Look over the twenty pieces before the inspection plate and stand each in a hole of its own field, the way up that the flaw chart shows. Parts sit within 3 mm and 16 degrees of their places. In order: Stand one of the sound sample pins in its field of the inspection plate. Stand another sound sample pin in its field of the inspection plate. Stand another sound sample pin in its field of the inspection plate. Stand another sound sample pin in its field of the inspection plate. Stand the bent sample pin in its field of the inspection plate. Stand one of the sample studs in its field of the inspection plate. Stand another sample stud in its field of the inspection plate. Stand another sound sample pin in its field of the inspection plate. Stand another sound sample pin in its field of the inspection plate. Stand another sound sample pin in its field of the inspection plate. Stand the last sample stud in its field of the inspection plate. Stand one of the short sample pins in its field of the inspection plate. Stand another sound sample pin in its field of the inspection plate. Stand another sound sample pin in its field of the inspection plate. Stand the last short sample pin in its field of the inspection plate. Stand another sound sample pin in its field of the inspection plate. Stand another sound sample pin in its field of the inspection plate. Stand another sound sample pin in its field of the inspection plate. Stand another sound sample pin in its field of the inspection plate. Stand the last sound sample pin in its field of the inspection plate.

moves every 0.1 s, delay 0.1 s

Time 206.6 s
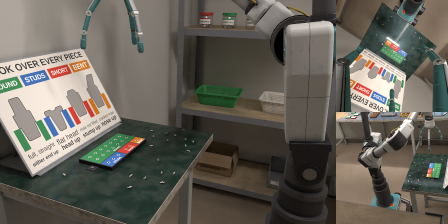C520 R465528458501600499468499405175t500404700i583548700m417548700e529469523

R501499499
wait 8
R501501498
R502511495t500506500i495497500m505497500
R502520493t500512500i490494500m510494500
R502520493t500512500i490494500m510494500
Rt500511500i491495500m509495500
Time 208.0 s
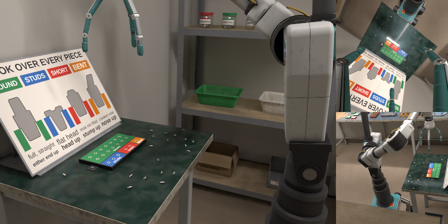C520 R465531458501600499468500405166t500410700i578545700m422545700e529470523

Rt500511500i490495500m510495500
Rt500511500i490495500m510495500
Rt500511500i491495500m509495500
Rt500511500i491494500m509494500
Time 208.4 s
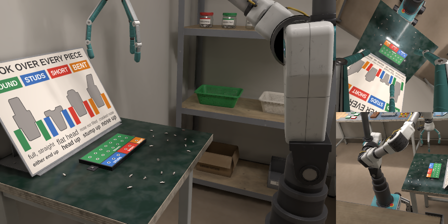C520 R466534457501600499468500405137t500426700i565538700m435538700e528471523

Rt500511500i491494500m509494500
Rt500511500i490494500m510494500
R501498498t500511500i490494500m510494500
R501498497t500511500i490494500m510494500
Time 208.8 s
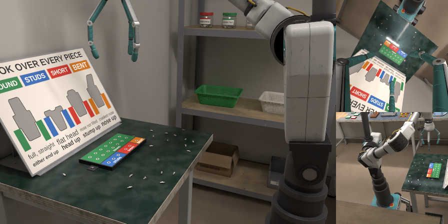C520 R466534457501600499468499405109t500440700i553531700m447531700e528471523

Rt500511500i490494500m510494500
Rt500512497i490494500m510494500
Rt500512486i490494490m510494490
Rt500512477i489494480m511494480
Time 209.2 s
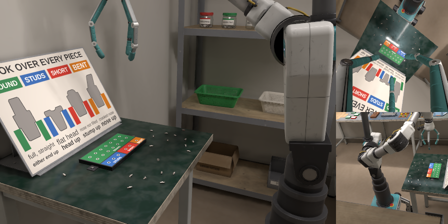C520 R466534456501600499468499405076t500457698i539522700m461522700e528471523

Rt500512473i490494470m510494470
Rt500511482i491495478m509495478
Rt500510491i492495488m508495488
Rt500509498i492495497m508495497
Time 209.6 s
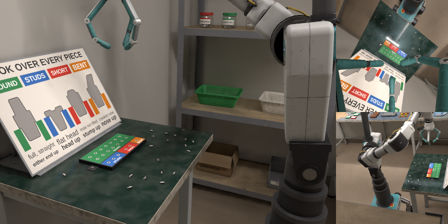C520 R466534456501600499468499405043t500473669i524514669m476514669e528471523

Rt500511499i490495499m510495499e501497500
R501500499t500501499i498500499m502499499
Rt500507496i492496496m508496496e501495501
Rt500503500i498498500m502499500e501494501
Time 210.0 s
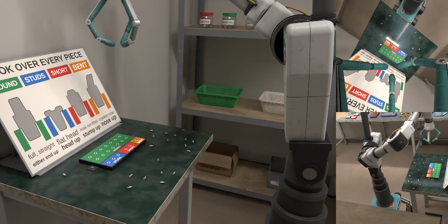C520 R466534456500600499468499405025t500482667i516510667m484509667e528470523

R500500499t500503501i497498501m503498501e501491501
Ri501501502m499501502e501490501
Rt500506497i491495496m509495496e501488501
Rt500502500i498499500m502499500e501487501
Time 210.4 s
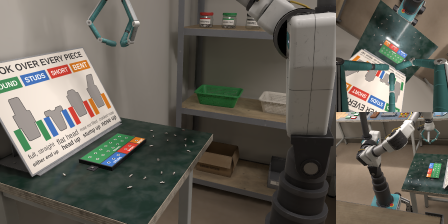C520 R466534457501600499468499405018t500485667i513508667m487508667e529467523

Rt500504498i495497498m505497498e501486501
Rt500498503i503502503m497501503e501485501
Ri502501502m498501502e500485501
Rt500498502e500484501
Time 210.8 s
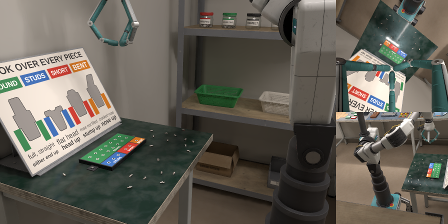C520 R466534457501600499468500405009t500488667i509506666m491505666e529461523

Re500484501
Re500484501
Re499485501
Re499485501
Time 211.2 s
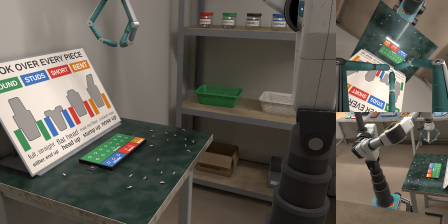C520 R466534457501600499468500405012t500487668i511506668m489506668e529456523

R501499498e499486502
Re498486501
Re498485501
R501499499e498486501
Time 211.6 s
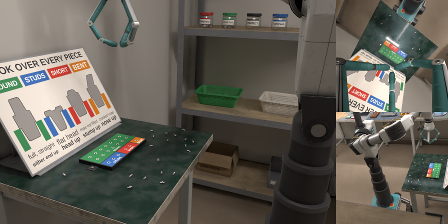C520 R466534456501600499468500405012t500487668i511506668m489506668e528451523

Re498488502
R501498499e498491502
Re499492501
hold
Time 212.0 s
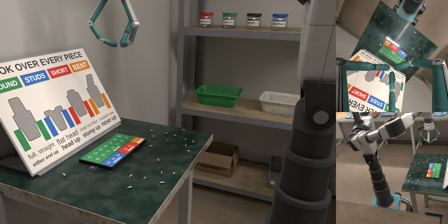C520 R466534457501600500468500405012t500487668i511506668m489506668e528447523

Re500497501
hold
hold
hold
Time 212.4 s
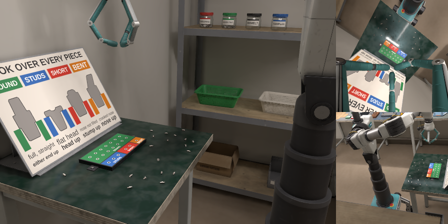C520 R466534457501600499468500405012t500487668i511506668m489506668e528446523

hold
R501506497501500500500
R502517494503500500500
R503538489506500499500
R504556485509500497500e476521476
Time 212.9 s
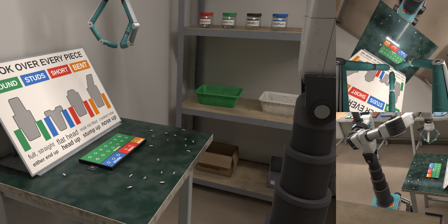C520 R466537456501600501468501405012t500487668i511506668m489506668e526448521

R505571481511500496500e470528467
R506577480511500496500e468531460
R507581479512500497500
R507581480512500497500
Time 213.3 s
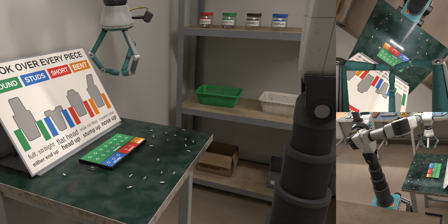C520 R468559452505599512468513406013t500487668i511506668m489506668e516457509

R507581480512499497500
R506576481511499497500e477549453
R505562484509500498500e484540460
R504544488506500499500
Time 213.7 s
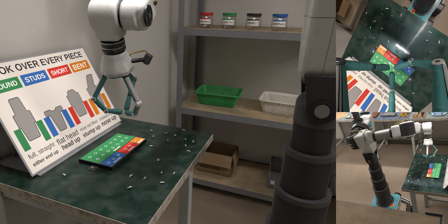C520 R470584447509596525469527409013t500487668i511506668m489506668e508472494

R503525493504500500500
R502511496
hold
hold
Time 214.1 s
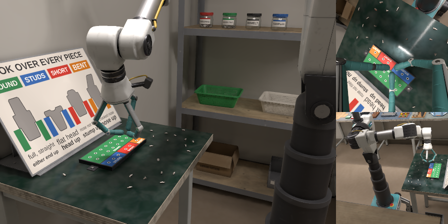C520 R470593445510595529469531410013t500487668i511506668m489506668e507476490

hold
R506502504500499500500
R513504510500498500500
R525510522500496500500
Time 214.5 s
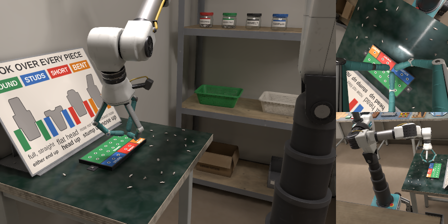C520 R471593445510595529470531410013t500487668i511506668m489506668e507476490

R535514532500494500500e509496534
R544518540500493500500e512494540
R549518543500492500500
R551517543500492499500
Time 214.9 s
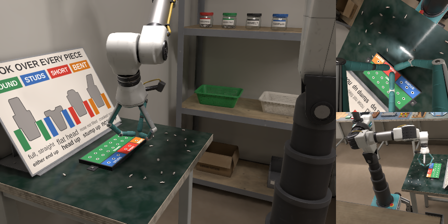C520 R481598456507595530476531408013t500487668i511506668m489506668e510474502

R549515541500492499500e524521558
R539514534500494499500e524533553
R529513525500496500500e520530541
R516509514e512518522
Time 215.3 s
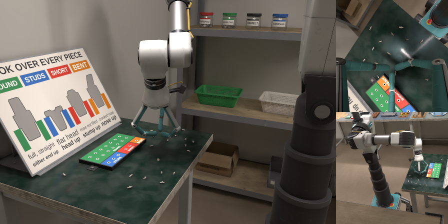C520 R495603469505595530483531406013t500487668i511506668m489506668e517481518

hold
hold
hold
hold
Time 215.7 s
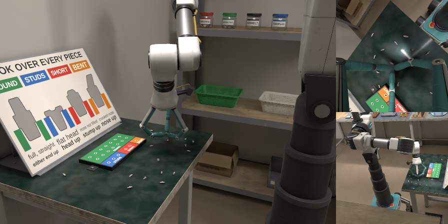C520 R498605471505595531484531406013t500487668i511506668m489506668e518483520

R503506505500499500500e507512511
R505513510e511522516
R505516511e512524517
R504515508
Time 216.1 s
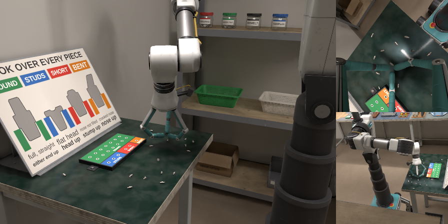C520 R499607473505595530485531406013t500487668i511506668m489506668e519486522

R502511504
R502508500
R501504499
hold
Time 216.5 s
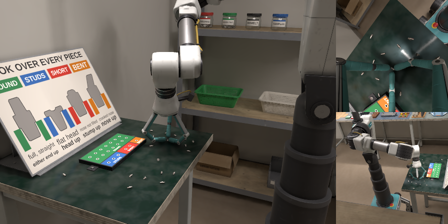C520 R499611475505595530485531406012t500487668i511506667m489506668e521491525

hold
R501501499t500505500i496498500m504498500
R501502499
Rt500505500m504498501
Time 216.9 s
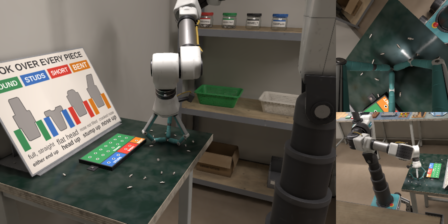C520 R499612475504595530485531406008t500490668i509505667m491505667e521491525

R501502499t500505500i496498501m504498501
Rt500505500m504499501
Rt500501499i499501500m501500500
Rt500501498i499500499m502500499
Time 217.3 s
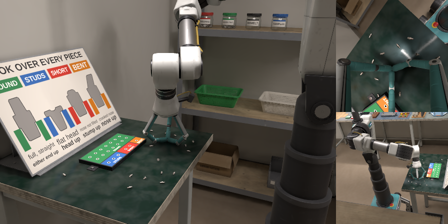C520 R499612475504595530485531406002t500494669i507503667m493503668e521491525

hold
hold
hold
R501499500
R501496500
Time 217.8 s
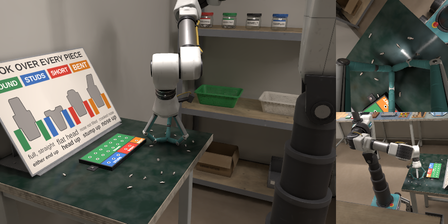C520 R499612475504595530485531406002t500493667i507503666m493503666e521491525

R501492500
R500487499
R495481495498500500500
R487476490494500501500
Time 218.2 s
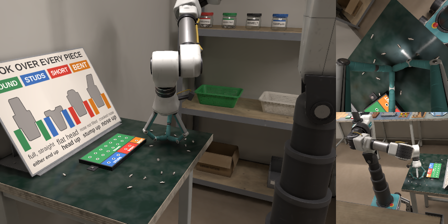C520 R499610475504595530485531406001t500494667i507503667m494503667e521490525

R472473481487500502500
R458473473480500503500
R446478466475499504500e508496511
R440484463473499504500
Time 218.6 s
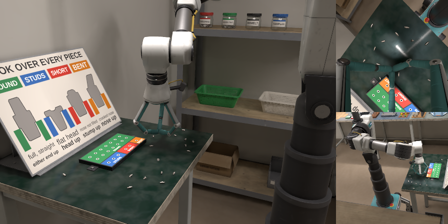C520 R488602466502599513485513402001t500494667i507503667m494503667e524486529

R437490461471499505500
R437495461471500505500
R437500461471500506500
R437503461471500506500
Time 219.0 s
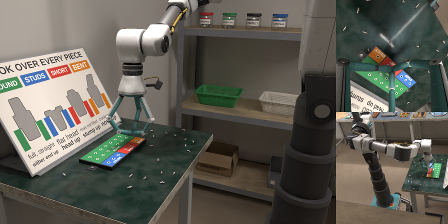C520 R470600454499599486486486402001t500494667i507503667m494503667e524489529

R438507461471500506500
R441510463472500505500
R452513471477500504500e495539477
R466513478484500504500
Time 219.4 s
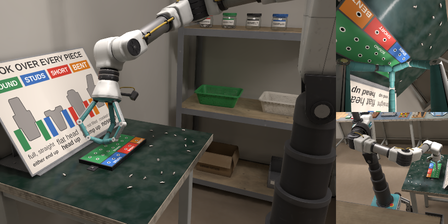C520 R449602438495588453487453413001t500494667i507503667m494503667e522504523

R481509487491500503500
hold
hold
R500500498
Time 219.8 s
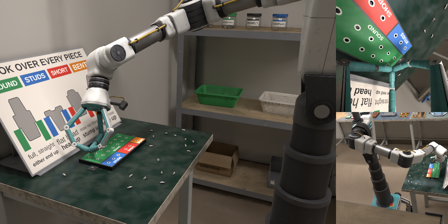C520 R444604435493584446489446417001t500494667i507503667m494503667e522509519

hold
hold
R500503499
R499506500
R499508500
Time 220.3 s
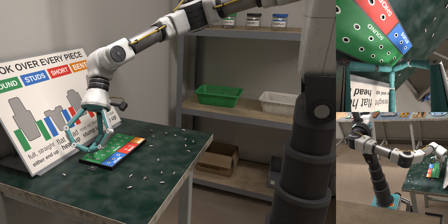C520 R443605435492584446489446417001t500494667i507503667m494503667e522509519

R500507499
R501506499
R501504499
R501503500
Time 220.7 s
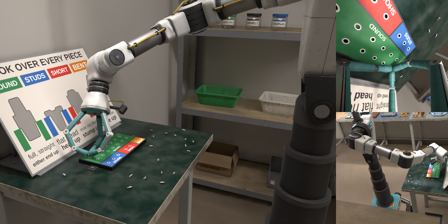C520 R443607435493584446489446417001t500494667i507503667m494503667e522511518

R501501501
R501501502
hold
R501500501
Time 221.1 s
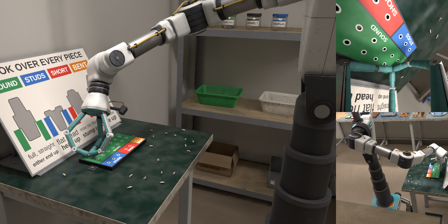C520 R443608436492584446489446417001t500495666i507504667m494504667e522511518

hold
hold
hold
hold
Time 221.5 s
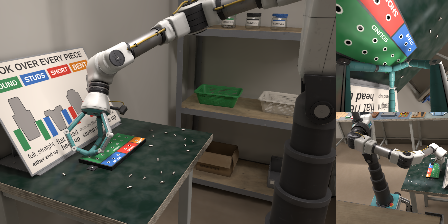C520 R443608436492584447489446417001t500495666i507504667m494504667e522511518

Ri499500500m500500499
Rt500496501i501501500m498501500
Rt500493501i503502500m496502500
Rt500492502i504502501m496502501
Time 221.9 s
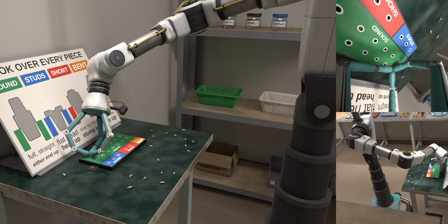C520 R443608436492584447489446417002t500494666i507504667m493504667e522511518

Rt500492503
Rt500493503
Rt500493503
Rt500492503
Rt500492504
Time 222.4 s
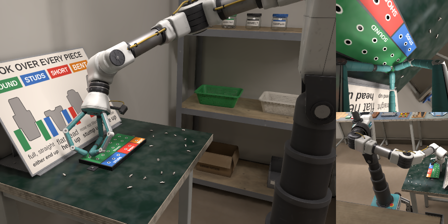C520 R443607436492584447489446416011t500489666i511506668m490506668e522511518

Rt500492504
R501500500
R501497500t500492505
R501493501499500500500t500492505
R501489500
R504485503501503500500
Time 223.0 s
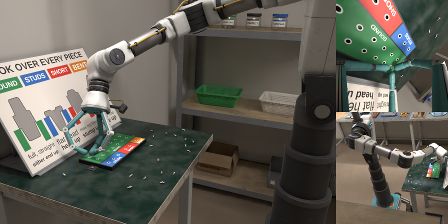C520 R443606436492584447489446417014t500485669i511506668m490506668e522510519

R508479508504509499500t500498501e505479518
R515478517508518498500t500504498e507467526
R522482528513528495500t500506497e511463530
R530488535516537493500e517476531
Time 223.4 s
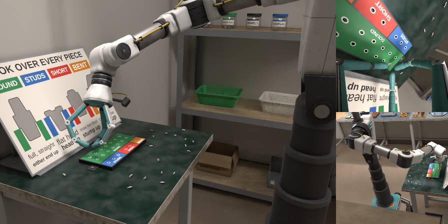C520 R445601440488587452478451416015t500483669i511506668m490506668e524502526

R536492543518546489500e518486527
R539495550520553485500e514490520
R541496556519558481500e508488513
R541498560518560478500
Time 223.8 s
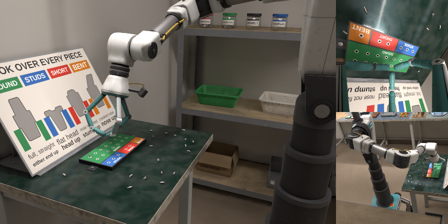C520 R456599456483596479434473430012t500487668i511506668m490506668e529497534

R542501562514561474500
R543506563511561471500
R542509562505560470500e512502512
R541511559501557471500e516505515
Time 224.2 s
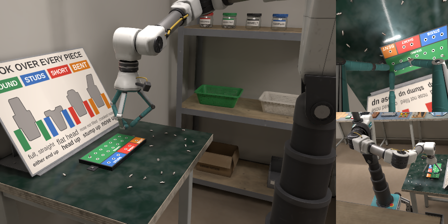C520 R468600475500600498403499477012t500487668i511506668m490506668e531495536

R534512548498547476500e517507515
R526512535497534482500
R516509519498520489500
R508504509
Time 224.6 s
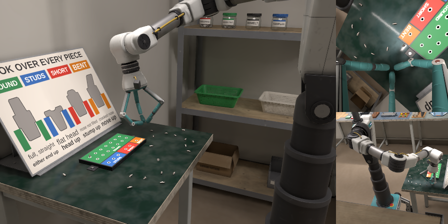C520 R481604491525596491408527530012t500487668i511506668m490506668e536497541

R504501502500504498500
hold
hold
hold
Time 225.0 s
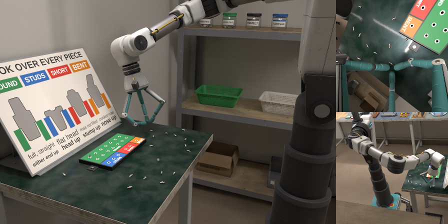C520 R483605494528595488413531538012t500487668i511506668m490506668e537498542

R507506495500498500500
R512512492500497500500
R513516492500497500500
R509514494
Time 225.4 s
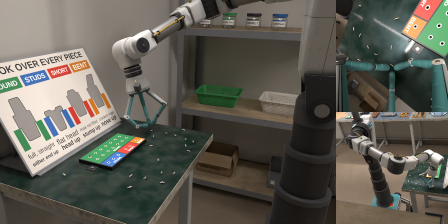C520 R486608492529595488412531535012t500487668i511506668m490506668e537500542

R504511497
R502508498
hold
hold
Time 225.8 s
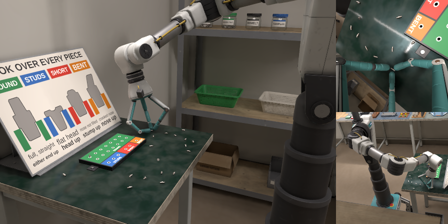C520 R487611492529595488412531535012t500487668i511506667m490506667e537501542

hold
Rt500505500i496498501m504498501
R501502499
Rt500505500i496498501m504498501
Rt500505500i496498501m504498501
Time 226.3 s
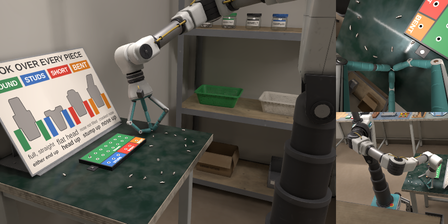C520 R487612492529595488412531535004t500491668i507503667m493503667e538502542

Rt500505500i496499501m504499501
R502502499t500501499i498500500m501500500
Ri498500498m502500498
hold
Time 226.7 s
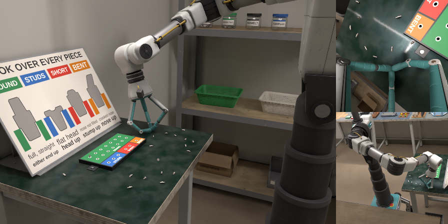C520 R487612492528595488411531535002t500493668i507503668m493503668e538502542

hold
Ri498500500m502500500
R502499499
R502496499
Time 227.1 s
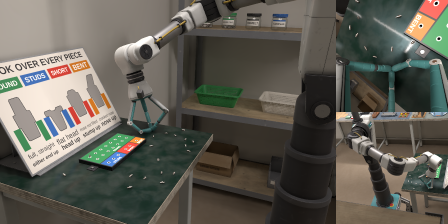C520 R487612492528595488412531535002t500493667i507503666m493503666e538502542

R502492499
R500487498t500501499
R495480492502500503500
R488476484503501507500e497485501
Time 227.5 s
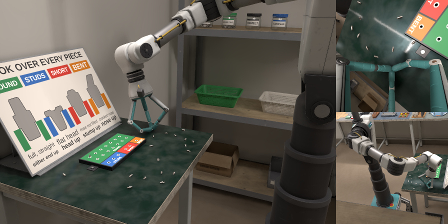C520 R487610492529595488412531535002t500493667i507503667m494503667e538501542

R476473468507503515500
R464473453510505522500
R455478440512505528500
R450485433514506531500e469500467
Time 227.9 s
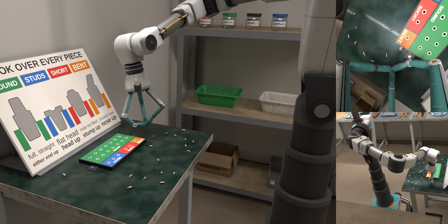C520 R478602483513599496409513540001t500493667i507503667m494503667e533496539

R448494430515506533500e463508455
R447499430515506533500e460517443
R448505430515506532500e461526433
R451509434515505531500e465530427
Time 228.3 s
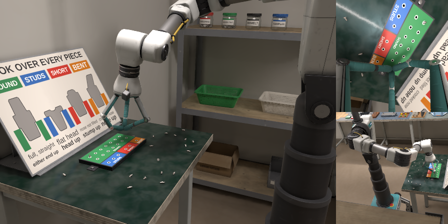C520 R461600466483598510412480544001t500493667i507503667m494503667e524498527

R460511446513504526500e474528435
R471512460510503519500e484524449
R483508477506502512500e492516469
hold
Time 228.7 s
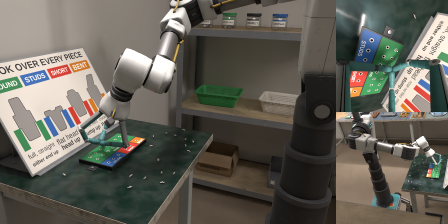C520 R445603447456586526426449543001t500493667i507503667m494503667e514507503

hold
hold
hold
hold
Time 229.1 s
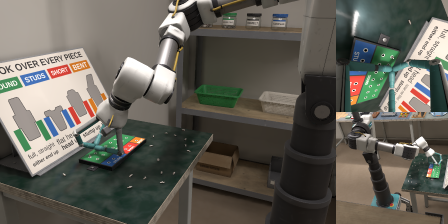C520 R444604446453584528428446543001t500493667i507503667m494503667e514508502

hold
R501503500
R501507500
R501509500
R500508500
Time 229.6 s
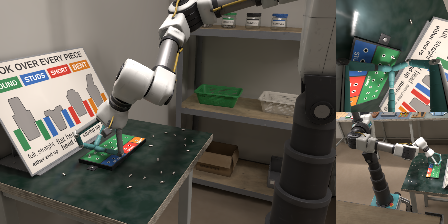C520 R444606446453584528428446543001t500493667i507503667m494503667e514509502

R500506499
R501504499
hold
R502501498
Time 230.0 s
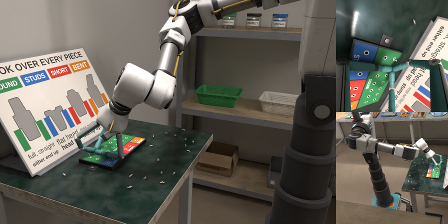C520 R444608446453584528428446543001t500493667i507503667m494503667e514510502

R503500498
R503500497
hold
hold
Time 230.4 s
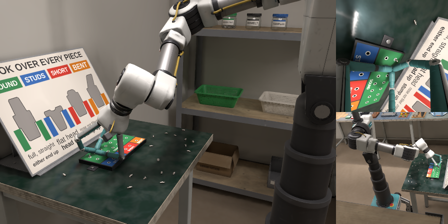C520 R444608446453584528428446543001t500494666i506503667m494503667e514511502

hold
hold
hold
hold
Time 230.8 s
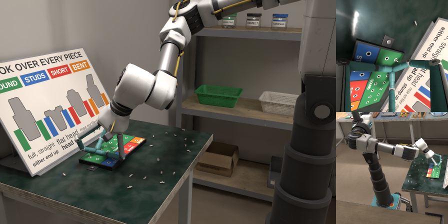C520 R444608446453584528428446543001t500494666i506503667m494503667e514511502

hold
hold
hold
Rt500499501i500500499m500500499
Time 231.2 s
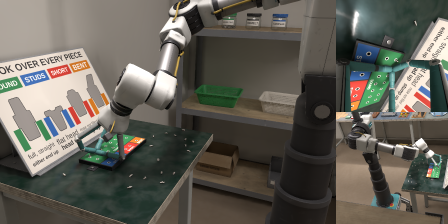C520 R444608446453584528428446543001t500494666i506503667m494503667e514511502

Rt500496501i502502500m498502500
Rt500494502i504503501m496503501
Rt500493502i504502501m496502501
R501500499t500493502
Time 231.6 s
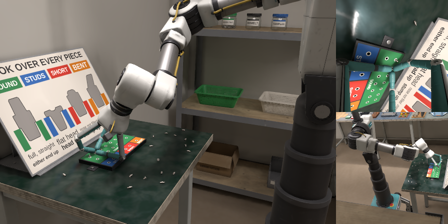C520 R444608446453584528428446543006t500492666i509505667m491505667e514511502

Rt500493502
Rt500493503
Rt500493503
Rt500493504
Rt500492504
hold
Rt500492504
R502499499t500492505
R502495499
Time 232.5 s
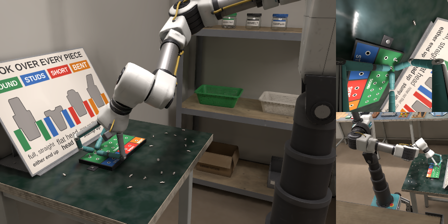C520 R444607446453584528428446543011t500488666i511506668m490506668e514510502

R502491499
R502488500500500500500e499491504
R505482504499498498500e500485512
R511477510497497496500t500502499
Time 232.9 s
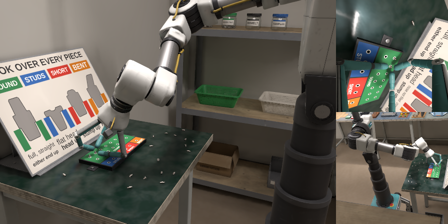C520 R445605446454584527427446543016t500481671i511506668m490506668e514508503

R523479521494493489500t500505497
R537485533492489483500t500506497e522474558
R546490542490486478500e529473564
R552494547489485475500e534472564
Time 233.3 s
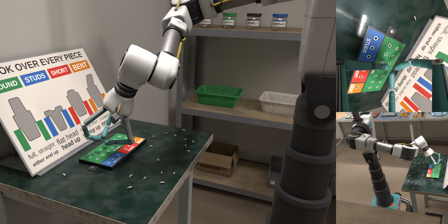C520 R451600451460589521420455540013t500486668i511506668m490506668e517503514

R554497548489485473500
R554498548490484472500
R554501547491484471500
R554504547493484470500
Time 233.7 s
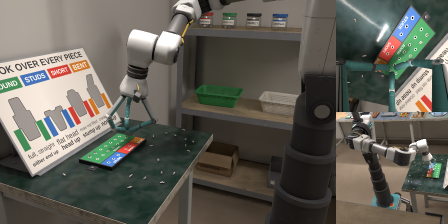C520 R468600466484599506406483529012t500487668i511506668m490506668e528495533

R554508547494484470500e520493521
R551510545495485471500e514496514
R543512536497487476500
R532512526498491482500
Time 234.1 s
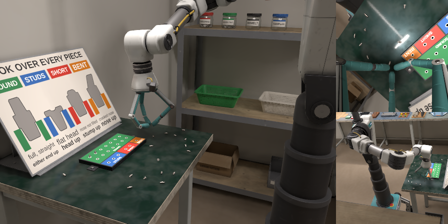C520 R487602481515599498402515512012t500487668i511506668m490506668e535492541

R519509515499494489500
hold
R504502502
R502500500
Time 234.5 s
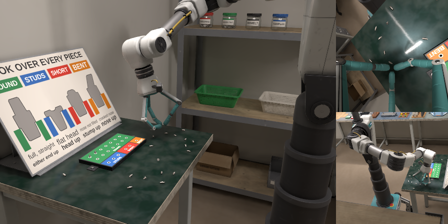C520 R496605488531595498405531503012t500487668i511506668m490506668e536493542

hold
hold
R507506497501501500500
R513512495
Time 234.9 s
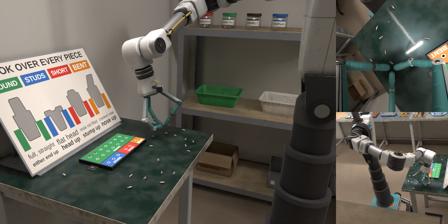C520 R496605488531595498405531503012t500487668i511506668m490506668e536493542

R514515495
R509514496
R505511497
R502508498
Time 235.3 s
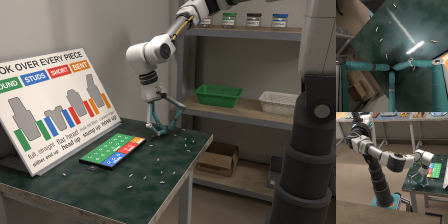C520 R500610487531595499405531504012t500487668i511506668m490506668e537495542

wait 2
Rm499501500
Ri501501500
hold
Ri501501501
R501500499t500503500i498500501m502500501
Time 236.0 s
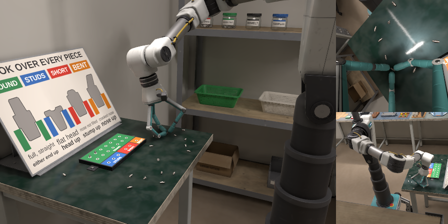C520 R500612487531595499405531504012t500487668i511506667m489506667e537497542

Rt500505500i496498501m504498501
R501501499t500505500
R501502499t500505500i496498501m504498501
Rt500505500i496498501m504498501
Rt500505500i500500501m500500501
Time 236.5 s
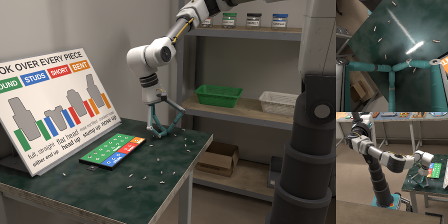C520 R500612487531595499405531504002t500493668i507503667m493503667e537497542

Rt500502498i498500499m502500499
hold
Rt500501498
hold
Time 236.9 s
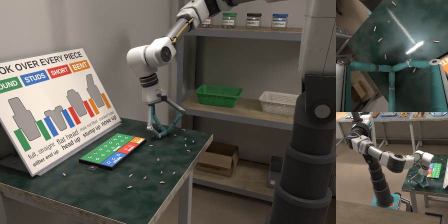C520 R500612487531595499405531504002t500494667i507503667m493503667e537497542

hold
R501499499
R501496499
R501492499
R500487498
R495480495500500503500
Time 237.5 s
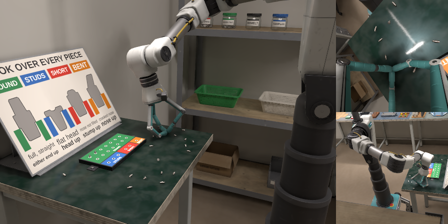C520 R500611487531595499405531504001t500494667i507504667m493504667e537496542

R488476489500500507500e500484503
R475473480501500514500
R463473470501499520500
R453478463501499525500
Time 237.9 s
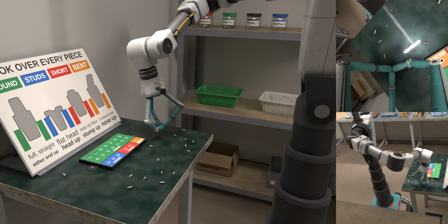C520 R495604484522597499403522504001t500494667i507504667m493504667e536491542

R448485458501499527500
R446491457501499529500
R445495456501499530500e486514483
R445499456500498530500e486520481
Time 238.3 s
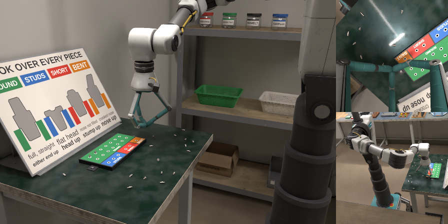C520 R476600472494600501400494503001t500494667i506504667m493504667e531493538

R445503455500498530500e486527478
R446507457500498530500e487535475
R449511459500499529500e490539475
R459513467500499524500
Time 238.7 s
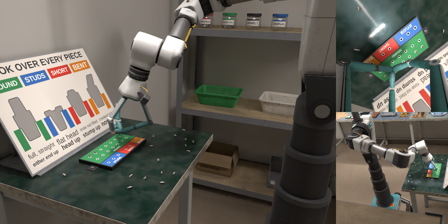C520 R457601458463593501407463502001t500494667i506504667m494504667e526502529

R471513475500499518500
R483509485
hold
hold
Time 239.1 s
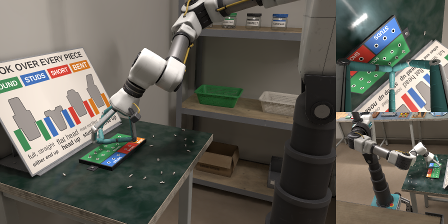C520 R447604451448585501415448501001t500494667i506504667m494504667e525509525

hold
R501500499500500501500
hold
hold
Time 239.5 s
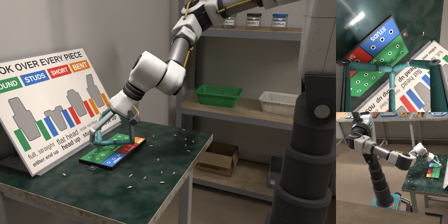C520 R446604450446584500416446501001t500494667i506504667m494504667e525510524

hold
R500503501
R500507502
R500509502
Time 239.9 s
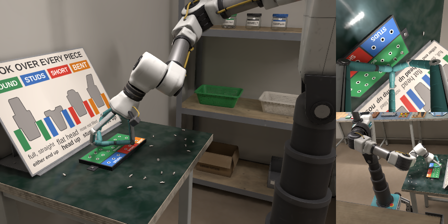C520 R446605451445584500416445501001t500494667i506504667m494504667e526511524

R500508500
R500506499
R501504499
R502503499
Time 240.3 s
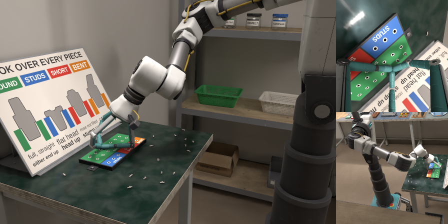C520 R445608451445584500416445501001t500494667i506504667m494504667e526512524

R503501499
hold
R503500499
hold
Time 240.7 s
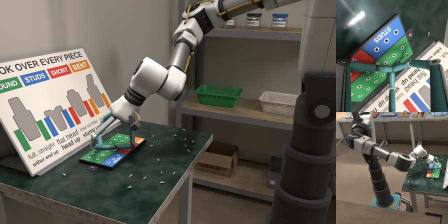C520 R446608451445584500416445501001t500495667i506504667m494504667e526513524

hold
Ri499499499
hold
hold
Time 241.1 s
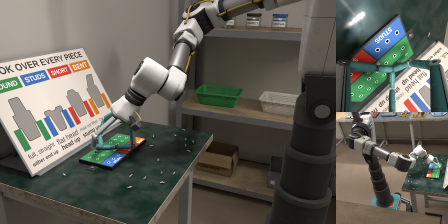C520 R446608451446584500416446501000t500495666i506504667m494504667e526513524

hold
hold
Rt500499500m501499499
Rt500496501i501501500m499500500
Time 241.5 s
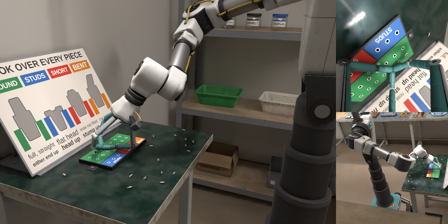C520 R446608451446584500416446501000t500495666i507504667m494504667e526513524

Rt500493501i504502500m496502500
Rt500493502i504502501m495502501
Rt500492502
hold
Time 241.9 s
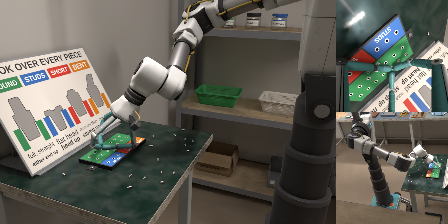C520 R446608451446584500416446501010t500491666i510506668m489506668e526513524

Rt500493503
Rt500493503
Rt500492504
hold
R502500499t500492504
R502497499
R502493499t500492505
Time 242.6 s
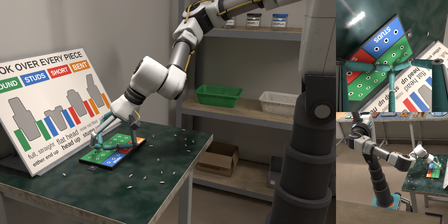C520 R446607451446584500416446501012t500488666i510506668m489506668e526512524

R502489499
R505484500500498499500t500496503e500486507
R511479502500495496500t500499501
R523477508501488491500t500504498
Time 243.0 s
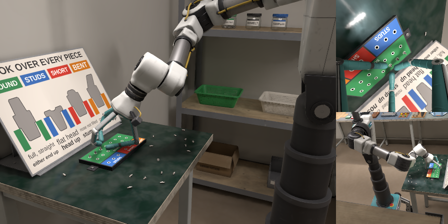C520 R448603451447585500415447499016t500481671i510506668m489506668e526509526

R541482514502479483500t500506497
R555488520504472477500
R564493522506467474500e507442521
R569496523509465472500
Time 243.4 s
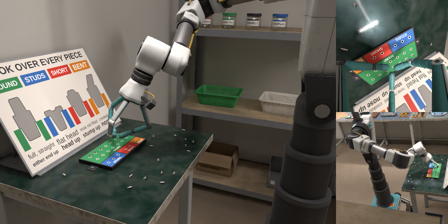C520 R460600456462592492410462479012t500487668i510506668m489506668e529499533

R571497523512464472500
R572500523515463473500
R572504522517463474500
R572508522520464476500e485484482
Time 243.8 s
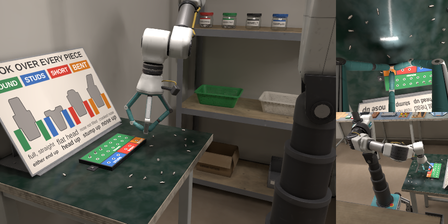C520 R487600465495600498422495438012t500487668i510506668m489506668e528480535

R570510522522464478500e483499479
R562512519521469482500e485512481
R548512515517475487500e490521487
R531510509511484492500e495523492
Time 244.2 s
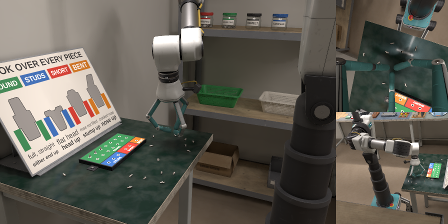C520 R508604473512597521450524417012t500487668i510506668m489506668e524482529

R516506505
R507503501503496498500
hold
hold
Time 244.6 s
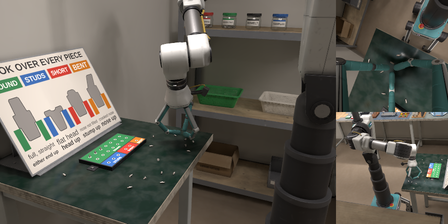C520 R512605475514595527457530415012t500487668i510506668m489506668e523485528

R501499499
hold
R503502501
R507509505e507510509
R508513507e510519511
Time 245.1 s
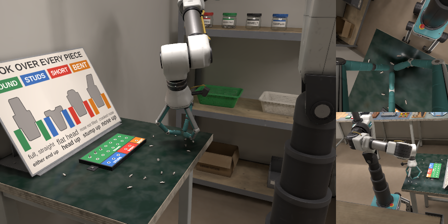C520 R513606475514595527458531415012t500487668i510506668m489506668e523486529

R507515506e511522512
R504512503e508520507
R502509501e506514505
R501506500
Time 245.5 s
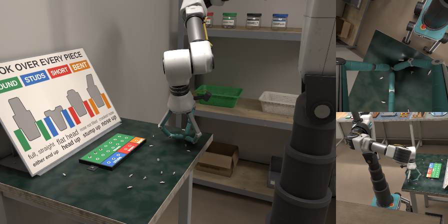C520 R515610477514595527458531415012t500487668i510506668m489506668e526491531

hold
R501501499500499500500
Ri501501500m500501500
hold
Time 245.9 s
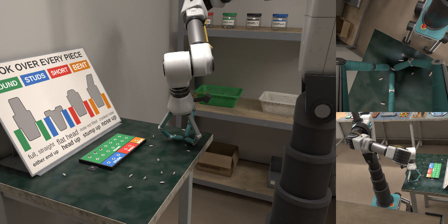C520 R515611477514595527458531415012t500487668i510506667m489506667e526493531

hold
Rt500503500i498499501m503500501
R501501499t500505500i496498501m504498501
Rt500505500
R501502499t500505500i496498500m504498500
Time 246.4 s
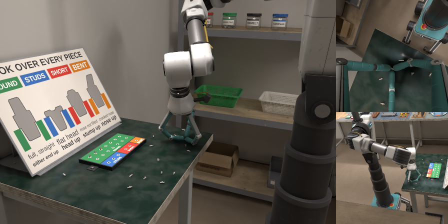C520 R515612477514595527458531414006t500491668i508504667m492504667e526493532

Rt500505499i496498500m504498500
Rt500505500i500500501m501500501
Rt500502498i498500499m502500499
hold
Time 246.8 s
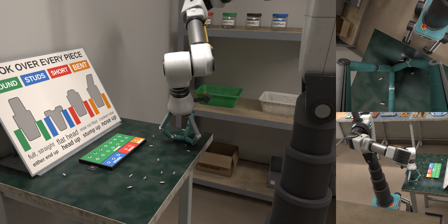C520 R515612477514595527458530414002t500494669i507504667m493503667e526493532

Rt500501498i498499499
hold
R502499499
R502496499
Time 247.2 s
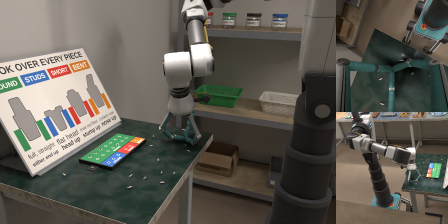C520 R515612477514595527458530414002t500494667i507503667m493503667e526493532

R501491499
R500486499
R494481497498500502500
R485477494495500503500
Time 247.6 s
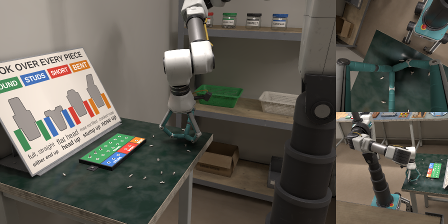C520 R514609477513595527458530414001t500494667i507503667m493504667e527491532

R468474489488499506500
R452473485482499508500
R439478482478499511500
R433484480475499512500e519498520
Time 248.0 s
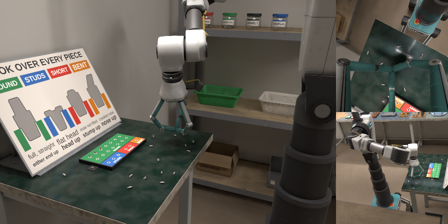C520 R501601472506599511457513411001t500494667i506503667m493504667e531487538

R430491479474498513500
R429495479474498514500
R429499479473498514500
R429503479473498514500
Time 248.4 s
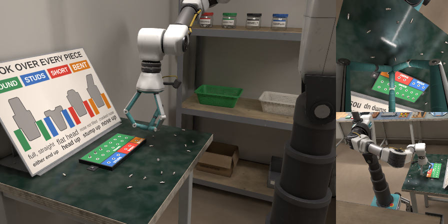C520 R478599463493598483459482411001t500494667i506503667m493504667e535490541

R430507480473498513500
R434511481475499512500e499532492
R446513484479499510500e496529489
R461513488485500508500
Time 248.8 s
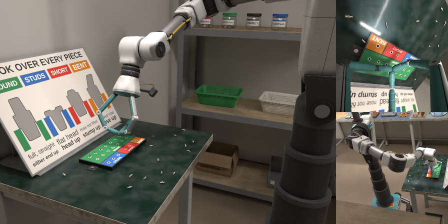C520 R456602455483588457465453419001t500494667i506503667m493504667e534500539

R478509492
hold
R497501497498500502500
hold
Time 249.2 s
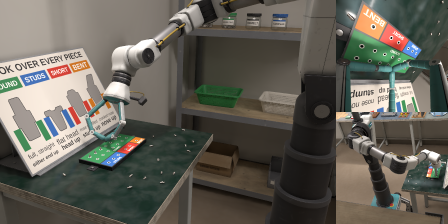C520 R450604453479584450467446423001t500494667i506503667m493504667e534503537

hold
hold
R501503499
R500507500
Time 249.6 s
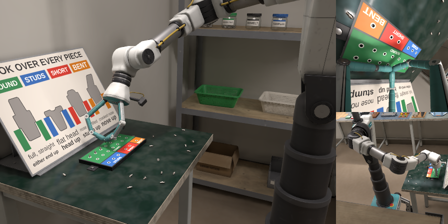C520 R450604453479584450467445423001t500494667i506503667m493504667e534504538

R500509500
R500508499
R501506499
R501504499
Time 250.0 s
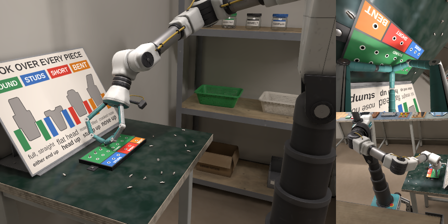C520 R450607453479584449467445423001t500494667i506503667m493504667e534505537

hold
R501501500
R502500501
R502500502
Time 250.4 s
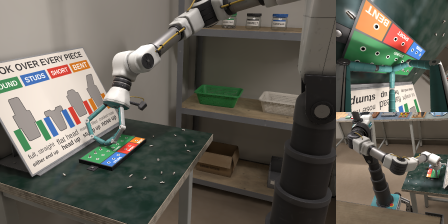C520 R450608454478584450467445423001t500495666i506503667m493504667e534506537

hold
hold
hold
hold
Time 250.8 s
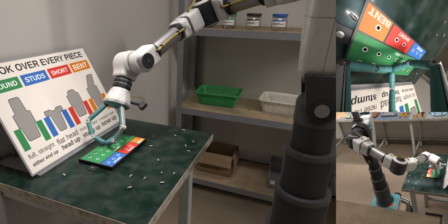C520 R451608454479584450467445423000t500495666i506504667m494504667e534506537

hold
hold
hold
hold
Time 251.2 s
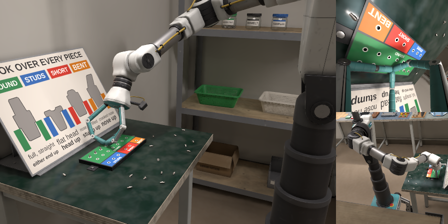C520 R451608454479584450467445423000t500495666i506504667m494504667e534506537

Rt500499500i499500499
Rt500497501i501501500m499500500
Rt500494501i504502500m496502500
Rt500493502i505502501m495502501
Rt500492502
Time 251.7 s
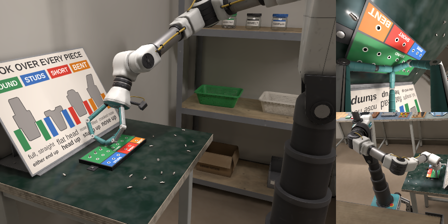C520 R450608454479584450467445423005t500493666i508505667m491505667e534506537

Rt500492502
Rt500492503
hold
Rt500493504
Rt500493504
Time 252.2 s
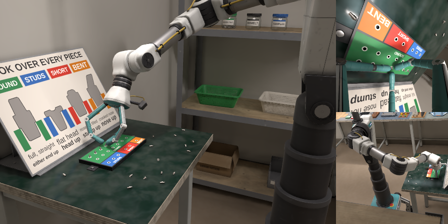C520 R450607454478584450467446423011t500489666i511506668m489506668e534506537

Rt500492505
hold
R501500499t500492505
R502498500t500492505
R502494500t500492505
R502490500t500492504
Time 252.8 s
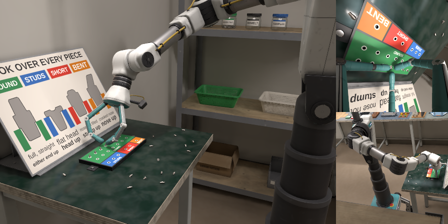C520 R450607454479584450467446423013t500487668i511506668m489506668e534505537

R503485496502500499500
R506480488505500498500t500497501e491481497
R512479473513500494500t500504498e478474484
R521484455523501490500t500506497e459470460
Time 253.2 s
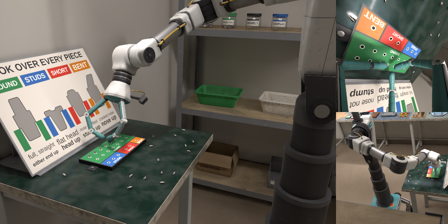C520 R452602452481587454466450420017t500481671i511506668m489506668e532500537

R529491439532502486500t500506497e443469432
R533497430538503483500e435472403
R534502427541503482500e438480380
R535506427542503482500e450493363
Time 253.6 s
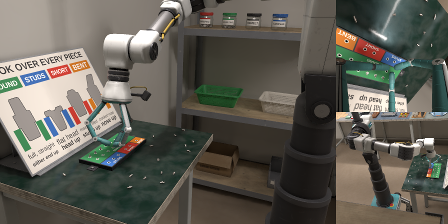C520 R463601434496599489459488410013t500487668i511506668m489506668e514492511

R533509434538502484500e467506364
R527510447530501487500e485516388
R520509464520501492500e496521423
hold
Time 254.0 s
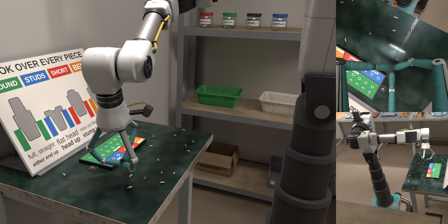C520 R472604420511597522458524413013t500487668i511506668m489506668e506493479

R506502492505500498500
hold
hold
hold
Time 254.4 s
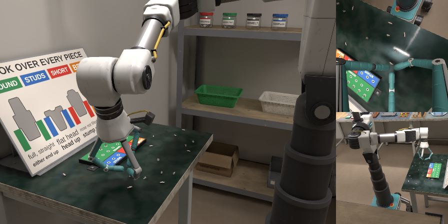C520 R474605417514595528459531415013t500487668i511506668m489506668e506497469

hold
R504506505500507500500
R507512509500513500500
R508515510500513500500
R506514507
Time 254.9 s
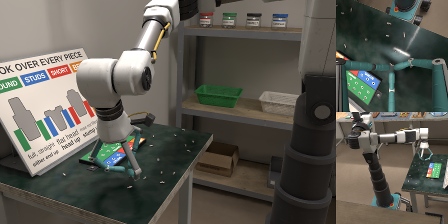C520 R475608418516595527452531418013t500487668i511506668m489506668e507499471

R503511503
R502508501
hold
hold
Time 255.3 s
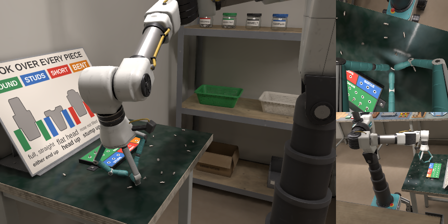C520 R476611420517595526448531420013t500487668i511506668m489506668e507501471

Rm500501500
Ri500501500
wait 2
R501501499t500505500i496498501m504498501
hold
R501502499t500505500
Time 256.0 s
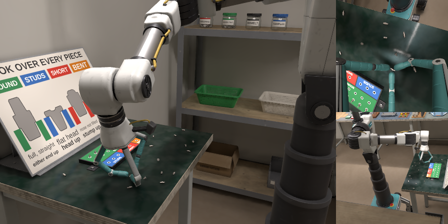C520 R476611420517595526448531420011t500488668i511506667m489506667e507501471

Rt500505500i496498500m504498500
Rt500505500i496498500m505498500
Rt500504500i499500501m501501501
Rt500501498i498500499m502500499
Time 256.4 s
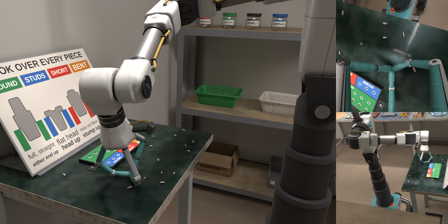C520 R476611420517595526448531420001t500494669i507503668m493503668e507501471

Rt500501498
hold
hold
R501499500
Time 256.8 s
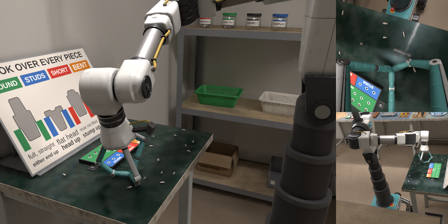C520 R476612420517595526448531420002t500494667i507503667m493503667e507501471

R501496500
R501492500
R500487501499499501500
R500481508496497503500
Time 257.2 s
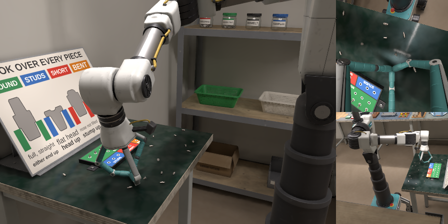C520 R476611420517595526448531420001t500494667i507504667m493504667e507500472

R500477519491494505500e499473545
R500474539483488509500e507463583
R501474556474482512500e522464615
R502480568467478514500e543477636
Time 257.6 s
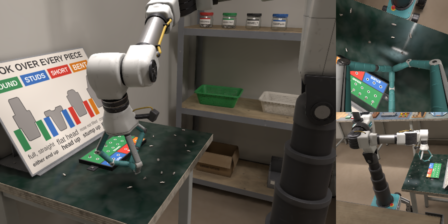C520 R475604426509598517454519413001t500494667i507504667m493504667e508491494

R504487573463476513500e563492638
R504495571463476511500
R502501567465477509500
R500505562468479507500
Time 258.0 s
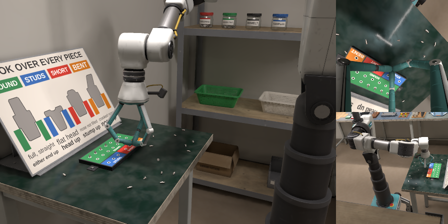C520 R475601447497598478477478405001t500494667i506504667m493504667e527490533

R498509552472483506500
R497511542478487504500
R498509527485491503500
hold
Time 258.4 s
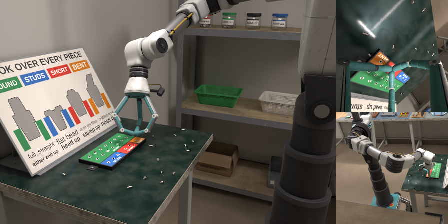C520 R474603461498587450496450414001t500494667i506504667m493504667e541498546

hold
R501500501499499500500
hold
hold
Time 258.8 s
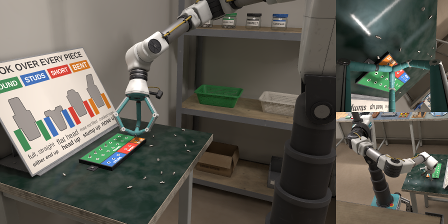C520 R474604463499584446499446416001t500494667i506504667m493504667e543500547

hold
R500503499
R500506499
R500508499
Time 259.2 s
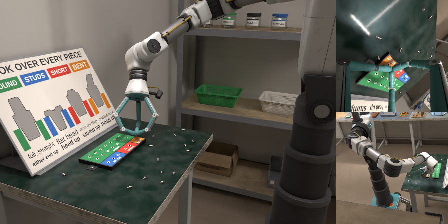C520 R474605464499584445499445416001t500494667i506504667m493504667e543500547

R500507499
R500506499
R501504499
R501503500
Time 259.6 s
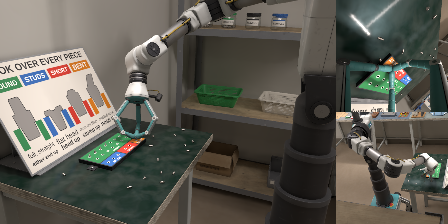C520 R474607464499584445499445416001t500494667i506504667m493504667e542502546

hold
R502500501e500498500
hold
hold
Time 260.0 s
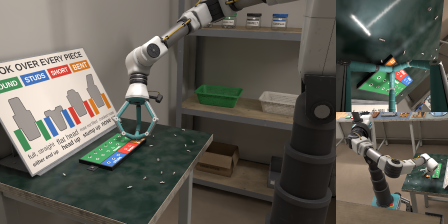C520 R474608464499584446499446416001t500495667i506504667m493504667e542501546

hold
hold
hold
Rt500499500i499499499m501499499
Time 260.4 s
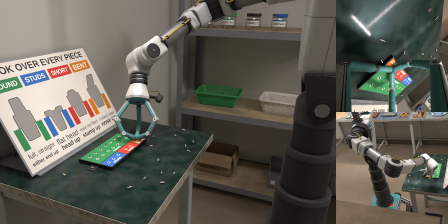C520 R474608464499584446499446416001t500495667i506504667m493504667e542501546

Rt500496501i501501500m499501500
Rt500493501i504502500m496502500
hold
Rt500493502
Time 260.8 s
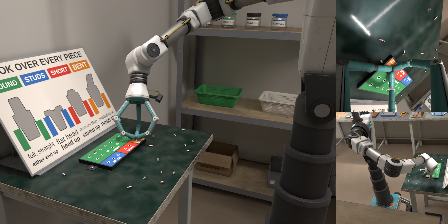C520 R474608464499584446499446416006t500493666i509505667m491505667e542501546

Rt500493502
Rt500493503
Rt500493503
R501501500t500493504
Rt500492504
R501499500
R501496500t500492504
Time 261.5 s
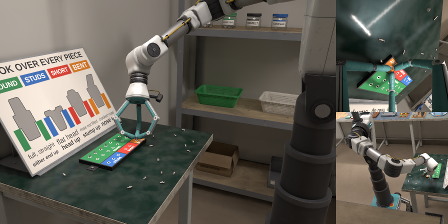C520 R474607464499584446499446416010t500489666i510506667m490506667e542501546

R501493500t500492505
R501489500
R505485499502499500500t500496503
R511480497505498500500t500499501
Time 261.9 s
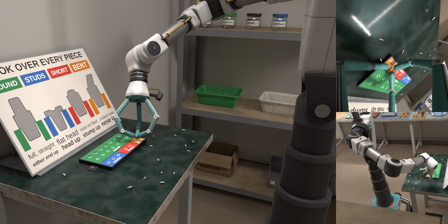C520 R474605464500584446499446416016t500481670i510506667m490506667e543499547

R524480494513494501500t500505498
R541485490523491501500t500506497e489464497
R556492487532487502500
R565497485537486503500
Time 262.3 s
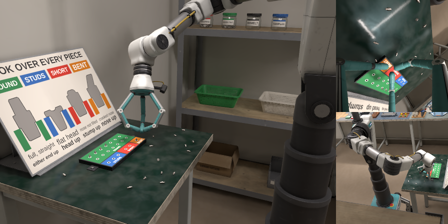C520 R483601464502592460505460409012t500486668i510506667m489506667e540489547

R568502485539485505500
R568506485538485507500
R559508487533487508500
R545510490526490507500e471523465
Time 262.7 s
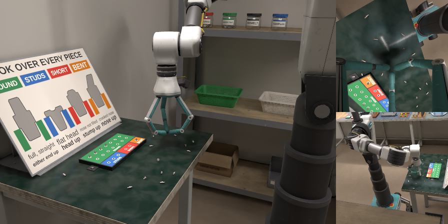C520 R504603463501600501522501403012t500487668i510506667m489506667e529486535

R529509493517493506500e483526476
Re493520488
hold
hold
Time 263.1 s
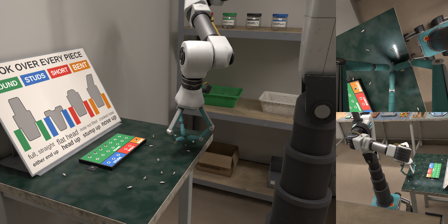C520 R513605462494598519529520406012t500487668i510506667m489506667e524492529

hold
hold
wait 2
R501506503
R501513507500499500500e509514508
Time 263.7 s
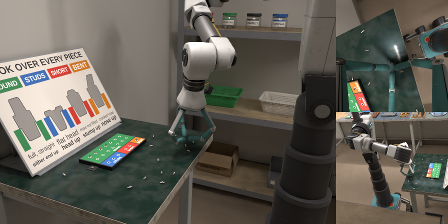C520 R513606462493598519529521407012t500487668i510506667m489506667e524493529

R501517508e513522511
R501515505e513524510
R500511502e509518506
R500508500
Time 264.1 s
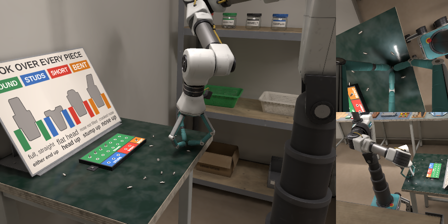C520 R513610464493598519530520407012t500487668i510506667m489506667e527498531

hold
hold
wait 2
Rt500505500i496498501m504498501
hold
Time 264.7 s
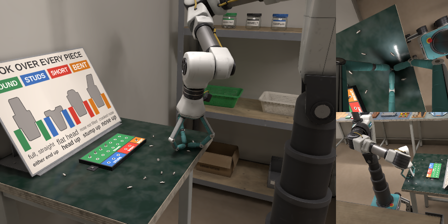C520 R513612465493598519530520407012t500487668i510506667m490506667e528501532

R500500499t500505500m504498501
Rt500505500i496498500m505498500
Rt500505500i496497500m505497500
Rt500501499i498499499m502499499
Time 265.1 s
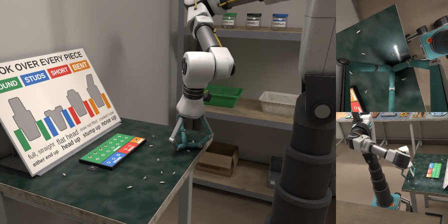C520 R513612464493598519530520407001t500494668i507504668m494503668e528501532

Rt500502497i495498497m504498496
Ri495498496m505498496
hold
hold
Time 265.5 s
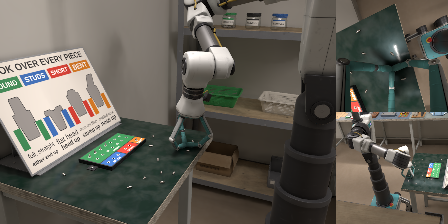C520 R513612465493598519530520407000t500494666i506503667m494503667e528501532

Ri496498498
hold
R501500499
hold
hold
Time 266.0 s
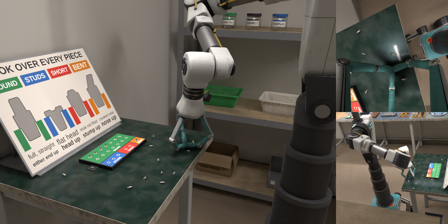C520 R513612465493598519530521407000t500494666i506503666m494503667e528501532

hold
R501499499
R501497499
R501493499
R500489499
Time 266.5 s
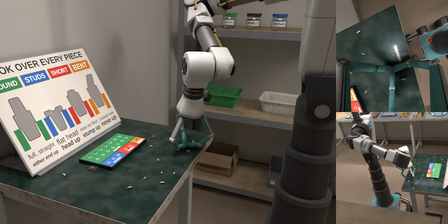C520 R513612465493598519530520407000t500494666i506503667m495503667e528501532

R496483497
R490479493501500500500
R475475484501501500500
R456474473502502500500
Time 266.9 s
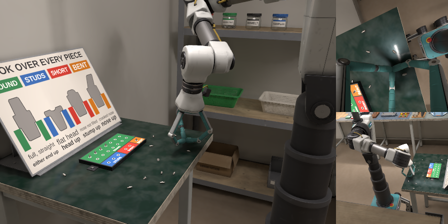C520 R511607464493598519530521407000t500494666i506503667m495503667e527498532

R440476464502502500500
R430483458502502500500
R426490456502502500500
R425497455502502501500t500501501m503497498
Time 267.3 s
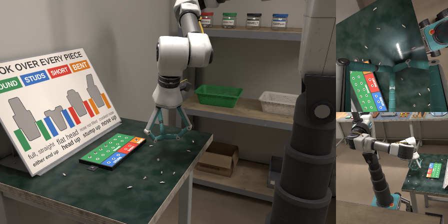C520 R493600453494597522528523407000t500494666i505503667m496503667e519493521

R425502455502503501500t500501500m503498498e474506437
R426507456t500503499e478510434
R435510461502502502500i496498498m504497497
R451512470
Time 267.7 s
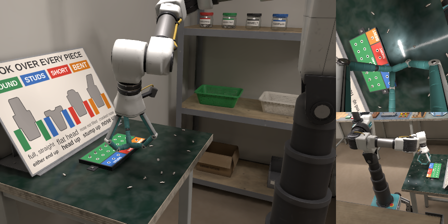C520 R466602438495597524525525407000t500494667i505503667m495503667e509496495

R469510480
R484506490
hold
R498500498
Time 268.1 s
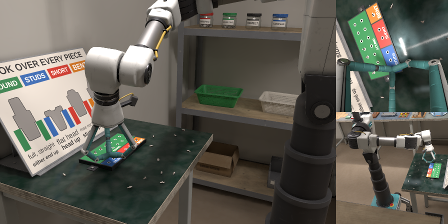C520 R459605433494597525524526407000t500494667i505503667m495503667e508499487

hold
hold
hold
R500504500
R500509500
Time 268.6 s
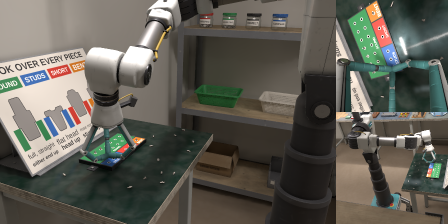C520 R458605433493597525524526407000t500494667i505503667m495503667e508499487

R500510500
R500508499
R501506499
R501505499
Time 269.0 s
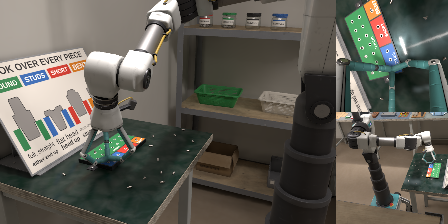C520 R458608433493597525524526407000t500494667i505503667m495503667e508501486

hold
R501501498
hold
R501501497
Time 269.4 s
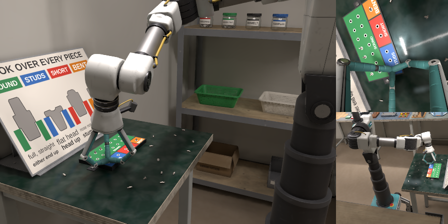C520 R458609433493597525524526407000t500494667i505503667m495503667e508502486

hold
hold
R502500497t500502499i498499499m502499499
Rt500501500i499500500m501500500
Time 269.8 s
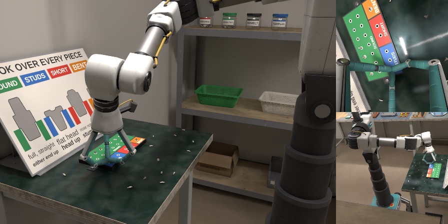C520 R458609433493597525524526407000t500494667i505502667m495503667e508502486

R502500497t500499500i501501500m499501500
Rt500498500i502501500m498501500
R500498498t500494500i504502500m495503500
Ri504503500m495503500
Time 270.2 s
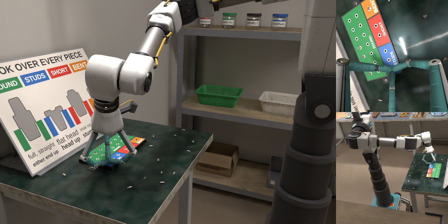C520 R458609432493597525524526407002t500492667i507504667m494504667e508502486

R500494499m495503500
R501491499m498501500
R501488499
R502486499500501500500
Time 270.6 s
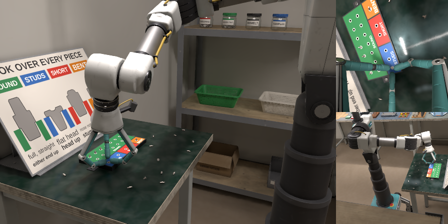C520 R458608432493597525524526407012t500488667i510506667m489507667e508501486

R505483496500506500500
R510482492499513500500
R519486485499526500500e498497493
R529491479498539499500e499503491
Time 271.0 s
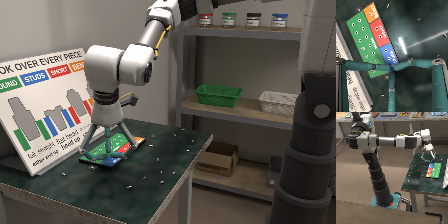C520 R460602431495597525517525405012t500488667i510506667m489507667e508499487

R536496473498549500500e501509492
R540499471497554500500e501512494
R541503471498555500500e503517497
R539507472498553500500e505519501
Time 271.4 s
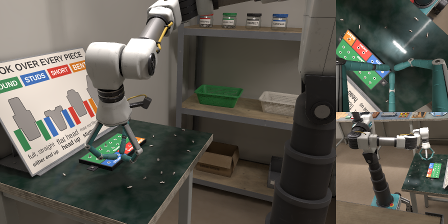C520 R470601424505597522474523406012t500488667i510506667m489507667e508501485

R532510477498544501500e505519502
R524512483499532501500
R514509490499519500500
hold
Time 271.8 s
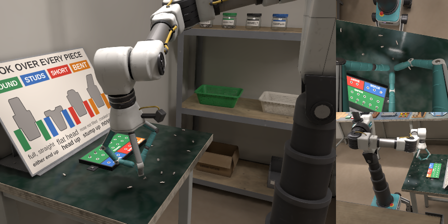C520 R482605416515598515430521432012t500488667i510506667m489507667e509507485

hold
R502500499500501500500
hold
R501499499
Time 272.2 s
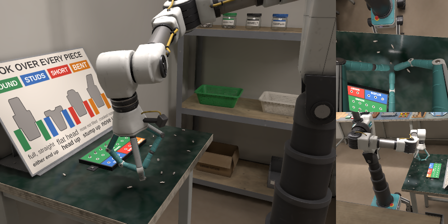C520 R483606415516598513426521436012t500488667i510506667m489507667e509508485

R501500499500503500500
R504506501500517500500
R508512503500530500500
R508515504500529500500
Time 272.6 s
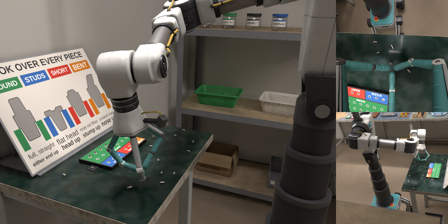C520 R484607415517598512421521442012t500488667i510506667m489507667e510509487

R506514503
R503511501
R502508499
hold
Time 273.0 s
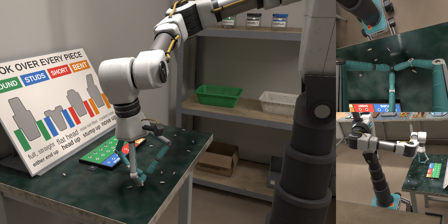C520 R486611416519598508411521460012t500488667i510506667m489507667e512513489

hold
hold
R500500499
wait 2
Ri501500501
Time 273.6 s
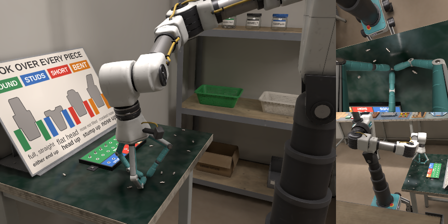C520 R486612416519598508411521460012t500488667i510506667m489506667e512513488

hold
Rt500504501i496498501m504498501
R501500499
Rt500505500i496498500m504498500
Rt500505500i496497500m504497500
Rt500505500i496497500m504497500
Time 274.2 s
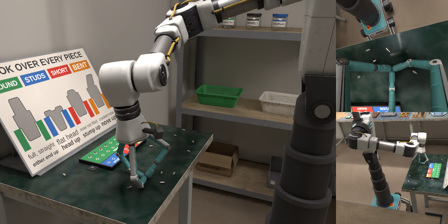C520 R486612416519598508411521460003t500493668i507504667m493504667e512513488

Rt500500499i499500500m501500500
Rt500502497i496498497m504498497
Rt500503497i495498496m505498496
Ri496498497m504498497
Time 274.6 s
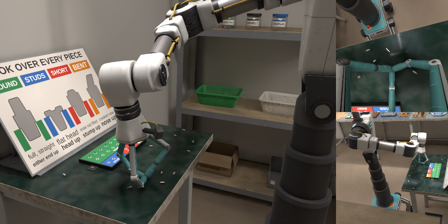C520 R486612416519598508411521460000t500494667i506503667m494503667e512513488

hold
hold
hold
Rt500502500
hold
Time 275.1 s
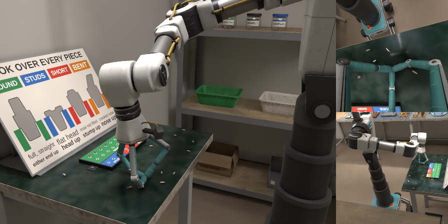C520 R486612416519598508411521460000t500495666i506504667m494504667e512513488

hold
hold
hold
R501497499
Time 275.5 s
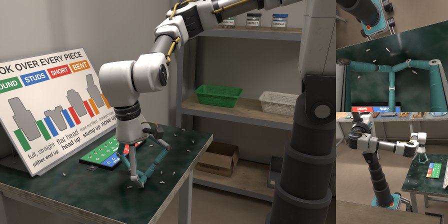C520 R486612416519598508411521460000t500494667i506503667m494503667e512513488

R501493499
R500489499
R497484502e497489504
R492479507e496485506
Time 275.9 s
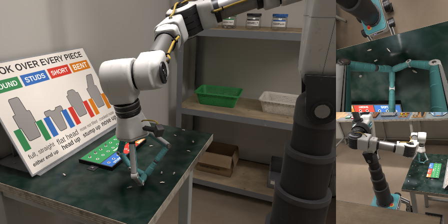C520 R486609416519598508411521460000t500495667i506504667m494504667e512512489

R481476517501498499500
R468476530501496498500
R456482541502494497500
R450492546502494496500
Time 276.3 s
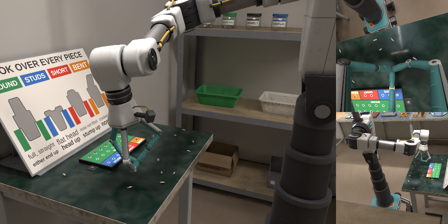C520 R477603424520597510412522457000t500495667i505504667m494504667e510507492

R453501543502494497500
R464508533502495498500
R477509522
R488506512501498500500
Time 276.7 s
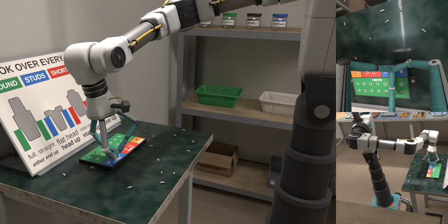C520 R464604436523597512416526453000t500495667i505504667m494504667e510507490

hold
hold
hold
hold
R501505499e499500497
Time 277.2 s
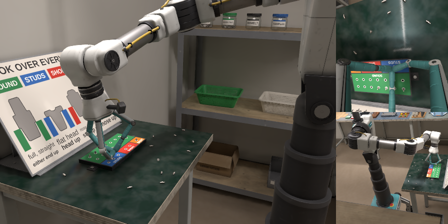C520 R463605438523597513416526452000t500495667i505504667m494504667e510507490

R501509499
R501510498
R501508498
R501506498
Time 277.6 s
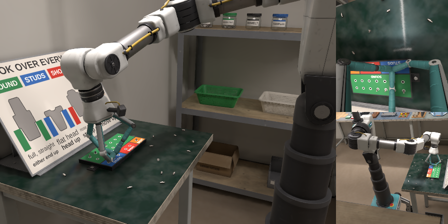C520 R463607438523597513416526453000t500495667i505504667m494504667e510507489

R501504499
hold
R500501499
R500500498
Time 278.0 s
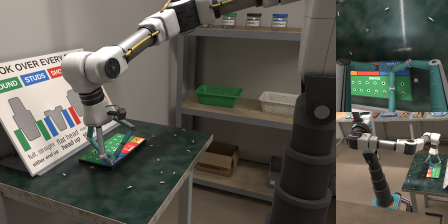C520 R463609438523597513416526452000t500495667i505504667m494504667e510508488

R499500498
hold
hold
hold
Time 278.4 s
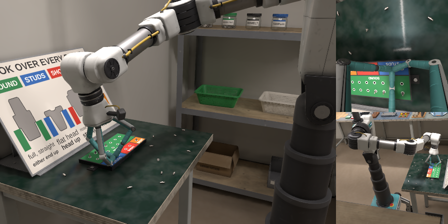C520 R463609437523597513416526452000t500494667i506503667m494503667e510509488

Rt500502499i497499499m503499499
Rt500501500i499500500m501500500
R500499498t500499500i501500500m499500500
Rt500498500i501501500m499501500
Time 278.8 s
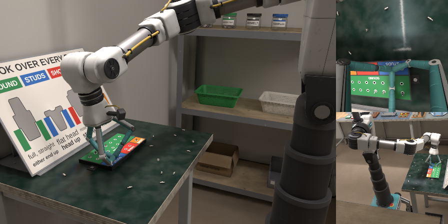C520 R462609437522597513416526452000t500494667i506503667m494503667e510509488

Rt500498500i502501500m498501500
Rt500497500i503502500m497502500
Rt500495500i505503500m495503500
Ri505503501
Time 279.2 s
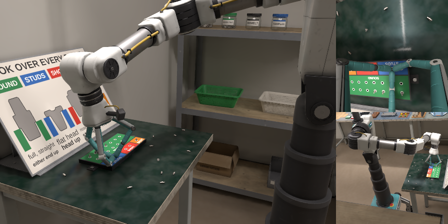C520 R462609437523597513416526452007t500490667i509505666m491505667e510509487

Rm497502501
Ri503502501m498501501
hold
Ri502502501
R500499499i502501502
Ri501501502m500501501
R500498499
R500495499
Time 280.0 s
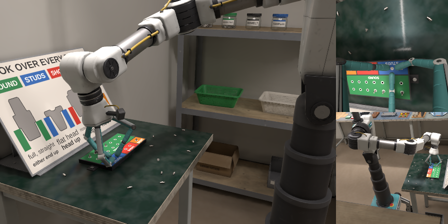C520 R462609437523597513416526452014t500488667i512507667m488507667e510508487

R500492499m500499500
R501488499i499500500m501499500
R502485500i498499499
R507480502500496500500
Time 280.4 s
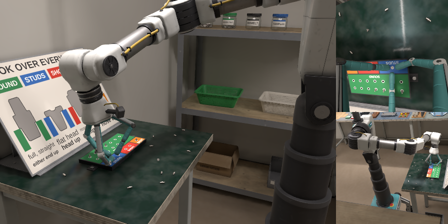C520 R462606437523597513416526452014t500488667i513508668m489507668e510507488

R515478506500491500500
R531481514501482499500
R547487523501473499500e508485542
R559492529501466499500
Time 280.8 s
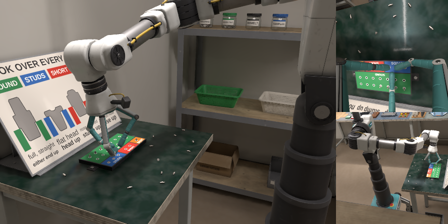C520 R468601440521597516422526443013t500488667i511507668m489506668e511503498

R566496532501463498500
R569498533502461498500
R570499533502460498500
R570502533502460498500
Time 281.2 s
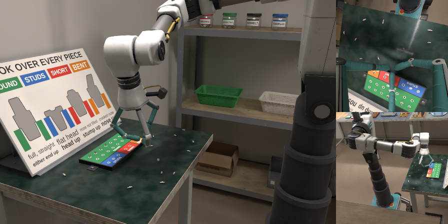C520 R484599450514596523447527420013t500488667i511507668m489506668e515500510

R569505533502460498500e521491539
R568509532502461499500e521494535
R565511530502463499500
R554512524502471499500
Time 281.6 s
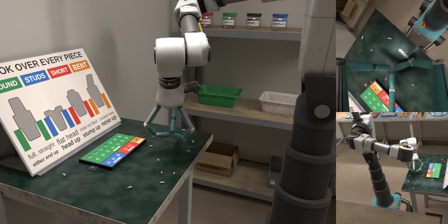C520 R505601462503596529486529405013t500488667i511507668m489506668e521497523

R539512516501479499500
R523509509501488499500
hold
hold
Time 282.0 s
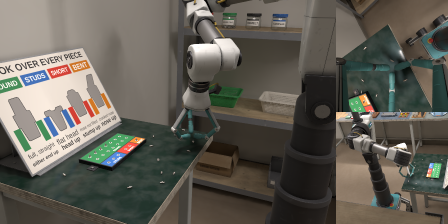C520 R519605469495595530514531406013t500488667i511507668m489506668e526498530

hold
R501499499
hold
R500500500
R501506505
R501512510500501500500e513512512
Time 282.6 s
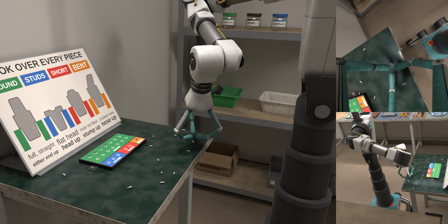C520 R519606469495595530515531406013t500488667i511507668m489506668e526499530

R501515510500502500500e516519513
R501515507e515521511
R501511503e511516507
R501508501
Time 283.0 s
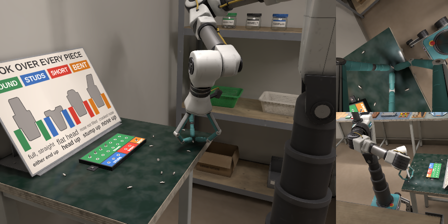C520 R520610472496595530513531406013t500488667i511507668m489506668e530504533

hold
hold
R500501499
hold
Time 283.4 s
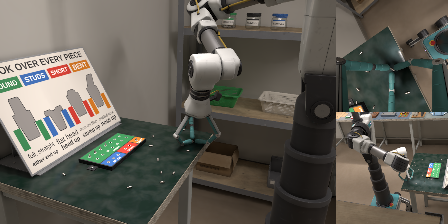C520 R520612473496595530513531406012t500488667i511506667m489506667e531505534

hold
Rt500505501i496498501m504498501
R500501499t500505501
R500502499t500505500m504498501
Rt500506499i496498500m504498500
Ri496498501m504498501
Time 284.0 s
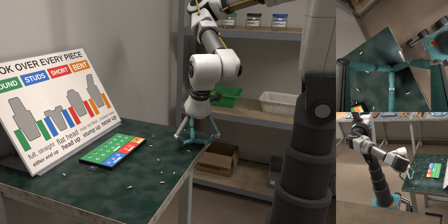C520 R520612472496595530513530406003t500493668i507503667m493503667e531506533

R501502500t500501499i499501500m501500500
Rt500501498i498500499m502500499
hold
hold
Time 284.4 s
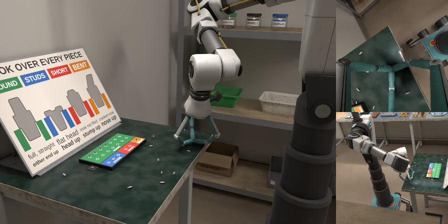C520 R520612472496595530513530406002t500494667i507503666m493503667e531506534

R501501500
R501499500
R501496500
R501492500
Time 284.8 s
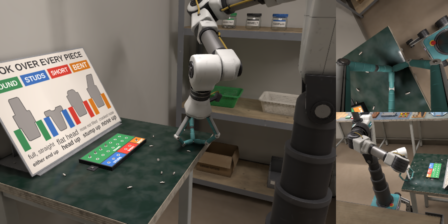C520 R520612473496595530513530406002t500494667i507504666m493503667e531506534

R499487499t500501500
R493481498498500500500
R484476497494501500500
R467474495487502498500
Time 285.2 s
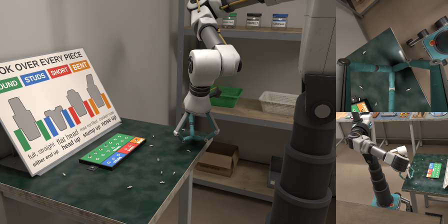C520 R518607472496596528513529405001t500494667i507504667m494504667e531502535

R449474493480503498500
R436479492475504497500
R428484491472504498500
R425490491471505498500e513495513
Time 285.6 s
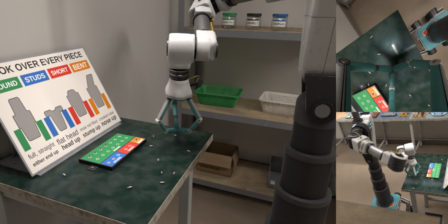C520 R501601469501600505510505401001t500494667i507504667m494504667e536496542

R424494490471505499500e507502506
R424498490470505500500e501510499
R425502490470505500500
R426506491471505501500
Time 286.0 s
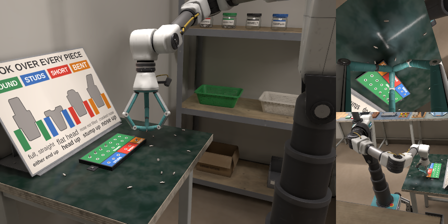C520 R477600463503596473504473404001t500494667i507504667m494504667e537498542

R429510491472505501500
R443512492477504501500
R460512494484503501500
R478509496491502502500
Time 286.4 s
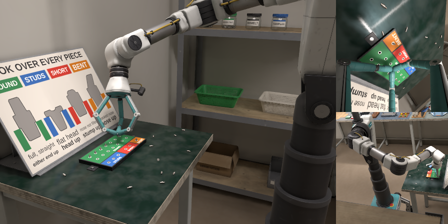C520 R457603459501586449500449414001t500494667i507504667m494504667e533508535

R490504498
R497501499498501501500
hold
hold
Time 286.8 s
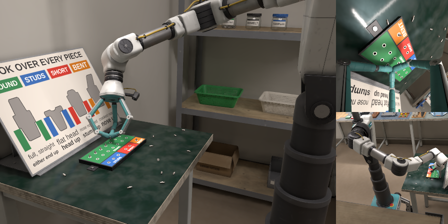C520 R454604459500584445499445416001t500494667i507504667m494504667e533510534

hold
R500503499
R500506500
R500508500
R501507499
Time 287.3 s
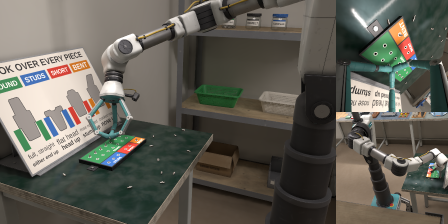C520 R454606459499584445499445416001t500494667i507504667m494504667e533511534

R501505499
R501504499
R500502500
R500501501
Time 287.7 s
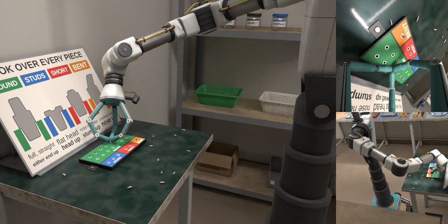C520 R454607459499584445499445416001t500494667i507504667m494504667e533512533

R501500501
R501500501
hold
hold
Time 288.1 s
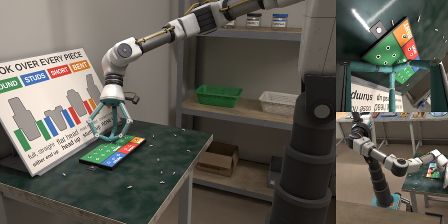C520 R454608459499584445499445416001t500495667i507504667m494504667e533512533

hold
hold
Rt500498500i501500500m500500499
Rt500494500i503501500m497501500
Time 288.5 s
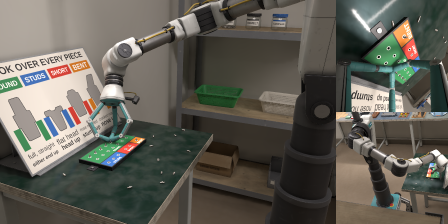C520 R454608460499584445499445416000t500495667i507504667m494504667e533512533

Rt500492501i504502501m496502501
Rt500492502m496502501
Rt500493503
Rt500493503
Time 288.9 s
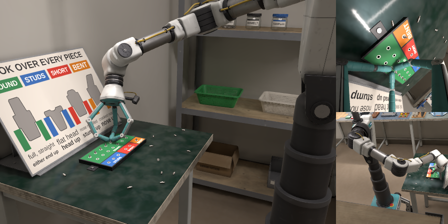C520 R454608459499584445499445416009t500491665i510506668m490506668e533512533

Rt500493504
Rt500493504
Rt500492504
R501501500t500492504
R501498501t500492504e498497500
R501495501t500492505
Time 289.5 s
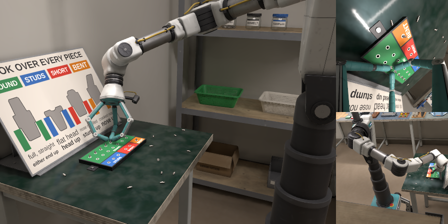C520 R454607459499584446499446416011t500488666i511506668m489506668e533512533

R501491500
R503487499500499500500t500494503
R509482497503495500500
R520477495508489501500t500502499
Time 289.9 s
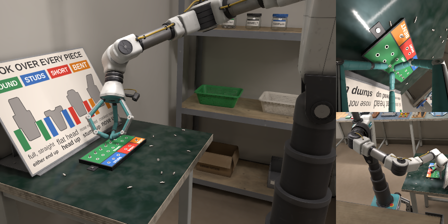C520 R455604460500584446500446416017t500481671i511506668m489506668e533509535

R540479491516477502500t500506498
R561485487524466504500t500506497e493466504
R576491484530457509500
R584496483532453513500
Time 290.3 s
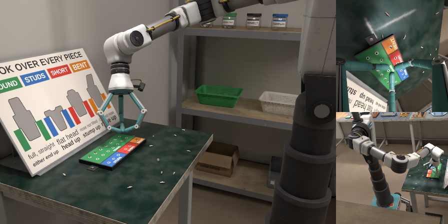C520 R468600458508592462523462411013t500487668i511506668m489506668e532503536

R585501484532451517500
R582505486529450521500
R575508488525451524500
R568510489520453526500
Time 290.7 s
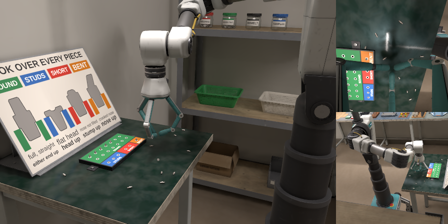C520 R496602457496600503576505435012t500487667i511506668m489506668e529495534

R566510486514462522500e507537497
R562509483508472517500e518556501
R545505485504484511500e519551502
R525502491
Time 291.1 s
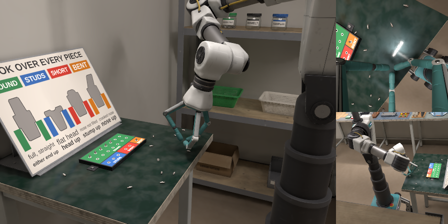C520 R514605454473596510590529468012t500487667i511506668m489506668e532509534

hold
R503500498
hold
hold
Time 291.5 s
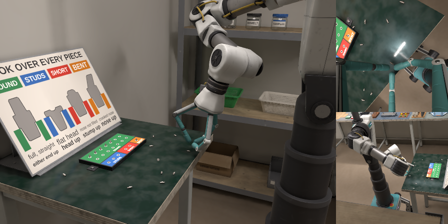C520 R516605453470595510590531470012t500487667i511506668m489506668e533512534

R495507501500499500500e509508506
R490513504e516515509
R490517505e516516508
R493515504e512512506
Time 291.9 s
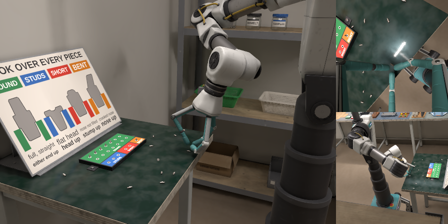C520 R515608454471595509591531471012t500487667i511506668m489506668e535514534

R497512501
R499508499
hold
hold
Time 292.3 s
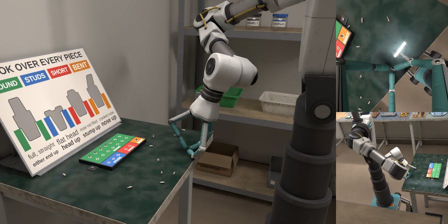C520 R513612455471595509591531471012t500487667i511506667m489506667e538518535

hold
R500501499t500503500i498499500m502499500
Rt500505500i496498500m504498500
R500502499t500505500m504498500
Rt500505500i496498500m504498500
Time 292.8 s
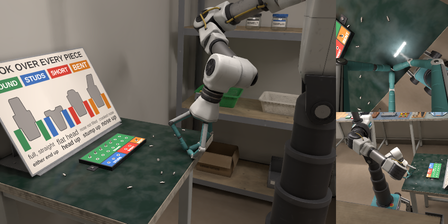C520 R513612455471595509591531471004t500492667i508504667m493504667e538518535

Rt500505500i496498501m504498501
Rt500505500i500501501m500501501
Rt500501498i499500499m501500499
Rt500501498
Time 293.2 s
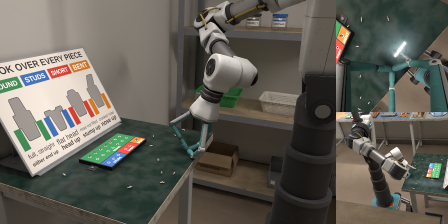C520 R513612455470595509591531471002t500494669i507504667m493504667e538518535

Rm501499499
Ri499500500
R501498500
R501495500
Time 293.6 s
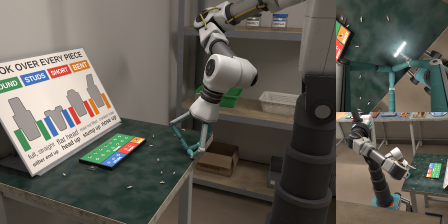C520 R513612455471595509591531471002t500494667i507503666m493504666e538518535

R501491500
R498486500500501500500
R486482503499505497500
R472478507498511493500
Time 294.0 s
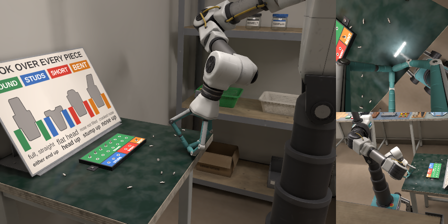C520 R512609455471595509590530469002t500494667i507504666m493504666e537516536

R455475510493523485500
R444474512488534479500
R436478513482543475500
R431484514477547474500t500502500i501501501m499501501
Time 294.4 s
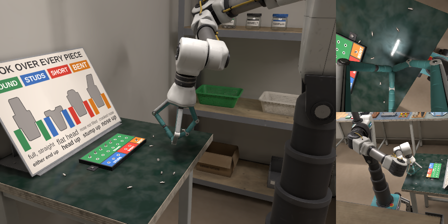C520 R498602459492600505580509441001t500494667i507504666m494504666e535507537

R426491515472549477500t500501500i499500500m501500500
R423497517468550480500
R423503518466550485500t500501499m502499499
R426508519467548490500i499499500e510524499
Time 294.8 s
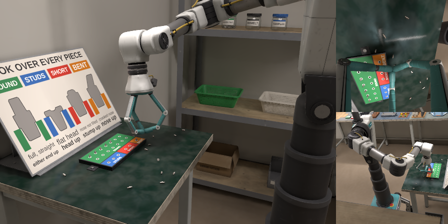C520 R478601461511597477543475413001t500495667i506504667m494504667e536507538

R441511516473539494500m501499500
R457512512481529498500
R476509507489517500500
hold
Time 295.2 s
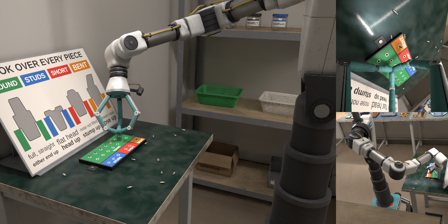C520 R458604464501585447501447415000t500495667i506504667m494504667e538515537

hold
R499500499
hold
hold
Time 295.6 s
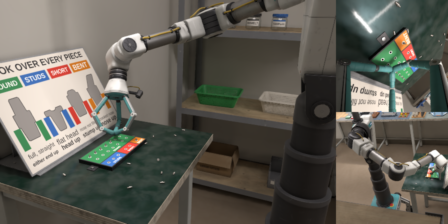C520 R457604465499584446499446416000t500495667i506504667m494504667e539516537

R501502499500500500500
R502505499
R501507499
R501507499
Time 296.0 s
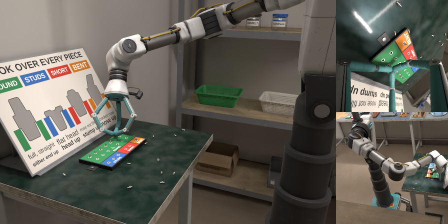C520 R457606465499584445499445416000t500495667i506504667m494504667e539517537

R501506499
R501504500
R501502500
R501501501
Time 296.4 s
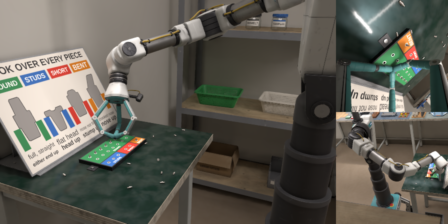C520 R457608465499584445499445416000t500495667i506504667m494504667e539518536

R501500501
R501500502
hold
hold
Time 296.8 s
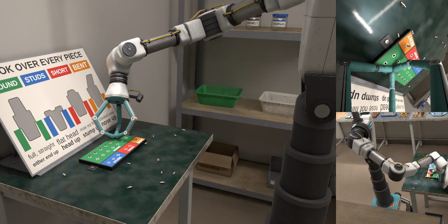C520 R457608465499584445499445416000t500495666i506504667m494504667e539518536

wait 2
R500496499t500499500
R500492499t500497501i501501500m498500500
R500488499t500493501i504502500m496502500
R501484498t500494501i505502501m495503501
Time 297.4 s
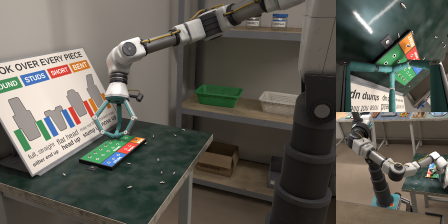C520 R457607466499584446499446416001t500494667i506504667m494504667e539518537

R503481493503496500500
R506479486508490500500m498501500
R511483473517479502500t500499500e473479484
R516489461525469504500e462475471
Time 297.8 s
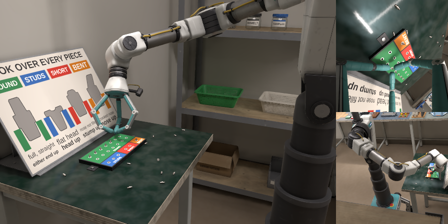C520 R458602464502586449504449414012t500488668i511506668m489506668e536513536

R520494452530461508500e457475462
R523497448533457512500e457476456
R524498447532455516500
R525500447531455520500
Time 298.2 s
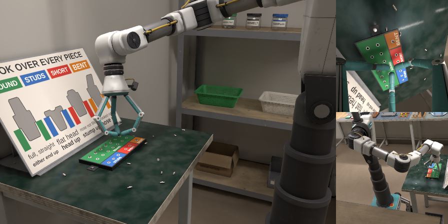C520 R464601453509597476539475411013t500487668i511506668m489506667e526507527

R526504447527455523500
R525508449523457525500
R521510459517465522500
R516511470511475516500
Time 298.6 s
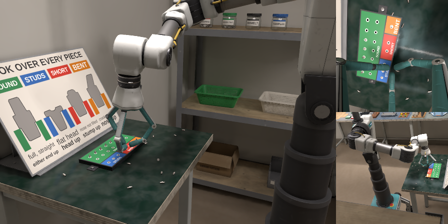C520 R470602439489599508578513439013t500487668i511506668m489506667e517504513

R510508482505485510500
R505505490502493505500
hold
R501500498
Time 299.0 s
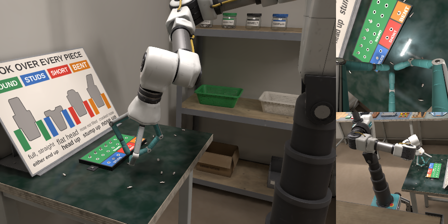C520 R473605432472595513586531460013t500487668i511506668m489506667e515506507

hold
hold
hold
hold
R495506503500498500500
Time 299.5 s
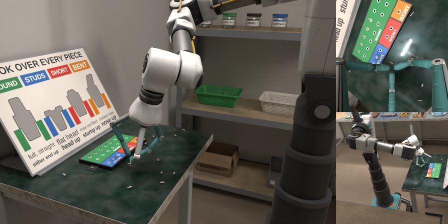C520 R473605432472595513586531460013t500487668i511506668m489506667e515506507

R490513507500496500500
R490517508
R493515506
R497511502
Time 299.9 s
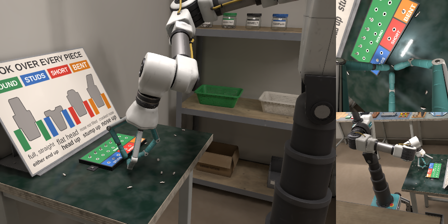C520 R470610435472595512588531463013t500487668i511506668m489506667e515507508

R499508500
hold
hold
Ri500501500
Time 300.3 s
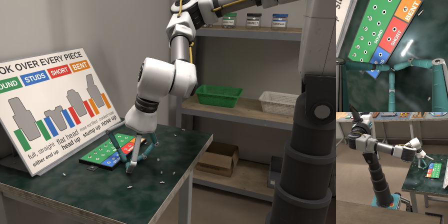C520 R470612435472595511588531463013t500487668i511506667m489506667e516508507

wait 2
Rt500505500i496499501m504498501
R501501499
Rt500505500i496498501
Rt500505499i496498500m504498500
Rt500505499i496498500m504498500
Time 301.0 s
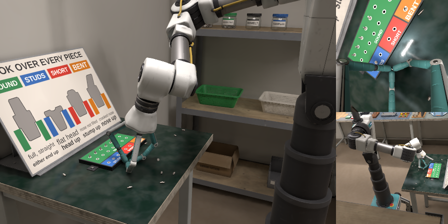C520 R470612435471595511588531463003t500493668i507504667m493504667e516508507

Rt500501500i499500500m501500500
Rt500500499i498500499m501500499
R500502500
hold
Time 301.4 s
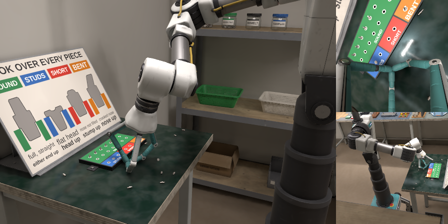C520 R470612435471595511588531463001t500494667i507503667m493503667e516509507

hold
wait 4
R500500499
R500497499
R500494499
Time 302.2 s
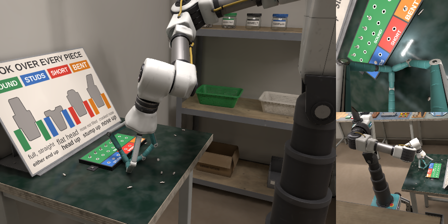C520 R470612435472595511588531463002t500494667i507503666m493503667e516509507

R501489499
R500484502500503499500
R497479506498507495500
R493476515495516490500
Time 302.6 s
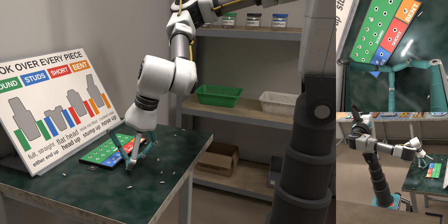C520 R470609435472595512587530462002t500494667i507504667m493504667e515506508

R487475527489527483500
R483479537483536478500
R481486543478542475500
R481492546473545476500e524506538
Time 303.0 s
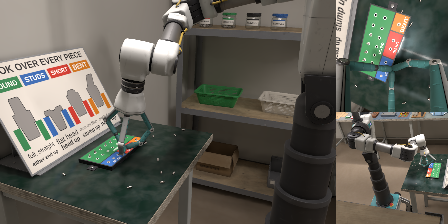C520 R467603442489599507579514440002t500494667i507504667m493504667e517503514

R481496547470546479500
R480499547468546484500
R481504546467546488500
R484508542470540492500
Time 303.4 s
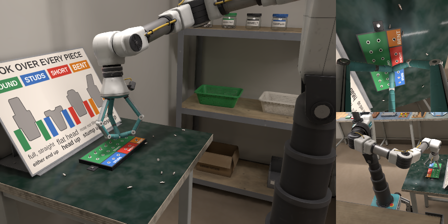C520 R462601456510595472533470411002t500494667i507504667m493504667e529509530

R488511533477531496500
R492510521485520499500
R496506510492511500500
hold
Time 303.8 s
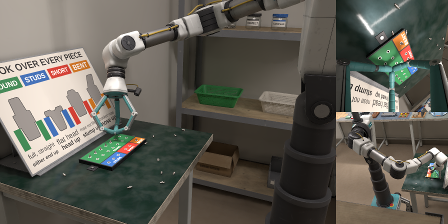C520 R457604464501585447502447415002t500494667i507504667m493504667e538515537

hold
hold
hold
R501503498
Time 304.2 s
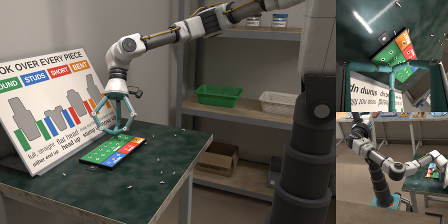C520 R457604465499584445499445416002t500494667i507504667m493504667e539516537

R501506498
R502508498
R501508498
R501506499
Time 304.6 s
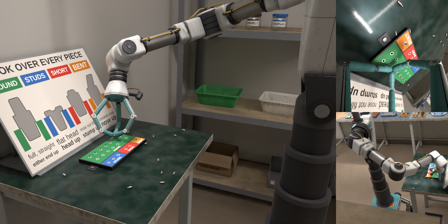C520 R457607465499584446500446416002t500494667i507504667m493504667e539517537

R501504499
R501502500
R501501501e499498500
R501500502
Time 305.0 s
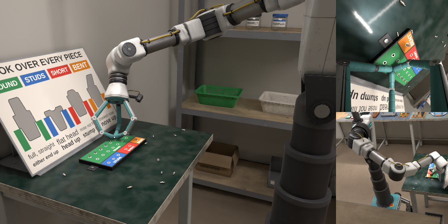C520 R457608465499584446500446416001t500495666i507504667m493504667e539517536

hold
hold
hold
hold
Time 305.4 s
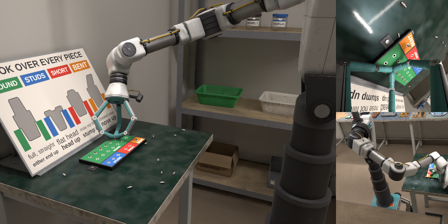C520 R457608465499584446500446416001t500495666i507504667m493504667e539517537

Rt500499501i499500500
Rt500496501i501501500m499501500
Rt500493501i504502500m497502500
R501500500t500493501i504502500m496502500
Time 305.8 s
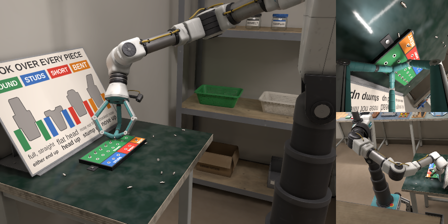C520 R457608465499584446500446416003t500494666i507504667m492504667e539517537

R501500500t500493502
Rt500493503
Rt500493503
Rt500492504
hold
Rt500492504
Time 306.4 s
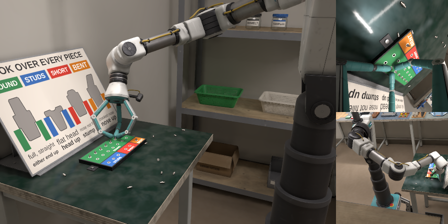C520 R457607465499584446500446416011t500490666i511506667m489506667e539516537

R501500500
R501497501t500491505
R501493501
R501489501t500492505
R504484501501503500500
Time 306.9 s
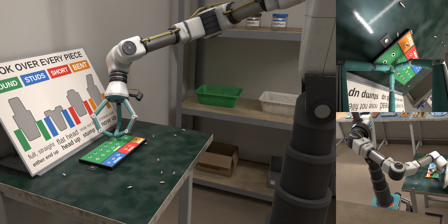C520 R457606466499584446500446416014t500485669i511506667m489506667e539516537

R509478503504509500500t500498501
R520478507509518499500t500504498
R533483513514529497500t500506497
R544489516518539494500t500505497e540497530
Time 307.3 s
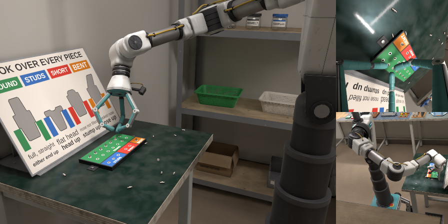C520 R460601468494587452489451413015t500483670i511506667m489506667e545511545

R552493520520547491500e541512523
R557495523522554488500t500501499e532517514
R557496526522558484500
R557497528521559480500
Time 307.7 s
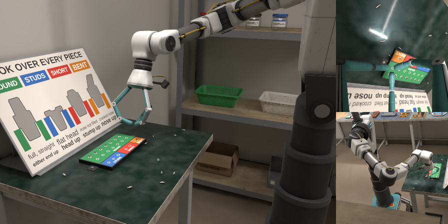C520 R476600477486597478443474422013t500487667i511506667m489506667e555514551

R558501529517560476500
R559505530514559473500
R559509530509558471500e510502504
R556511528505554472500e514500507
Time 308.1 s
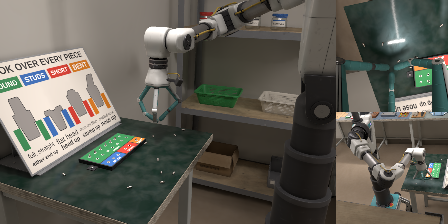C520 R495601488505600500404505472013t500487667i511506667m489506667e557516551

R545512522502544477500
R533512515500531483500
R518508508500518490500
R509503503
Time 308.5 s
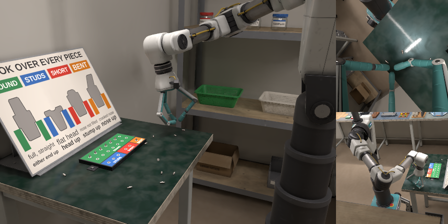C520 R510605495528596494406529517013t500487667i511506667m489506667e562516553

hold
hold
hold
R501500499
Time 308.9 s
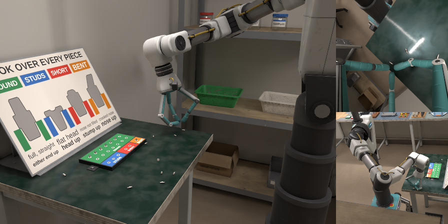C520 R512605496530595493407531522013t500487667i511506667m489506667e562516553

R507506496
R512512494
R513515494
R509515495
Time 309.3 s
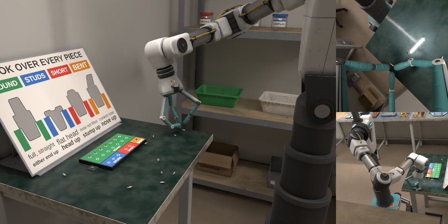C520 R515608495531595493408531522013t500487667i511506667m489506667e563518553

R504511497
R502508498
R501504498
hold
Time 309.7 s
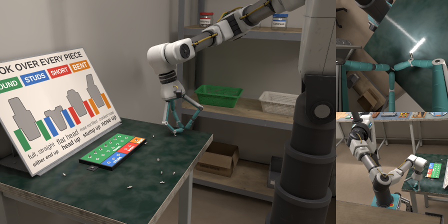C520 R515611494531595493407531521013t500487667i511506667m489506667e564519553

hold
R501501499t500505501i496498501m504498501
Rt500505500
R501502499t500505500m504499501
Rt500505500i496498501m504498501
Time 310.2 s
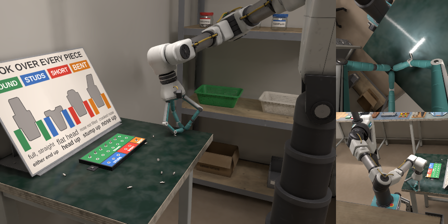C520 R515612494530595493407531521004t500491668i507504667m492504667e564519553

Rt500505500i496498501m504499501
Rt500502500i500501501m500501501
Rt500502498i498500499m502500499
hold
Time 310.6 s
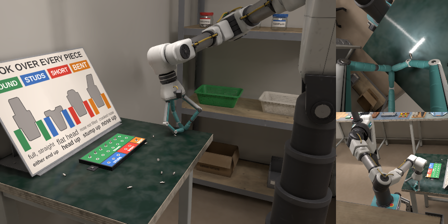C520 R515612494530595493407531521002t500493669i506503668m493503668e564519553

hold
Rt500501499
R501499499
R501496499
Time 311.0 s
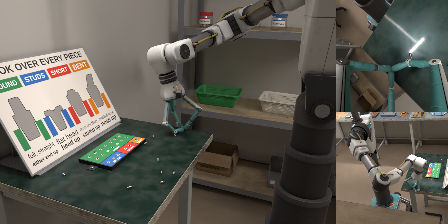C520 R515612494530595493407531521002t500493667i506503667m493503667e564520553

R501492499
R500487499500499501500
R494481496501499504500
R484476492502498508500
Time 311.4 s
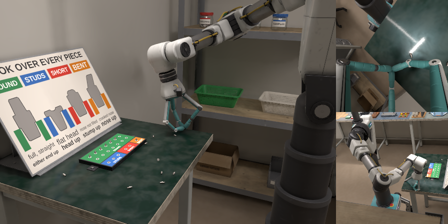C520 R515609494529595494407530521001t500494667i506503667m493503667e564518553

R466473486503496516500
R449473480505494523500
R437478474505493530500
R430486471505492533500e484507489
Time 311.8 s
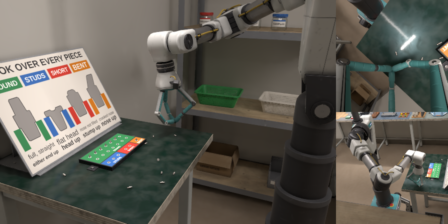C520 R500602489509600499402509517001t500494667i506503667m493503667e560517552

R427493470505492535500e486513486
R426499470504491536500e489519484
R427505470503491536500e493525483
R431509472503492535500e497529482
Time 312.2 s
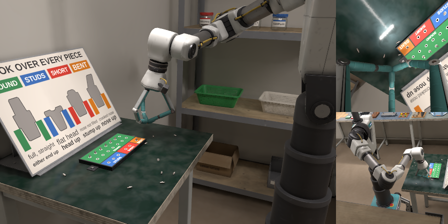C520 R477600482477597502403476509001t500494667i506503667m493503667e556521548

R444511477502493529500
R460512483501495522500
R478509490
R490505495500498507500
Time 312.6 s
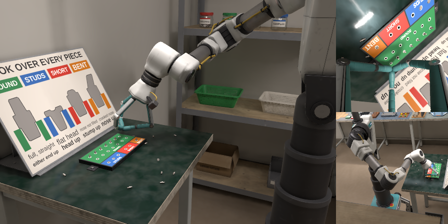C520 R457604475448586501414448502001t500494667i506503667m493503667e554530541

hold
hold
R500500499500500501500
hold
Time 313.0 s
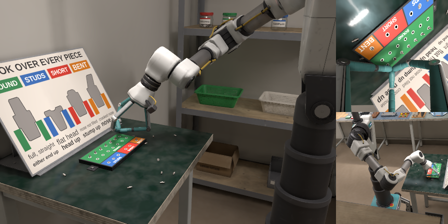C520 R456604474446584500416446501001t500494667i506503667m493503667e555531541

hold
R500503500
R500507501
R500509501
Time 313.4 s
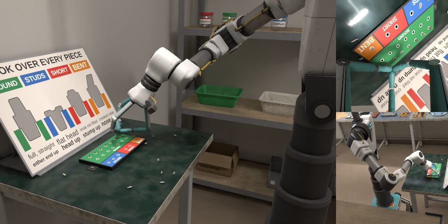C520 R456605474446584500416446501001t500494667i506503667m493503667e555531541

R501508500
R501506499
R501504499
R501503499
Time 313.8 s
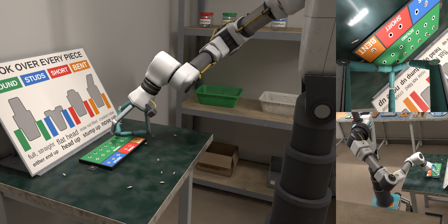C520 R456608475446584500416446501001t500494667i506503667m493503667e556532540

R502501499
R503501499
hold
R503500499
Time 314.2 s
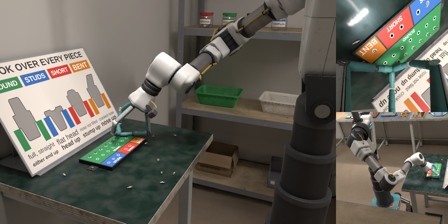C520 R456608475446584500416446501001t500495666i506504667m493503667e556533541

hold
hold
hold
hold
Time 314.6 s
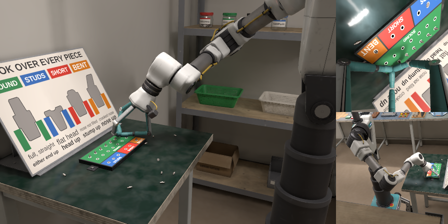C520 R457608475446584500416446501000t500495666i506504667m493504667e556533541

Ri499499499
Rt500498500i500500499m500500499
Rt500495501i503501500m498502500
Rt500493501i505502500m496503500
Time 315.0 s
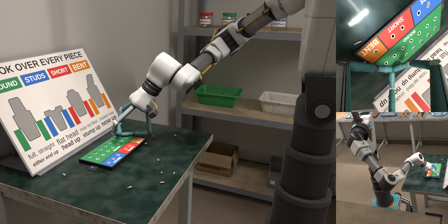C520 R457608475446584500416446501001t500495666i506504667m493504667e556533541

Rt500493502
Rt500492502
Rt500492503
hold
Rt500493504
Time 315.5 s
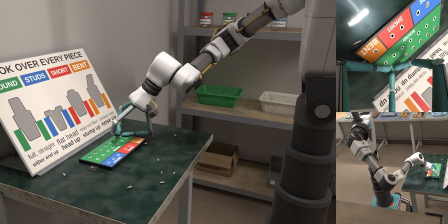C520 R457608475446584500416446501011t500489665i511506667m489506667e556533541

Rt500493504
Rt500492505
R501498499t500492505
R502495499t500492505
R502491499t500492505
R502487498500501500500
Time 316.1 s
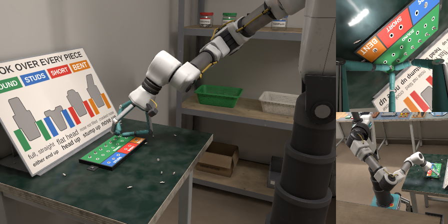C520 R457606475446584500416446501014t500485669i511506667m489506667e556532541

R504481495500505498500e493493500
R508477490500511495500t500501499e485495494
R516481481498523489500t500505497e474502480
R525489473496535483500t500506497e467512465
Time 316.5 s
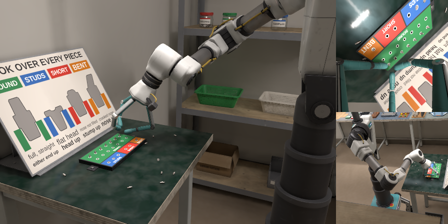C520 R459602473449586504414449507016t500482670i511506667m489507667e554531541

R531494467493544479500e465518455
R535497463490549477500t500502499e470522451
R537497462487551478500e481525455
R538498463484552479500e489520466
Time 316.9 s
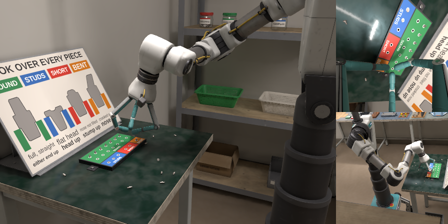C520 R471601463477596514422473557013t500487668i511506667m489507667e543538525

R538500464481552482500e499517479
R538502465479552484500e512521488
R538506465477551488500e528529494
R536509466477548491500e540535497
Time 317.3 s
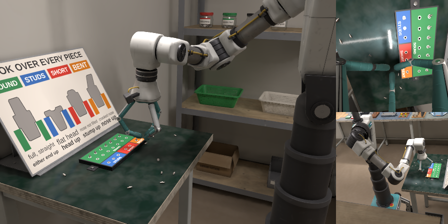C520 R485602451499600498463501593012t500487667i511506667m489507667e545545519

R530512473481539495500e541532500
R521512481486529497500
R512509488492517499500
hold
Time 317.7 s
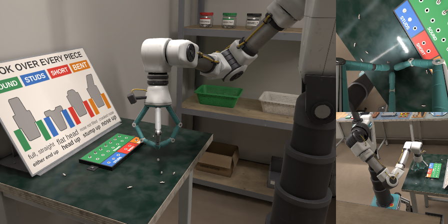C520 R492605443501598481497519598012t500487667i511506667m489507667e555552519

hold
hold
hold
R499505494500484500500
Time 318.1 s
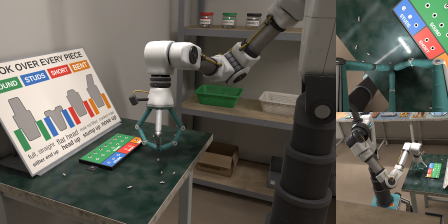C520 R493606442500598479502521598012t500487667i511506667m489507667e558554519

R498511489500470500500
R497514489500471500500
R498514492
R500511495500492500500
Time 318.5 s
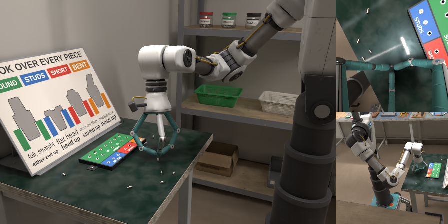C520 R493610439505598480476521595012t500487667i511506667m489507667e553552517

R501508498
hold
hold
hold
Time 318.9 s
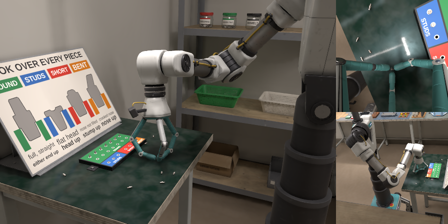C520 R493612439506598480474521594012t500487667i511506667m489507667e553553517

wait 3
Rt500505500i496498500m504497500
R500500499
Rt500505500i496498500m504497500
Rt500505500i496498500m504498500
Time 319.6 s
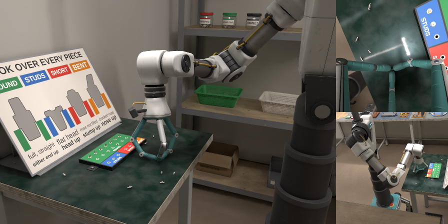C520 R493612439506598480474521594005t500491667i508504667m492504667e553553517

Rt500505500i496498500m504498500
Rt500500499i499500500m501500500
Rt500502497i496498497m504498497
Rm505498496
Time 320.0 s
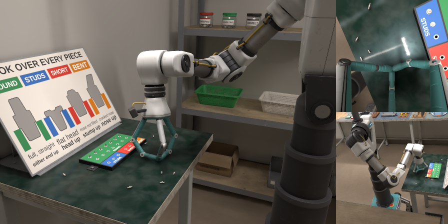C520 R493612439506598480474521594001t500494668i507504668m494503668e553553517

hold
R501500498t500502500m504498498
hold
hold
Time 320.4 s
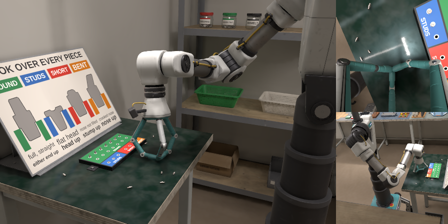C520 R493612439506598480474521594000t500495666i506503667m495503666e553553517

Rt500502499
hold
hold
hold
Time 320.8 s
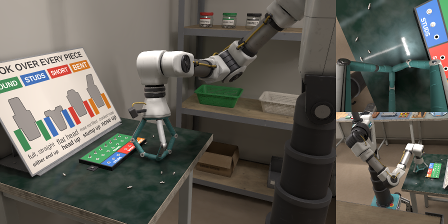C520 R493612439506598480474521594000t500495667i506504667m495503666e553553517

R501499499
R501497499
R501493499
R500488499
R497483499500499500500
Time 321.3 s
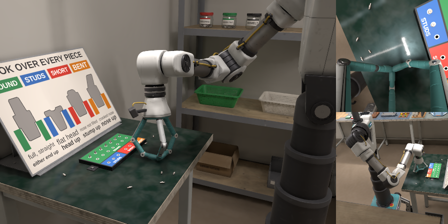C520 R493611439506598480474521594000t500495667i506504667m495503667e553552517

R490479499500496500500
R476477500499491500500
R459477501498484499500
R445482502497479499500e455469486
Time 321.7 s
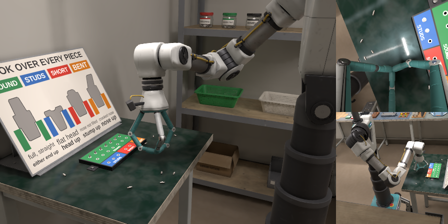C520 R490606439507598480470521593000t500495667i506504667m495503667e550550517

R437491502497476498500
R441500502497478499500
R454507501498483499500
R471508501499488500500
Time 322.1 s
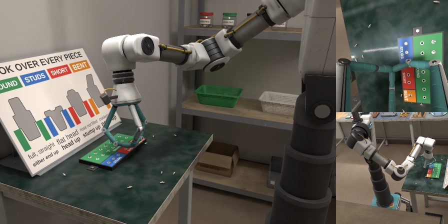C520 R472603440514597479450525583000t500495667i506504667m495503667e535541510

R485505501
R494502500
hold
R500499499500500501500
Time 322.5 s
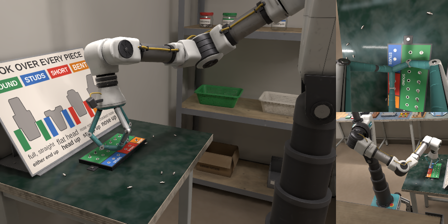C520 R465605440516596479442526577000t500495667i506504667m495503667e530538506

hold
hold
R501505499
R501510499
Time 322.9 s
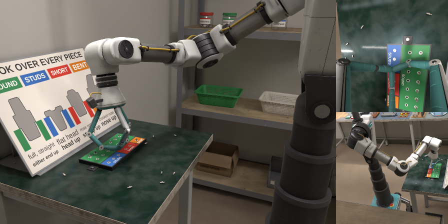C520 R465605440515597479442526577000t500495667i506504667m495503667e530538506

R501511499
R501508499
R501505499
R501504499t500501500i496498497
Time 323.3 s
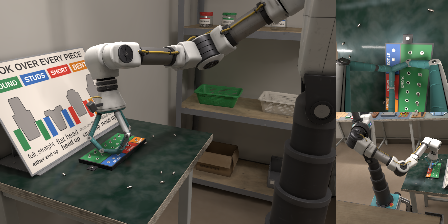C520 R465608440516597479442526577000t500495667i506504667m495503667e531539505

hold
R500501500
hold
R499500501
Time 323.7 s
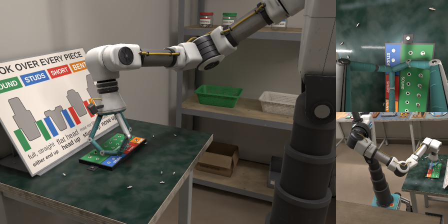C520 R465609440516597479442526577000t500494667i506503667m495503667e531539505

hold
hold
hold
hold
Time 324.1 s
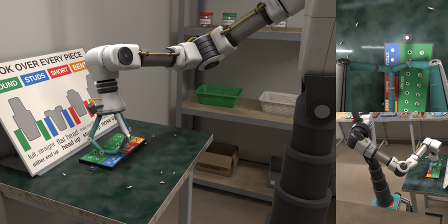C520 R465609441515597479442526577000t500494667i506503666m495502667e531539505

Rt500501500i498499499m502499499
R500499500t500501500i499500500m501500500
Rt500499500i501501500m499501500
R500498500t500498500i502501500m498501500
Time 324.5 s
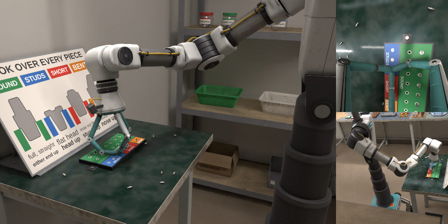C520 R465609441515597479442526577000t500494668i506504667m494502667e531539505

Rt500497500i502501500m497502500
R500497499t500497500i503502500m497502500
R501494499t500496500i503502500m497502500
R501491499
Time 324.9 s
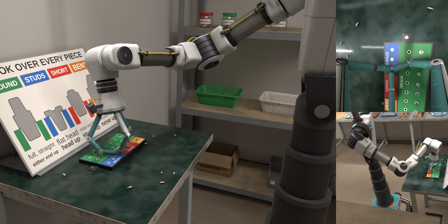C520 R464609441516597479442526577007t500490668i509505667m491504667e531539505

R501488499i502501501m498502501
R501485498500501500500t500499500
R506482496500504500500
R513481492501509500500
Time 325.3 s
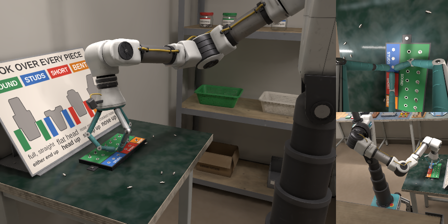C520 R465605441515597479443526578013t500487668i511507667m489506668e531538506

R528485484501517500500e516512512
R541491477502526501500e526522513
R552496471502533501500e534530510
R557500468502536501500
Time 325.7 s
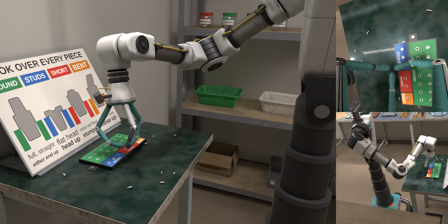C520 R475601435509597478462524590013t500487668i511507667m489506668e538544510

R558504467502537500500
R556508468502536500500
R545511474501530500500
R533511481501522500500
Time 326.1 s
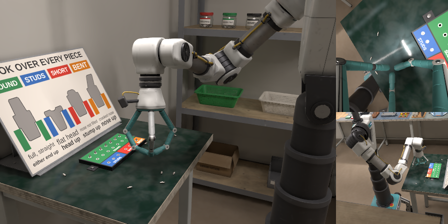C520 R492603426500598479499521598013t500487668i511507667m489506668e550555508

R519509488
R509505493500506499500
hold
R501500498500501500500
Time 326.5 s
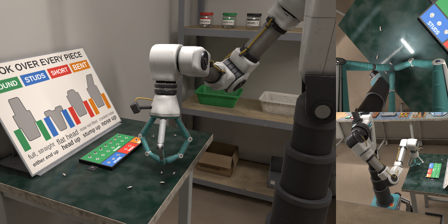C520 R496606423498598479510521597013t500487668i511507667m489506668e554559506

R501499499
hold
R500500498
R499506494500498500500
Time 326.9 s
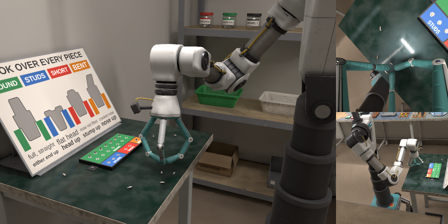C520 R496606423498598479510521597013t500487668i511507667m489506668e554559506

R497512489500496500500
R497515488500496500500e495499495
R498514491
R499511495
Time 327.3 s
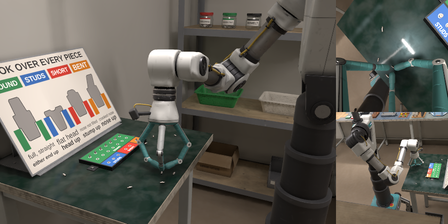C520 R496609421499598479507521598013t500487668i511507667m489506668e553559505

R500508498
hold
hold
hold
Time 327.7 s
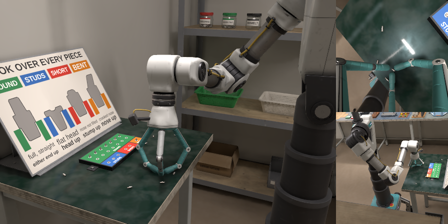C520 R495612420499598479506521598013t500487668i511507667m489506667e553559504

hold
hold
hold
R501500500
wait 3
Rt500503500i498499500m502499500
R500501499t500505500i496498500m504498500
Rt500505500
Rt500505499i496498500m504498500
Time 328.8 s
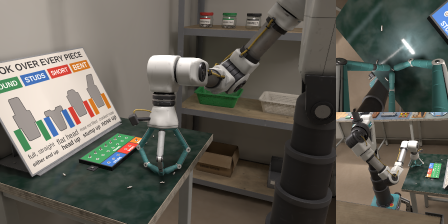C520 R495612420499598479506521598008t500490668i509505667m491505667e553559505

Rt500505500i496498501m504498501
Rt500501499i499499499m501500499
Rt500501499i498499498m503499498
hold
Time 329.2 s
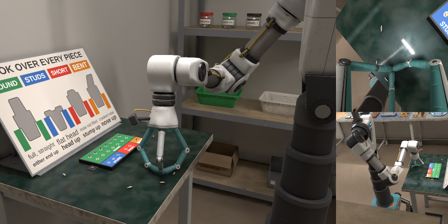C520 R495612420499598479506521598002t500495667i507504668m493504667e553559504

R501501498m502499499
hold
hold
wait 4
R501498499
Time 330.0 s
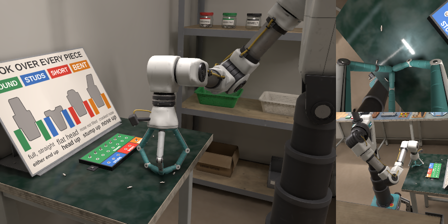C520 R495612420499598479506521598002t500495666i507504667m493504666e553559504

R501496499
R500491499
R499486500501499500500
R495481504504495500500t500501499i497499499m503499499
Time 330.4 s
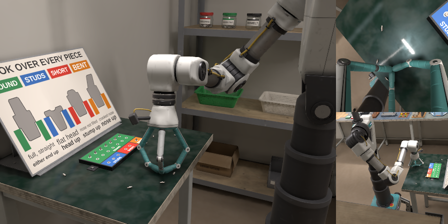C520 R495611420499598479506521598001t500495667i507504666m493503667e553559504

R489477510510490500500
R478474522519481501500
R467474534529471503500
R459480543535464507500e442445500
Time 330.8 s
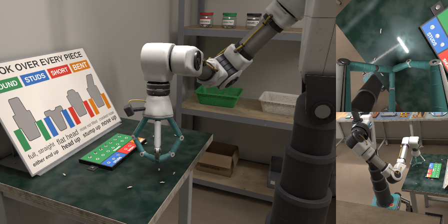C520 R490604427499600495489505599000t500495666i506504666m494503666e542551503

R455489549539460510500e445437507
R454499552538460515500e459443514
R456506551536461517500e474456517
R465510542528468516500e488473516
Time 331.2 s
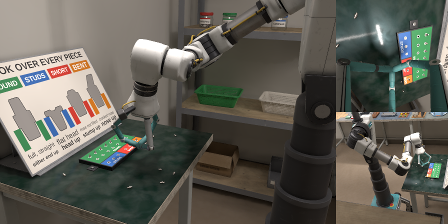C520 R476601443483595528455468583000t500495666i506504666m494503666e529537504

R475511530519476513500e496485514
R486508517511486508500
R493505507
R498501501502497502500
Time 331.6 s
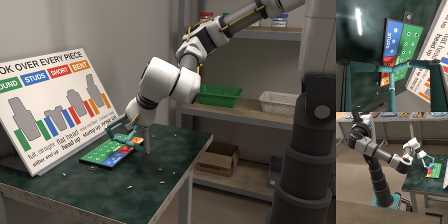C520 R466604454462583540442445560000t500495666i506504666m494503666e526530509

R500500499
hold
hold
R502491498499494499500
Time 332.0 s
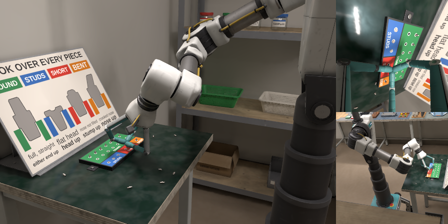C520 R466604454461583540442444559000t500495666i506504666m494503666e526530509

R505484496498487498500t500499500i500499500m500500499
R509483492496472494500t500495501i503501501m497502501e506478534
R514489489495459491500t500493501i505503501m495503501e511471545
R517495486495448488500e513465549
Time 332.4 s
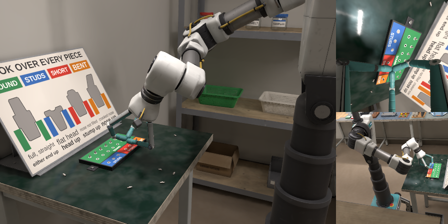C520 R467601452458585530430448549004t500492667i507504667m493504667e527527513

R519497484495442486500e513462546
R519498482497440485500e509459538
R519498481499439484500e502456527
R519498481502438484500e493454514
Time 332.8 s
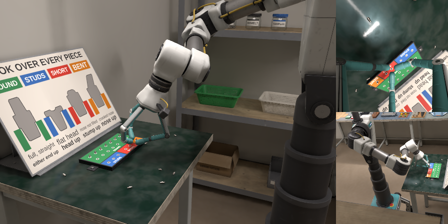C520 R473601445464593498407464491012t500487667i511506667m489506667e530513529

R518498481505438485500e485453502
R518498481507438486500
R517498480509438487500
R518499480512439489500
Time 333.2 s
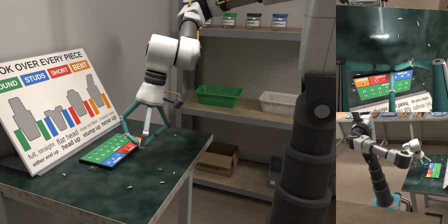C520 R480601439482597487425478438012t500487667i511506667m489506667e526502529

R518498480513438491500
R519499480515438494500e471471456
R519499480516438496500e473475453
R519500480516438499500e475476450
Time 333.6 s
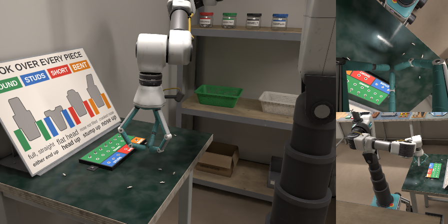C520 R487601433498600497488496401012t500487667i511506667m489506667e515489514

R519502480516439501500
R519505481515440504500
R519509482514443506500
R516511485511453506500
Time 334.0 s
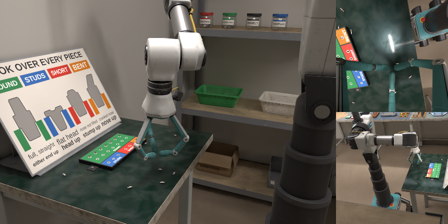C520 R492602428493599511551513415012t500487667i511506667m489506667e509484499

R512512489508466505500
R507509493504480503500
hold
hold
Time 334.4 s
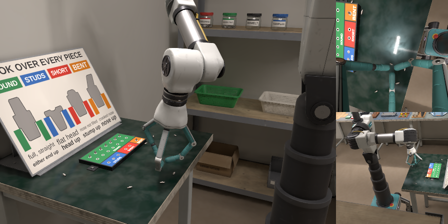C520 R495606426485598514573521435012t500487667i511506667m489506667e507485492

hold
hold
R497506503500492500500
R493512506500484500500
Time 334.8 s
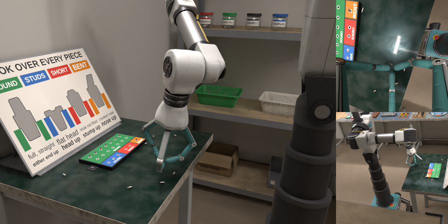C520 R495606426484598513575521437012t500487667i511506667m489506667e507485493

R493515507500485500500
R495514505500490500500
R498511502
R499508499
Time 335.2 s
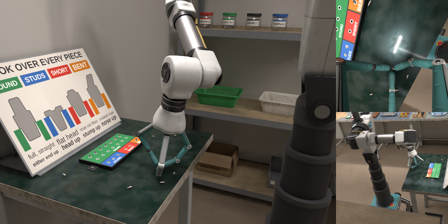C520 R492611428483598511582520447012t500487667i511506667m489506667e508486494

hold
R500502499
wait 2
R500499500
Ri500500501m499500501
hold
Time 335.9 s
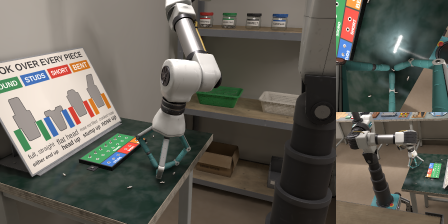C520 R492612428483598511583520448012t500487667i511506667m489506668e508487494

R501500500
Ri501500501
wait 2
R500501499t500505500i496498500m504498500
hold
Rt500505500i496498500m505498500
Rt500505500i496498500m504498500
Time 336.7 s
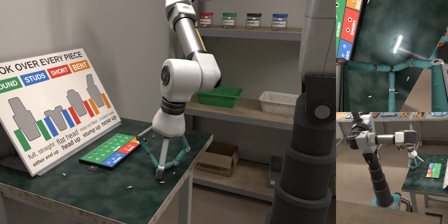C520 R492612428483598511583520448005t500492667i508504667m492504667e508487494

Rt500505500i500500501m500501500
Rt500501499i498499499m502499499
Rt500500498i497499498m503499498
R501502499
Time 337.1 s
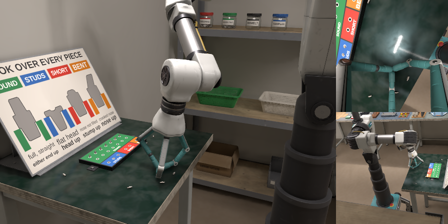C520 R492612428483598511583520448002t500495667i507504667m492504667e508487494

hold
hold
hold
hold
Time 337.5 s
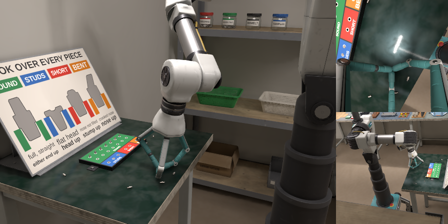C520 R492612428483598511583520448002t500494666i507503666m492503666e508487494

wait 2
R500500499
R500497499
R500493499
R500489499
R498484502499502499500e501485506
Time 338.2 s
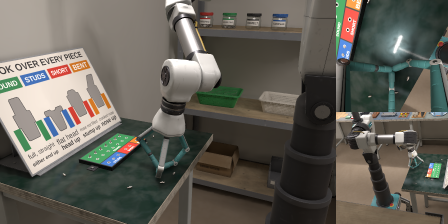C520 R492612428483598511583520448002t500494666i507503667m493503667e508487494

R494479506497506496500
R485476514492515489500
R473475525484526482500
R463479535476535477500
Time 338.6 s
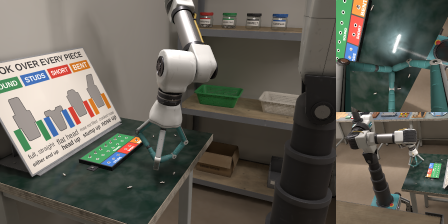C520 R491606430487599509580516442002t500494666i507504667m493503667e509482498

R457486541470541476500
R456494543466543478500
R456501543464544482500
R462507539467539487500
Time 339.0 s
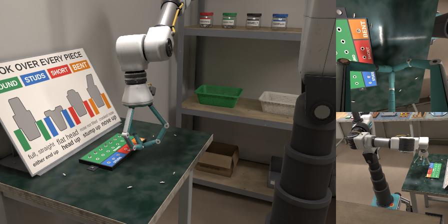C520 R478601441512596475544473414002t500494666i507504667m493503667e521489524

R471511531474530492500
R482510520482520496500
R490506510
hold
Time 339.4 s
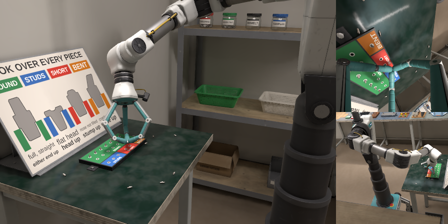C520 R469604448508584446512446417002t500494666i507504667m493503667e530500534

R499501500
hold
hold
hold
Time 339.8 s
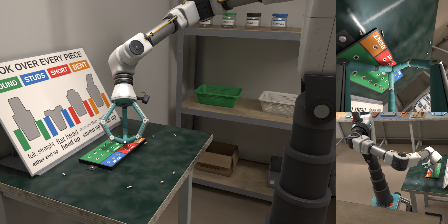C520 R468604449507583444510444418002t500494666i507504667m493503667e530501534

R501504499e499501498
R501508499
R501509499
R501508499
R501505499
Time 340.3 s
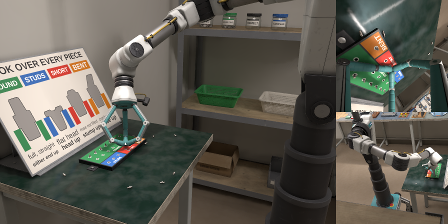C520 R468607449507583444510444418002t500494666i507504667m493503667e530502534

R501503499
hold
hold
hold
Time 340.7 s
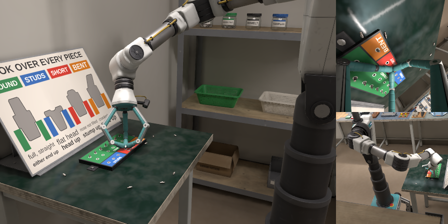C520 R468608449507583444510444418002t500495666i507504667m493503667e530502533

R500500500i498499499m502500499
Rt500497501i500501500m500501500
R500499501t500493502i503502501m497502501
R501499501t500492502i504503501m497503501
Rt500492503m497502501
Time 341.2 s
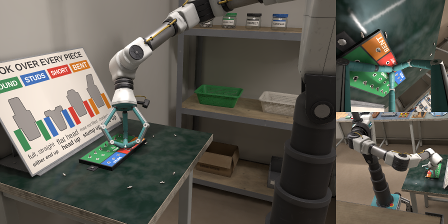C520 R468607449507583444510444418007t500492665i510505667m490505667e530502533

R501499501t500492503
R501497501m499500500
R501494500t500492504
R501490500
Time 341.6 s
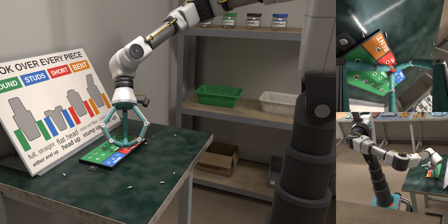C520 R468607449507583445510444418013t500487667i511507668m489506668e530502534

R501486500500501500500
R502482502502507500500
R504480503504514500500t500503499e507472514
R506484506507522500500t500504498e506458514
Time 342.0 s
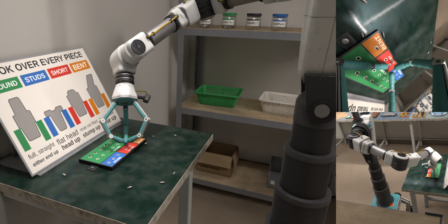C520 R468602450504584446505446416016t500483669i511507668m489506668e531497537

R509490508508529499500e503454510
R510495509509534499500t500502499e508468512
R512497509510538497500e517496517
R513497509510542496500e526527521
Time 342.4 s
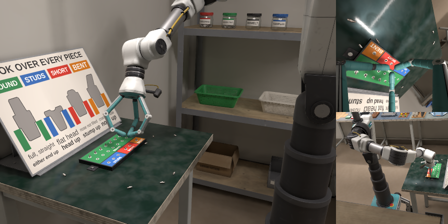C520 R469601454488589457476455414013t500487668i511507668m489506668e533486540

R512497511511546495500e527542519
R511497515512553493500
R510497518512560490500
R511497519511565487500
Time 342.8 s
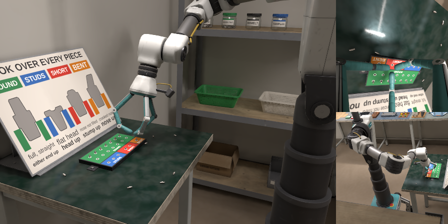C520 R473601461479595478431470435013t500487668i511507668m489506668e539498544

R512497520509567484500e490512488
R513498521506567482500e489506488
R514498522503568481500e493505492
R515499521499567480500e499504498
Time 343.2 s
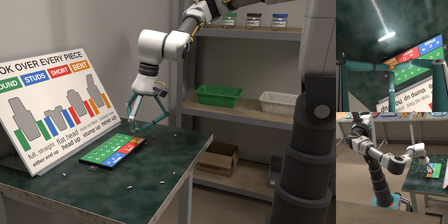C520 R477601469489599498401489498013t500487668i511507668m489506668e536501541

R515499522496567481500e507506505
R515499523492567482500e517507513
R515500523489567484500e528508521
R515503523486566486500e538510527
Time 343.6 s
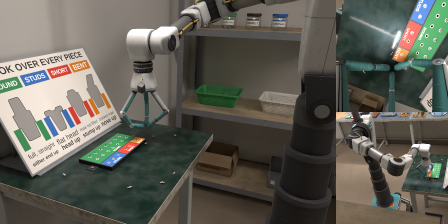C520 R482601475505600495419507558013t500487668i511507668m489506668e538503542

R515507522484564489500e547512530
R512510518486554493500
R510512514489540496500
R506509507493524498500
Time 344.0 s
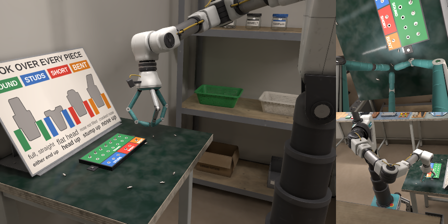C520 R487604481506596473478528593013t500487668i511507668m489506668e554507552

R503505503
hold
hold
R501500498500501500500
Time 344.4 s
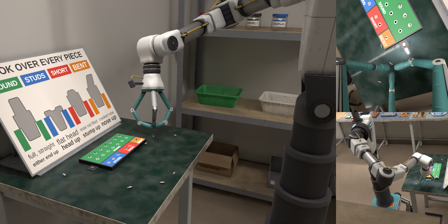C520 R487605482504595469488531594013t500487668i511507668m489506668e557508553

hold
hold
R501506492
R501512487500501500500
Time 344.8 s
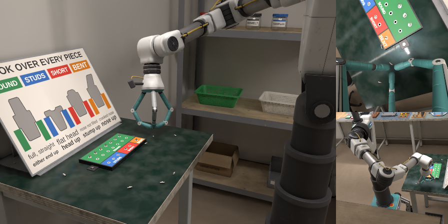C520 R487606481504595469489531594013t500487668i511507668m489506668e557509553

R501516486
R500514490
R501511495
R501508497
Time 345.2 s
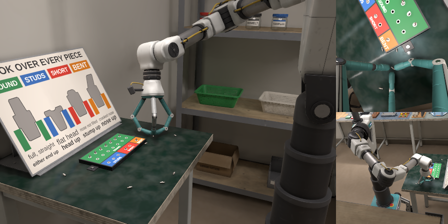C520 R487610478504595469489531594013t500487668i511507668m489506668e555511552

hold
hold
hold
Rt500505500i496498500m505498500
hold
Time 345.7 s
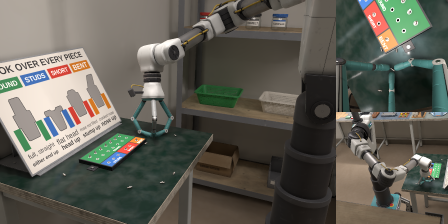C520 R487612478503595469489531594013t500487668i511506667m489506667e555512551

R501501498t500505500i496498500
Rt500505500i496498501m504498501
Rt500505500i500500501m500500501
Rt500500499i499500499m501500499
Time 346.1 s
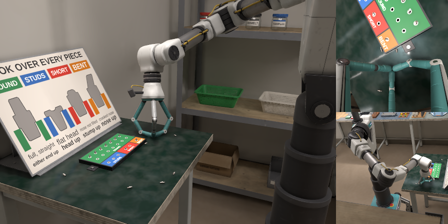C520 R487612478503595469489531594002t500494668i507504667m493503667e555512551

hold
hold
R501501499i499500500
hold
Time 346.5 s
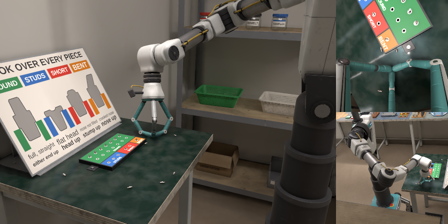C520 R487612478503595469489531594002t500494667i507504666m493504666e555513551

hold
hold
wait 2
R501499499
R501497499
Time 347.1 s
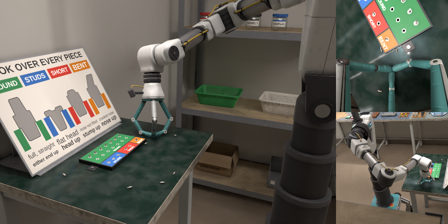C520 R487612478503595469489531594002t500493667i507504666m493503666e555513551

R501493499
R501488499m501500500
R497483495502499500500
R492478490505497501500e485487496
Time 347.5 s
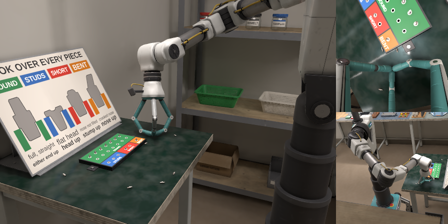C520 R487609478503595469489531595002t500493667i507504667m493504667e555511552

R482475478512493502500
R470473463521488503500
R460476450528484506500
R452483441532481508500
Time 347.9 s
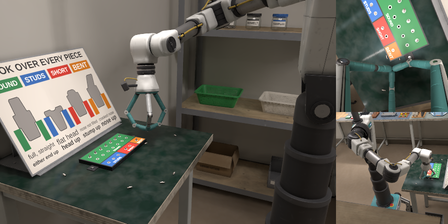C520 R480602470503599487478514597002t500493667i507504667m493504667e540507542

R449491438534480511500e421489410
R449496437534479513500e430490401
R450502438533479515500e443495396
R451506439532479517500e457502395
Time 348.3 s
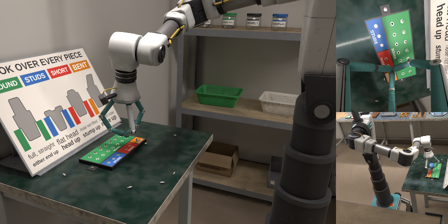C520 R463601453490597522458476587002t500493667i507504667m493504667e516505512

R457509446527481517500e471507406
R467511458521485514500
R479509473513490510500
R489506486
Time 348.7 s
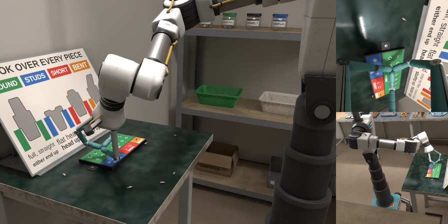C520 R450603440471586542450448569002t500493667i507504667m493504667e509507485

hold
hold
hold
hold
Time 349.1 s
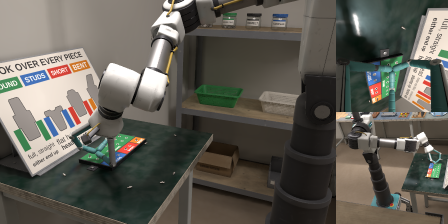C520 R448604438468584543449446567002t500493667i507504667m493504667e509508483

R501503500
R500507501
R500509501
R500508500
R501506499
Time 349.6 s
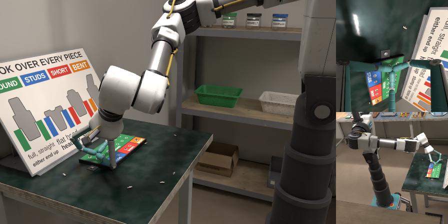C520 R448606439468584543449446567002t500493667i507504667m493504667e510509483

R501504499
R501502498
R502501498
R502500497
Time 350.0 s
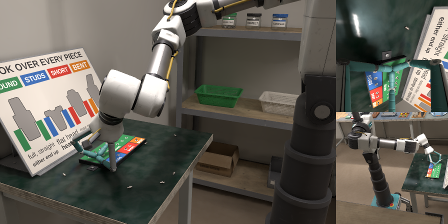C520 R448608439467584543449446567002t500494666i507504667m493504667e510510482

R503500497
R502500497
hold
hold
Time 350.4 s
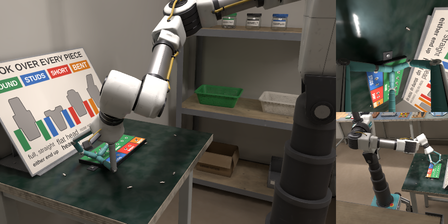C520 R448608438467584543449446567002t500494666i507505667m493504667e510510482

hold
hold
Rt500498501i500499500m500499500
Rt500494501i503501500m497502500
Rt500490502i507503501m493504501
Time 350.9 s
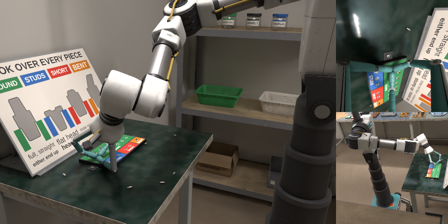C520 R448608438468584543449446567002t500494666i508504667m493504667e510510482

Rt500489502i507504501m493504501
Rt500489503
Rt500489503m498501500
Rt500489504
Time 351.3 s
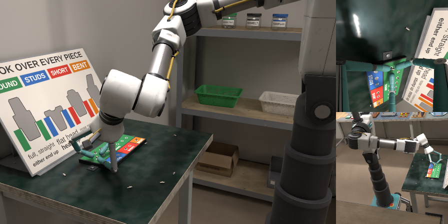C520 R448607438468584543449446567017t500488665i515508668m486508668e510510482

Rt500489505
Rt500489505
hold
Rt500489506
Rt500488506
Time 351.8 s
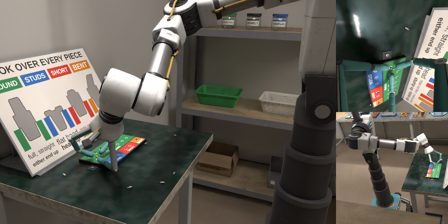C520 R448607438468584543449447568020t500485665i515508668m485508668e510510483

R502501498t500488507
R502498498t500488507
R502494498t500488507
R502490498e498493500
R505485502500502500500e498490506
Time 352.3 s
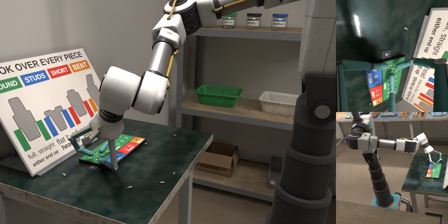C520 R448606438468585542449447568022t500481668i515508668m485508668e510509483

R510480508498506498500e499487515
R520481522492513495500t500500499e504490536
R532486537485521492500t500508496e511494557
R543492550479528490500t500509496e523500578
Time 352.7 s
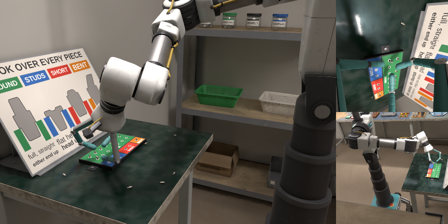C520 R453601442474587541453452574027t500474672i515508668m485508668e510506492

R550495557475533490500t500507497e536505592
R554495560473535491500e549507598
R555494559472535493500e562508599
R547493551475530495500e563505585
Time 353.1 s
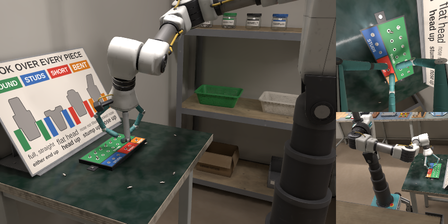C520 R469600458494598521480478595022t500482668i515508668m485508668e523507523

R536493538481523497500
R523495523488515499500
hold
R505498503
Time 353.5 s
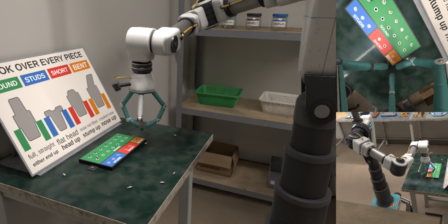C520 R480599470499600501504499600021t500482668i515508668m485508668e537508539

hold
hold
hold
hold
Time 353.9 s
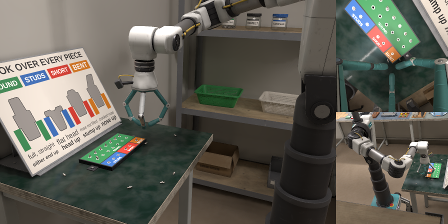C520 R481599470500600500505500600021t500482668i515508668m485508668e538508540

Rt500502502
Rt500504504
Rt500504504
Rt500504504
Rt500504504
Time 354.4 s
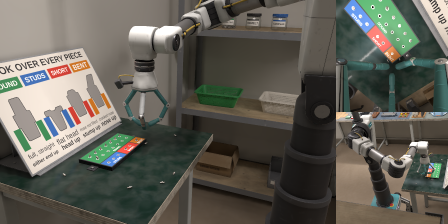C520 R481599470500600500505500600019t500487672i515508668m485508668e538508540

Rt500505504
Rt500505504
Rt500505504
Rt500505503
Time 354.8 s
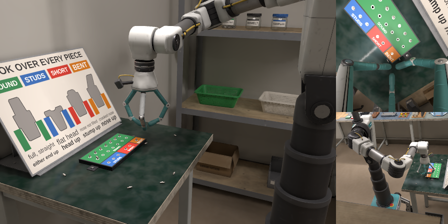C520 R481599470500600500505500600014t500493678i515508668m485508668e538508540

Rt500505503
Rt500505503
Rt500502504
Rt500498505
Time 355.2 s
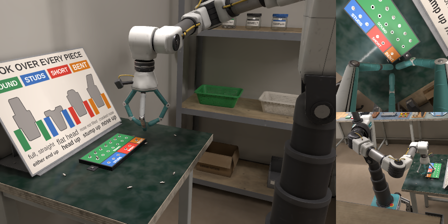C520 R481599470500600500505500600011t500499682i515508668m485508668e538508540

Rt500495505
Rt500494505
Rt500494505
Rt500494505
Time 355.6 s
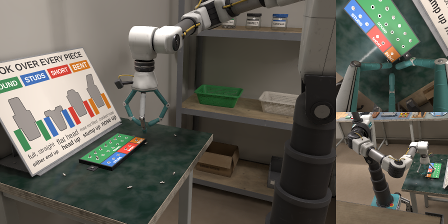C520 R481599470500600500505500600015t500492689i515508668m485508668e538508540

Rt500494505
Rt500494504
Rt500493504
Rt500493504
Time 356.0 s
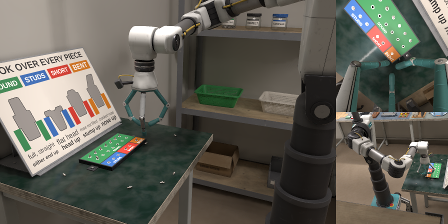C520 R481599470500600500505500600021t500484695i515508668m485508668e538508540

Rt500494504
Rt500495503
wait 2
R501503498t500499500
R502507498
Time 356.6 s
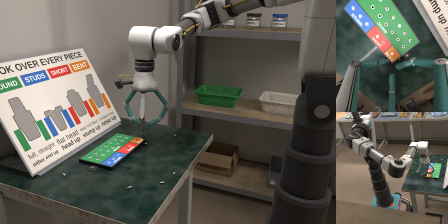C520 R481599470500600500505500600026t500476699i515508668m485508668e538508540

R502511498
R501513499
R501512499
R501510499
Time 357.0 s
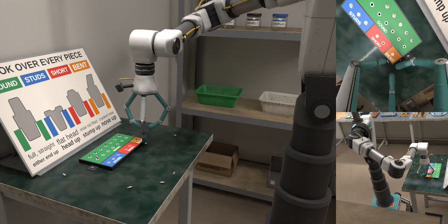C520 R481602470500600500505500600026t500476699i515508668m485508668e538510539

R502506501
R502503503
R503500505
R503499505
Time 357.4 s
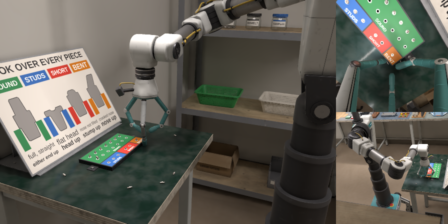C520 R482604471500600500505500600026t500475699i515508668m485508668e539511539

R503499505
R503499505
R503499504t500501501
R504499505
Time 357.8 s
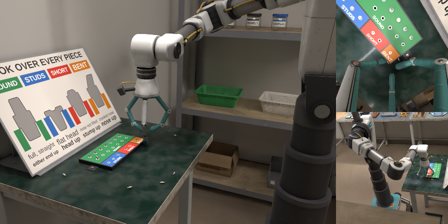C520 R482604472500600500505500600026t500475699i515508668m485508668e540511541

R505500507t500502501
R506500511t500502500
R510500515t500502499
R513499518t500501498e515494514
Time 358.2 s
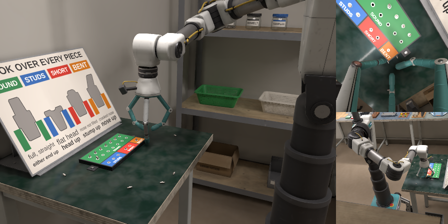C520 R484604475500600500505500600026t500476700i515508668m485508668e543511543

R511494514t500500497
R507489508t500498498
R503489502t500498501
hold
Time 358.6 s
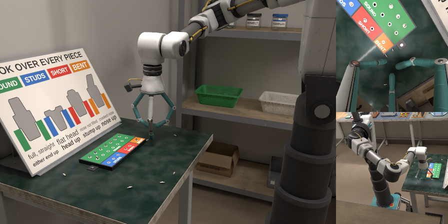C520 R487603480500600500505500600026t500476697i515508668m485508668e546509547

hold
hold
hold
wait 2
R500498498
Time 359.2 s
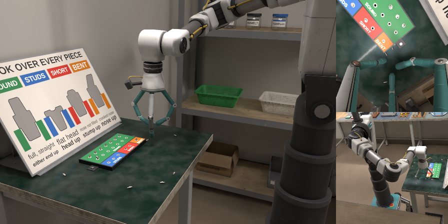C520 R487602480500600500505500600026t500475699i515508668m485508668e546508547

hold
hold
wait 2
R499496496499494500500t500488486i496498500m504498500
R496493493499485500500t500494471
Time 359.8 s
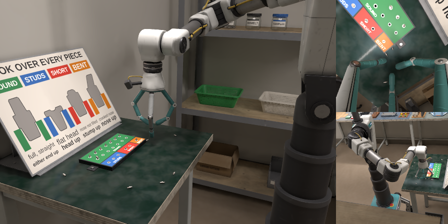C520 R487601479500600500504500600027t500473696i514508668m486508668e546508546

R490493487498469499500t500497471m503498500
R485495481497455499500t500507483e482490489
R482498476496444498500t500510495e476488484
R480499473496438498500t500510499
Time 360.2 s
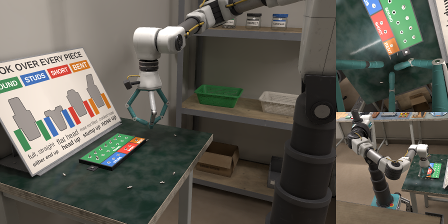C520 R483600474502600497464504593021t500475668i511506668m489506668e540505543

R479499473496435497500t500512500
R479499472496433496500t500501498i497498498m503499498
R478499472497433495500t500505496i492495495m508495495
R478499472498433495500t500503500i501500500m499500500e465493460
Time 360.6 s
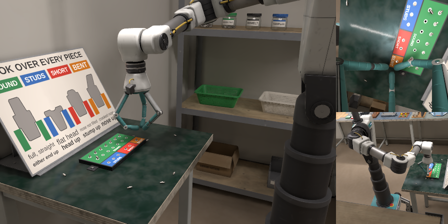C520 R477600467508600496416509554013t500483667i509505667m490506667e533503537

R479499471499433495500t500506499i498499499m502499499e465492456
R479498471500433495500t500498503i505503503m495503503e466492453
R479498471501433495500t500499501i501501501m499501501e468494450
R479499471502433495500t500500502i503502502m497502502e471494449
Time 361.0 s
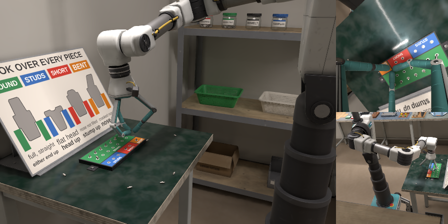C520 R470600458515599504404515476012t500485667i509505667m490505667e519501519

R479498471503433495500e474494449
R480499471504433496500e477494450
R480499472505433497500
R480499472505433498500
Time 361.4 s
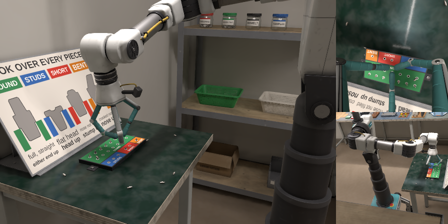C520 R463600450512598517446521419012t500487668i511506668m489506667e512499503

R480498472506433499500
R480499472506433499500e490491469
R481499472506435500500e492490475
R482501474506438501500e494490481
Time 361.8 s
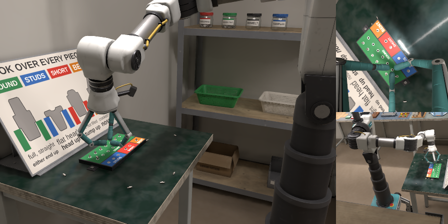C520 R456600442496596526514527405012t500487668i511506668m489506667e508496492

R486505478504449502500
R490508484503463502500
R495508490502478501500
hold
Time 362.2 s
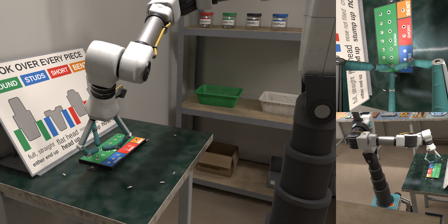C520 R451602436483595525555531422012t500487668i511506668m489506667e508495489

hold
hold
hold
hold
R497505506
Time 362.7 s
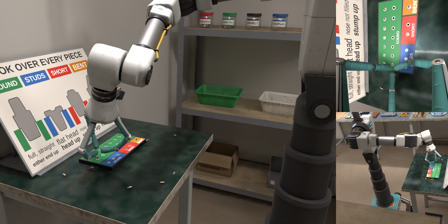C520 R450602436482595525558531424012t500487668i511506668m489506667e508495489

R494511511500501500500
R493515512
R495514507
R498511502
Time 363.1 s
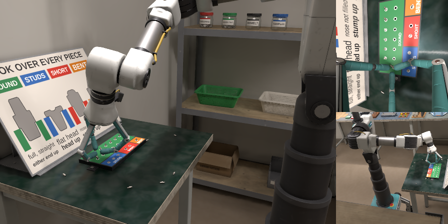C520 R449605438482595525557531424012t500487668i511506668m489506667e508497490

R500508500
hold
hold
hold
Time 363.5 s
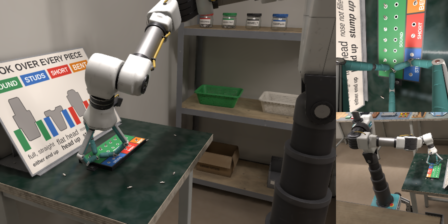C520 R448608439482595525557531424012t500487668i511506667m489506667e508499490

R500501499t500505500i496498500m504498500
hold
R500502499t500505499i496498500m504498500
Rt500505500i496498501m504498501
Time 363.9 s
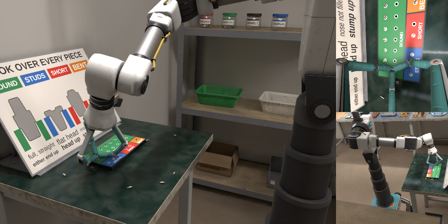C520 R448609439482595525557531424003t500492668i507504667m493504667e508500489

Rt500505500i496498501m504498501
Rt500500499i499500500m501500500
R501502500t500501498
Ri498500498
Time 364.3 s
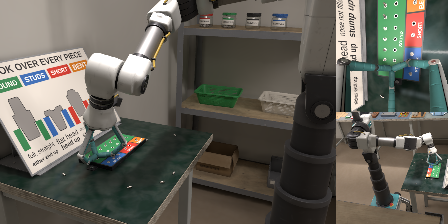C520 R448609439482595525557531424002t500493668i507503668m493504667e508500489

hold
Ri499500500
R501499500
R501496500
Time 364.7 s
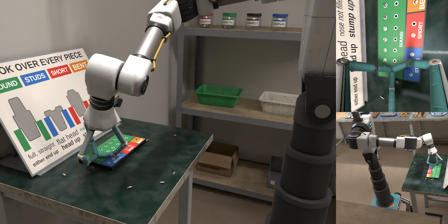C520 R448609439482595525557531424002t500493667i506503667m493504667e508500490

R501491500
R500486499499501500500
R500482498496505498500
R500481498491512495500
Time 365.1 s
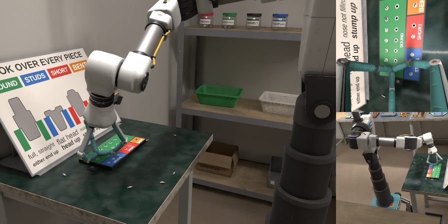C520 R448606439482595524556530423002t500494667i507503667m493504667e508499490

R500485498482524491500e504500518
R500491498471536487500e509510529
R501496497462545488500
R501498498457550491500
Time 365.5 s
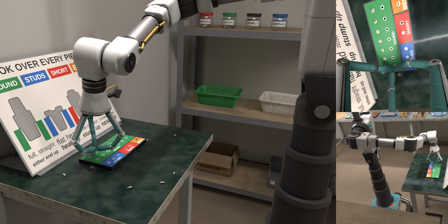C520 R449603438496600507535508407002t500494667i507503667m493504667e509498496

R502498499455551497500
R502499499457549502500e551540574
R502503499464540505500
R502506498474529506500
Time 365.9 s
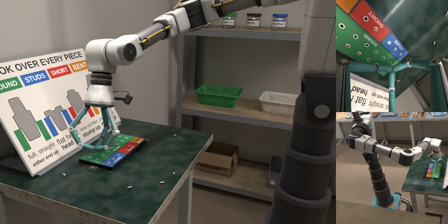C520 R449603434491593463482462409001t500494667i507503667m493504667e520508517

R502506497484517504500
hold
R501501497
hold
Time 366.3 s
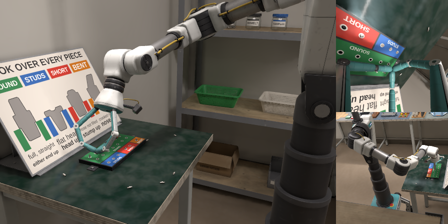C520 R448604433479584450467446423001t500494667i507503667m493504667e530517527

hold
hold
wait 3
R502500500
hold
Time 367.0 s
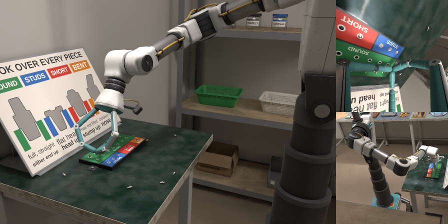C520 R449604433479584450467445423001t500494667i507503667m493504667e531517527

hold
R501499499
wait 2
R500503498
R500506498
R500508498
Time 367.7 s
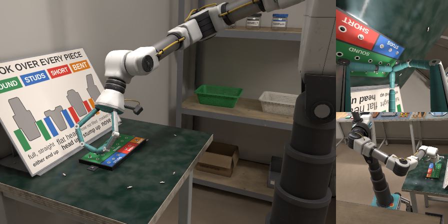C520 R449604433479584450467445423001t500494667i507503667m493504667e531517527

R500508499
R500506499
R500504499
R501502499
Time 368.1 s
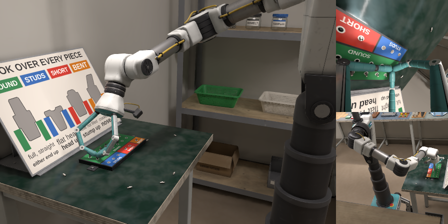C520 R449607433479584450467445423001t500494667i507503667m493504667e531519526

R501501500
R502500501
R502500502
hold
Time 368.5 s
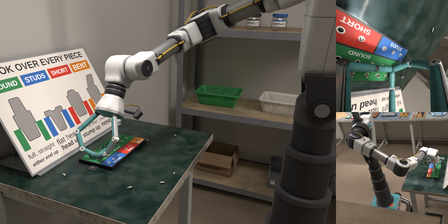C520 R449608433479584450467445423001t500494667i507504667m493504667e531519526

Rm501499499
hold
Ri498499499m502499499
hold
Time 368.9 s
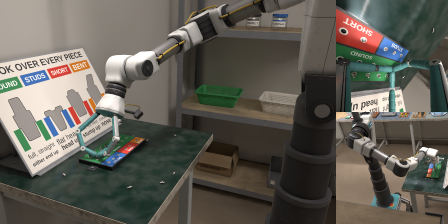C520 R449608434479584450467446423001t500495666i507504667m493504667e531519527

hold
hold
hold
Ri499499500m501499500
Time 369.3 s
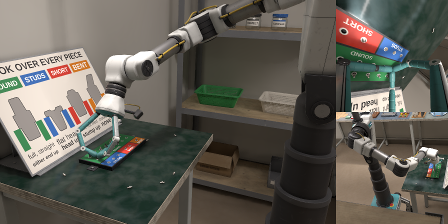C520 R449608434479584450467446423000t500495666i506504667m494504667e531519527

Rt500496501i502501500m498501500
Rt500493501i504502500m496502500
Rt500493501i505503500m495502500
Rt500493502
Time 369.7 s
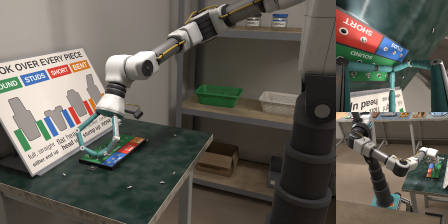C520 R449608434479584450467446423008t500492666i510505667m490506667e531519527

Rt500493502
Rt500493503
hold
Rt500494504
Rt500493504
R501499500
R501496500t500493504
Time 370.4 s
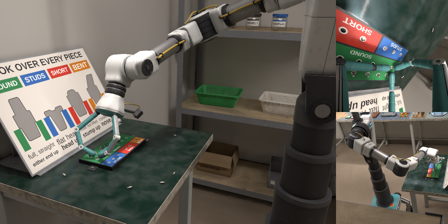C520 R449607434479584450467446423012t500489666i511507667m489506667e531519527

R501493500t500493504e499494504
R501489500
R504484502501496500500
R508478506503490499500t500501500
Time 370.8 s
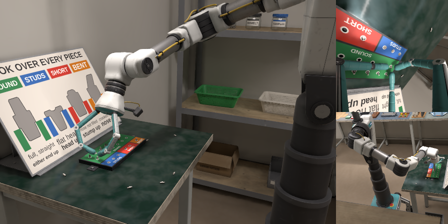C520 R449605434479584450467446423017t500482670i511507667m489506667e531517528

R516479516508478498500t500505498
R527485527514463497500
R536492536519450498500
R542496541522442500500t500501499e488470497
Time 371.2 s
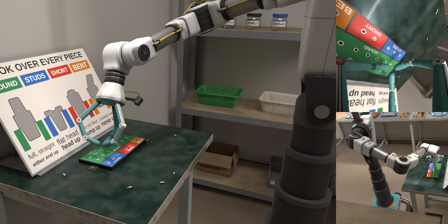C520 R455600440492589455488454412014t500486668i511507667m489506667e528508529

R545498543523438503500e492472500
R546501545523437507500e498475506
R546506546521437510500e507479515
R546509546519438513500e515482523
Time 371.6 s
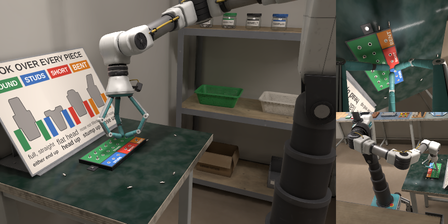C520 R470601456510597479549477416013t500487667i511507667m489506667e527500531

R540511539515447513500e518488524
R531512528510459511500
R520510517506474507500
hold
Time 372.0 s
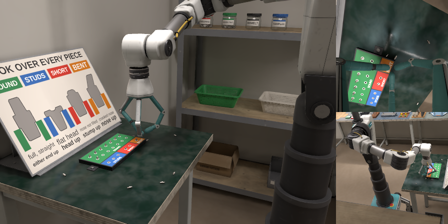C520 R480604469503600497587496450013t500487667i511507667m489506667e532497537

hold
hold
hold
R502500500
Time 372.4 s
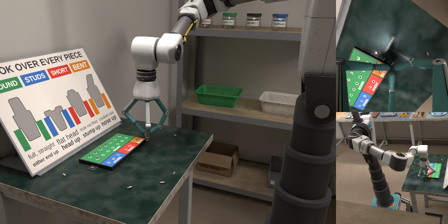C520 R483606471500600500592500461013t500487667i511507667m489506667e533497539

R503506502
R504512504
R504515503
R502514502
R501511500
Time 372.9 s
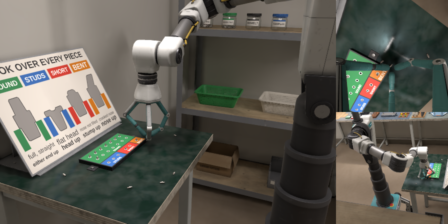C520 R483610472500600500592499461013t500487667i511507667m489506667e534500539

R501508499
hold
hold
hold
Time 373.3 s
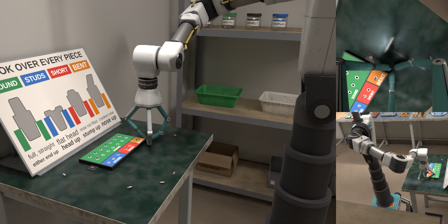C520 R484612473500600500592500461013t500487667i511507667m489506667e534501539

Rt500502500i498499500m502499500
R500500499t500505500i496498500m504498500
hold
Rt500504500i496498500m504498500
Rt500504500i496497500m504498500
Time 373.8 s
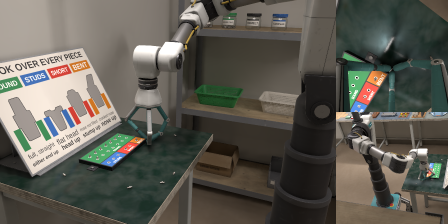C520 R483613473500600500592500461005t500492667i508505667m492504667e534501539

Rt500499501i496497500m499500500
Rt500500499i499499499m501499499
Rm502499498
hold
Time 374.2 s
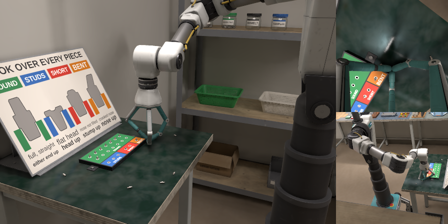C520 R484613473500600500592500461003t500492667i506503667m492504667e534501539

Rt500501500
hold
hold
hold
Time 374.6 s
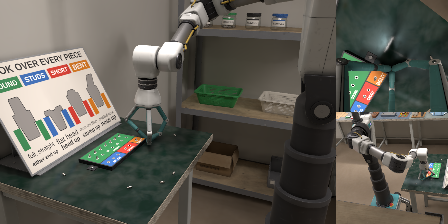C520 R483613473500600500592500461003t500492666i506504667m493505667e534501538

hold
R502500499
R504499499
R508499498m501498500
R511499497
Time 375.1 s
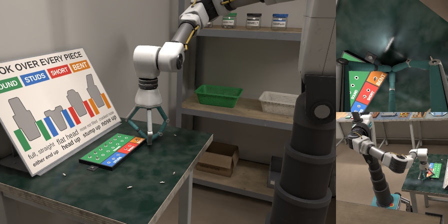C520 R484613473500600500592500461003t500492666i506503667m493505667e534501539

R514499496
R518500496
R521500495
R517499496
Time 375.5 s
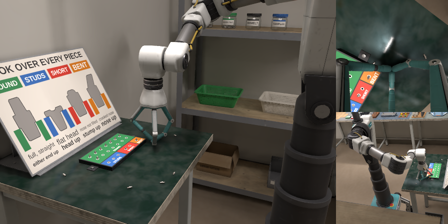C520 R489612472500600500592500461002t500492666i506503667m493504668e536502540

hold
R505500499
hold
hold
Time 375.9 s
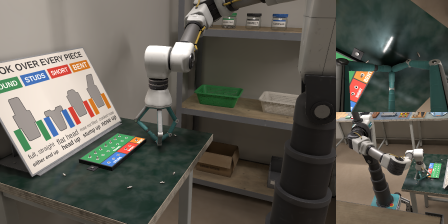C520 R492612471500600500592500461002t500492666i506503667m493504668e537502541

hold
Rm499500500
Rt500499500i501501500m499501500
Rt500497500i502501500m498502500
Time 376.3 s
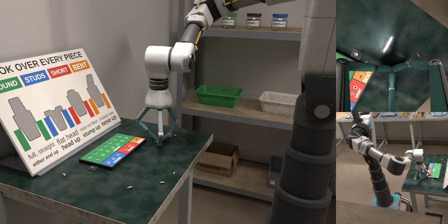C520 R492613472500600500592500461002t500493666i506503667m493503667e537502541

Rt500496500i503502500m497502500
Rt500496500i503502500m497502500
Rt500498500i502501500
hold
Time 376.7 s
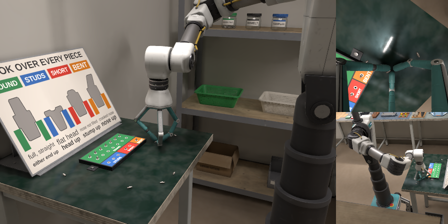C520 R492613472500600500592500461010t500488666i509506667m490506667e537502541

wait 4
R500497499
R500493499
R501487499500496501500i501501500m499500500
R501481499501491503500t500500501
R502476500502480506500t500499501e504481508
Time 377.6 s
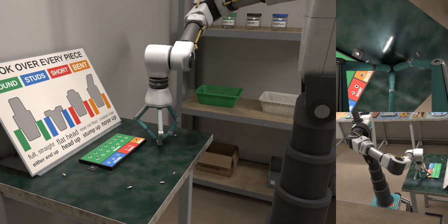C520 R492611471500600500593500462011t500488666i510506667m489506667e538500542

R503474500502466509500
R504478501502453512500
R504486502500445515500
R504494502498442516500
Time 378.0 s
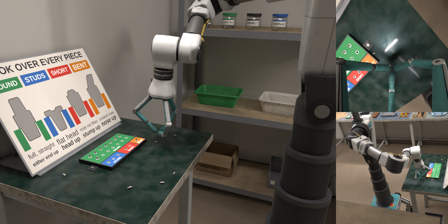C520 R492603472490599499599510499012t500487667i510506667m489506667e541494546

R504500502495442515500
R503503502495448513500
R503507501495460510500
R502508500496473507500
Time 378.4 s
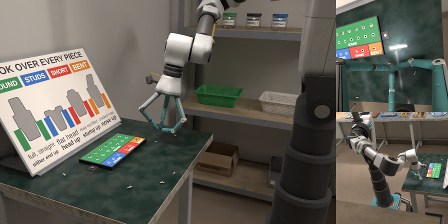C520 R492603472479597485580526554012t500487667i510506667m489506667e550492553

hold
hold
hold
R501500499
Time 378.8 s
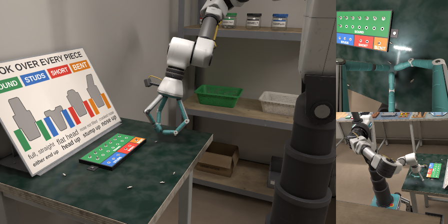C520 R492605472478595478568531566012t500487667i510506667m489506667e552492554

hold
hold
R494506493500502500500
R488513488500503500500
R487516487
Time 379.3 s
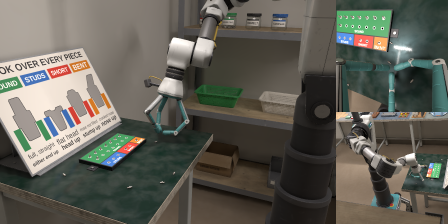C520 R492606472478595478568531566012t500487667i510506667m489506667e551492554

R491515491
R496511495
R499508497
hold
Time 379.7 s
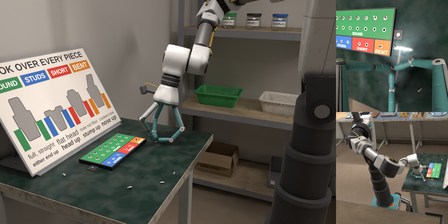C520 R488611469478595479570531565012t500487667i510506667m489506667e547496551

hold
Ri501500501m500501501
hold
Ri501500502
hold
Rt500502500i499499501m502500501
R501501499t500504501i497498501m504498501
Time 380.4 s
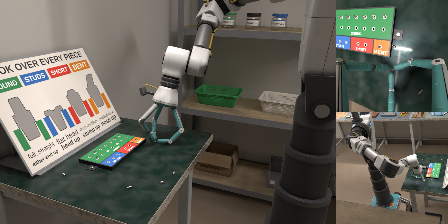C520 R488612469477595479570531565012t500488667i510506667m489506667e547497550

R501502499t500504501i496498501
Rt500505500i496498500m504498500
R501502499t500505500i496498501m504498501
Rt500505500i496498501m504498501
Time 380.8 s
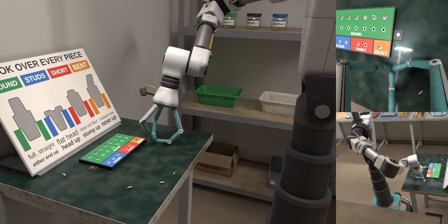C520 R488612469477595479570531565002t500493668i506503667m493503667e547497550

Rt500501499i499500500m501500500
hold
hold
hold
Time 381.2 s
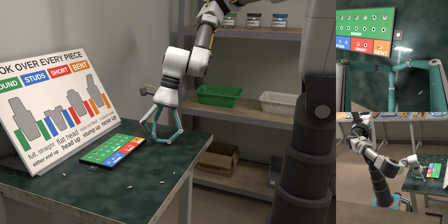C520 R488612469477595479570531565002t500493668i506503667m493503667e547497550

hold
R501499499
R501497499
R501492499
R501487498500501500500
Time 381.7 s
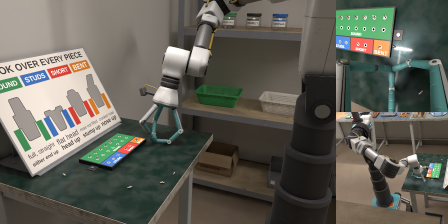C520 R488612469477595479570531565002t500493667i506503667m493503667e547497550

R498480496501507498500t500501499
R494476493503515496500
R486474488505530491500e471487480
R479475482507544487500e456488466
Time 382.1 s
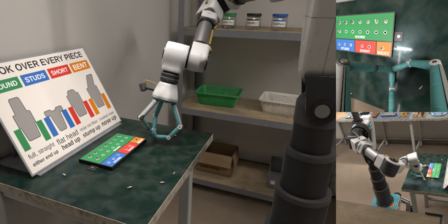C520 R487606468478596482576528558001t500494667i506504667m493504667e544494549

R472481478507555482500
R470488475505561480500
R469494474502564478500
R470497475498565478500
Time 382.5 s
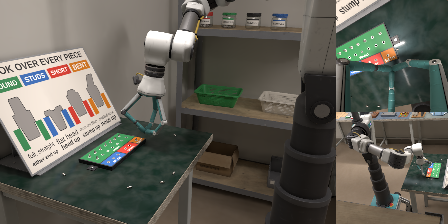C520 R480601464488599496598512515001t500494667i506504667m493504667e531492538

R470498475494565479500
R470498476490565481500e485516475
R470498476486566483500e493518485
R470498477484566486500e501519496
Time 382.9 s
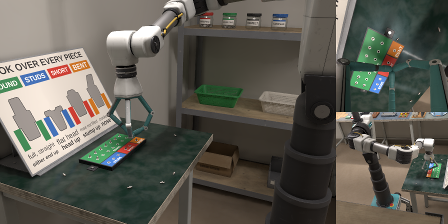C520 R470601455511599490578486439001t500494667i506504667m493504667e522498524

R471499477481566489500e510522507
R471500478479565492500e517523516
R471504478478564496500e523525521
R473508479479561500500
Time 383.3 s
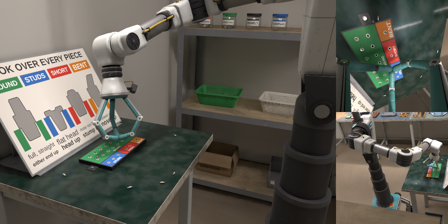C520 R462600447508594467526466410001t500494667i506504667m493504667e524502526

R479511482483550502500
R485511486487536503500
R492507490492521502500
R497504494
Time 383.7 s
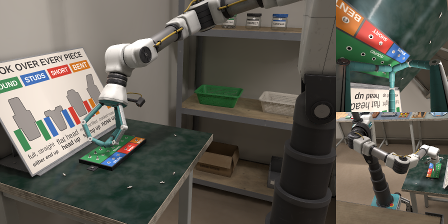C520 R452604440482585451471448420001t500494667i506504667m493504667e532512532

R499501497498504501500
hold
hold
hold
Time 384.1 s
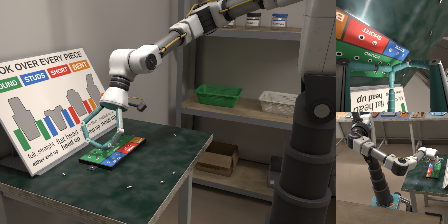C520 R451604439479584450467446423001t500494667i506504667m493504667e533513532

R501502498
R500505498
R500507498
R500507499
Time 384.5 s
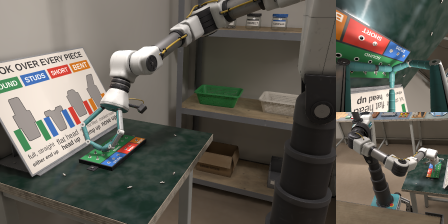C520 R451606439479584450467445423001t500494667i506504667m493504667e532514531

R501506499
R501505499
R501503500
hold
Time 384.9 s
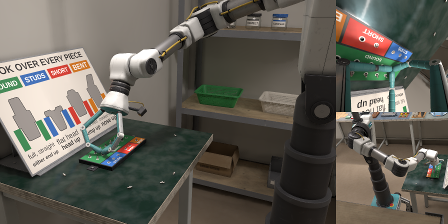C520 R451608439479584450467446423001t500494667i506504667m493504667e533515531

R502500501
R502500502
hold
hold
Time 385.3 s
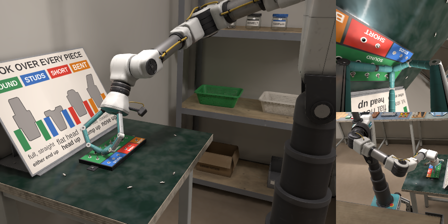C520 R451608439479584450467446423001t500494666i506504667m493504667e533515531

hold
Rm502499499
hold
Ri498499499
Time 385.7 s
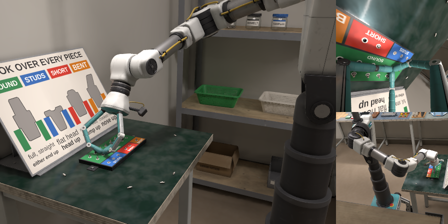C520 R451608440479584450467446423001t500495666i506504667m494504667e533515531

hold
hold
hold
Ri499499500m501500500
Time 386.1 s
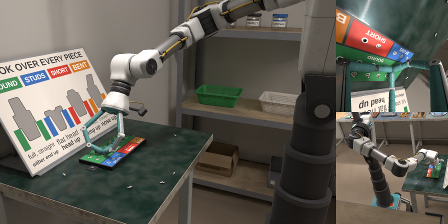C520 R451608440479584450467446423000t500495666i506504667m494504667e533515531

Rt500495501i503501500m497502500
Rt500490501i507504500m493504500
Rt500489501i509505500m492505500
Rt500489502
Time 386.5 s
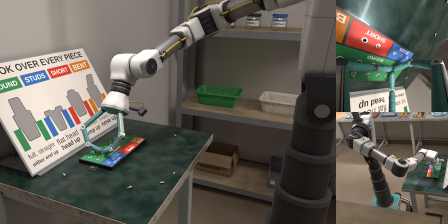C520 R451608440479584450467446423013t500490665i512507667m488507667e533515531

Rt500490503
Rt500490504
Rt500490504
Rt500490504
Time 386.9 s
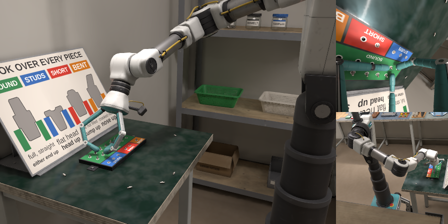C520 R451607439479584450467446423020t500486665i515509667m485509667e533515531

Rt500490505
hold
Rt500490505
R502502501t500490506
R502499501
R502495501t500489506
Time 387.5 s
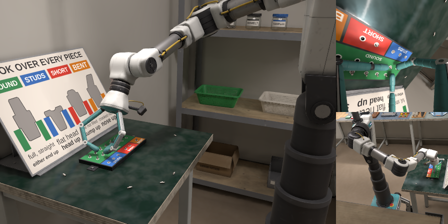C520 R451607439479584450467446422021t500484666i515509667m485509667e533514531

R503491502e501493505
R504487504500498500500t500491504
R506482506502492499500t500495503
R511481512507481498500t500499500
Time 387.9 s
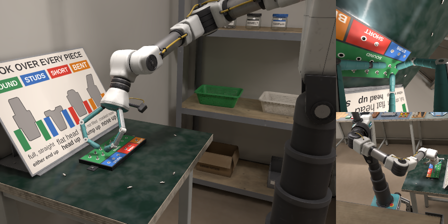C520 R452604440479584450468446422028t500474672i515509667m485509667e533511533

R519484522513465498500t500507497
R528490530518452498500t500508496
R533495536521443500500t500507497
R537496539522439502500e487474493
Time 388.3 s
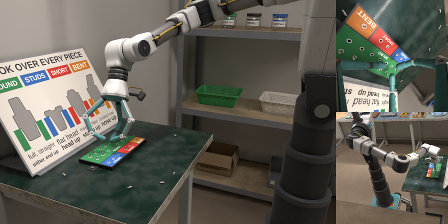C520 R459601448497591458499458409023t500481668i515509667m485509667e529503532

R538496541523437506500e492472499
R538494542522437510500e500472508
R538493541520438513500e509473517
R534492537516445513500
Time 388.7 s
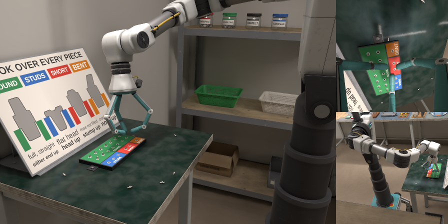C520 R471600463509598485561482423022t500483668i515509667m485509667e528495534

R527493527511457511500
R518495518507471508500
R510497509
hold
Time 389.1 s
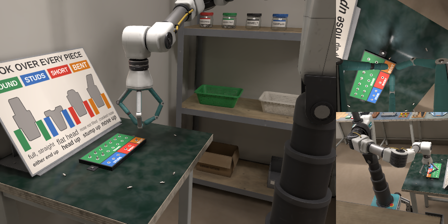C520 R478599473502600498589498455022t500483668i515509667m485509667e532491539

hold
R501499499500499500500
hold
hold
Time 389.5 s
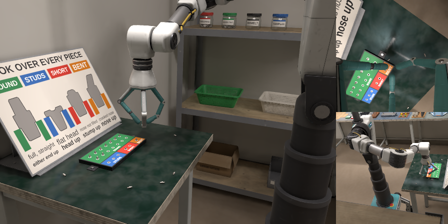C520 R479598474500600500592500461022t500483668i515509667m485509667e533490540

hold
Rt500504504
hold
Rt500504504
Rt500504503
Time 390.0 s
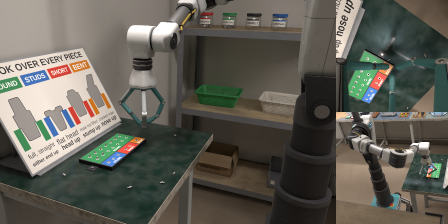C520 R479598474500600500592500461019t500487672i515509667m485509667e533490540

Rt500505503
Rt500505503
Rt500505503
Rt500505503
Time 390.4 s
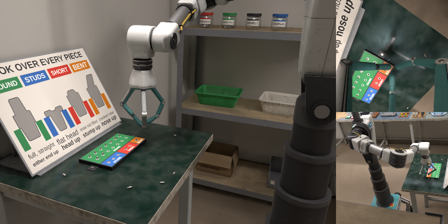C520 R479598474500600500592500461015t500493676i515509667m485509667e533490540

Rt500505503
Rt500505503
Rt500504503
Rt500501503
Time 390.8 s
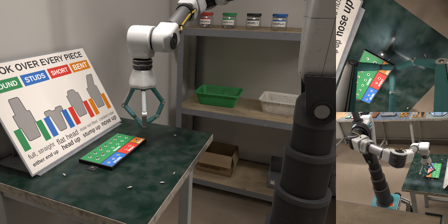C520 R479598474500600500592500461012t500498680i515509667m485509667e533490540

Rt500498504
Rt500496504
Rt500496504
Rt500496504
Rt500496504
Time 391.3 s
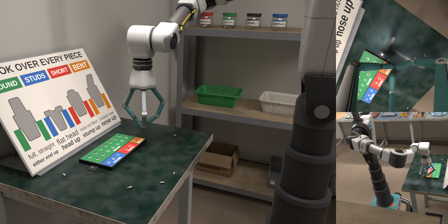C520 R479598474500600500592500461014t500495686i515509667m485509667e533490540

Rt500495504
Rt500495504
Rt500495504
Rt500495504
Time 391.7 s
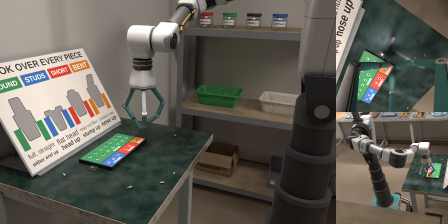C520 R479598474500600500592500461018t500488691i515509667m485509667e533490540

Rt500495504
Rt500494504
Rt500494503
Rt500494503
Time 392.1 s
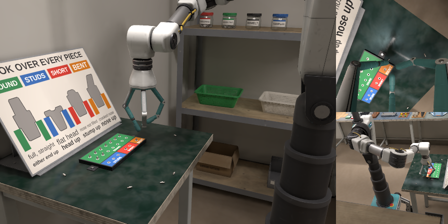C520 R479598474500600500592500461023t500481697i515509667m485509667e533490540

hold
Rt500497502
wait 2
R501502498
R502505498
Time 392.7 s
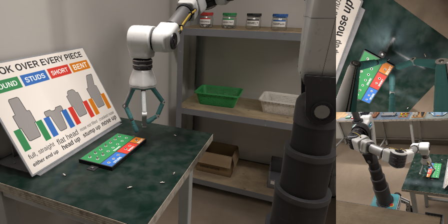C520 R479598474500600500592500461027t500475700i515509667m485509667e533490540

R502509498
R502512498
R501512499
R501510499
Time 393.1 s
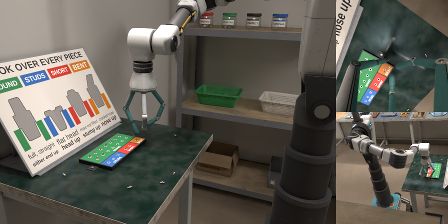C520 R480601474500600500592500461027t500475700i515509667m485509667e533493539

R502507498
R504504497
R506502496
R507501496
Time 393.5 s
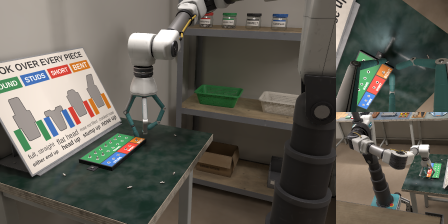C520 R480604473500600500592500461027t500475700i515509667m485509667e533494539

R507500496
R507499496
R510499495
R513499493
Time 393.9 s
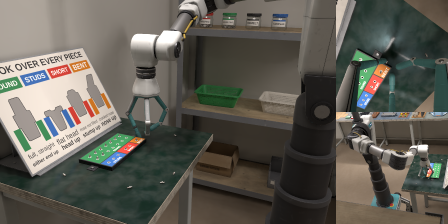C520 R482604472500600500592500461027t500475700i515509667m485509667e533494539

R517499492
R520499491
R522499492
R523498494
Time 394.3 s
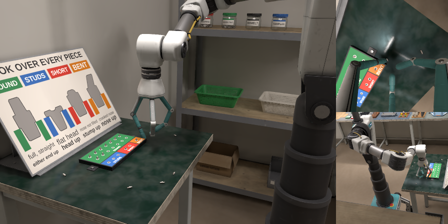C520 R487604471500600500592500461027t500475700i515509667m485509667e534495540

R517493496
R510489498e504492505
R504489498
hold
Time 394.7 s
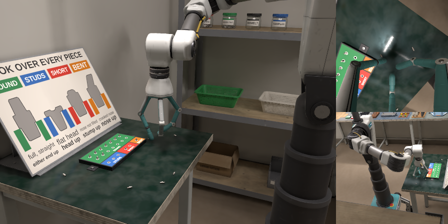C520 R492602470500600500592500461027t500475700i515509667m485509667e536494542

hold
R501498499
hold
hold
R497500501500498500500t500488485i496498500m504497500
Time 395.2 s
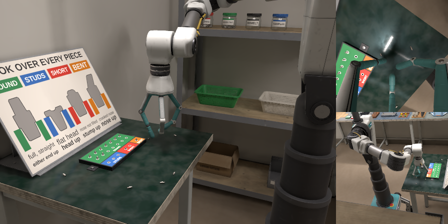C520 R493601469500600500592500461027t500475700i515509667m485509667e536493542

R493502503500496500500t500494470
R485505507500491500500t500497471
R479507510500487500500t500507483
R479510510501487500500t500510495
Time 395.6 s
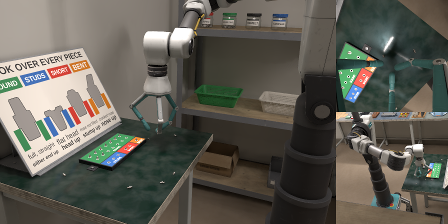C520 R489603471500600499595500468024t500471668i511507667m489506667e535493541

R483511507501490500500t500510499
R490508504500494500500t500512500
Rt500501499i497498499m502499499
R499501500t500505496i491495495m508495495
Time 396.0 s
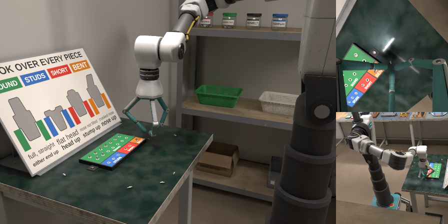C520 R484606473501600500597499477014t500484667i511506667m490506667e534494540

Rt500503500i500500501m499500500
Rt500506499i498499499m503498499
Rt500498502i505503503m495503503
R500500499t500499500i501501500m499501501
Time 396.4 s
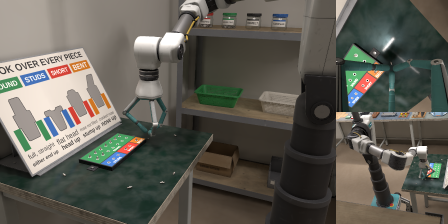C520 R484606474500600499597499477008t500487666i508505666m493504665e534494540

R499506501t500500502i503502502m496502502
R498512503t500502501
R498515503
R499514502
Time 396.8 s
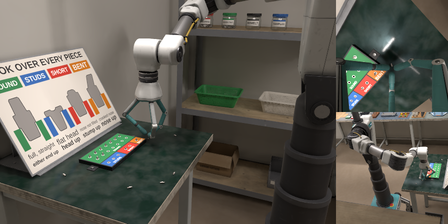C520 R484609475501600499597499477012t500487667i511506668m489506667e534496540

R500511500
R500508500
hold
hold
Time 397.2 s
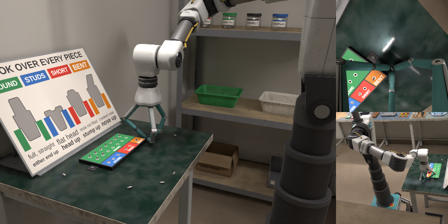C520 R483612475500600499597499477013t500487667i511507668m489506667e534498539

hold
Rt500502500i498498500m503499500
Rt500505500i496497500m504498500
Ri496497500m504498500
Rt500504501i495498500m504498500
Rt500504501i495498500m504498500
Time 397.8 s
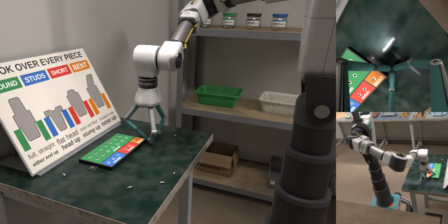C520 R483612475500600499597500477004t500492667i507504668m492504667e534498539

Rt500501500i498499499m502499499
Rt500500499i498499498
hold
hold
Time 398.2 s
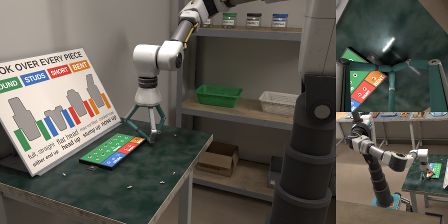C520 R483612475500600499597499477002t500493667i506504668m493504667e534498539

hold
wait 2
R501500499
R503500501
R506500504
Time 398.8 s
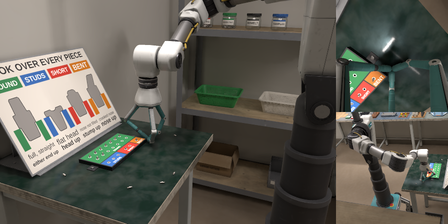C520 R483612475500600499597500477002t500493667i506503667m493504667e534498539

R510499508
R514500512
R519500517i500499500
R521500519e519496517
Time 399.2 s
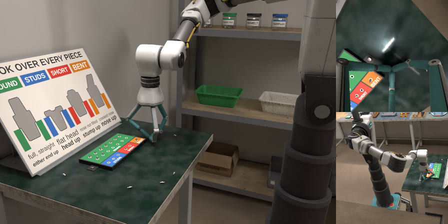C520 R486612477500600499597500477002t500492667i505503667m493504667e536497541

R517500515e516496514
Ri499500499e509497508
hold
hold
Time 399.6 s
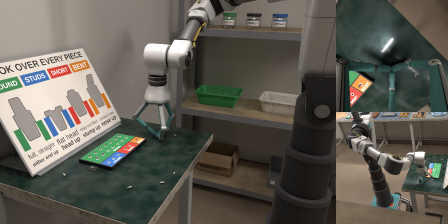C520 R491612482500600499597500477002t500492667i506503667m493504667e541496546

hold
hold
Rm501500500
Rt500499500i501500500m499500500
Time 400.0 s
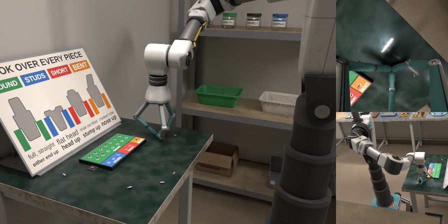C520 R491612482500600499597499477002t500492667i505503666m493504667e541496546

Rt500498500i501501500m499501500
Rt500497500i502501500m498501500
Rt500497500i503502500m497502500
Rt500497500
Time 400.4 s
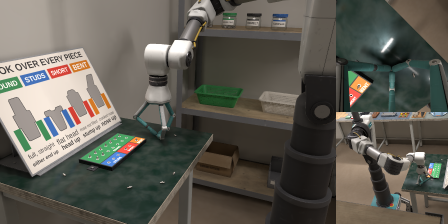C520 R491613483501600499597499477005t500491667i506504666m492505667e541496546

Rt500497500i502501500
hold
hold
Rt500501500
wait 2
R501495499t500500501i501501500
R501491499i502501501
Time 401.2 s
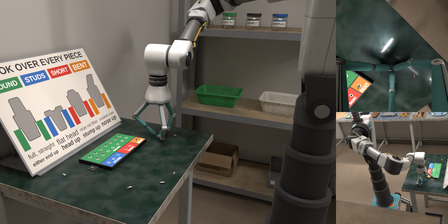C520 R491613482500600499597499477010t500488666i509505667m489506667e541496546

R501484499501505502500
R501478498501511504500
R502475496503524507500
R503476495505535509500
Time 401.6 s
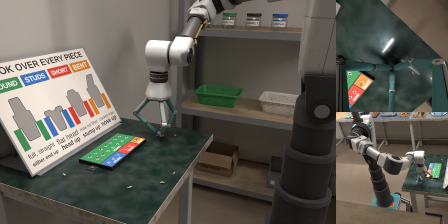C520 R491609482499600500596501473012t500488667i511506667m489506667e542495547

R503484493507543511500
R502493492508545511500
R501503493507539509500
R501508495505529506500e491516489
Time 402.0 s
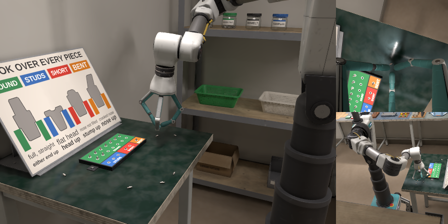C520 R491603481489599510573515433012t500488667i511506667m489506667e542499546

R500507497503517504500
R501504498502509502500
hold
hold
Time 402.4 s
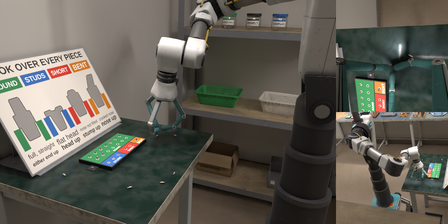C520 R491606481488598516557520421012t500488667i511506667m489506667e540501544

hold
hold
R501493499500493500500
R501488499500484500500
R501488500500468500500
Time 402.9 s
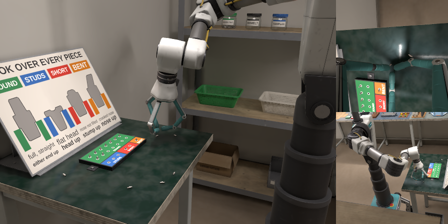C520 R491605481487598516559521422012t500488667i511506667m489506667e540500545

R502492501500453500500
R503497502500441500500e519478518
R502498502500435500500
R502500503500433500500e524483519
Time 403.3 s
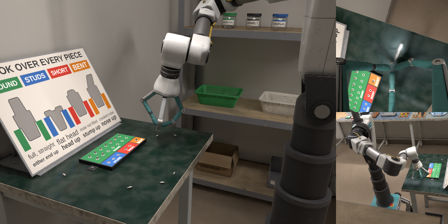C520 R491603481482598510586520453012t500488667i511506667m489506667e544496548

R502502503500435501500e523490516
R502506502500447501500e521501513
R502509501500461501500e516507509
R501507500500477501500e511509505
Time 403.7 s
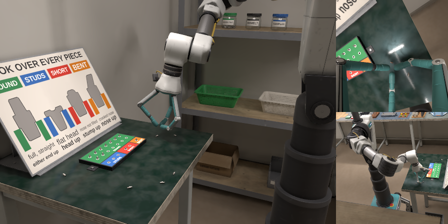C520 R491604482480598495595520524012t500488667i511506667m489506667e551492554

Re507506503
hold
hold
hold
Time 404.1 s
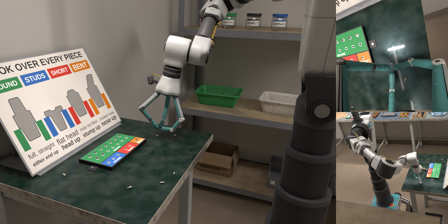C520 R492606481481598492590521537012t500488667i511506667m489506667e552494554

hold
R494506498500502500500
R489513497500503500500
R489516497
R492515498
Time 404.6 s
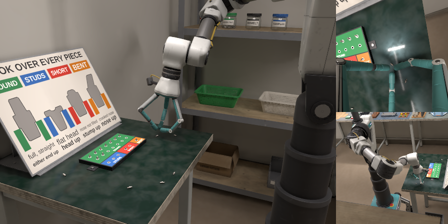C520 R490608481481598492591521536012t500488667i511506667m489506667e550496553

R497511499
R499507499
R500504498
hold
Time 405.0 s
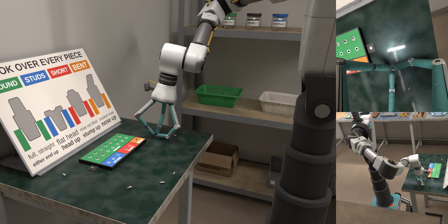C520 R488612481481598492591521535012t500488667i511506667m489506667e549498552

hold
hold
Rt500505500i496498500m504498500
hold
Rt500505500
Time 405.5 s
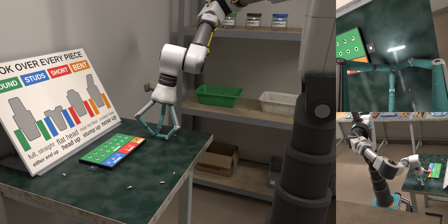C520 R488612481480598492591521535007t500490667i509505667m491505667e549498552

R501500499t500505500i500500501m500500501
Rt500505500m499500501
Rt500501499i497499499m502499499
R500501499m503498499
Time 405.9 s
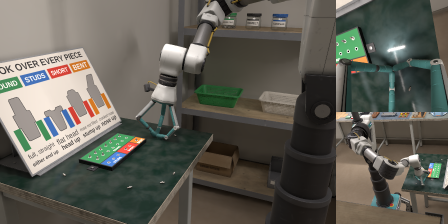C520 R488612481480598492591521535002t500496667i508504667m492504667e549498552

hold
R500501499t500500499
hold
hold
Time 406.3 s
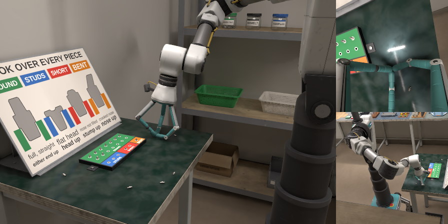C520 R488612481480598492591521535002t500495666i508504666m493504667e549498552

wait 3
R500499499
R500497499
R500493499
R501489499
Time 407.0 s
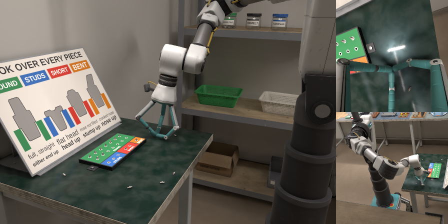C520 R488612481481598492591521535002t500495666i508504667m493503667e549498552

R500483497501503499500
R498479494502508496500
R492476489502519491500
R486476483503532485500
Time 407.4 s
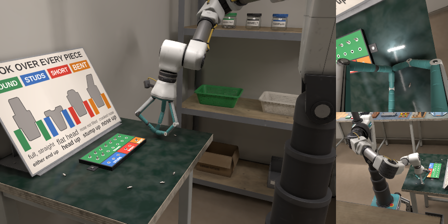C520 R488607480482598494593519531002t500495666i508504667m493503667e547494551

R482480478502543479500
R480486473500549475500
R479492471496553474500
R479496471492554474500e470509468
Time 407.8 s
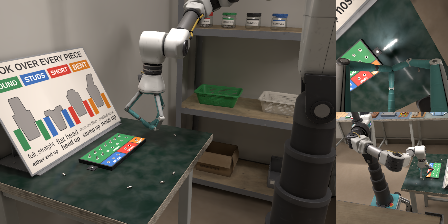C520 R484602476499600499600501493002t500495666i508504667m493503667e536492542

R479498471488555476500
R479498472485555478500
R480500472482554480500
R480503474479553484500e510527504
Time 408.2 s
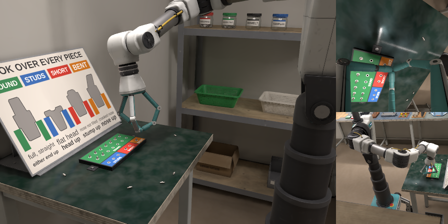C520 R478601466521596482575472440002t500495666i508504667m493503667e528496534

R483507477480547488500
R487510483484536492500
R491509489489524496500
R496506493494513498500
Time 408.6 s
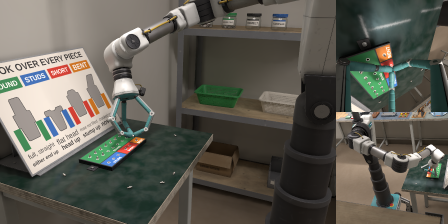C520 R472603456517585450528447420002t500495666i508504667m493503667e533506536

hold
R500501498
hold
hold
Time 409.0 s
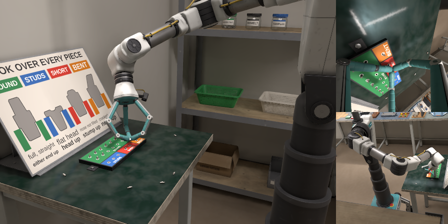C520 R471604454514583446521444420002t500495666i508504667m493503667e534507536

hold
R500504499
R500508498
R500509498
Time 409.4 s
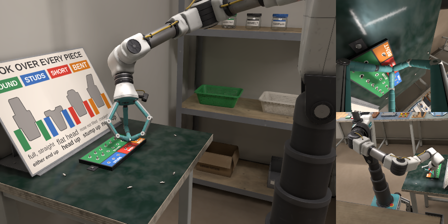C520 R471605454514583446521444420002t500495666i508504667m493503667e534507536

R500507498
R501504499
R501503499
hold
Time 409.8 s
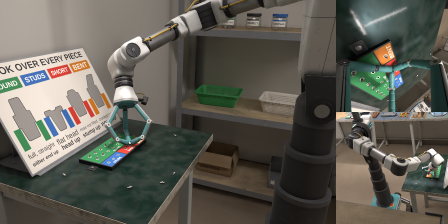C520 R471608454514583446521444420002t500495666i508504667m493503667e534509535

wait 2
R501499500i498500499m502500499
R500499501t500497501i500501500m499501500
Rt500493501i502502500m497502500
R500499501t500492502i503502501m496503501
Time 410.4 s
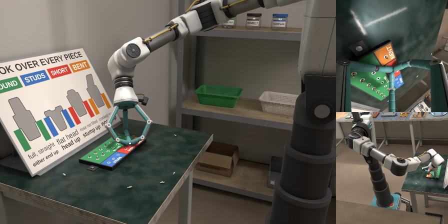C520 R471608454514583446521444420003t500494666i508504667m492504667e534509535

Rt500492502
R501499501t500493503
R501497501t500493503
R501493501t500493504
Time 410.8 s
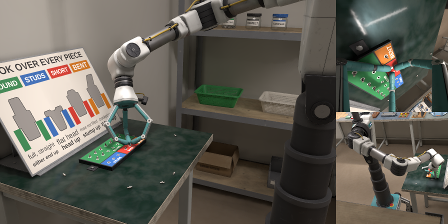C520 R470607455514583446521444420011t500490665i510506668m489507668e534509535

R501490500
R500486498e498490502
R496481493503498501500t500499501e492486497
R489477485508495502500t500503499
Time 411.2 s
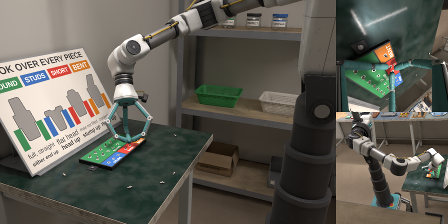C520 R471604455514583446521444420015t500483669i510506668m489507668e533506536

R477481471516489505500
R466487457524485508500
R457493446529481512500t500501499e442475420
R453497441532479515500e445476406
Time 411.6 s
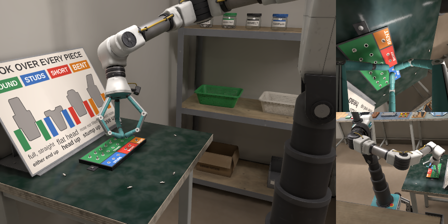C520 R463600447514592463533460415013t500486668i511506668m489507668e520500521

R451499440533478518500e453480397
R451502440532478520500e463488391
R452506441530479522500e475496392
R455509443528479522500e489511399
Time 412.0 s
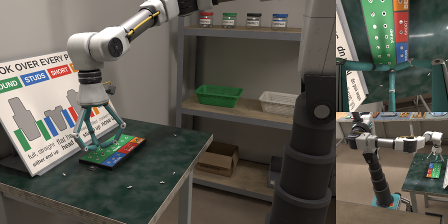C520 R447601431502600498557497418013t500487668i511506668m489507668e507495487

R464510453522483519500e499523421
R474510465516487515500e505529444
R485508481509493510500
hold
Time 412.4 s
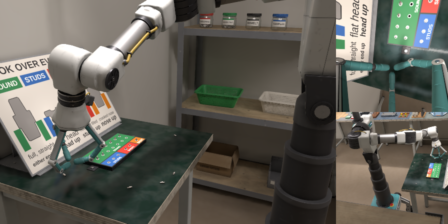C520 R435604419483597518568525431013t500487668i511506668m489507668e507500469

hold
hold
hold
R496506505
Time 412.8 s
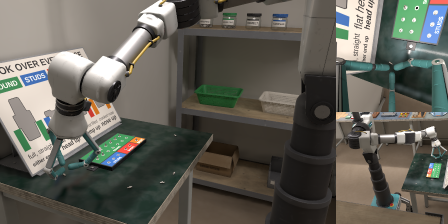C520 R433605417478595521569531434013t500487668i511506668m489507668e508503465

R492512510
R492516511
R495515507
R498511503
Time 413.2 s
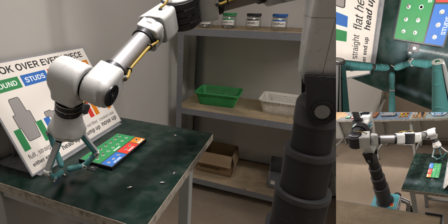C520 R431608419478595521569530434013t500487668i511506668m489507668e508505464

R500508501
hold
hold
hold
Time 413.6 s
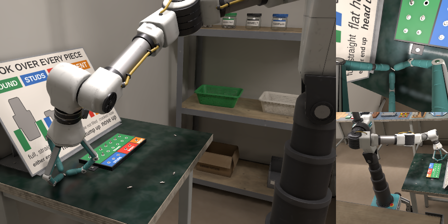C520 R430611420478595521569531434013t500487668i511506668m489507667e509507463

Rt500503500i497499500m502498500
R501501500t500505500i496498500m504497500
Rt500505500i496498500
R501501500t500505500i496498500m504498500
Rt500505500i496498501m504498501
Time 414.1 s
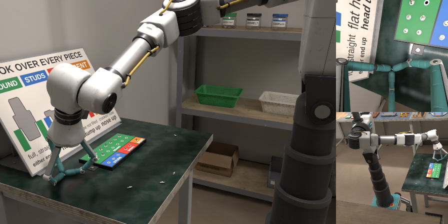C520 R430612420478595521569531434003t500492667i507504667m492504667e509507463

Rt500505500i500501500m500501500
Rt500500499i499500499m502500499
hold
hold
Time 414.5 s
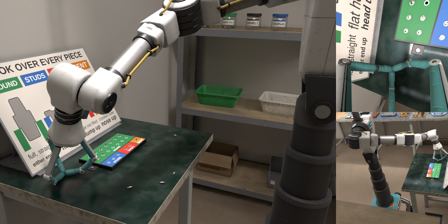C520 R430612420478595521569531434002t500495667i507504667m493504667e509508463

hold
R501501500e502506500
hold
hold
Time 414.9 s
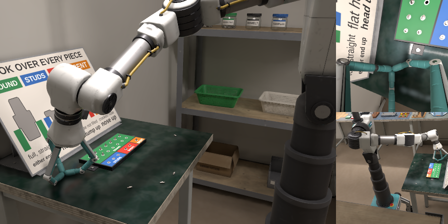C520 R430612420478595521569531434002t500494667i507503667m493503667e509508463

hold
hold
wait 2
R501498500
R501496500e501504502
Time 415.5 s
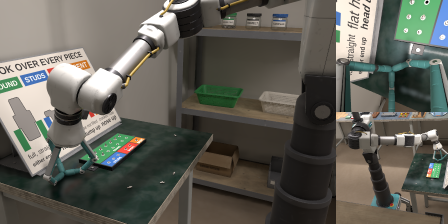C520 R430612420478595521569531434002t500494667i507503666m493503667e509509464

R501491500
R502486500
R504480503498504498500
R508476508494510495500
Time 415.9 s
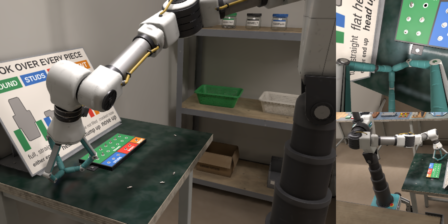C520 R431609420478595521569530434002t500494667i507503667m493503667e509508466

R515475519487522490500
R521476529480533486500
R527482536473541485500e506499572
R531489539468546486500e516507589
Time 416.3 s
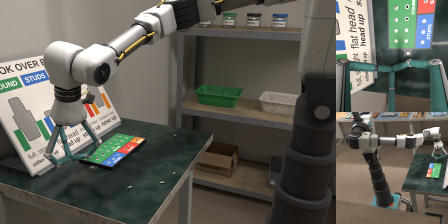C520 R437602427494600507548509413002t500494667i507503667m493503667e508505481

R533494541465547489500
R535498541464548493500
R534502541464547498500
R534505538465545502500
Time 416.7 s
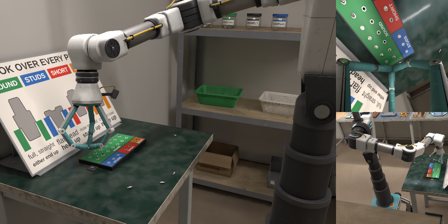C520 R447602437497596471498471404002t500494667i507503667m493503667e520512514

R528508530472537504500
R521509521479527504500
R512507510488516503500
hold
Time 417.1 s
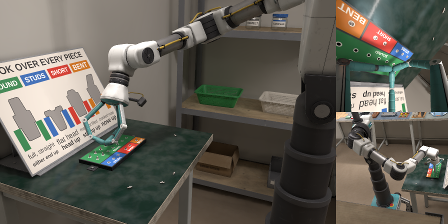C520 R453603444481586452470448420002t500494667i507503667m493503667e536520532

hold
hold
hold
hold
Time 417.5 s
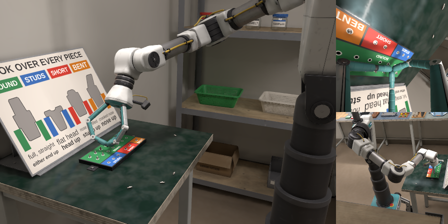C520 R453604445478584450467446423002t500494667i507503667m493503667e541523535

R502503499
R502507499
R502509499
R501508499
R501506499
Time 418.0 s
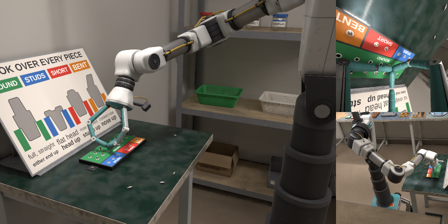C520 R454606445478584450467446423002t500494667i507503667m493503667e541524535

R501504499
R501502500
R501501500
R502500501e499496502
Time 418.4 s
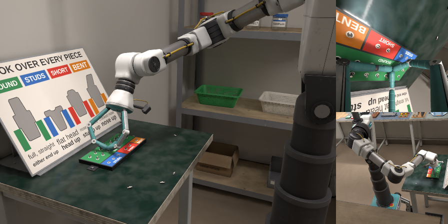C520 R454608445478584450467445423002t500494667i507503667m493503667e541524534

R502500502e500496503
hold
hold
hold
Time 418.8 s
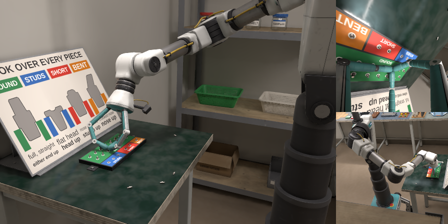C520 R454608446478584450467446423001t500495666i507504667m493504667e541523535

Ri498499500
hold
hold
hold
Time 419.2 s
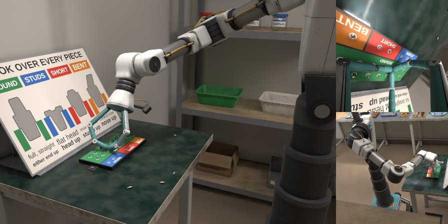C520 R454608446478584450467446423001t500494666i507504667m493504667e541523535

hold
Rt500499501i500500499m500500499
Rt500496501i502501500m498501500
Rt500493501i504502500m496502500
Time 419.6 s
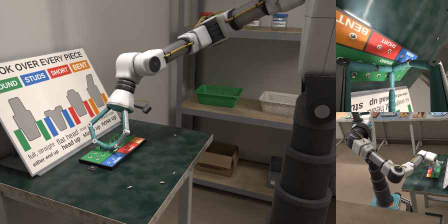C520 R454608446478584450467446423001t500494666i507504667m493504667e541523535

Ri504502501m496502501
Rt500493502i503502500
Rt500493503
Rt500493503
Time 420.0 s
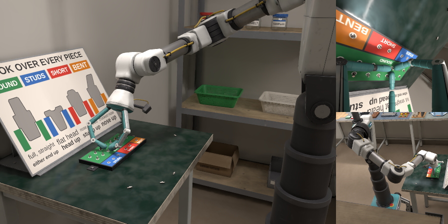C520 R454608446478584450467446423010t500490666i511506667m489506667e541523535

Rt500493503
Rt500493504
Rt500493504
R501499500t500493504
R501496500
R501492500t500493504
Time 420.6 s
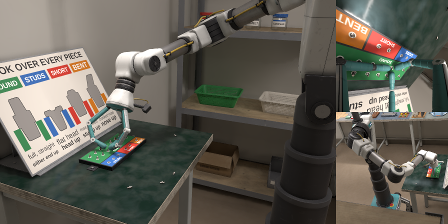C520 R454607446478584450467446423012t500488666i511506667m489506668e541523535

R502488499
R506482496502499499500
R513477490505499498500t500501499
R527479480513498494500t500505498
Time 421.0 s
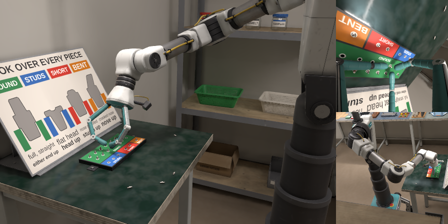C520 R455604446479584451467446422016t500482670i511506667m489506668e541522536

R542486470521497491500t500505498
R553492461528497488500
R559496457531496488500e454483454
R562499457533496488500
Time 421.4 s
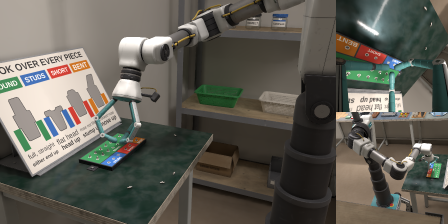C520 R466600439487593466466464413013t500487668i511506667m489506668e535518532

R564502457534496488500
R564506458535496488500
R561509459534496489500
R551511466528497491500
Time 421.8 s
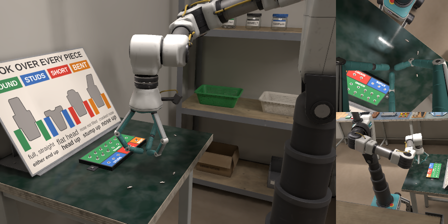C520 R490602427502600506468506405013t500487668i511506667m489506668e517514504

R539512474521498493500
R524509485513499496500
hold
hold
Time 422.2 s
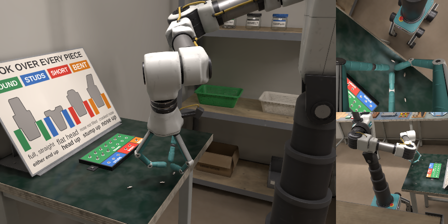C520 R502605421509596528471529409013t500487668i511506667m489506668e513516488

hold
hold
hold
R503506503
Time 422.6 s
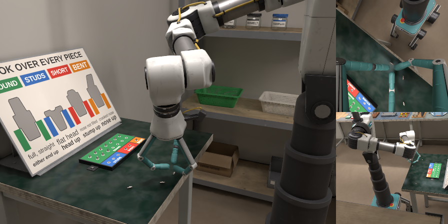C520 R503605421509595529472531409013t500487668i511506667m489506668e513517488

R506513508500501500500
R506516509
R505515507e503506505
R502511503e501502502
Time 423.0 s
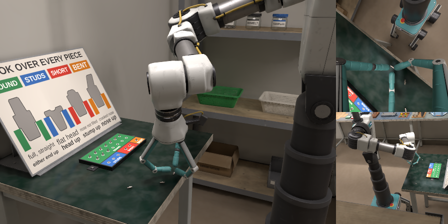C520 R504609423509595529471531409013t500487668i511506667m489506668e514518489

R501508501
hold
hold
hold
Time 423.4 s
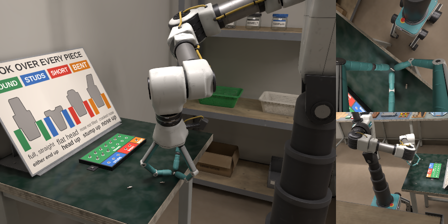C520 R504612424509595529471531409013t500487668i511506667m489506667e514519489

R501501499t500503499i498499500m503499500
Rt500506500i496498501m504498501
R501502499
Rt500505500i496498501m504498500
Rt500505499i496498500m505498500
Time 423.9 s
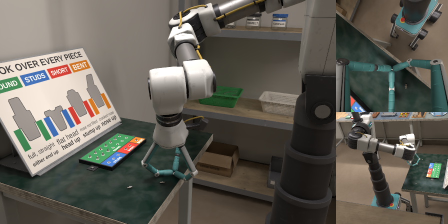C520 R504612423509595529471530409002t500493668i507504667m493503667e514519489

R501502500t500505500i496498501m501501501
Rt500502498i498500499m502500499
hold
Rt500501498
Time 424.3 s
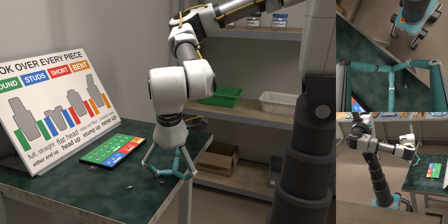C520 R504612423509595529471530409002t500494667i507503667m493503667e514519489

hold
R501499500
R501496500
R501492500
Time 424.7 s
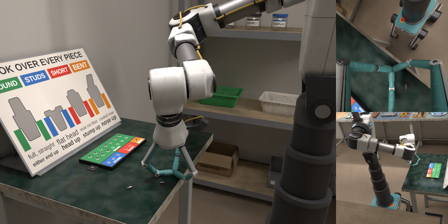C520 R504612424509595529471530409002t500494667i507504667m493503667e514519490

R499487500500500500500
R494481503497500501500
R486477509493500502500i499499500
R472474520485500505500
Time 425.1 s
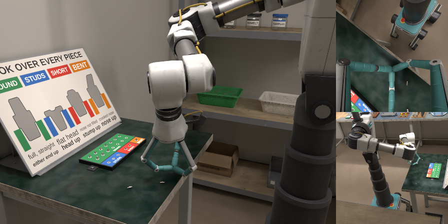C520 R502607424508596526471528409001t500494667i507504667m493503667e514516493

R458474531477499507500
R447479539471499509500
R441486543468498510500
R438493544466498511500e550502578
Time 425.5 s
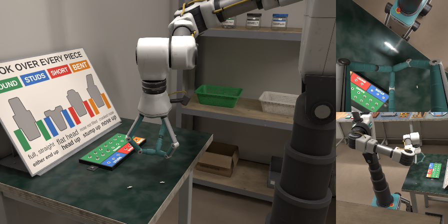C520 R487601433501600499470499405001t500494667i507503667m494503667e522513517

R437499545466498512500e551506566
R437504545466498512500
R440508543468499511500
R451511535474499510500
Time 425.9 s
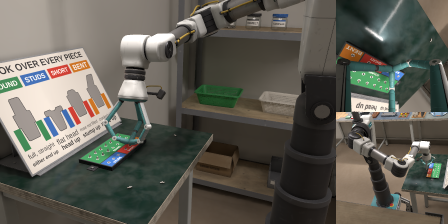C520 R467601444491592463474462411001t500494667i507503667m494503667e536516535

R464512526481500508500
R479508515
hold
R497501501
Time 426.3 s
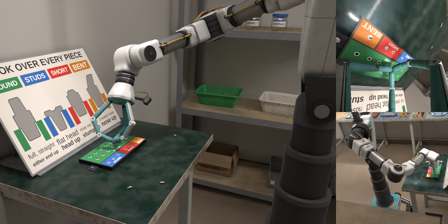C520 R457604450486584448478446419001t500494667i507503667m494503667e541519538

hold
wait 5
R501499498
hold
hold
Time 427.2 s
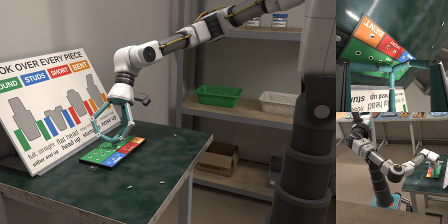C520 R457604450485584448478446419001t500494667i507503667m494503667e541520538

R501502499
R501506500
R501508500
R501507500
R501505499
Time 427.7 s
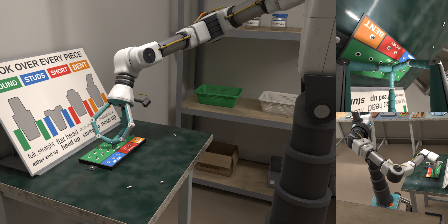C520 R457606450485584448478446419001t500494667i507503667m494503667e542521537

R500504499
R501503500
hold
R501500501
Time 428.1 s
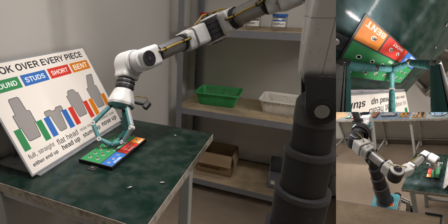C520 R457608450485584448478446419001t500494667i507504667m494504667e542521537

R501500501
R501500501
hold
hold
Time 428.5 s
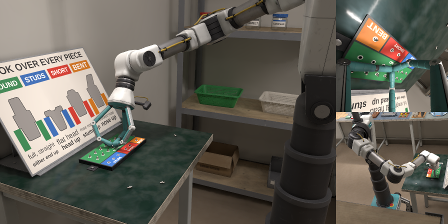C520 R457608451485584448478446419001t500495667i507504667m494504667e542521537

hold
hold
hold
hold
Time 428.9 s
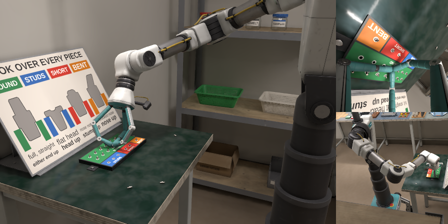C520 R457608451485584448478446419000t500495667i507504667m494504667e542521537

hold
hold
hold
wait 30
Rt500497501i501501500m499500500
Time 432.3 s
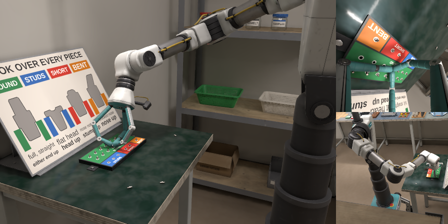C520 R457608451485584448478446419000t500495667i507504667m494504667e542521537

Rt500494501i503502500m496502500
Rt500492501i504503500m495503500
Rt500492501
Rt500493502
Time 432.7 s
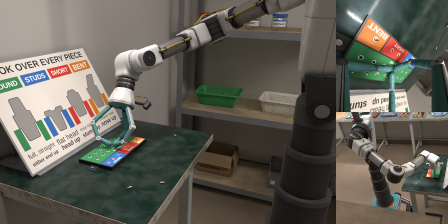C520 R457608451485584448478446419008t500492666i510506667m490506667e542521537

Rt500493503
hold
Rt500493504
Rt500493504
R501500500
R501497500t500493504
R501493500t500492504
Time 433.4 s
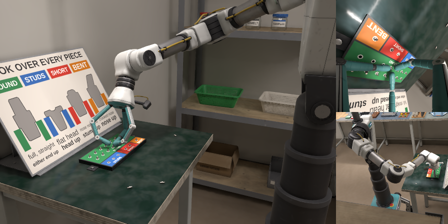C520 R457607451485584448478446419012t500488666i511507667m489507667e542521537

R501489500499500500500t500493504
R503484501500503500500
R507479503502508499500t500499501e506487512
R515478507506518497500t500504498e515494515
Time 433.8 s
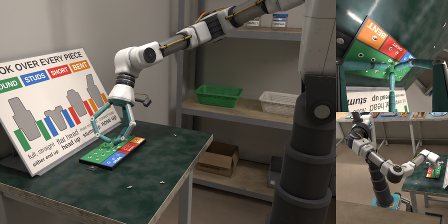C520 R457604452485584448476446419017t500481670i511507667m489507667e543519539

R525483512511531494500t500506497e524510513
R534490517515543491500e526520509
R539493522516552487500
R541495525516558484500
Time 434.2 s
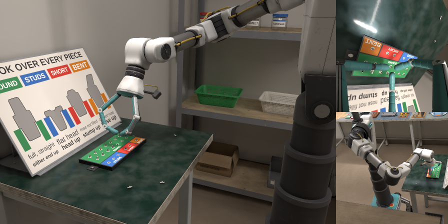C520 R465600457477591466447459426013t500487668i511507667m489507667e550523543

R542496527514562481500
R542497527512563479500
R543498528508563476500
R544500529504562475500e505506500
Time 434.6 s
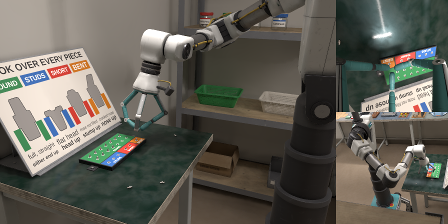C520 R476600467482598491409480465013t500487667i511507667m489507667e550526541

R545502530499562474500e514504507
R545505530495561475500e526504514
R544508530491560476500e538504520
R541511527489556479500e546504523
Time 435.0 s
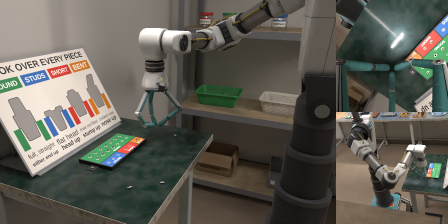C520 R494601478508600495408510538013t500487667i511507667m489507667e557528544

R533512521489545484500
R523511514492531490500
R513507507495518495500
hold
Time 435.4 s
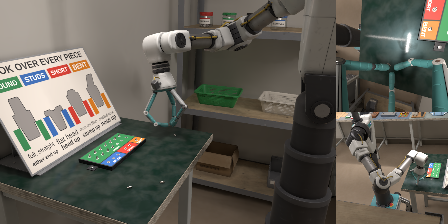C520 R504605484519596478438529573013t500487667i511507667m489507667e568529550

hold
R501500499
hold
hold
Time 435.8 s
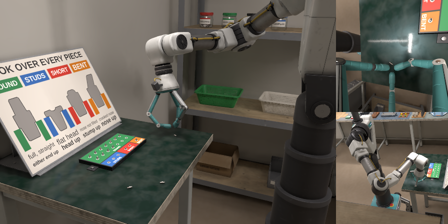C520 R505605484519595475443531576013t500487667i511507667m489507667e570529550

hold
R504506493
R506512488500501500500
R507515487
R505514490
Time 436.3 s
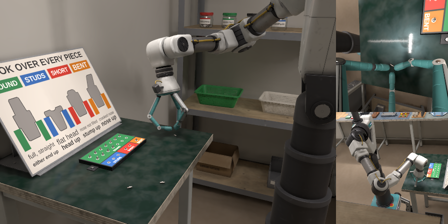C520 R506608482519595475443531576013t500487667i511507667m489507667e570530549

R503511495
R502508497
hold
hold
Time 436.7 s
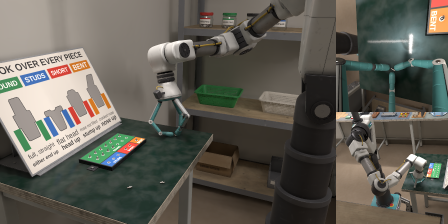C520 R507612481519595475443531576013t500487667i511507667m489507667e570533548

R500500499
Ri500500501m500500501
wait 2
Rt500505500i496498501m504498501
R501501499i496498500
R501502499t500505500i496498500m504498500
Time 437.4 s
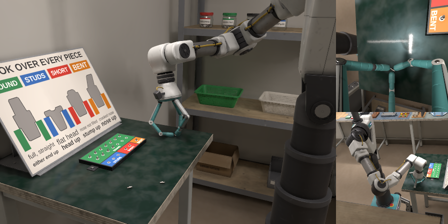C520 R507612481518595475443531576006t500491667i508505667m491505667e570533548

Rt500505500i496497500m504498500
Rt500505500i496498500m504498500
Rt500500499i500500501m500501500
Rt500501498i499499499m502500499
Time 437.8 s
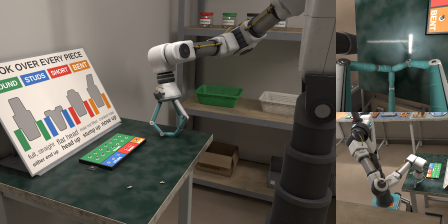C520 R507612481518595475443531576002t500494668i506503668m493503668e570533548

hold
hold
Rt500501500
R501498498i498500500
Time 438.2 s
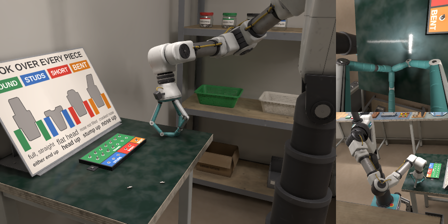C520 R507612481518595475443531576002t500493667i506503667m493503667e570533548

R501496498
R501491499
R500486499501499500500
R494481496503496502500
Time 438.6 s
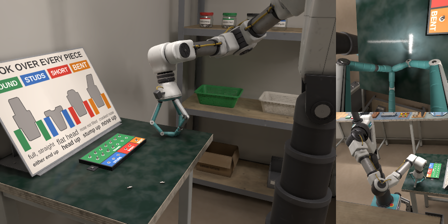C520 R507611481518595475443531576001t500494667i506503667m493504667e570533548

R486477491506491505500
R471474483512481511500
R457473476517471517500
R446479470520464524500e448495473
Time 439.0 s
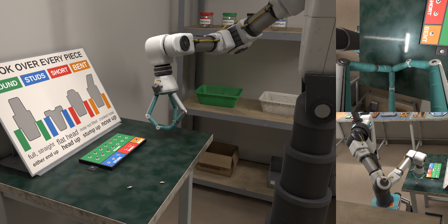C520 R499603478512598488429517568001t500494667i506503667m493504667e561531545

R440486468520461528500e455496474
R438493467517459532500e468498479
R438498467514459534500e481501485
R439503468510459535500e494504493
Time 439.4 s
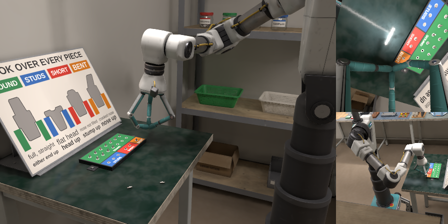C520 R478600469481598505407480531001t500494667i506503667m493504667e548530536

R443508470506461534500e504507498
R454511476503467528500e510508502
R468512483501476521500e512508503
R482509490500485513500
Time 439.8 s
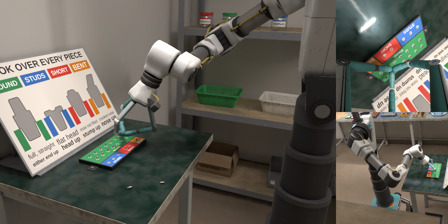C520 R460603460451587497413451495001t500494667i506503667m493504667e549532535

hold
hold
hold
R500500499
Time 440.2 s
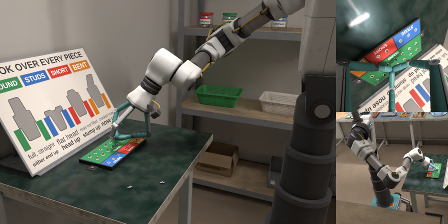C520 R457604459446584494417446489001t500494667i506503667m493504667e550533536

R500500499500500501500
hold
hold
hold
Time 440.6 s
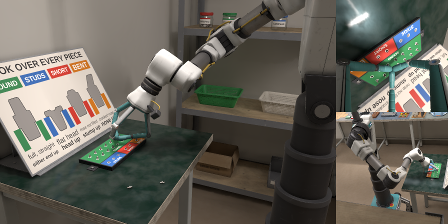C520 R457604459446584494417445489001t500494667i506503667m493504667e550533536

R501503499
R501507500
R500509500
R500508500
R500506499
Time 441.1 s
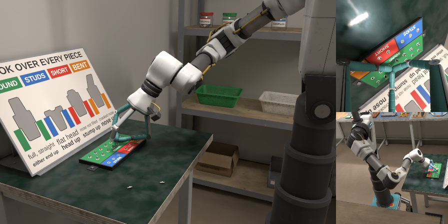C520 R457606459446584494417445489001t500494667i506503667m493504667e551534536

R501504499
hold
R502501499
R503500499
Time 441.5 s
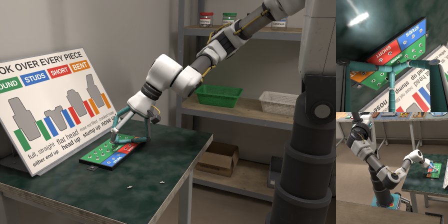C520 R457608459446584493417445489001t500494667i506504667m493504667e551535535

R503500499
R503500499
hold
Ri499499499
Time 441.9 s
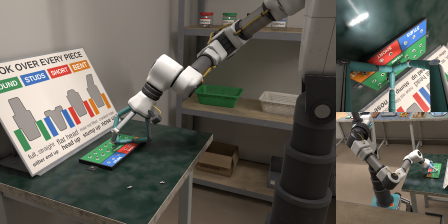C520 R458608460446584494417445489001t500495667i506504667m493504667e552535535

hold
hold
hold
hold
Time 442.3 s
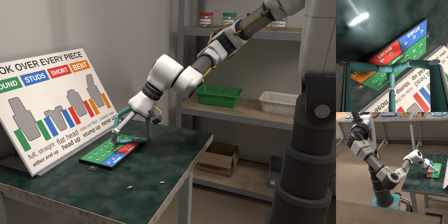C520 R458608460446584494417445489001t500495666i506504667m493504667e552535535

hold
hold
Rm501499499
Rt500496501i501501500m499501500
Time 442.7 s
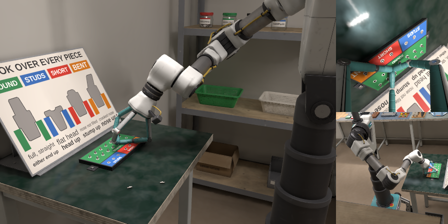C520 R458608460446584494417445489001t500495666i506504667m493504667e552535535

Rt500493501i504502500m497502500
Rt500493501i505502500m496502500
Rt500492502
hold
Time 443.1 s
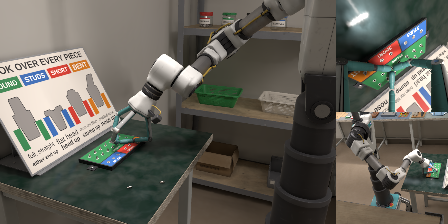C520 R458608460446584494417445489009t500491665i511506667m490506667e552535535

Rt500493503
Rt500493503
Rt500492504
hold
R501499499
R502496499t500492505
R502493500
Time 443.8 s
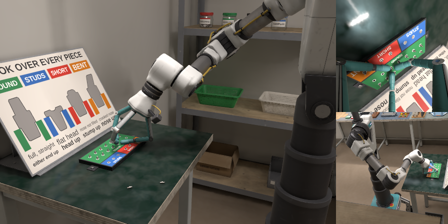C520 R458607459446584494417446489012t500488666i511506667m489506667e552535536

R501489500
R501484496500500498500
R502478488500499495500t500499501
R505478472502496489500t500504498e469482488
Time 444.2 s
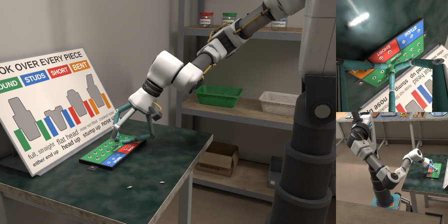C520 R458605460446584494417446489016t500481670i511506667m489506667e551534536

R509484454503493480500t500506497
R511491438506490473500
R514495428507489467500
R516498423509488465500
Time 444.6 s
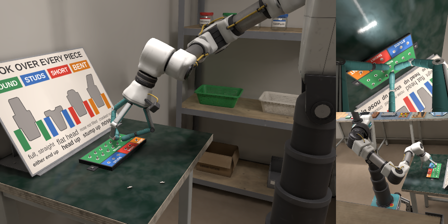C520 R462601446466594493408465481013t500487668i511506667m489506667e533527523

R517500421509488465500
R518504420510488465500
R517507421511488466500
R516509430510489471500
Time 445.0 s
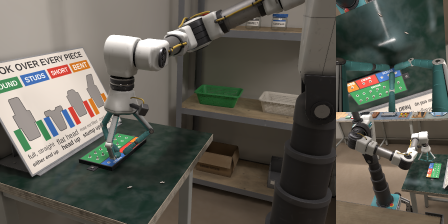C520 R468602425499600500405499469013t500487668i511506667m489506667e519524501

R513510446508492478500
R510509466506495486500
R506506483
hold
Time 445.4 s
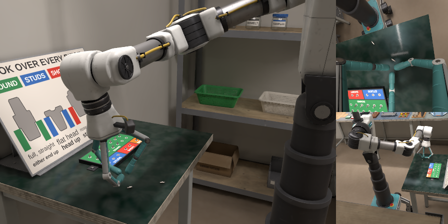C520 R474605407526596512412528461013t500487668i511506667m489506667e513521469

hold
hold
hold
hold
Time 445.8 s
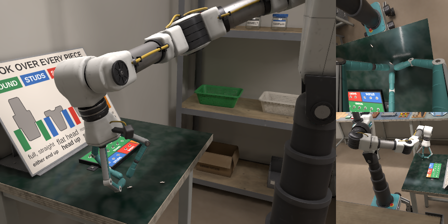C520 R475606405528595513413531461013t500487668i511506667m489506667e514521465

hold
hold
R500499501
hold
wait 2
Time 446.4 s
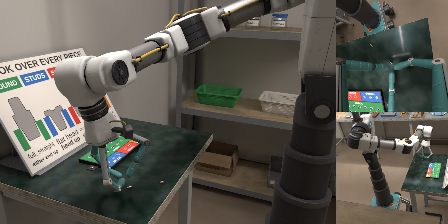C520 R475606405528595513413531461013t500487668i511506667m489506667e514521465

hold
R507505501
R513511502e502506508
R514515502
R510514501
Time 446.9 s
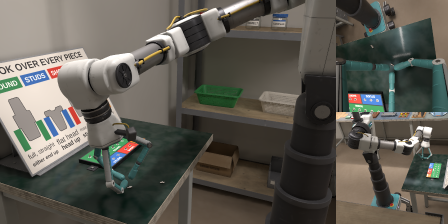C520 R477608406528595513413531461013t500487668i511506667m489506667e514522466

R505511500
R502508500
hold
hold
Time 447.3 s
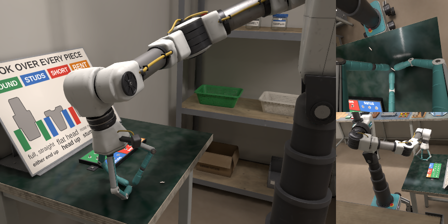C520 R478612406528595513413531461013t500487668i511506667m489506667e515524467

hold
Rt500503500i498500501m502499501
R501501500t500505500i496498501m504498501
Rt500505500
R501502500t500505500i496498500m504498500
Rt500505500i496498500m504498500
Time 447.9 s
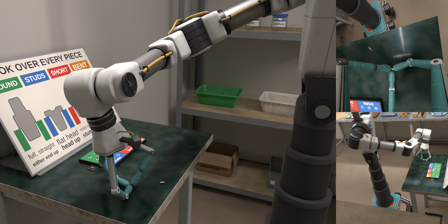C520 R478612406528595513413530461004t500492668i508504667m493504667e515524467

Rt500505500i496498500m504498500
Rt500502498i498500499m502499499
hold
hold
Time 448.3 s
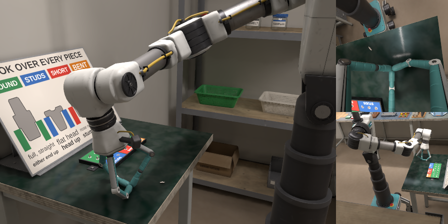C520 R478612406527595513413530461001t500494669i507503668m493503668e515524467

hold
R501499499
R501496499
R501491499
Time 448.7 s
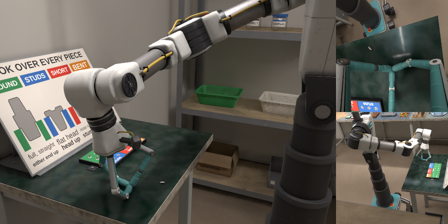C520 R478612406528595513413530461002t500494667i507503667m493503667e515524467

R501486501
R499481508498500503500
R497477519497499507500
R492474539493498515500
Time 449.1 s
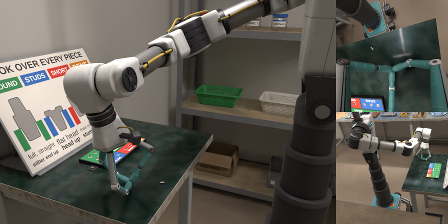C520 R478608407526596512413529460001t500494667i507504667m494503667e514523473

R489474558490498522500e513494599
R486478573487497527500
R486485581485497530500
R486493583484496531500
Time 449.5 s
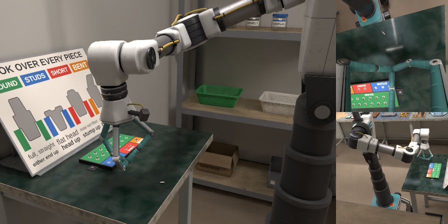C520 R472601425503600502410503456001t500494667i507504667m494503667e520522506

R486499583484496531500
R485503581484496531500
R486507577485496530500e587509577
R489510562488497524500
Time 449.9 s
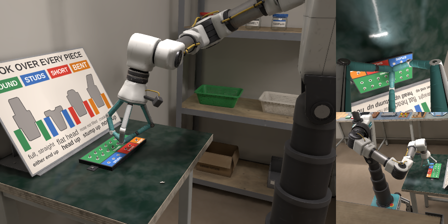C520 R465601447474595486415470456001t500494667i507504667m494503667e538525531

R493511545491497518500
R496509525
R497505512
R499501504499500503500
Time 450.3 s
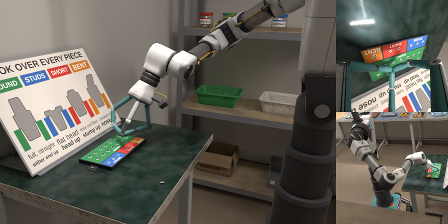C520 R460604464454585474426447458001t500494667i507504667m494503667e558527546

R500500500
hold
hold
R501503499
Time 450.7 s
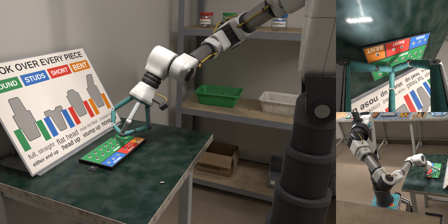C520 R460604464452584473427445459001t500494667i507504667m494503667e559527546

R501507499
R501509499
R501508499
R501506499
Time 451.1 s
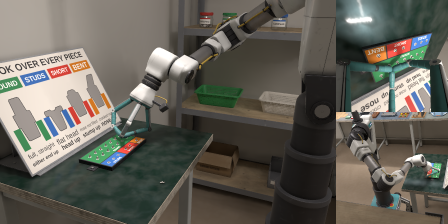C520 R460606464452584473427445459001t500494667i507504667m494503667e559529545

R501504499
hold
R502501499
R503500500
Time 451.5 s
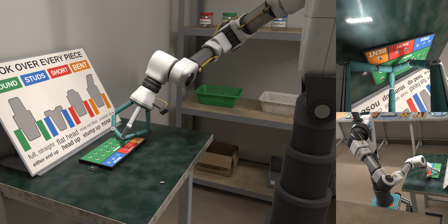C520 R460608464452584473427445459001t500494667i507504667m494503667e559529545

hold
hold
hold
R501499499
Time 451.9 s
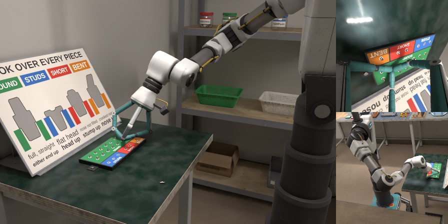C520 R460608465452584473427445459001t500495667i507504667m494503667e560529545

hold
hold
R501499499
hold
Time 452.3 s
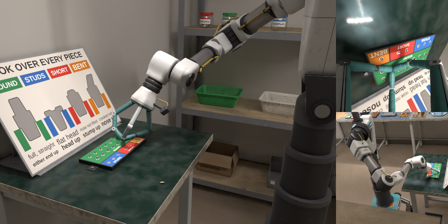C520 R461608465452584473427445459001t500495667i507504667m494503667e560529545

hold
Rt500499500i500501500m500501500
Rt500495500i503502500m497502500
Rt500493501i504502501m495503501
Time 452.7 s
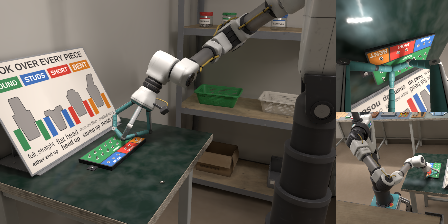C520 R461608465452584473427445459001t500494667i507504667m494504667e560529545

Ri504502501
Rt500494502
Rt500494502m499500500
hold
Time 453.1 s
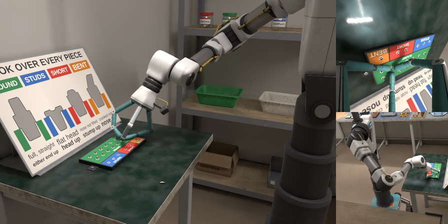C520 R460607465452584473427445459012t500489666i511506668m489506668e560529545

Rt500494503
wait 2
R502498499t500494504
R502495499
R502490499
R501487499500499500500
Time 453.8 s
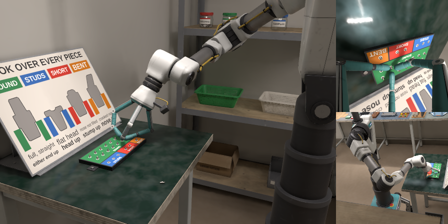C520 R461607465453584473427446459014t500486668i511506668m489506668e560528546

R503481495501494499500
R505477490503487497500t500503498
R511480481506473493500t500504498
R517486471509460490500t500504498
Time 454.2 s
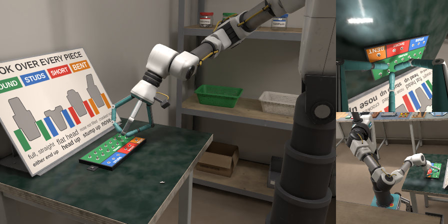C520 R462601463456585471430447452015t500484669i511506668m489506668e556523547

R521491464513449489500
R524495460515444489500
R525497458518441491500e440462465
R526498457519440494500e441467457
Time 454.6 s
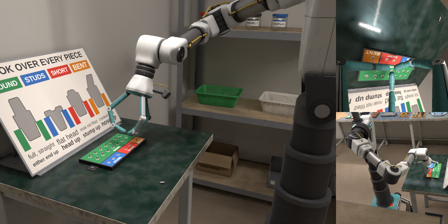C520 R470599452483593467461463416013t500487668i511506668m489506668e540510541

R526497457520440497500
R527498457520440500500
R527498458520440503500
R528499457519440506500
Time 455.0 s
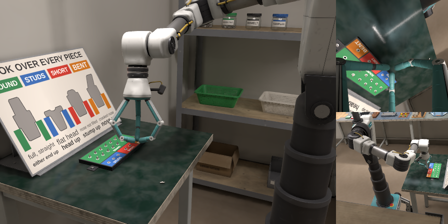C520 R479599440502599483522483404013t500487668i511506668m489506668e523503525

R528498457517440510500e467482449
R528499457515440512500
R528502458513441515500
R528506459510441516500
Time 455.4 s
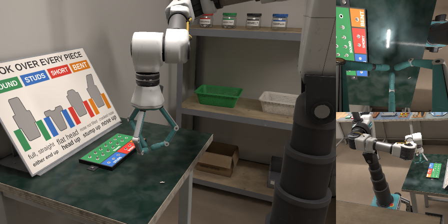C520 R488599428496600502577504437013t500487668i511506668m489506668e513497508

R528509459507442518500
R527511461504445517500
R523512468502455514500
R517512477500467510500
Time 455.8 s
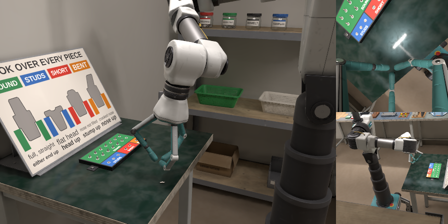C520 R495602416476597501597524495013t500487668i511506668m489506668e510497499

R510509486500480506500
hold
hold
R502500498
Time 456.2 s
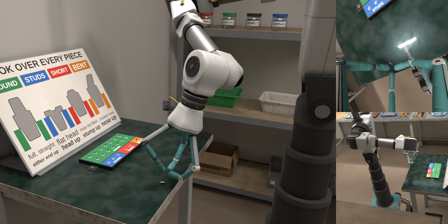C520 R497605411470595495594530516013t500487668i511506668m489506668e510498497

hold
hold
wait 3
R499500498
hold
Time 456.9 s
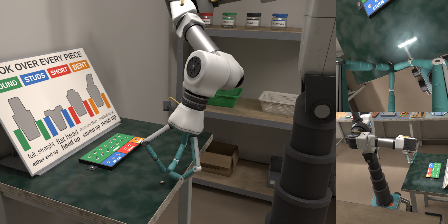C520 R498605411470595495594531517013t500487668i511506668m489506668e510498497

hold
hold
R501499499
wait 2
R494506499500499500500
R488512499
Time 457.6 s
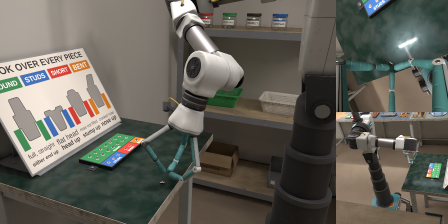C520 R497606411470595495594531517013t500487668i511506668m489506668e510498497

R487516499
R491515499500499500500
R496512499
R499508499
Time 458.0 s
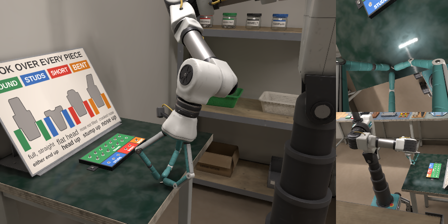C520 R494611410470595494594530518013t500487668i511506668m489506668e510501496

hold
hold
hold
R500501499t500503500i498499500m503499500
Rt500505500i496498500m505498500
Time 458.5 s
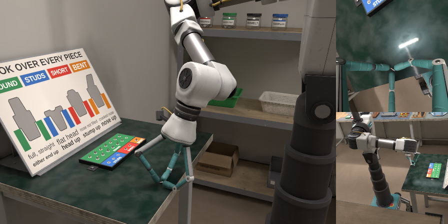C520 R494612410470595494593530518013t500487668i511506667m489506667e510502496

R500502499t500505500
Rt500505500i496498501m504498501
Rt500505500i496498501m504498501
Rt500502500i500500501m500500501
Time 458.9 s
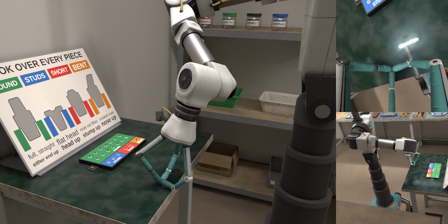C520 R493612410470595494593530518002t500493668i507504667m494503667e510502496

Rt500501498i499500499m501499499
hold
hold
hold
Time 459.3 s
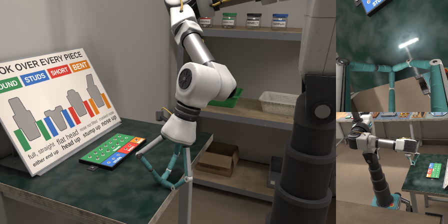C520 R493612410470595494593530518002t500493667i507504666m494503667e510502496

R500499499
R500496499
R500491499
R500486500500501500500
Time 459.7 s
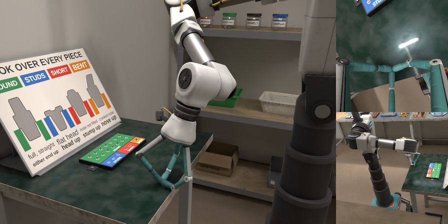C520 R493611410470595494594530518002t500494667i507504667m494503667e510501496

R497481506500505498500
R493477514501511494500
R484475530501522487500
R476474546500533480500
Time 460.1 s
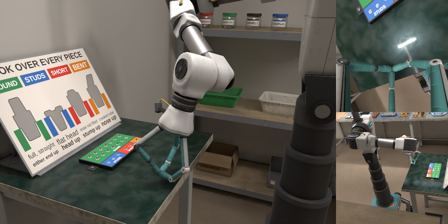C520 R491605415475597497596525509002t500494667i507504667m494503667e510496500

R470479558497542475500
R468484564494547472500
R468491567490549472500
R468495568487549473500
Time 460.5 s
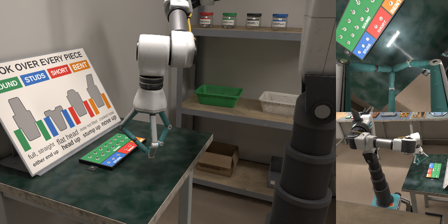C520 R483600434502600498592497461001t500494667i507504667m494503667e515491513

R468499569483549476500e531513550
R468503569480549478500e534519547
R468507568477548482500e537525545
R471511565477546485500e537529539
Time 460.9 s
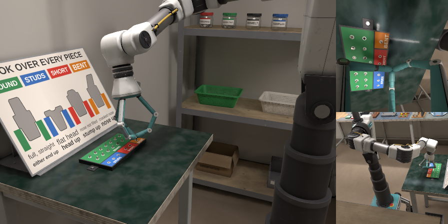C520 R473600454520594471556465425001t500494667i507504667m494503667e525497529

R476512554480538490500
R483512539486527494500
R491509522492516497500
hold
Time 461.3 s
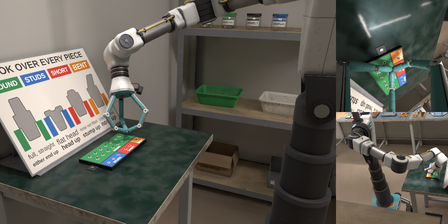C520 R466604467514585449524447419001t500494667i507504667m494503667e534504537

hold
hold
R500499499
R500499499500500500500
hold
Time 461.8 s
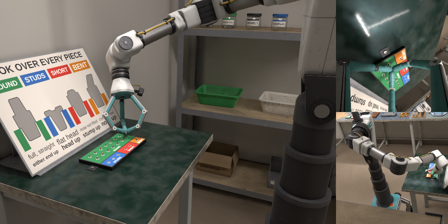C520 R466604468513584447521446419001t500494667i507504667m494503667e534505537

hold
R502502499
R502506499
R502508500
R502507499
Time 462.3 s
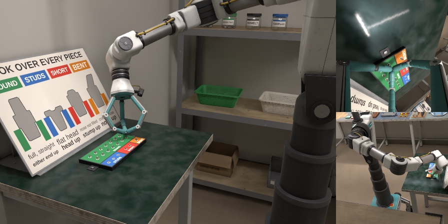C520 R466605468513584447521445419001t500494667i507504667m494503667e534506537

R501506499
R501504499
R500502500
R500501501
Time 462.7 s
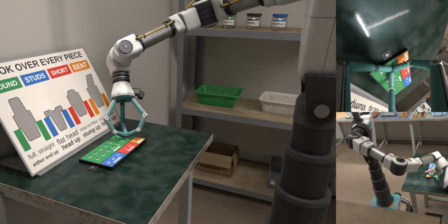C520 R466607468514584447521445419001t500494667i507504667m494503667e534507537

hold
R500500502
Ri499499500
hold
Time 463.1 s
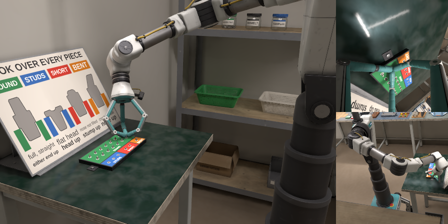C520 R466608469513584447521446419001t500495666i507504667m494503667e534507537

hold
hold
hold
hold
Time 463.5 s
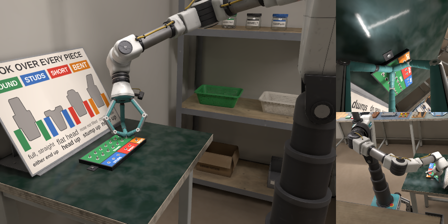C520 R466608469513584447521446419001t500495666i507504667m494503667e534507537

hold
hold
Rt500498501i500500499m500500499
Rt500495501i502501500m498502500
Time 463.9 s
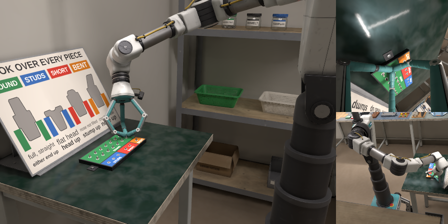C520 R466608469513584447521446419001t500495666i507504667m494503667e534507537

Rt500493502i504502501m496503501
Rt500493502i504502501m496502501
Rt500492503
Rt500492503
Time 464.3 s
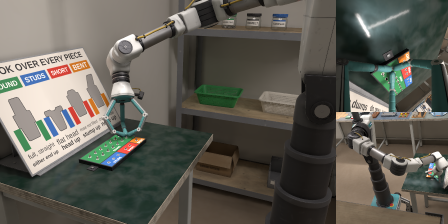C520 R466608469513584447521446419008t500492665i510506667m490506668e534507537

Rt500492503
Rt500492504
Rt500492504
hold
Rt500492505
R501501500t500491505
R501499500
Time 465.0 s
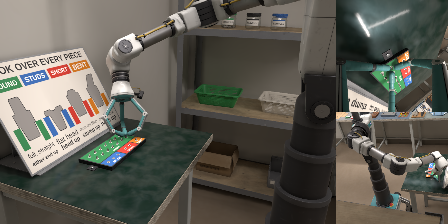C520 R466607469513584448521446419011t500489666i511506668m489506668e534507537

R501496500t500491505
R501492500t500491505
R502488499
R506483497502500500500t500495503e503487507
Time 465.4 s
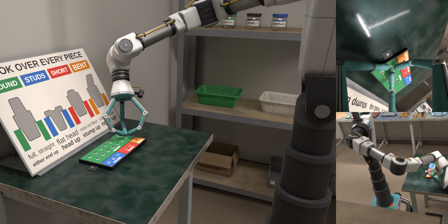C520 R466606469513584448521446419014t500484669i511506668m489506668e534506537

R513477493505500501500t500499501e506479512
R526472485512500503500t500506497e507466516
R541469477519500505500t500507496
R552464471524500506500t500506497
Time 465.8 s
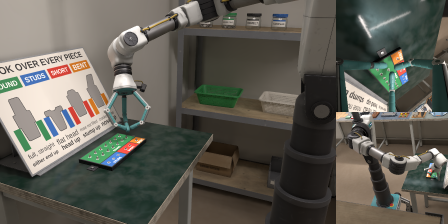C520 R470599468512588454522453415015t500483670i511506668m489506668e536496542

R558459467526500507500
R559457467527500507500
R557457468527500507500e481456482
R547465474522500506500e479464478
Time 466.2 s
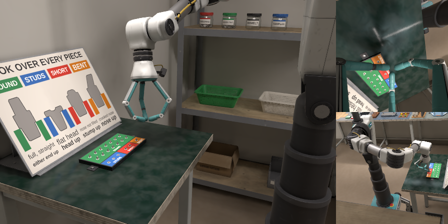C520 R485589461506597478525477406012t500487668i511506668m489506668e536485543

R534474481516501504500
R521485489510501502500
hold
hold
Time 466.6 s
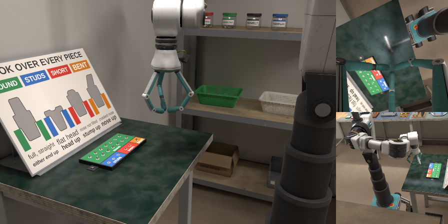C520 R497580456500600498525498403012t500487668i511506668m489506668e530475536

hold
hold
R501499498
hold
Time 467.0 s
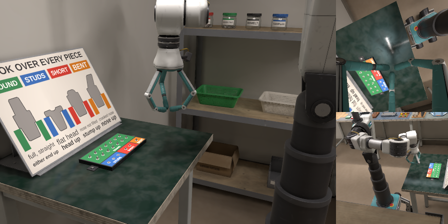C520 R498580456500600500525500403012t500487668i511506668m489506668e529474536

hold
hold
hold
hold
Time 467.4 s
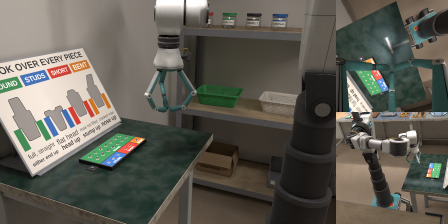C520 R499580456500600500525500403012t500487668i511506668m489506668e529474535

hold
hold
hold
hold
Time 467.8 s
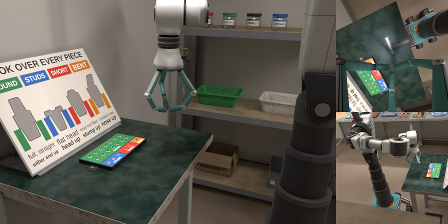C520 R499580456500600500525500403012t500487668i511506668m489506668e529474535

done
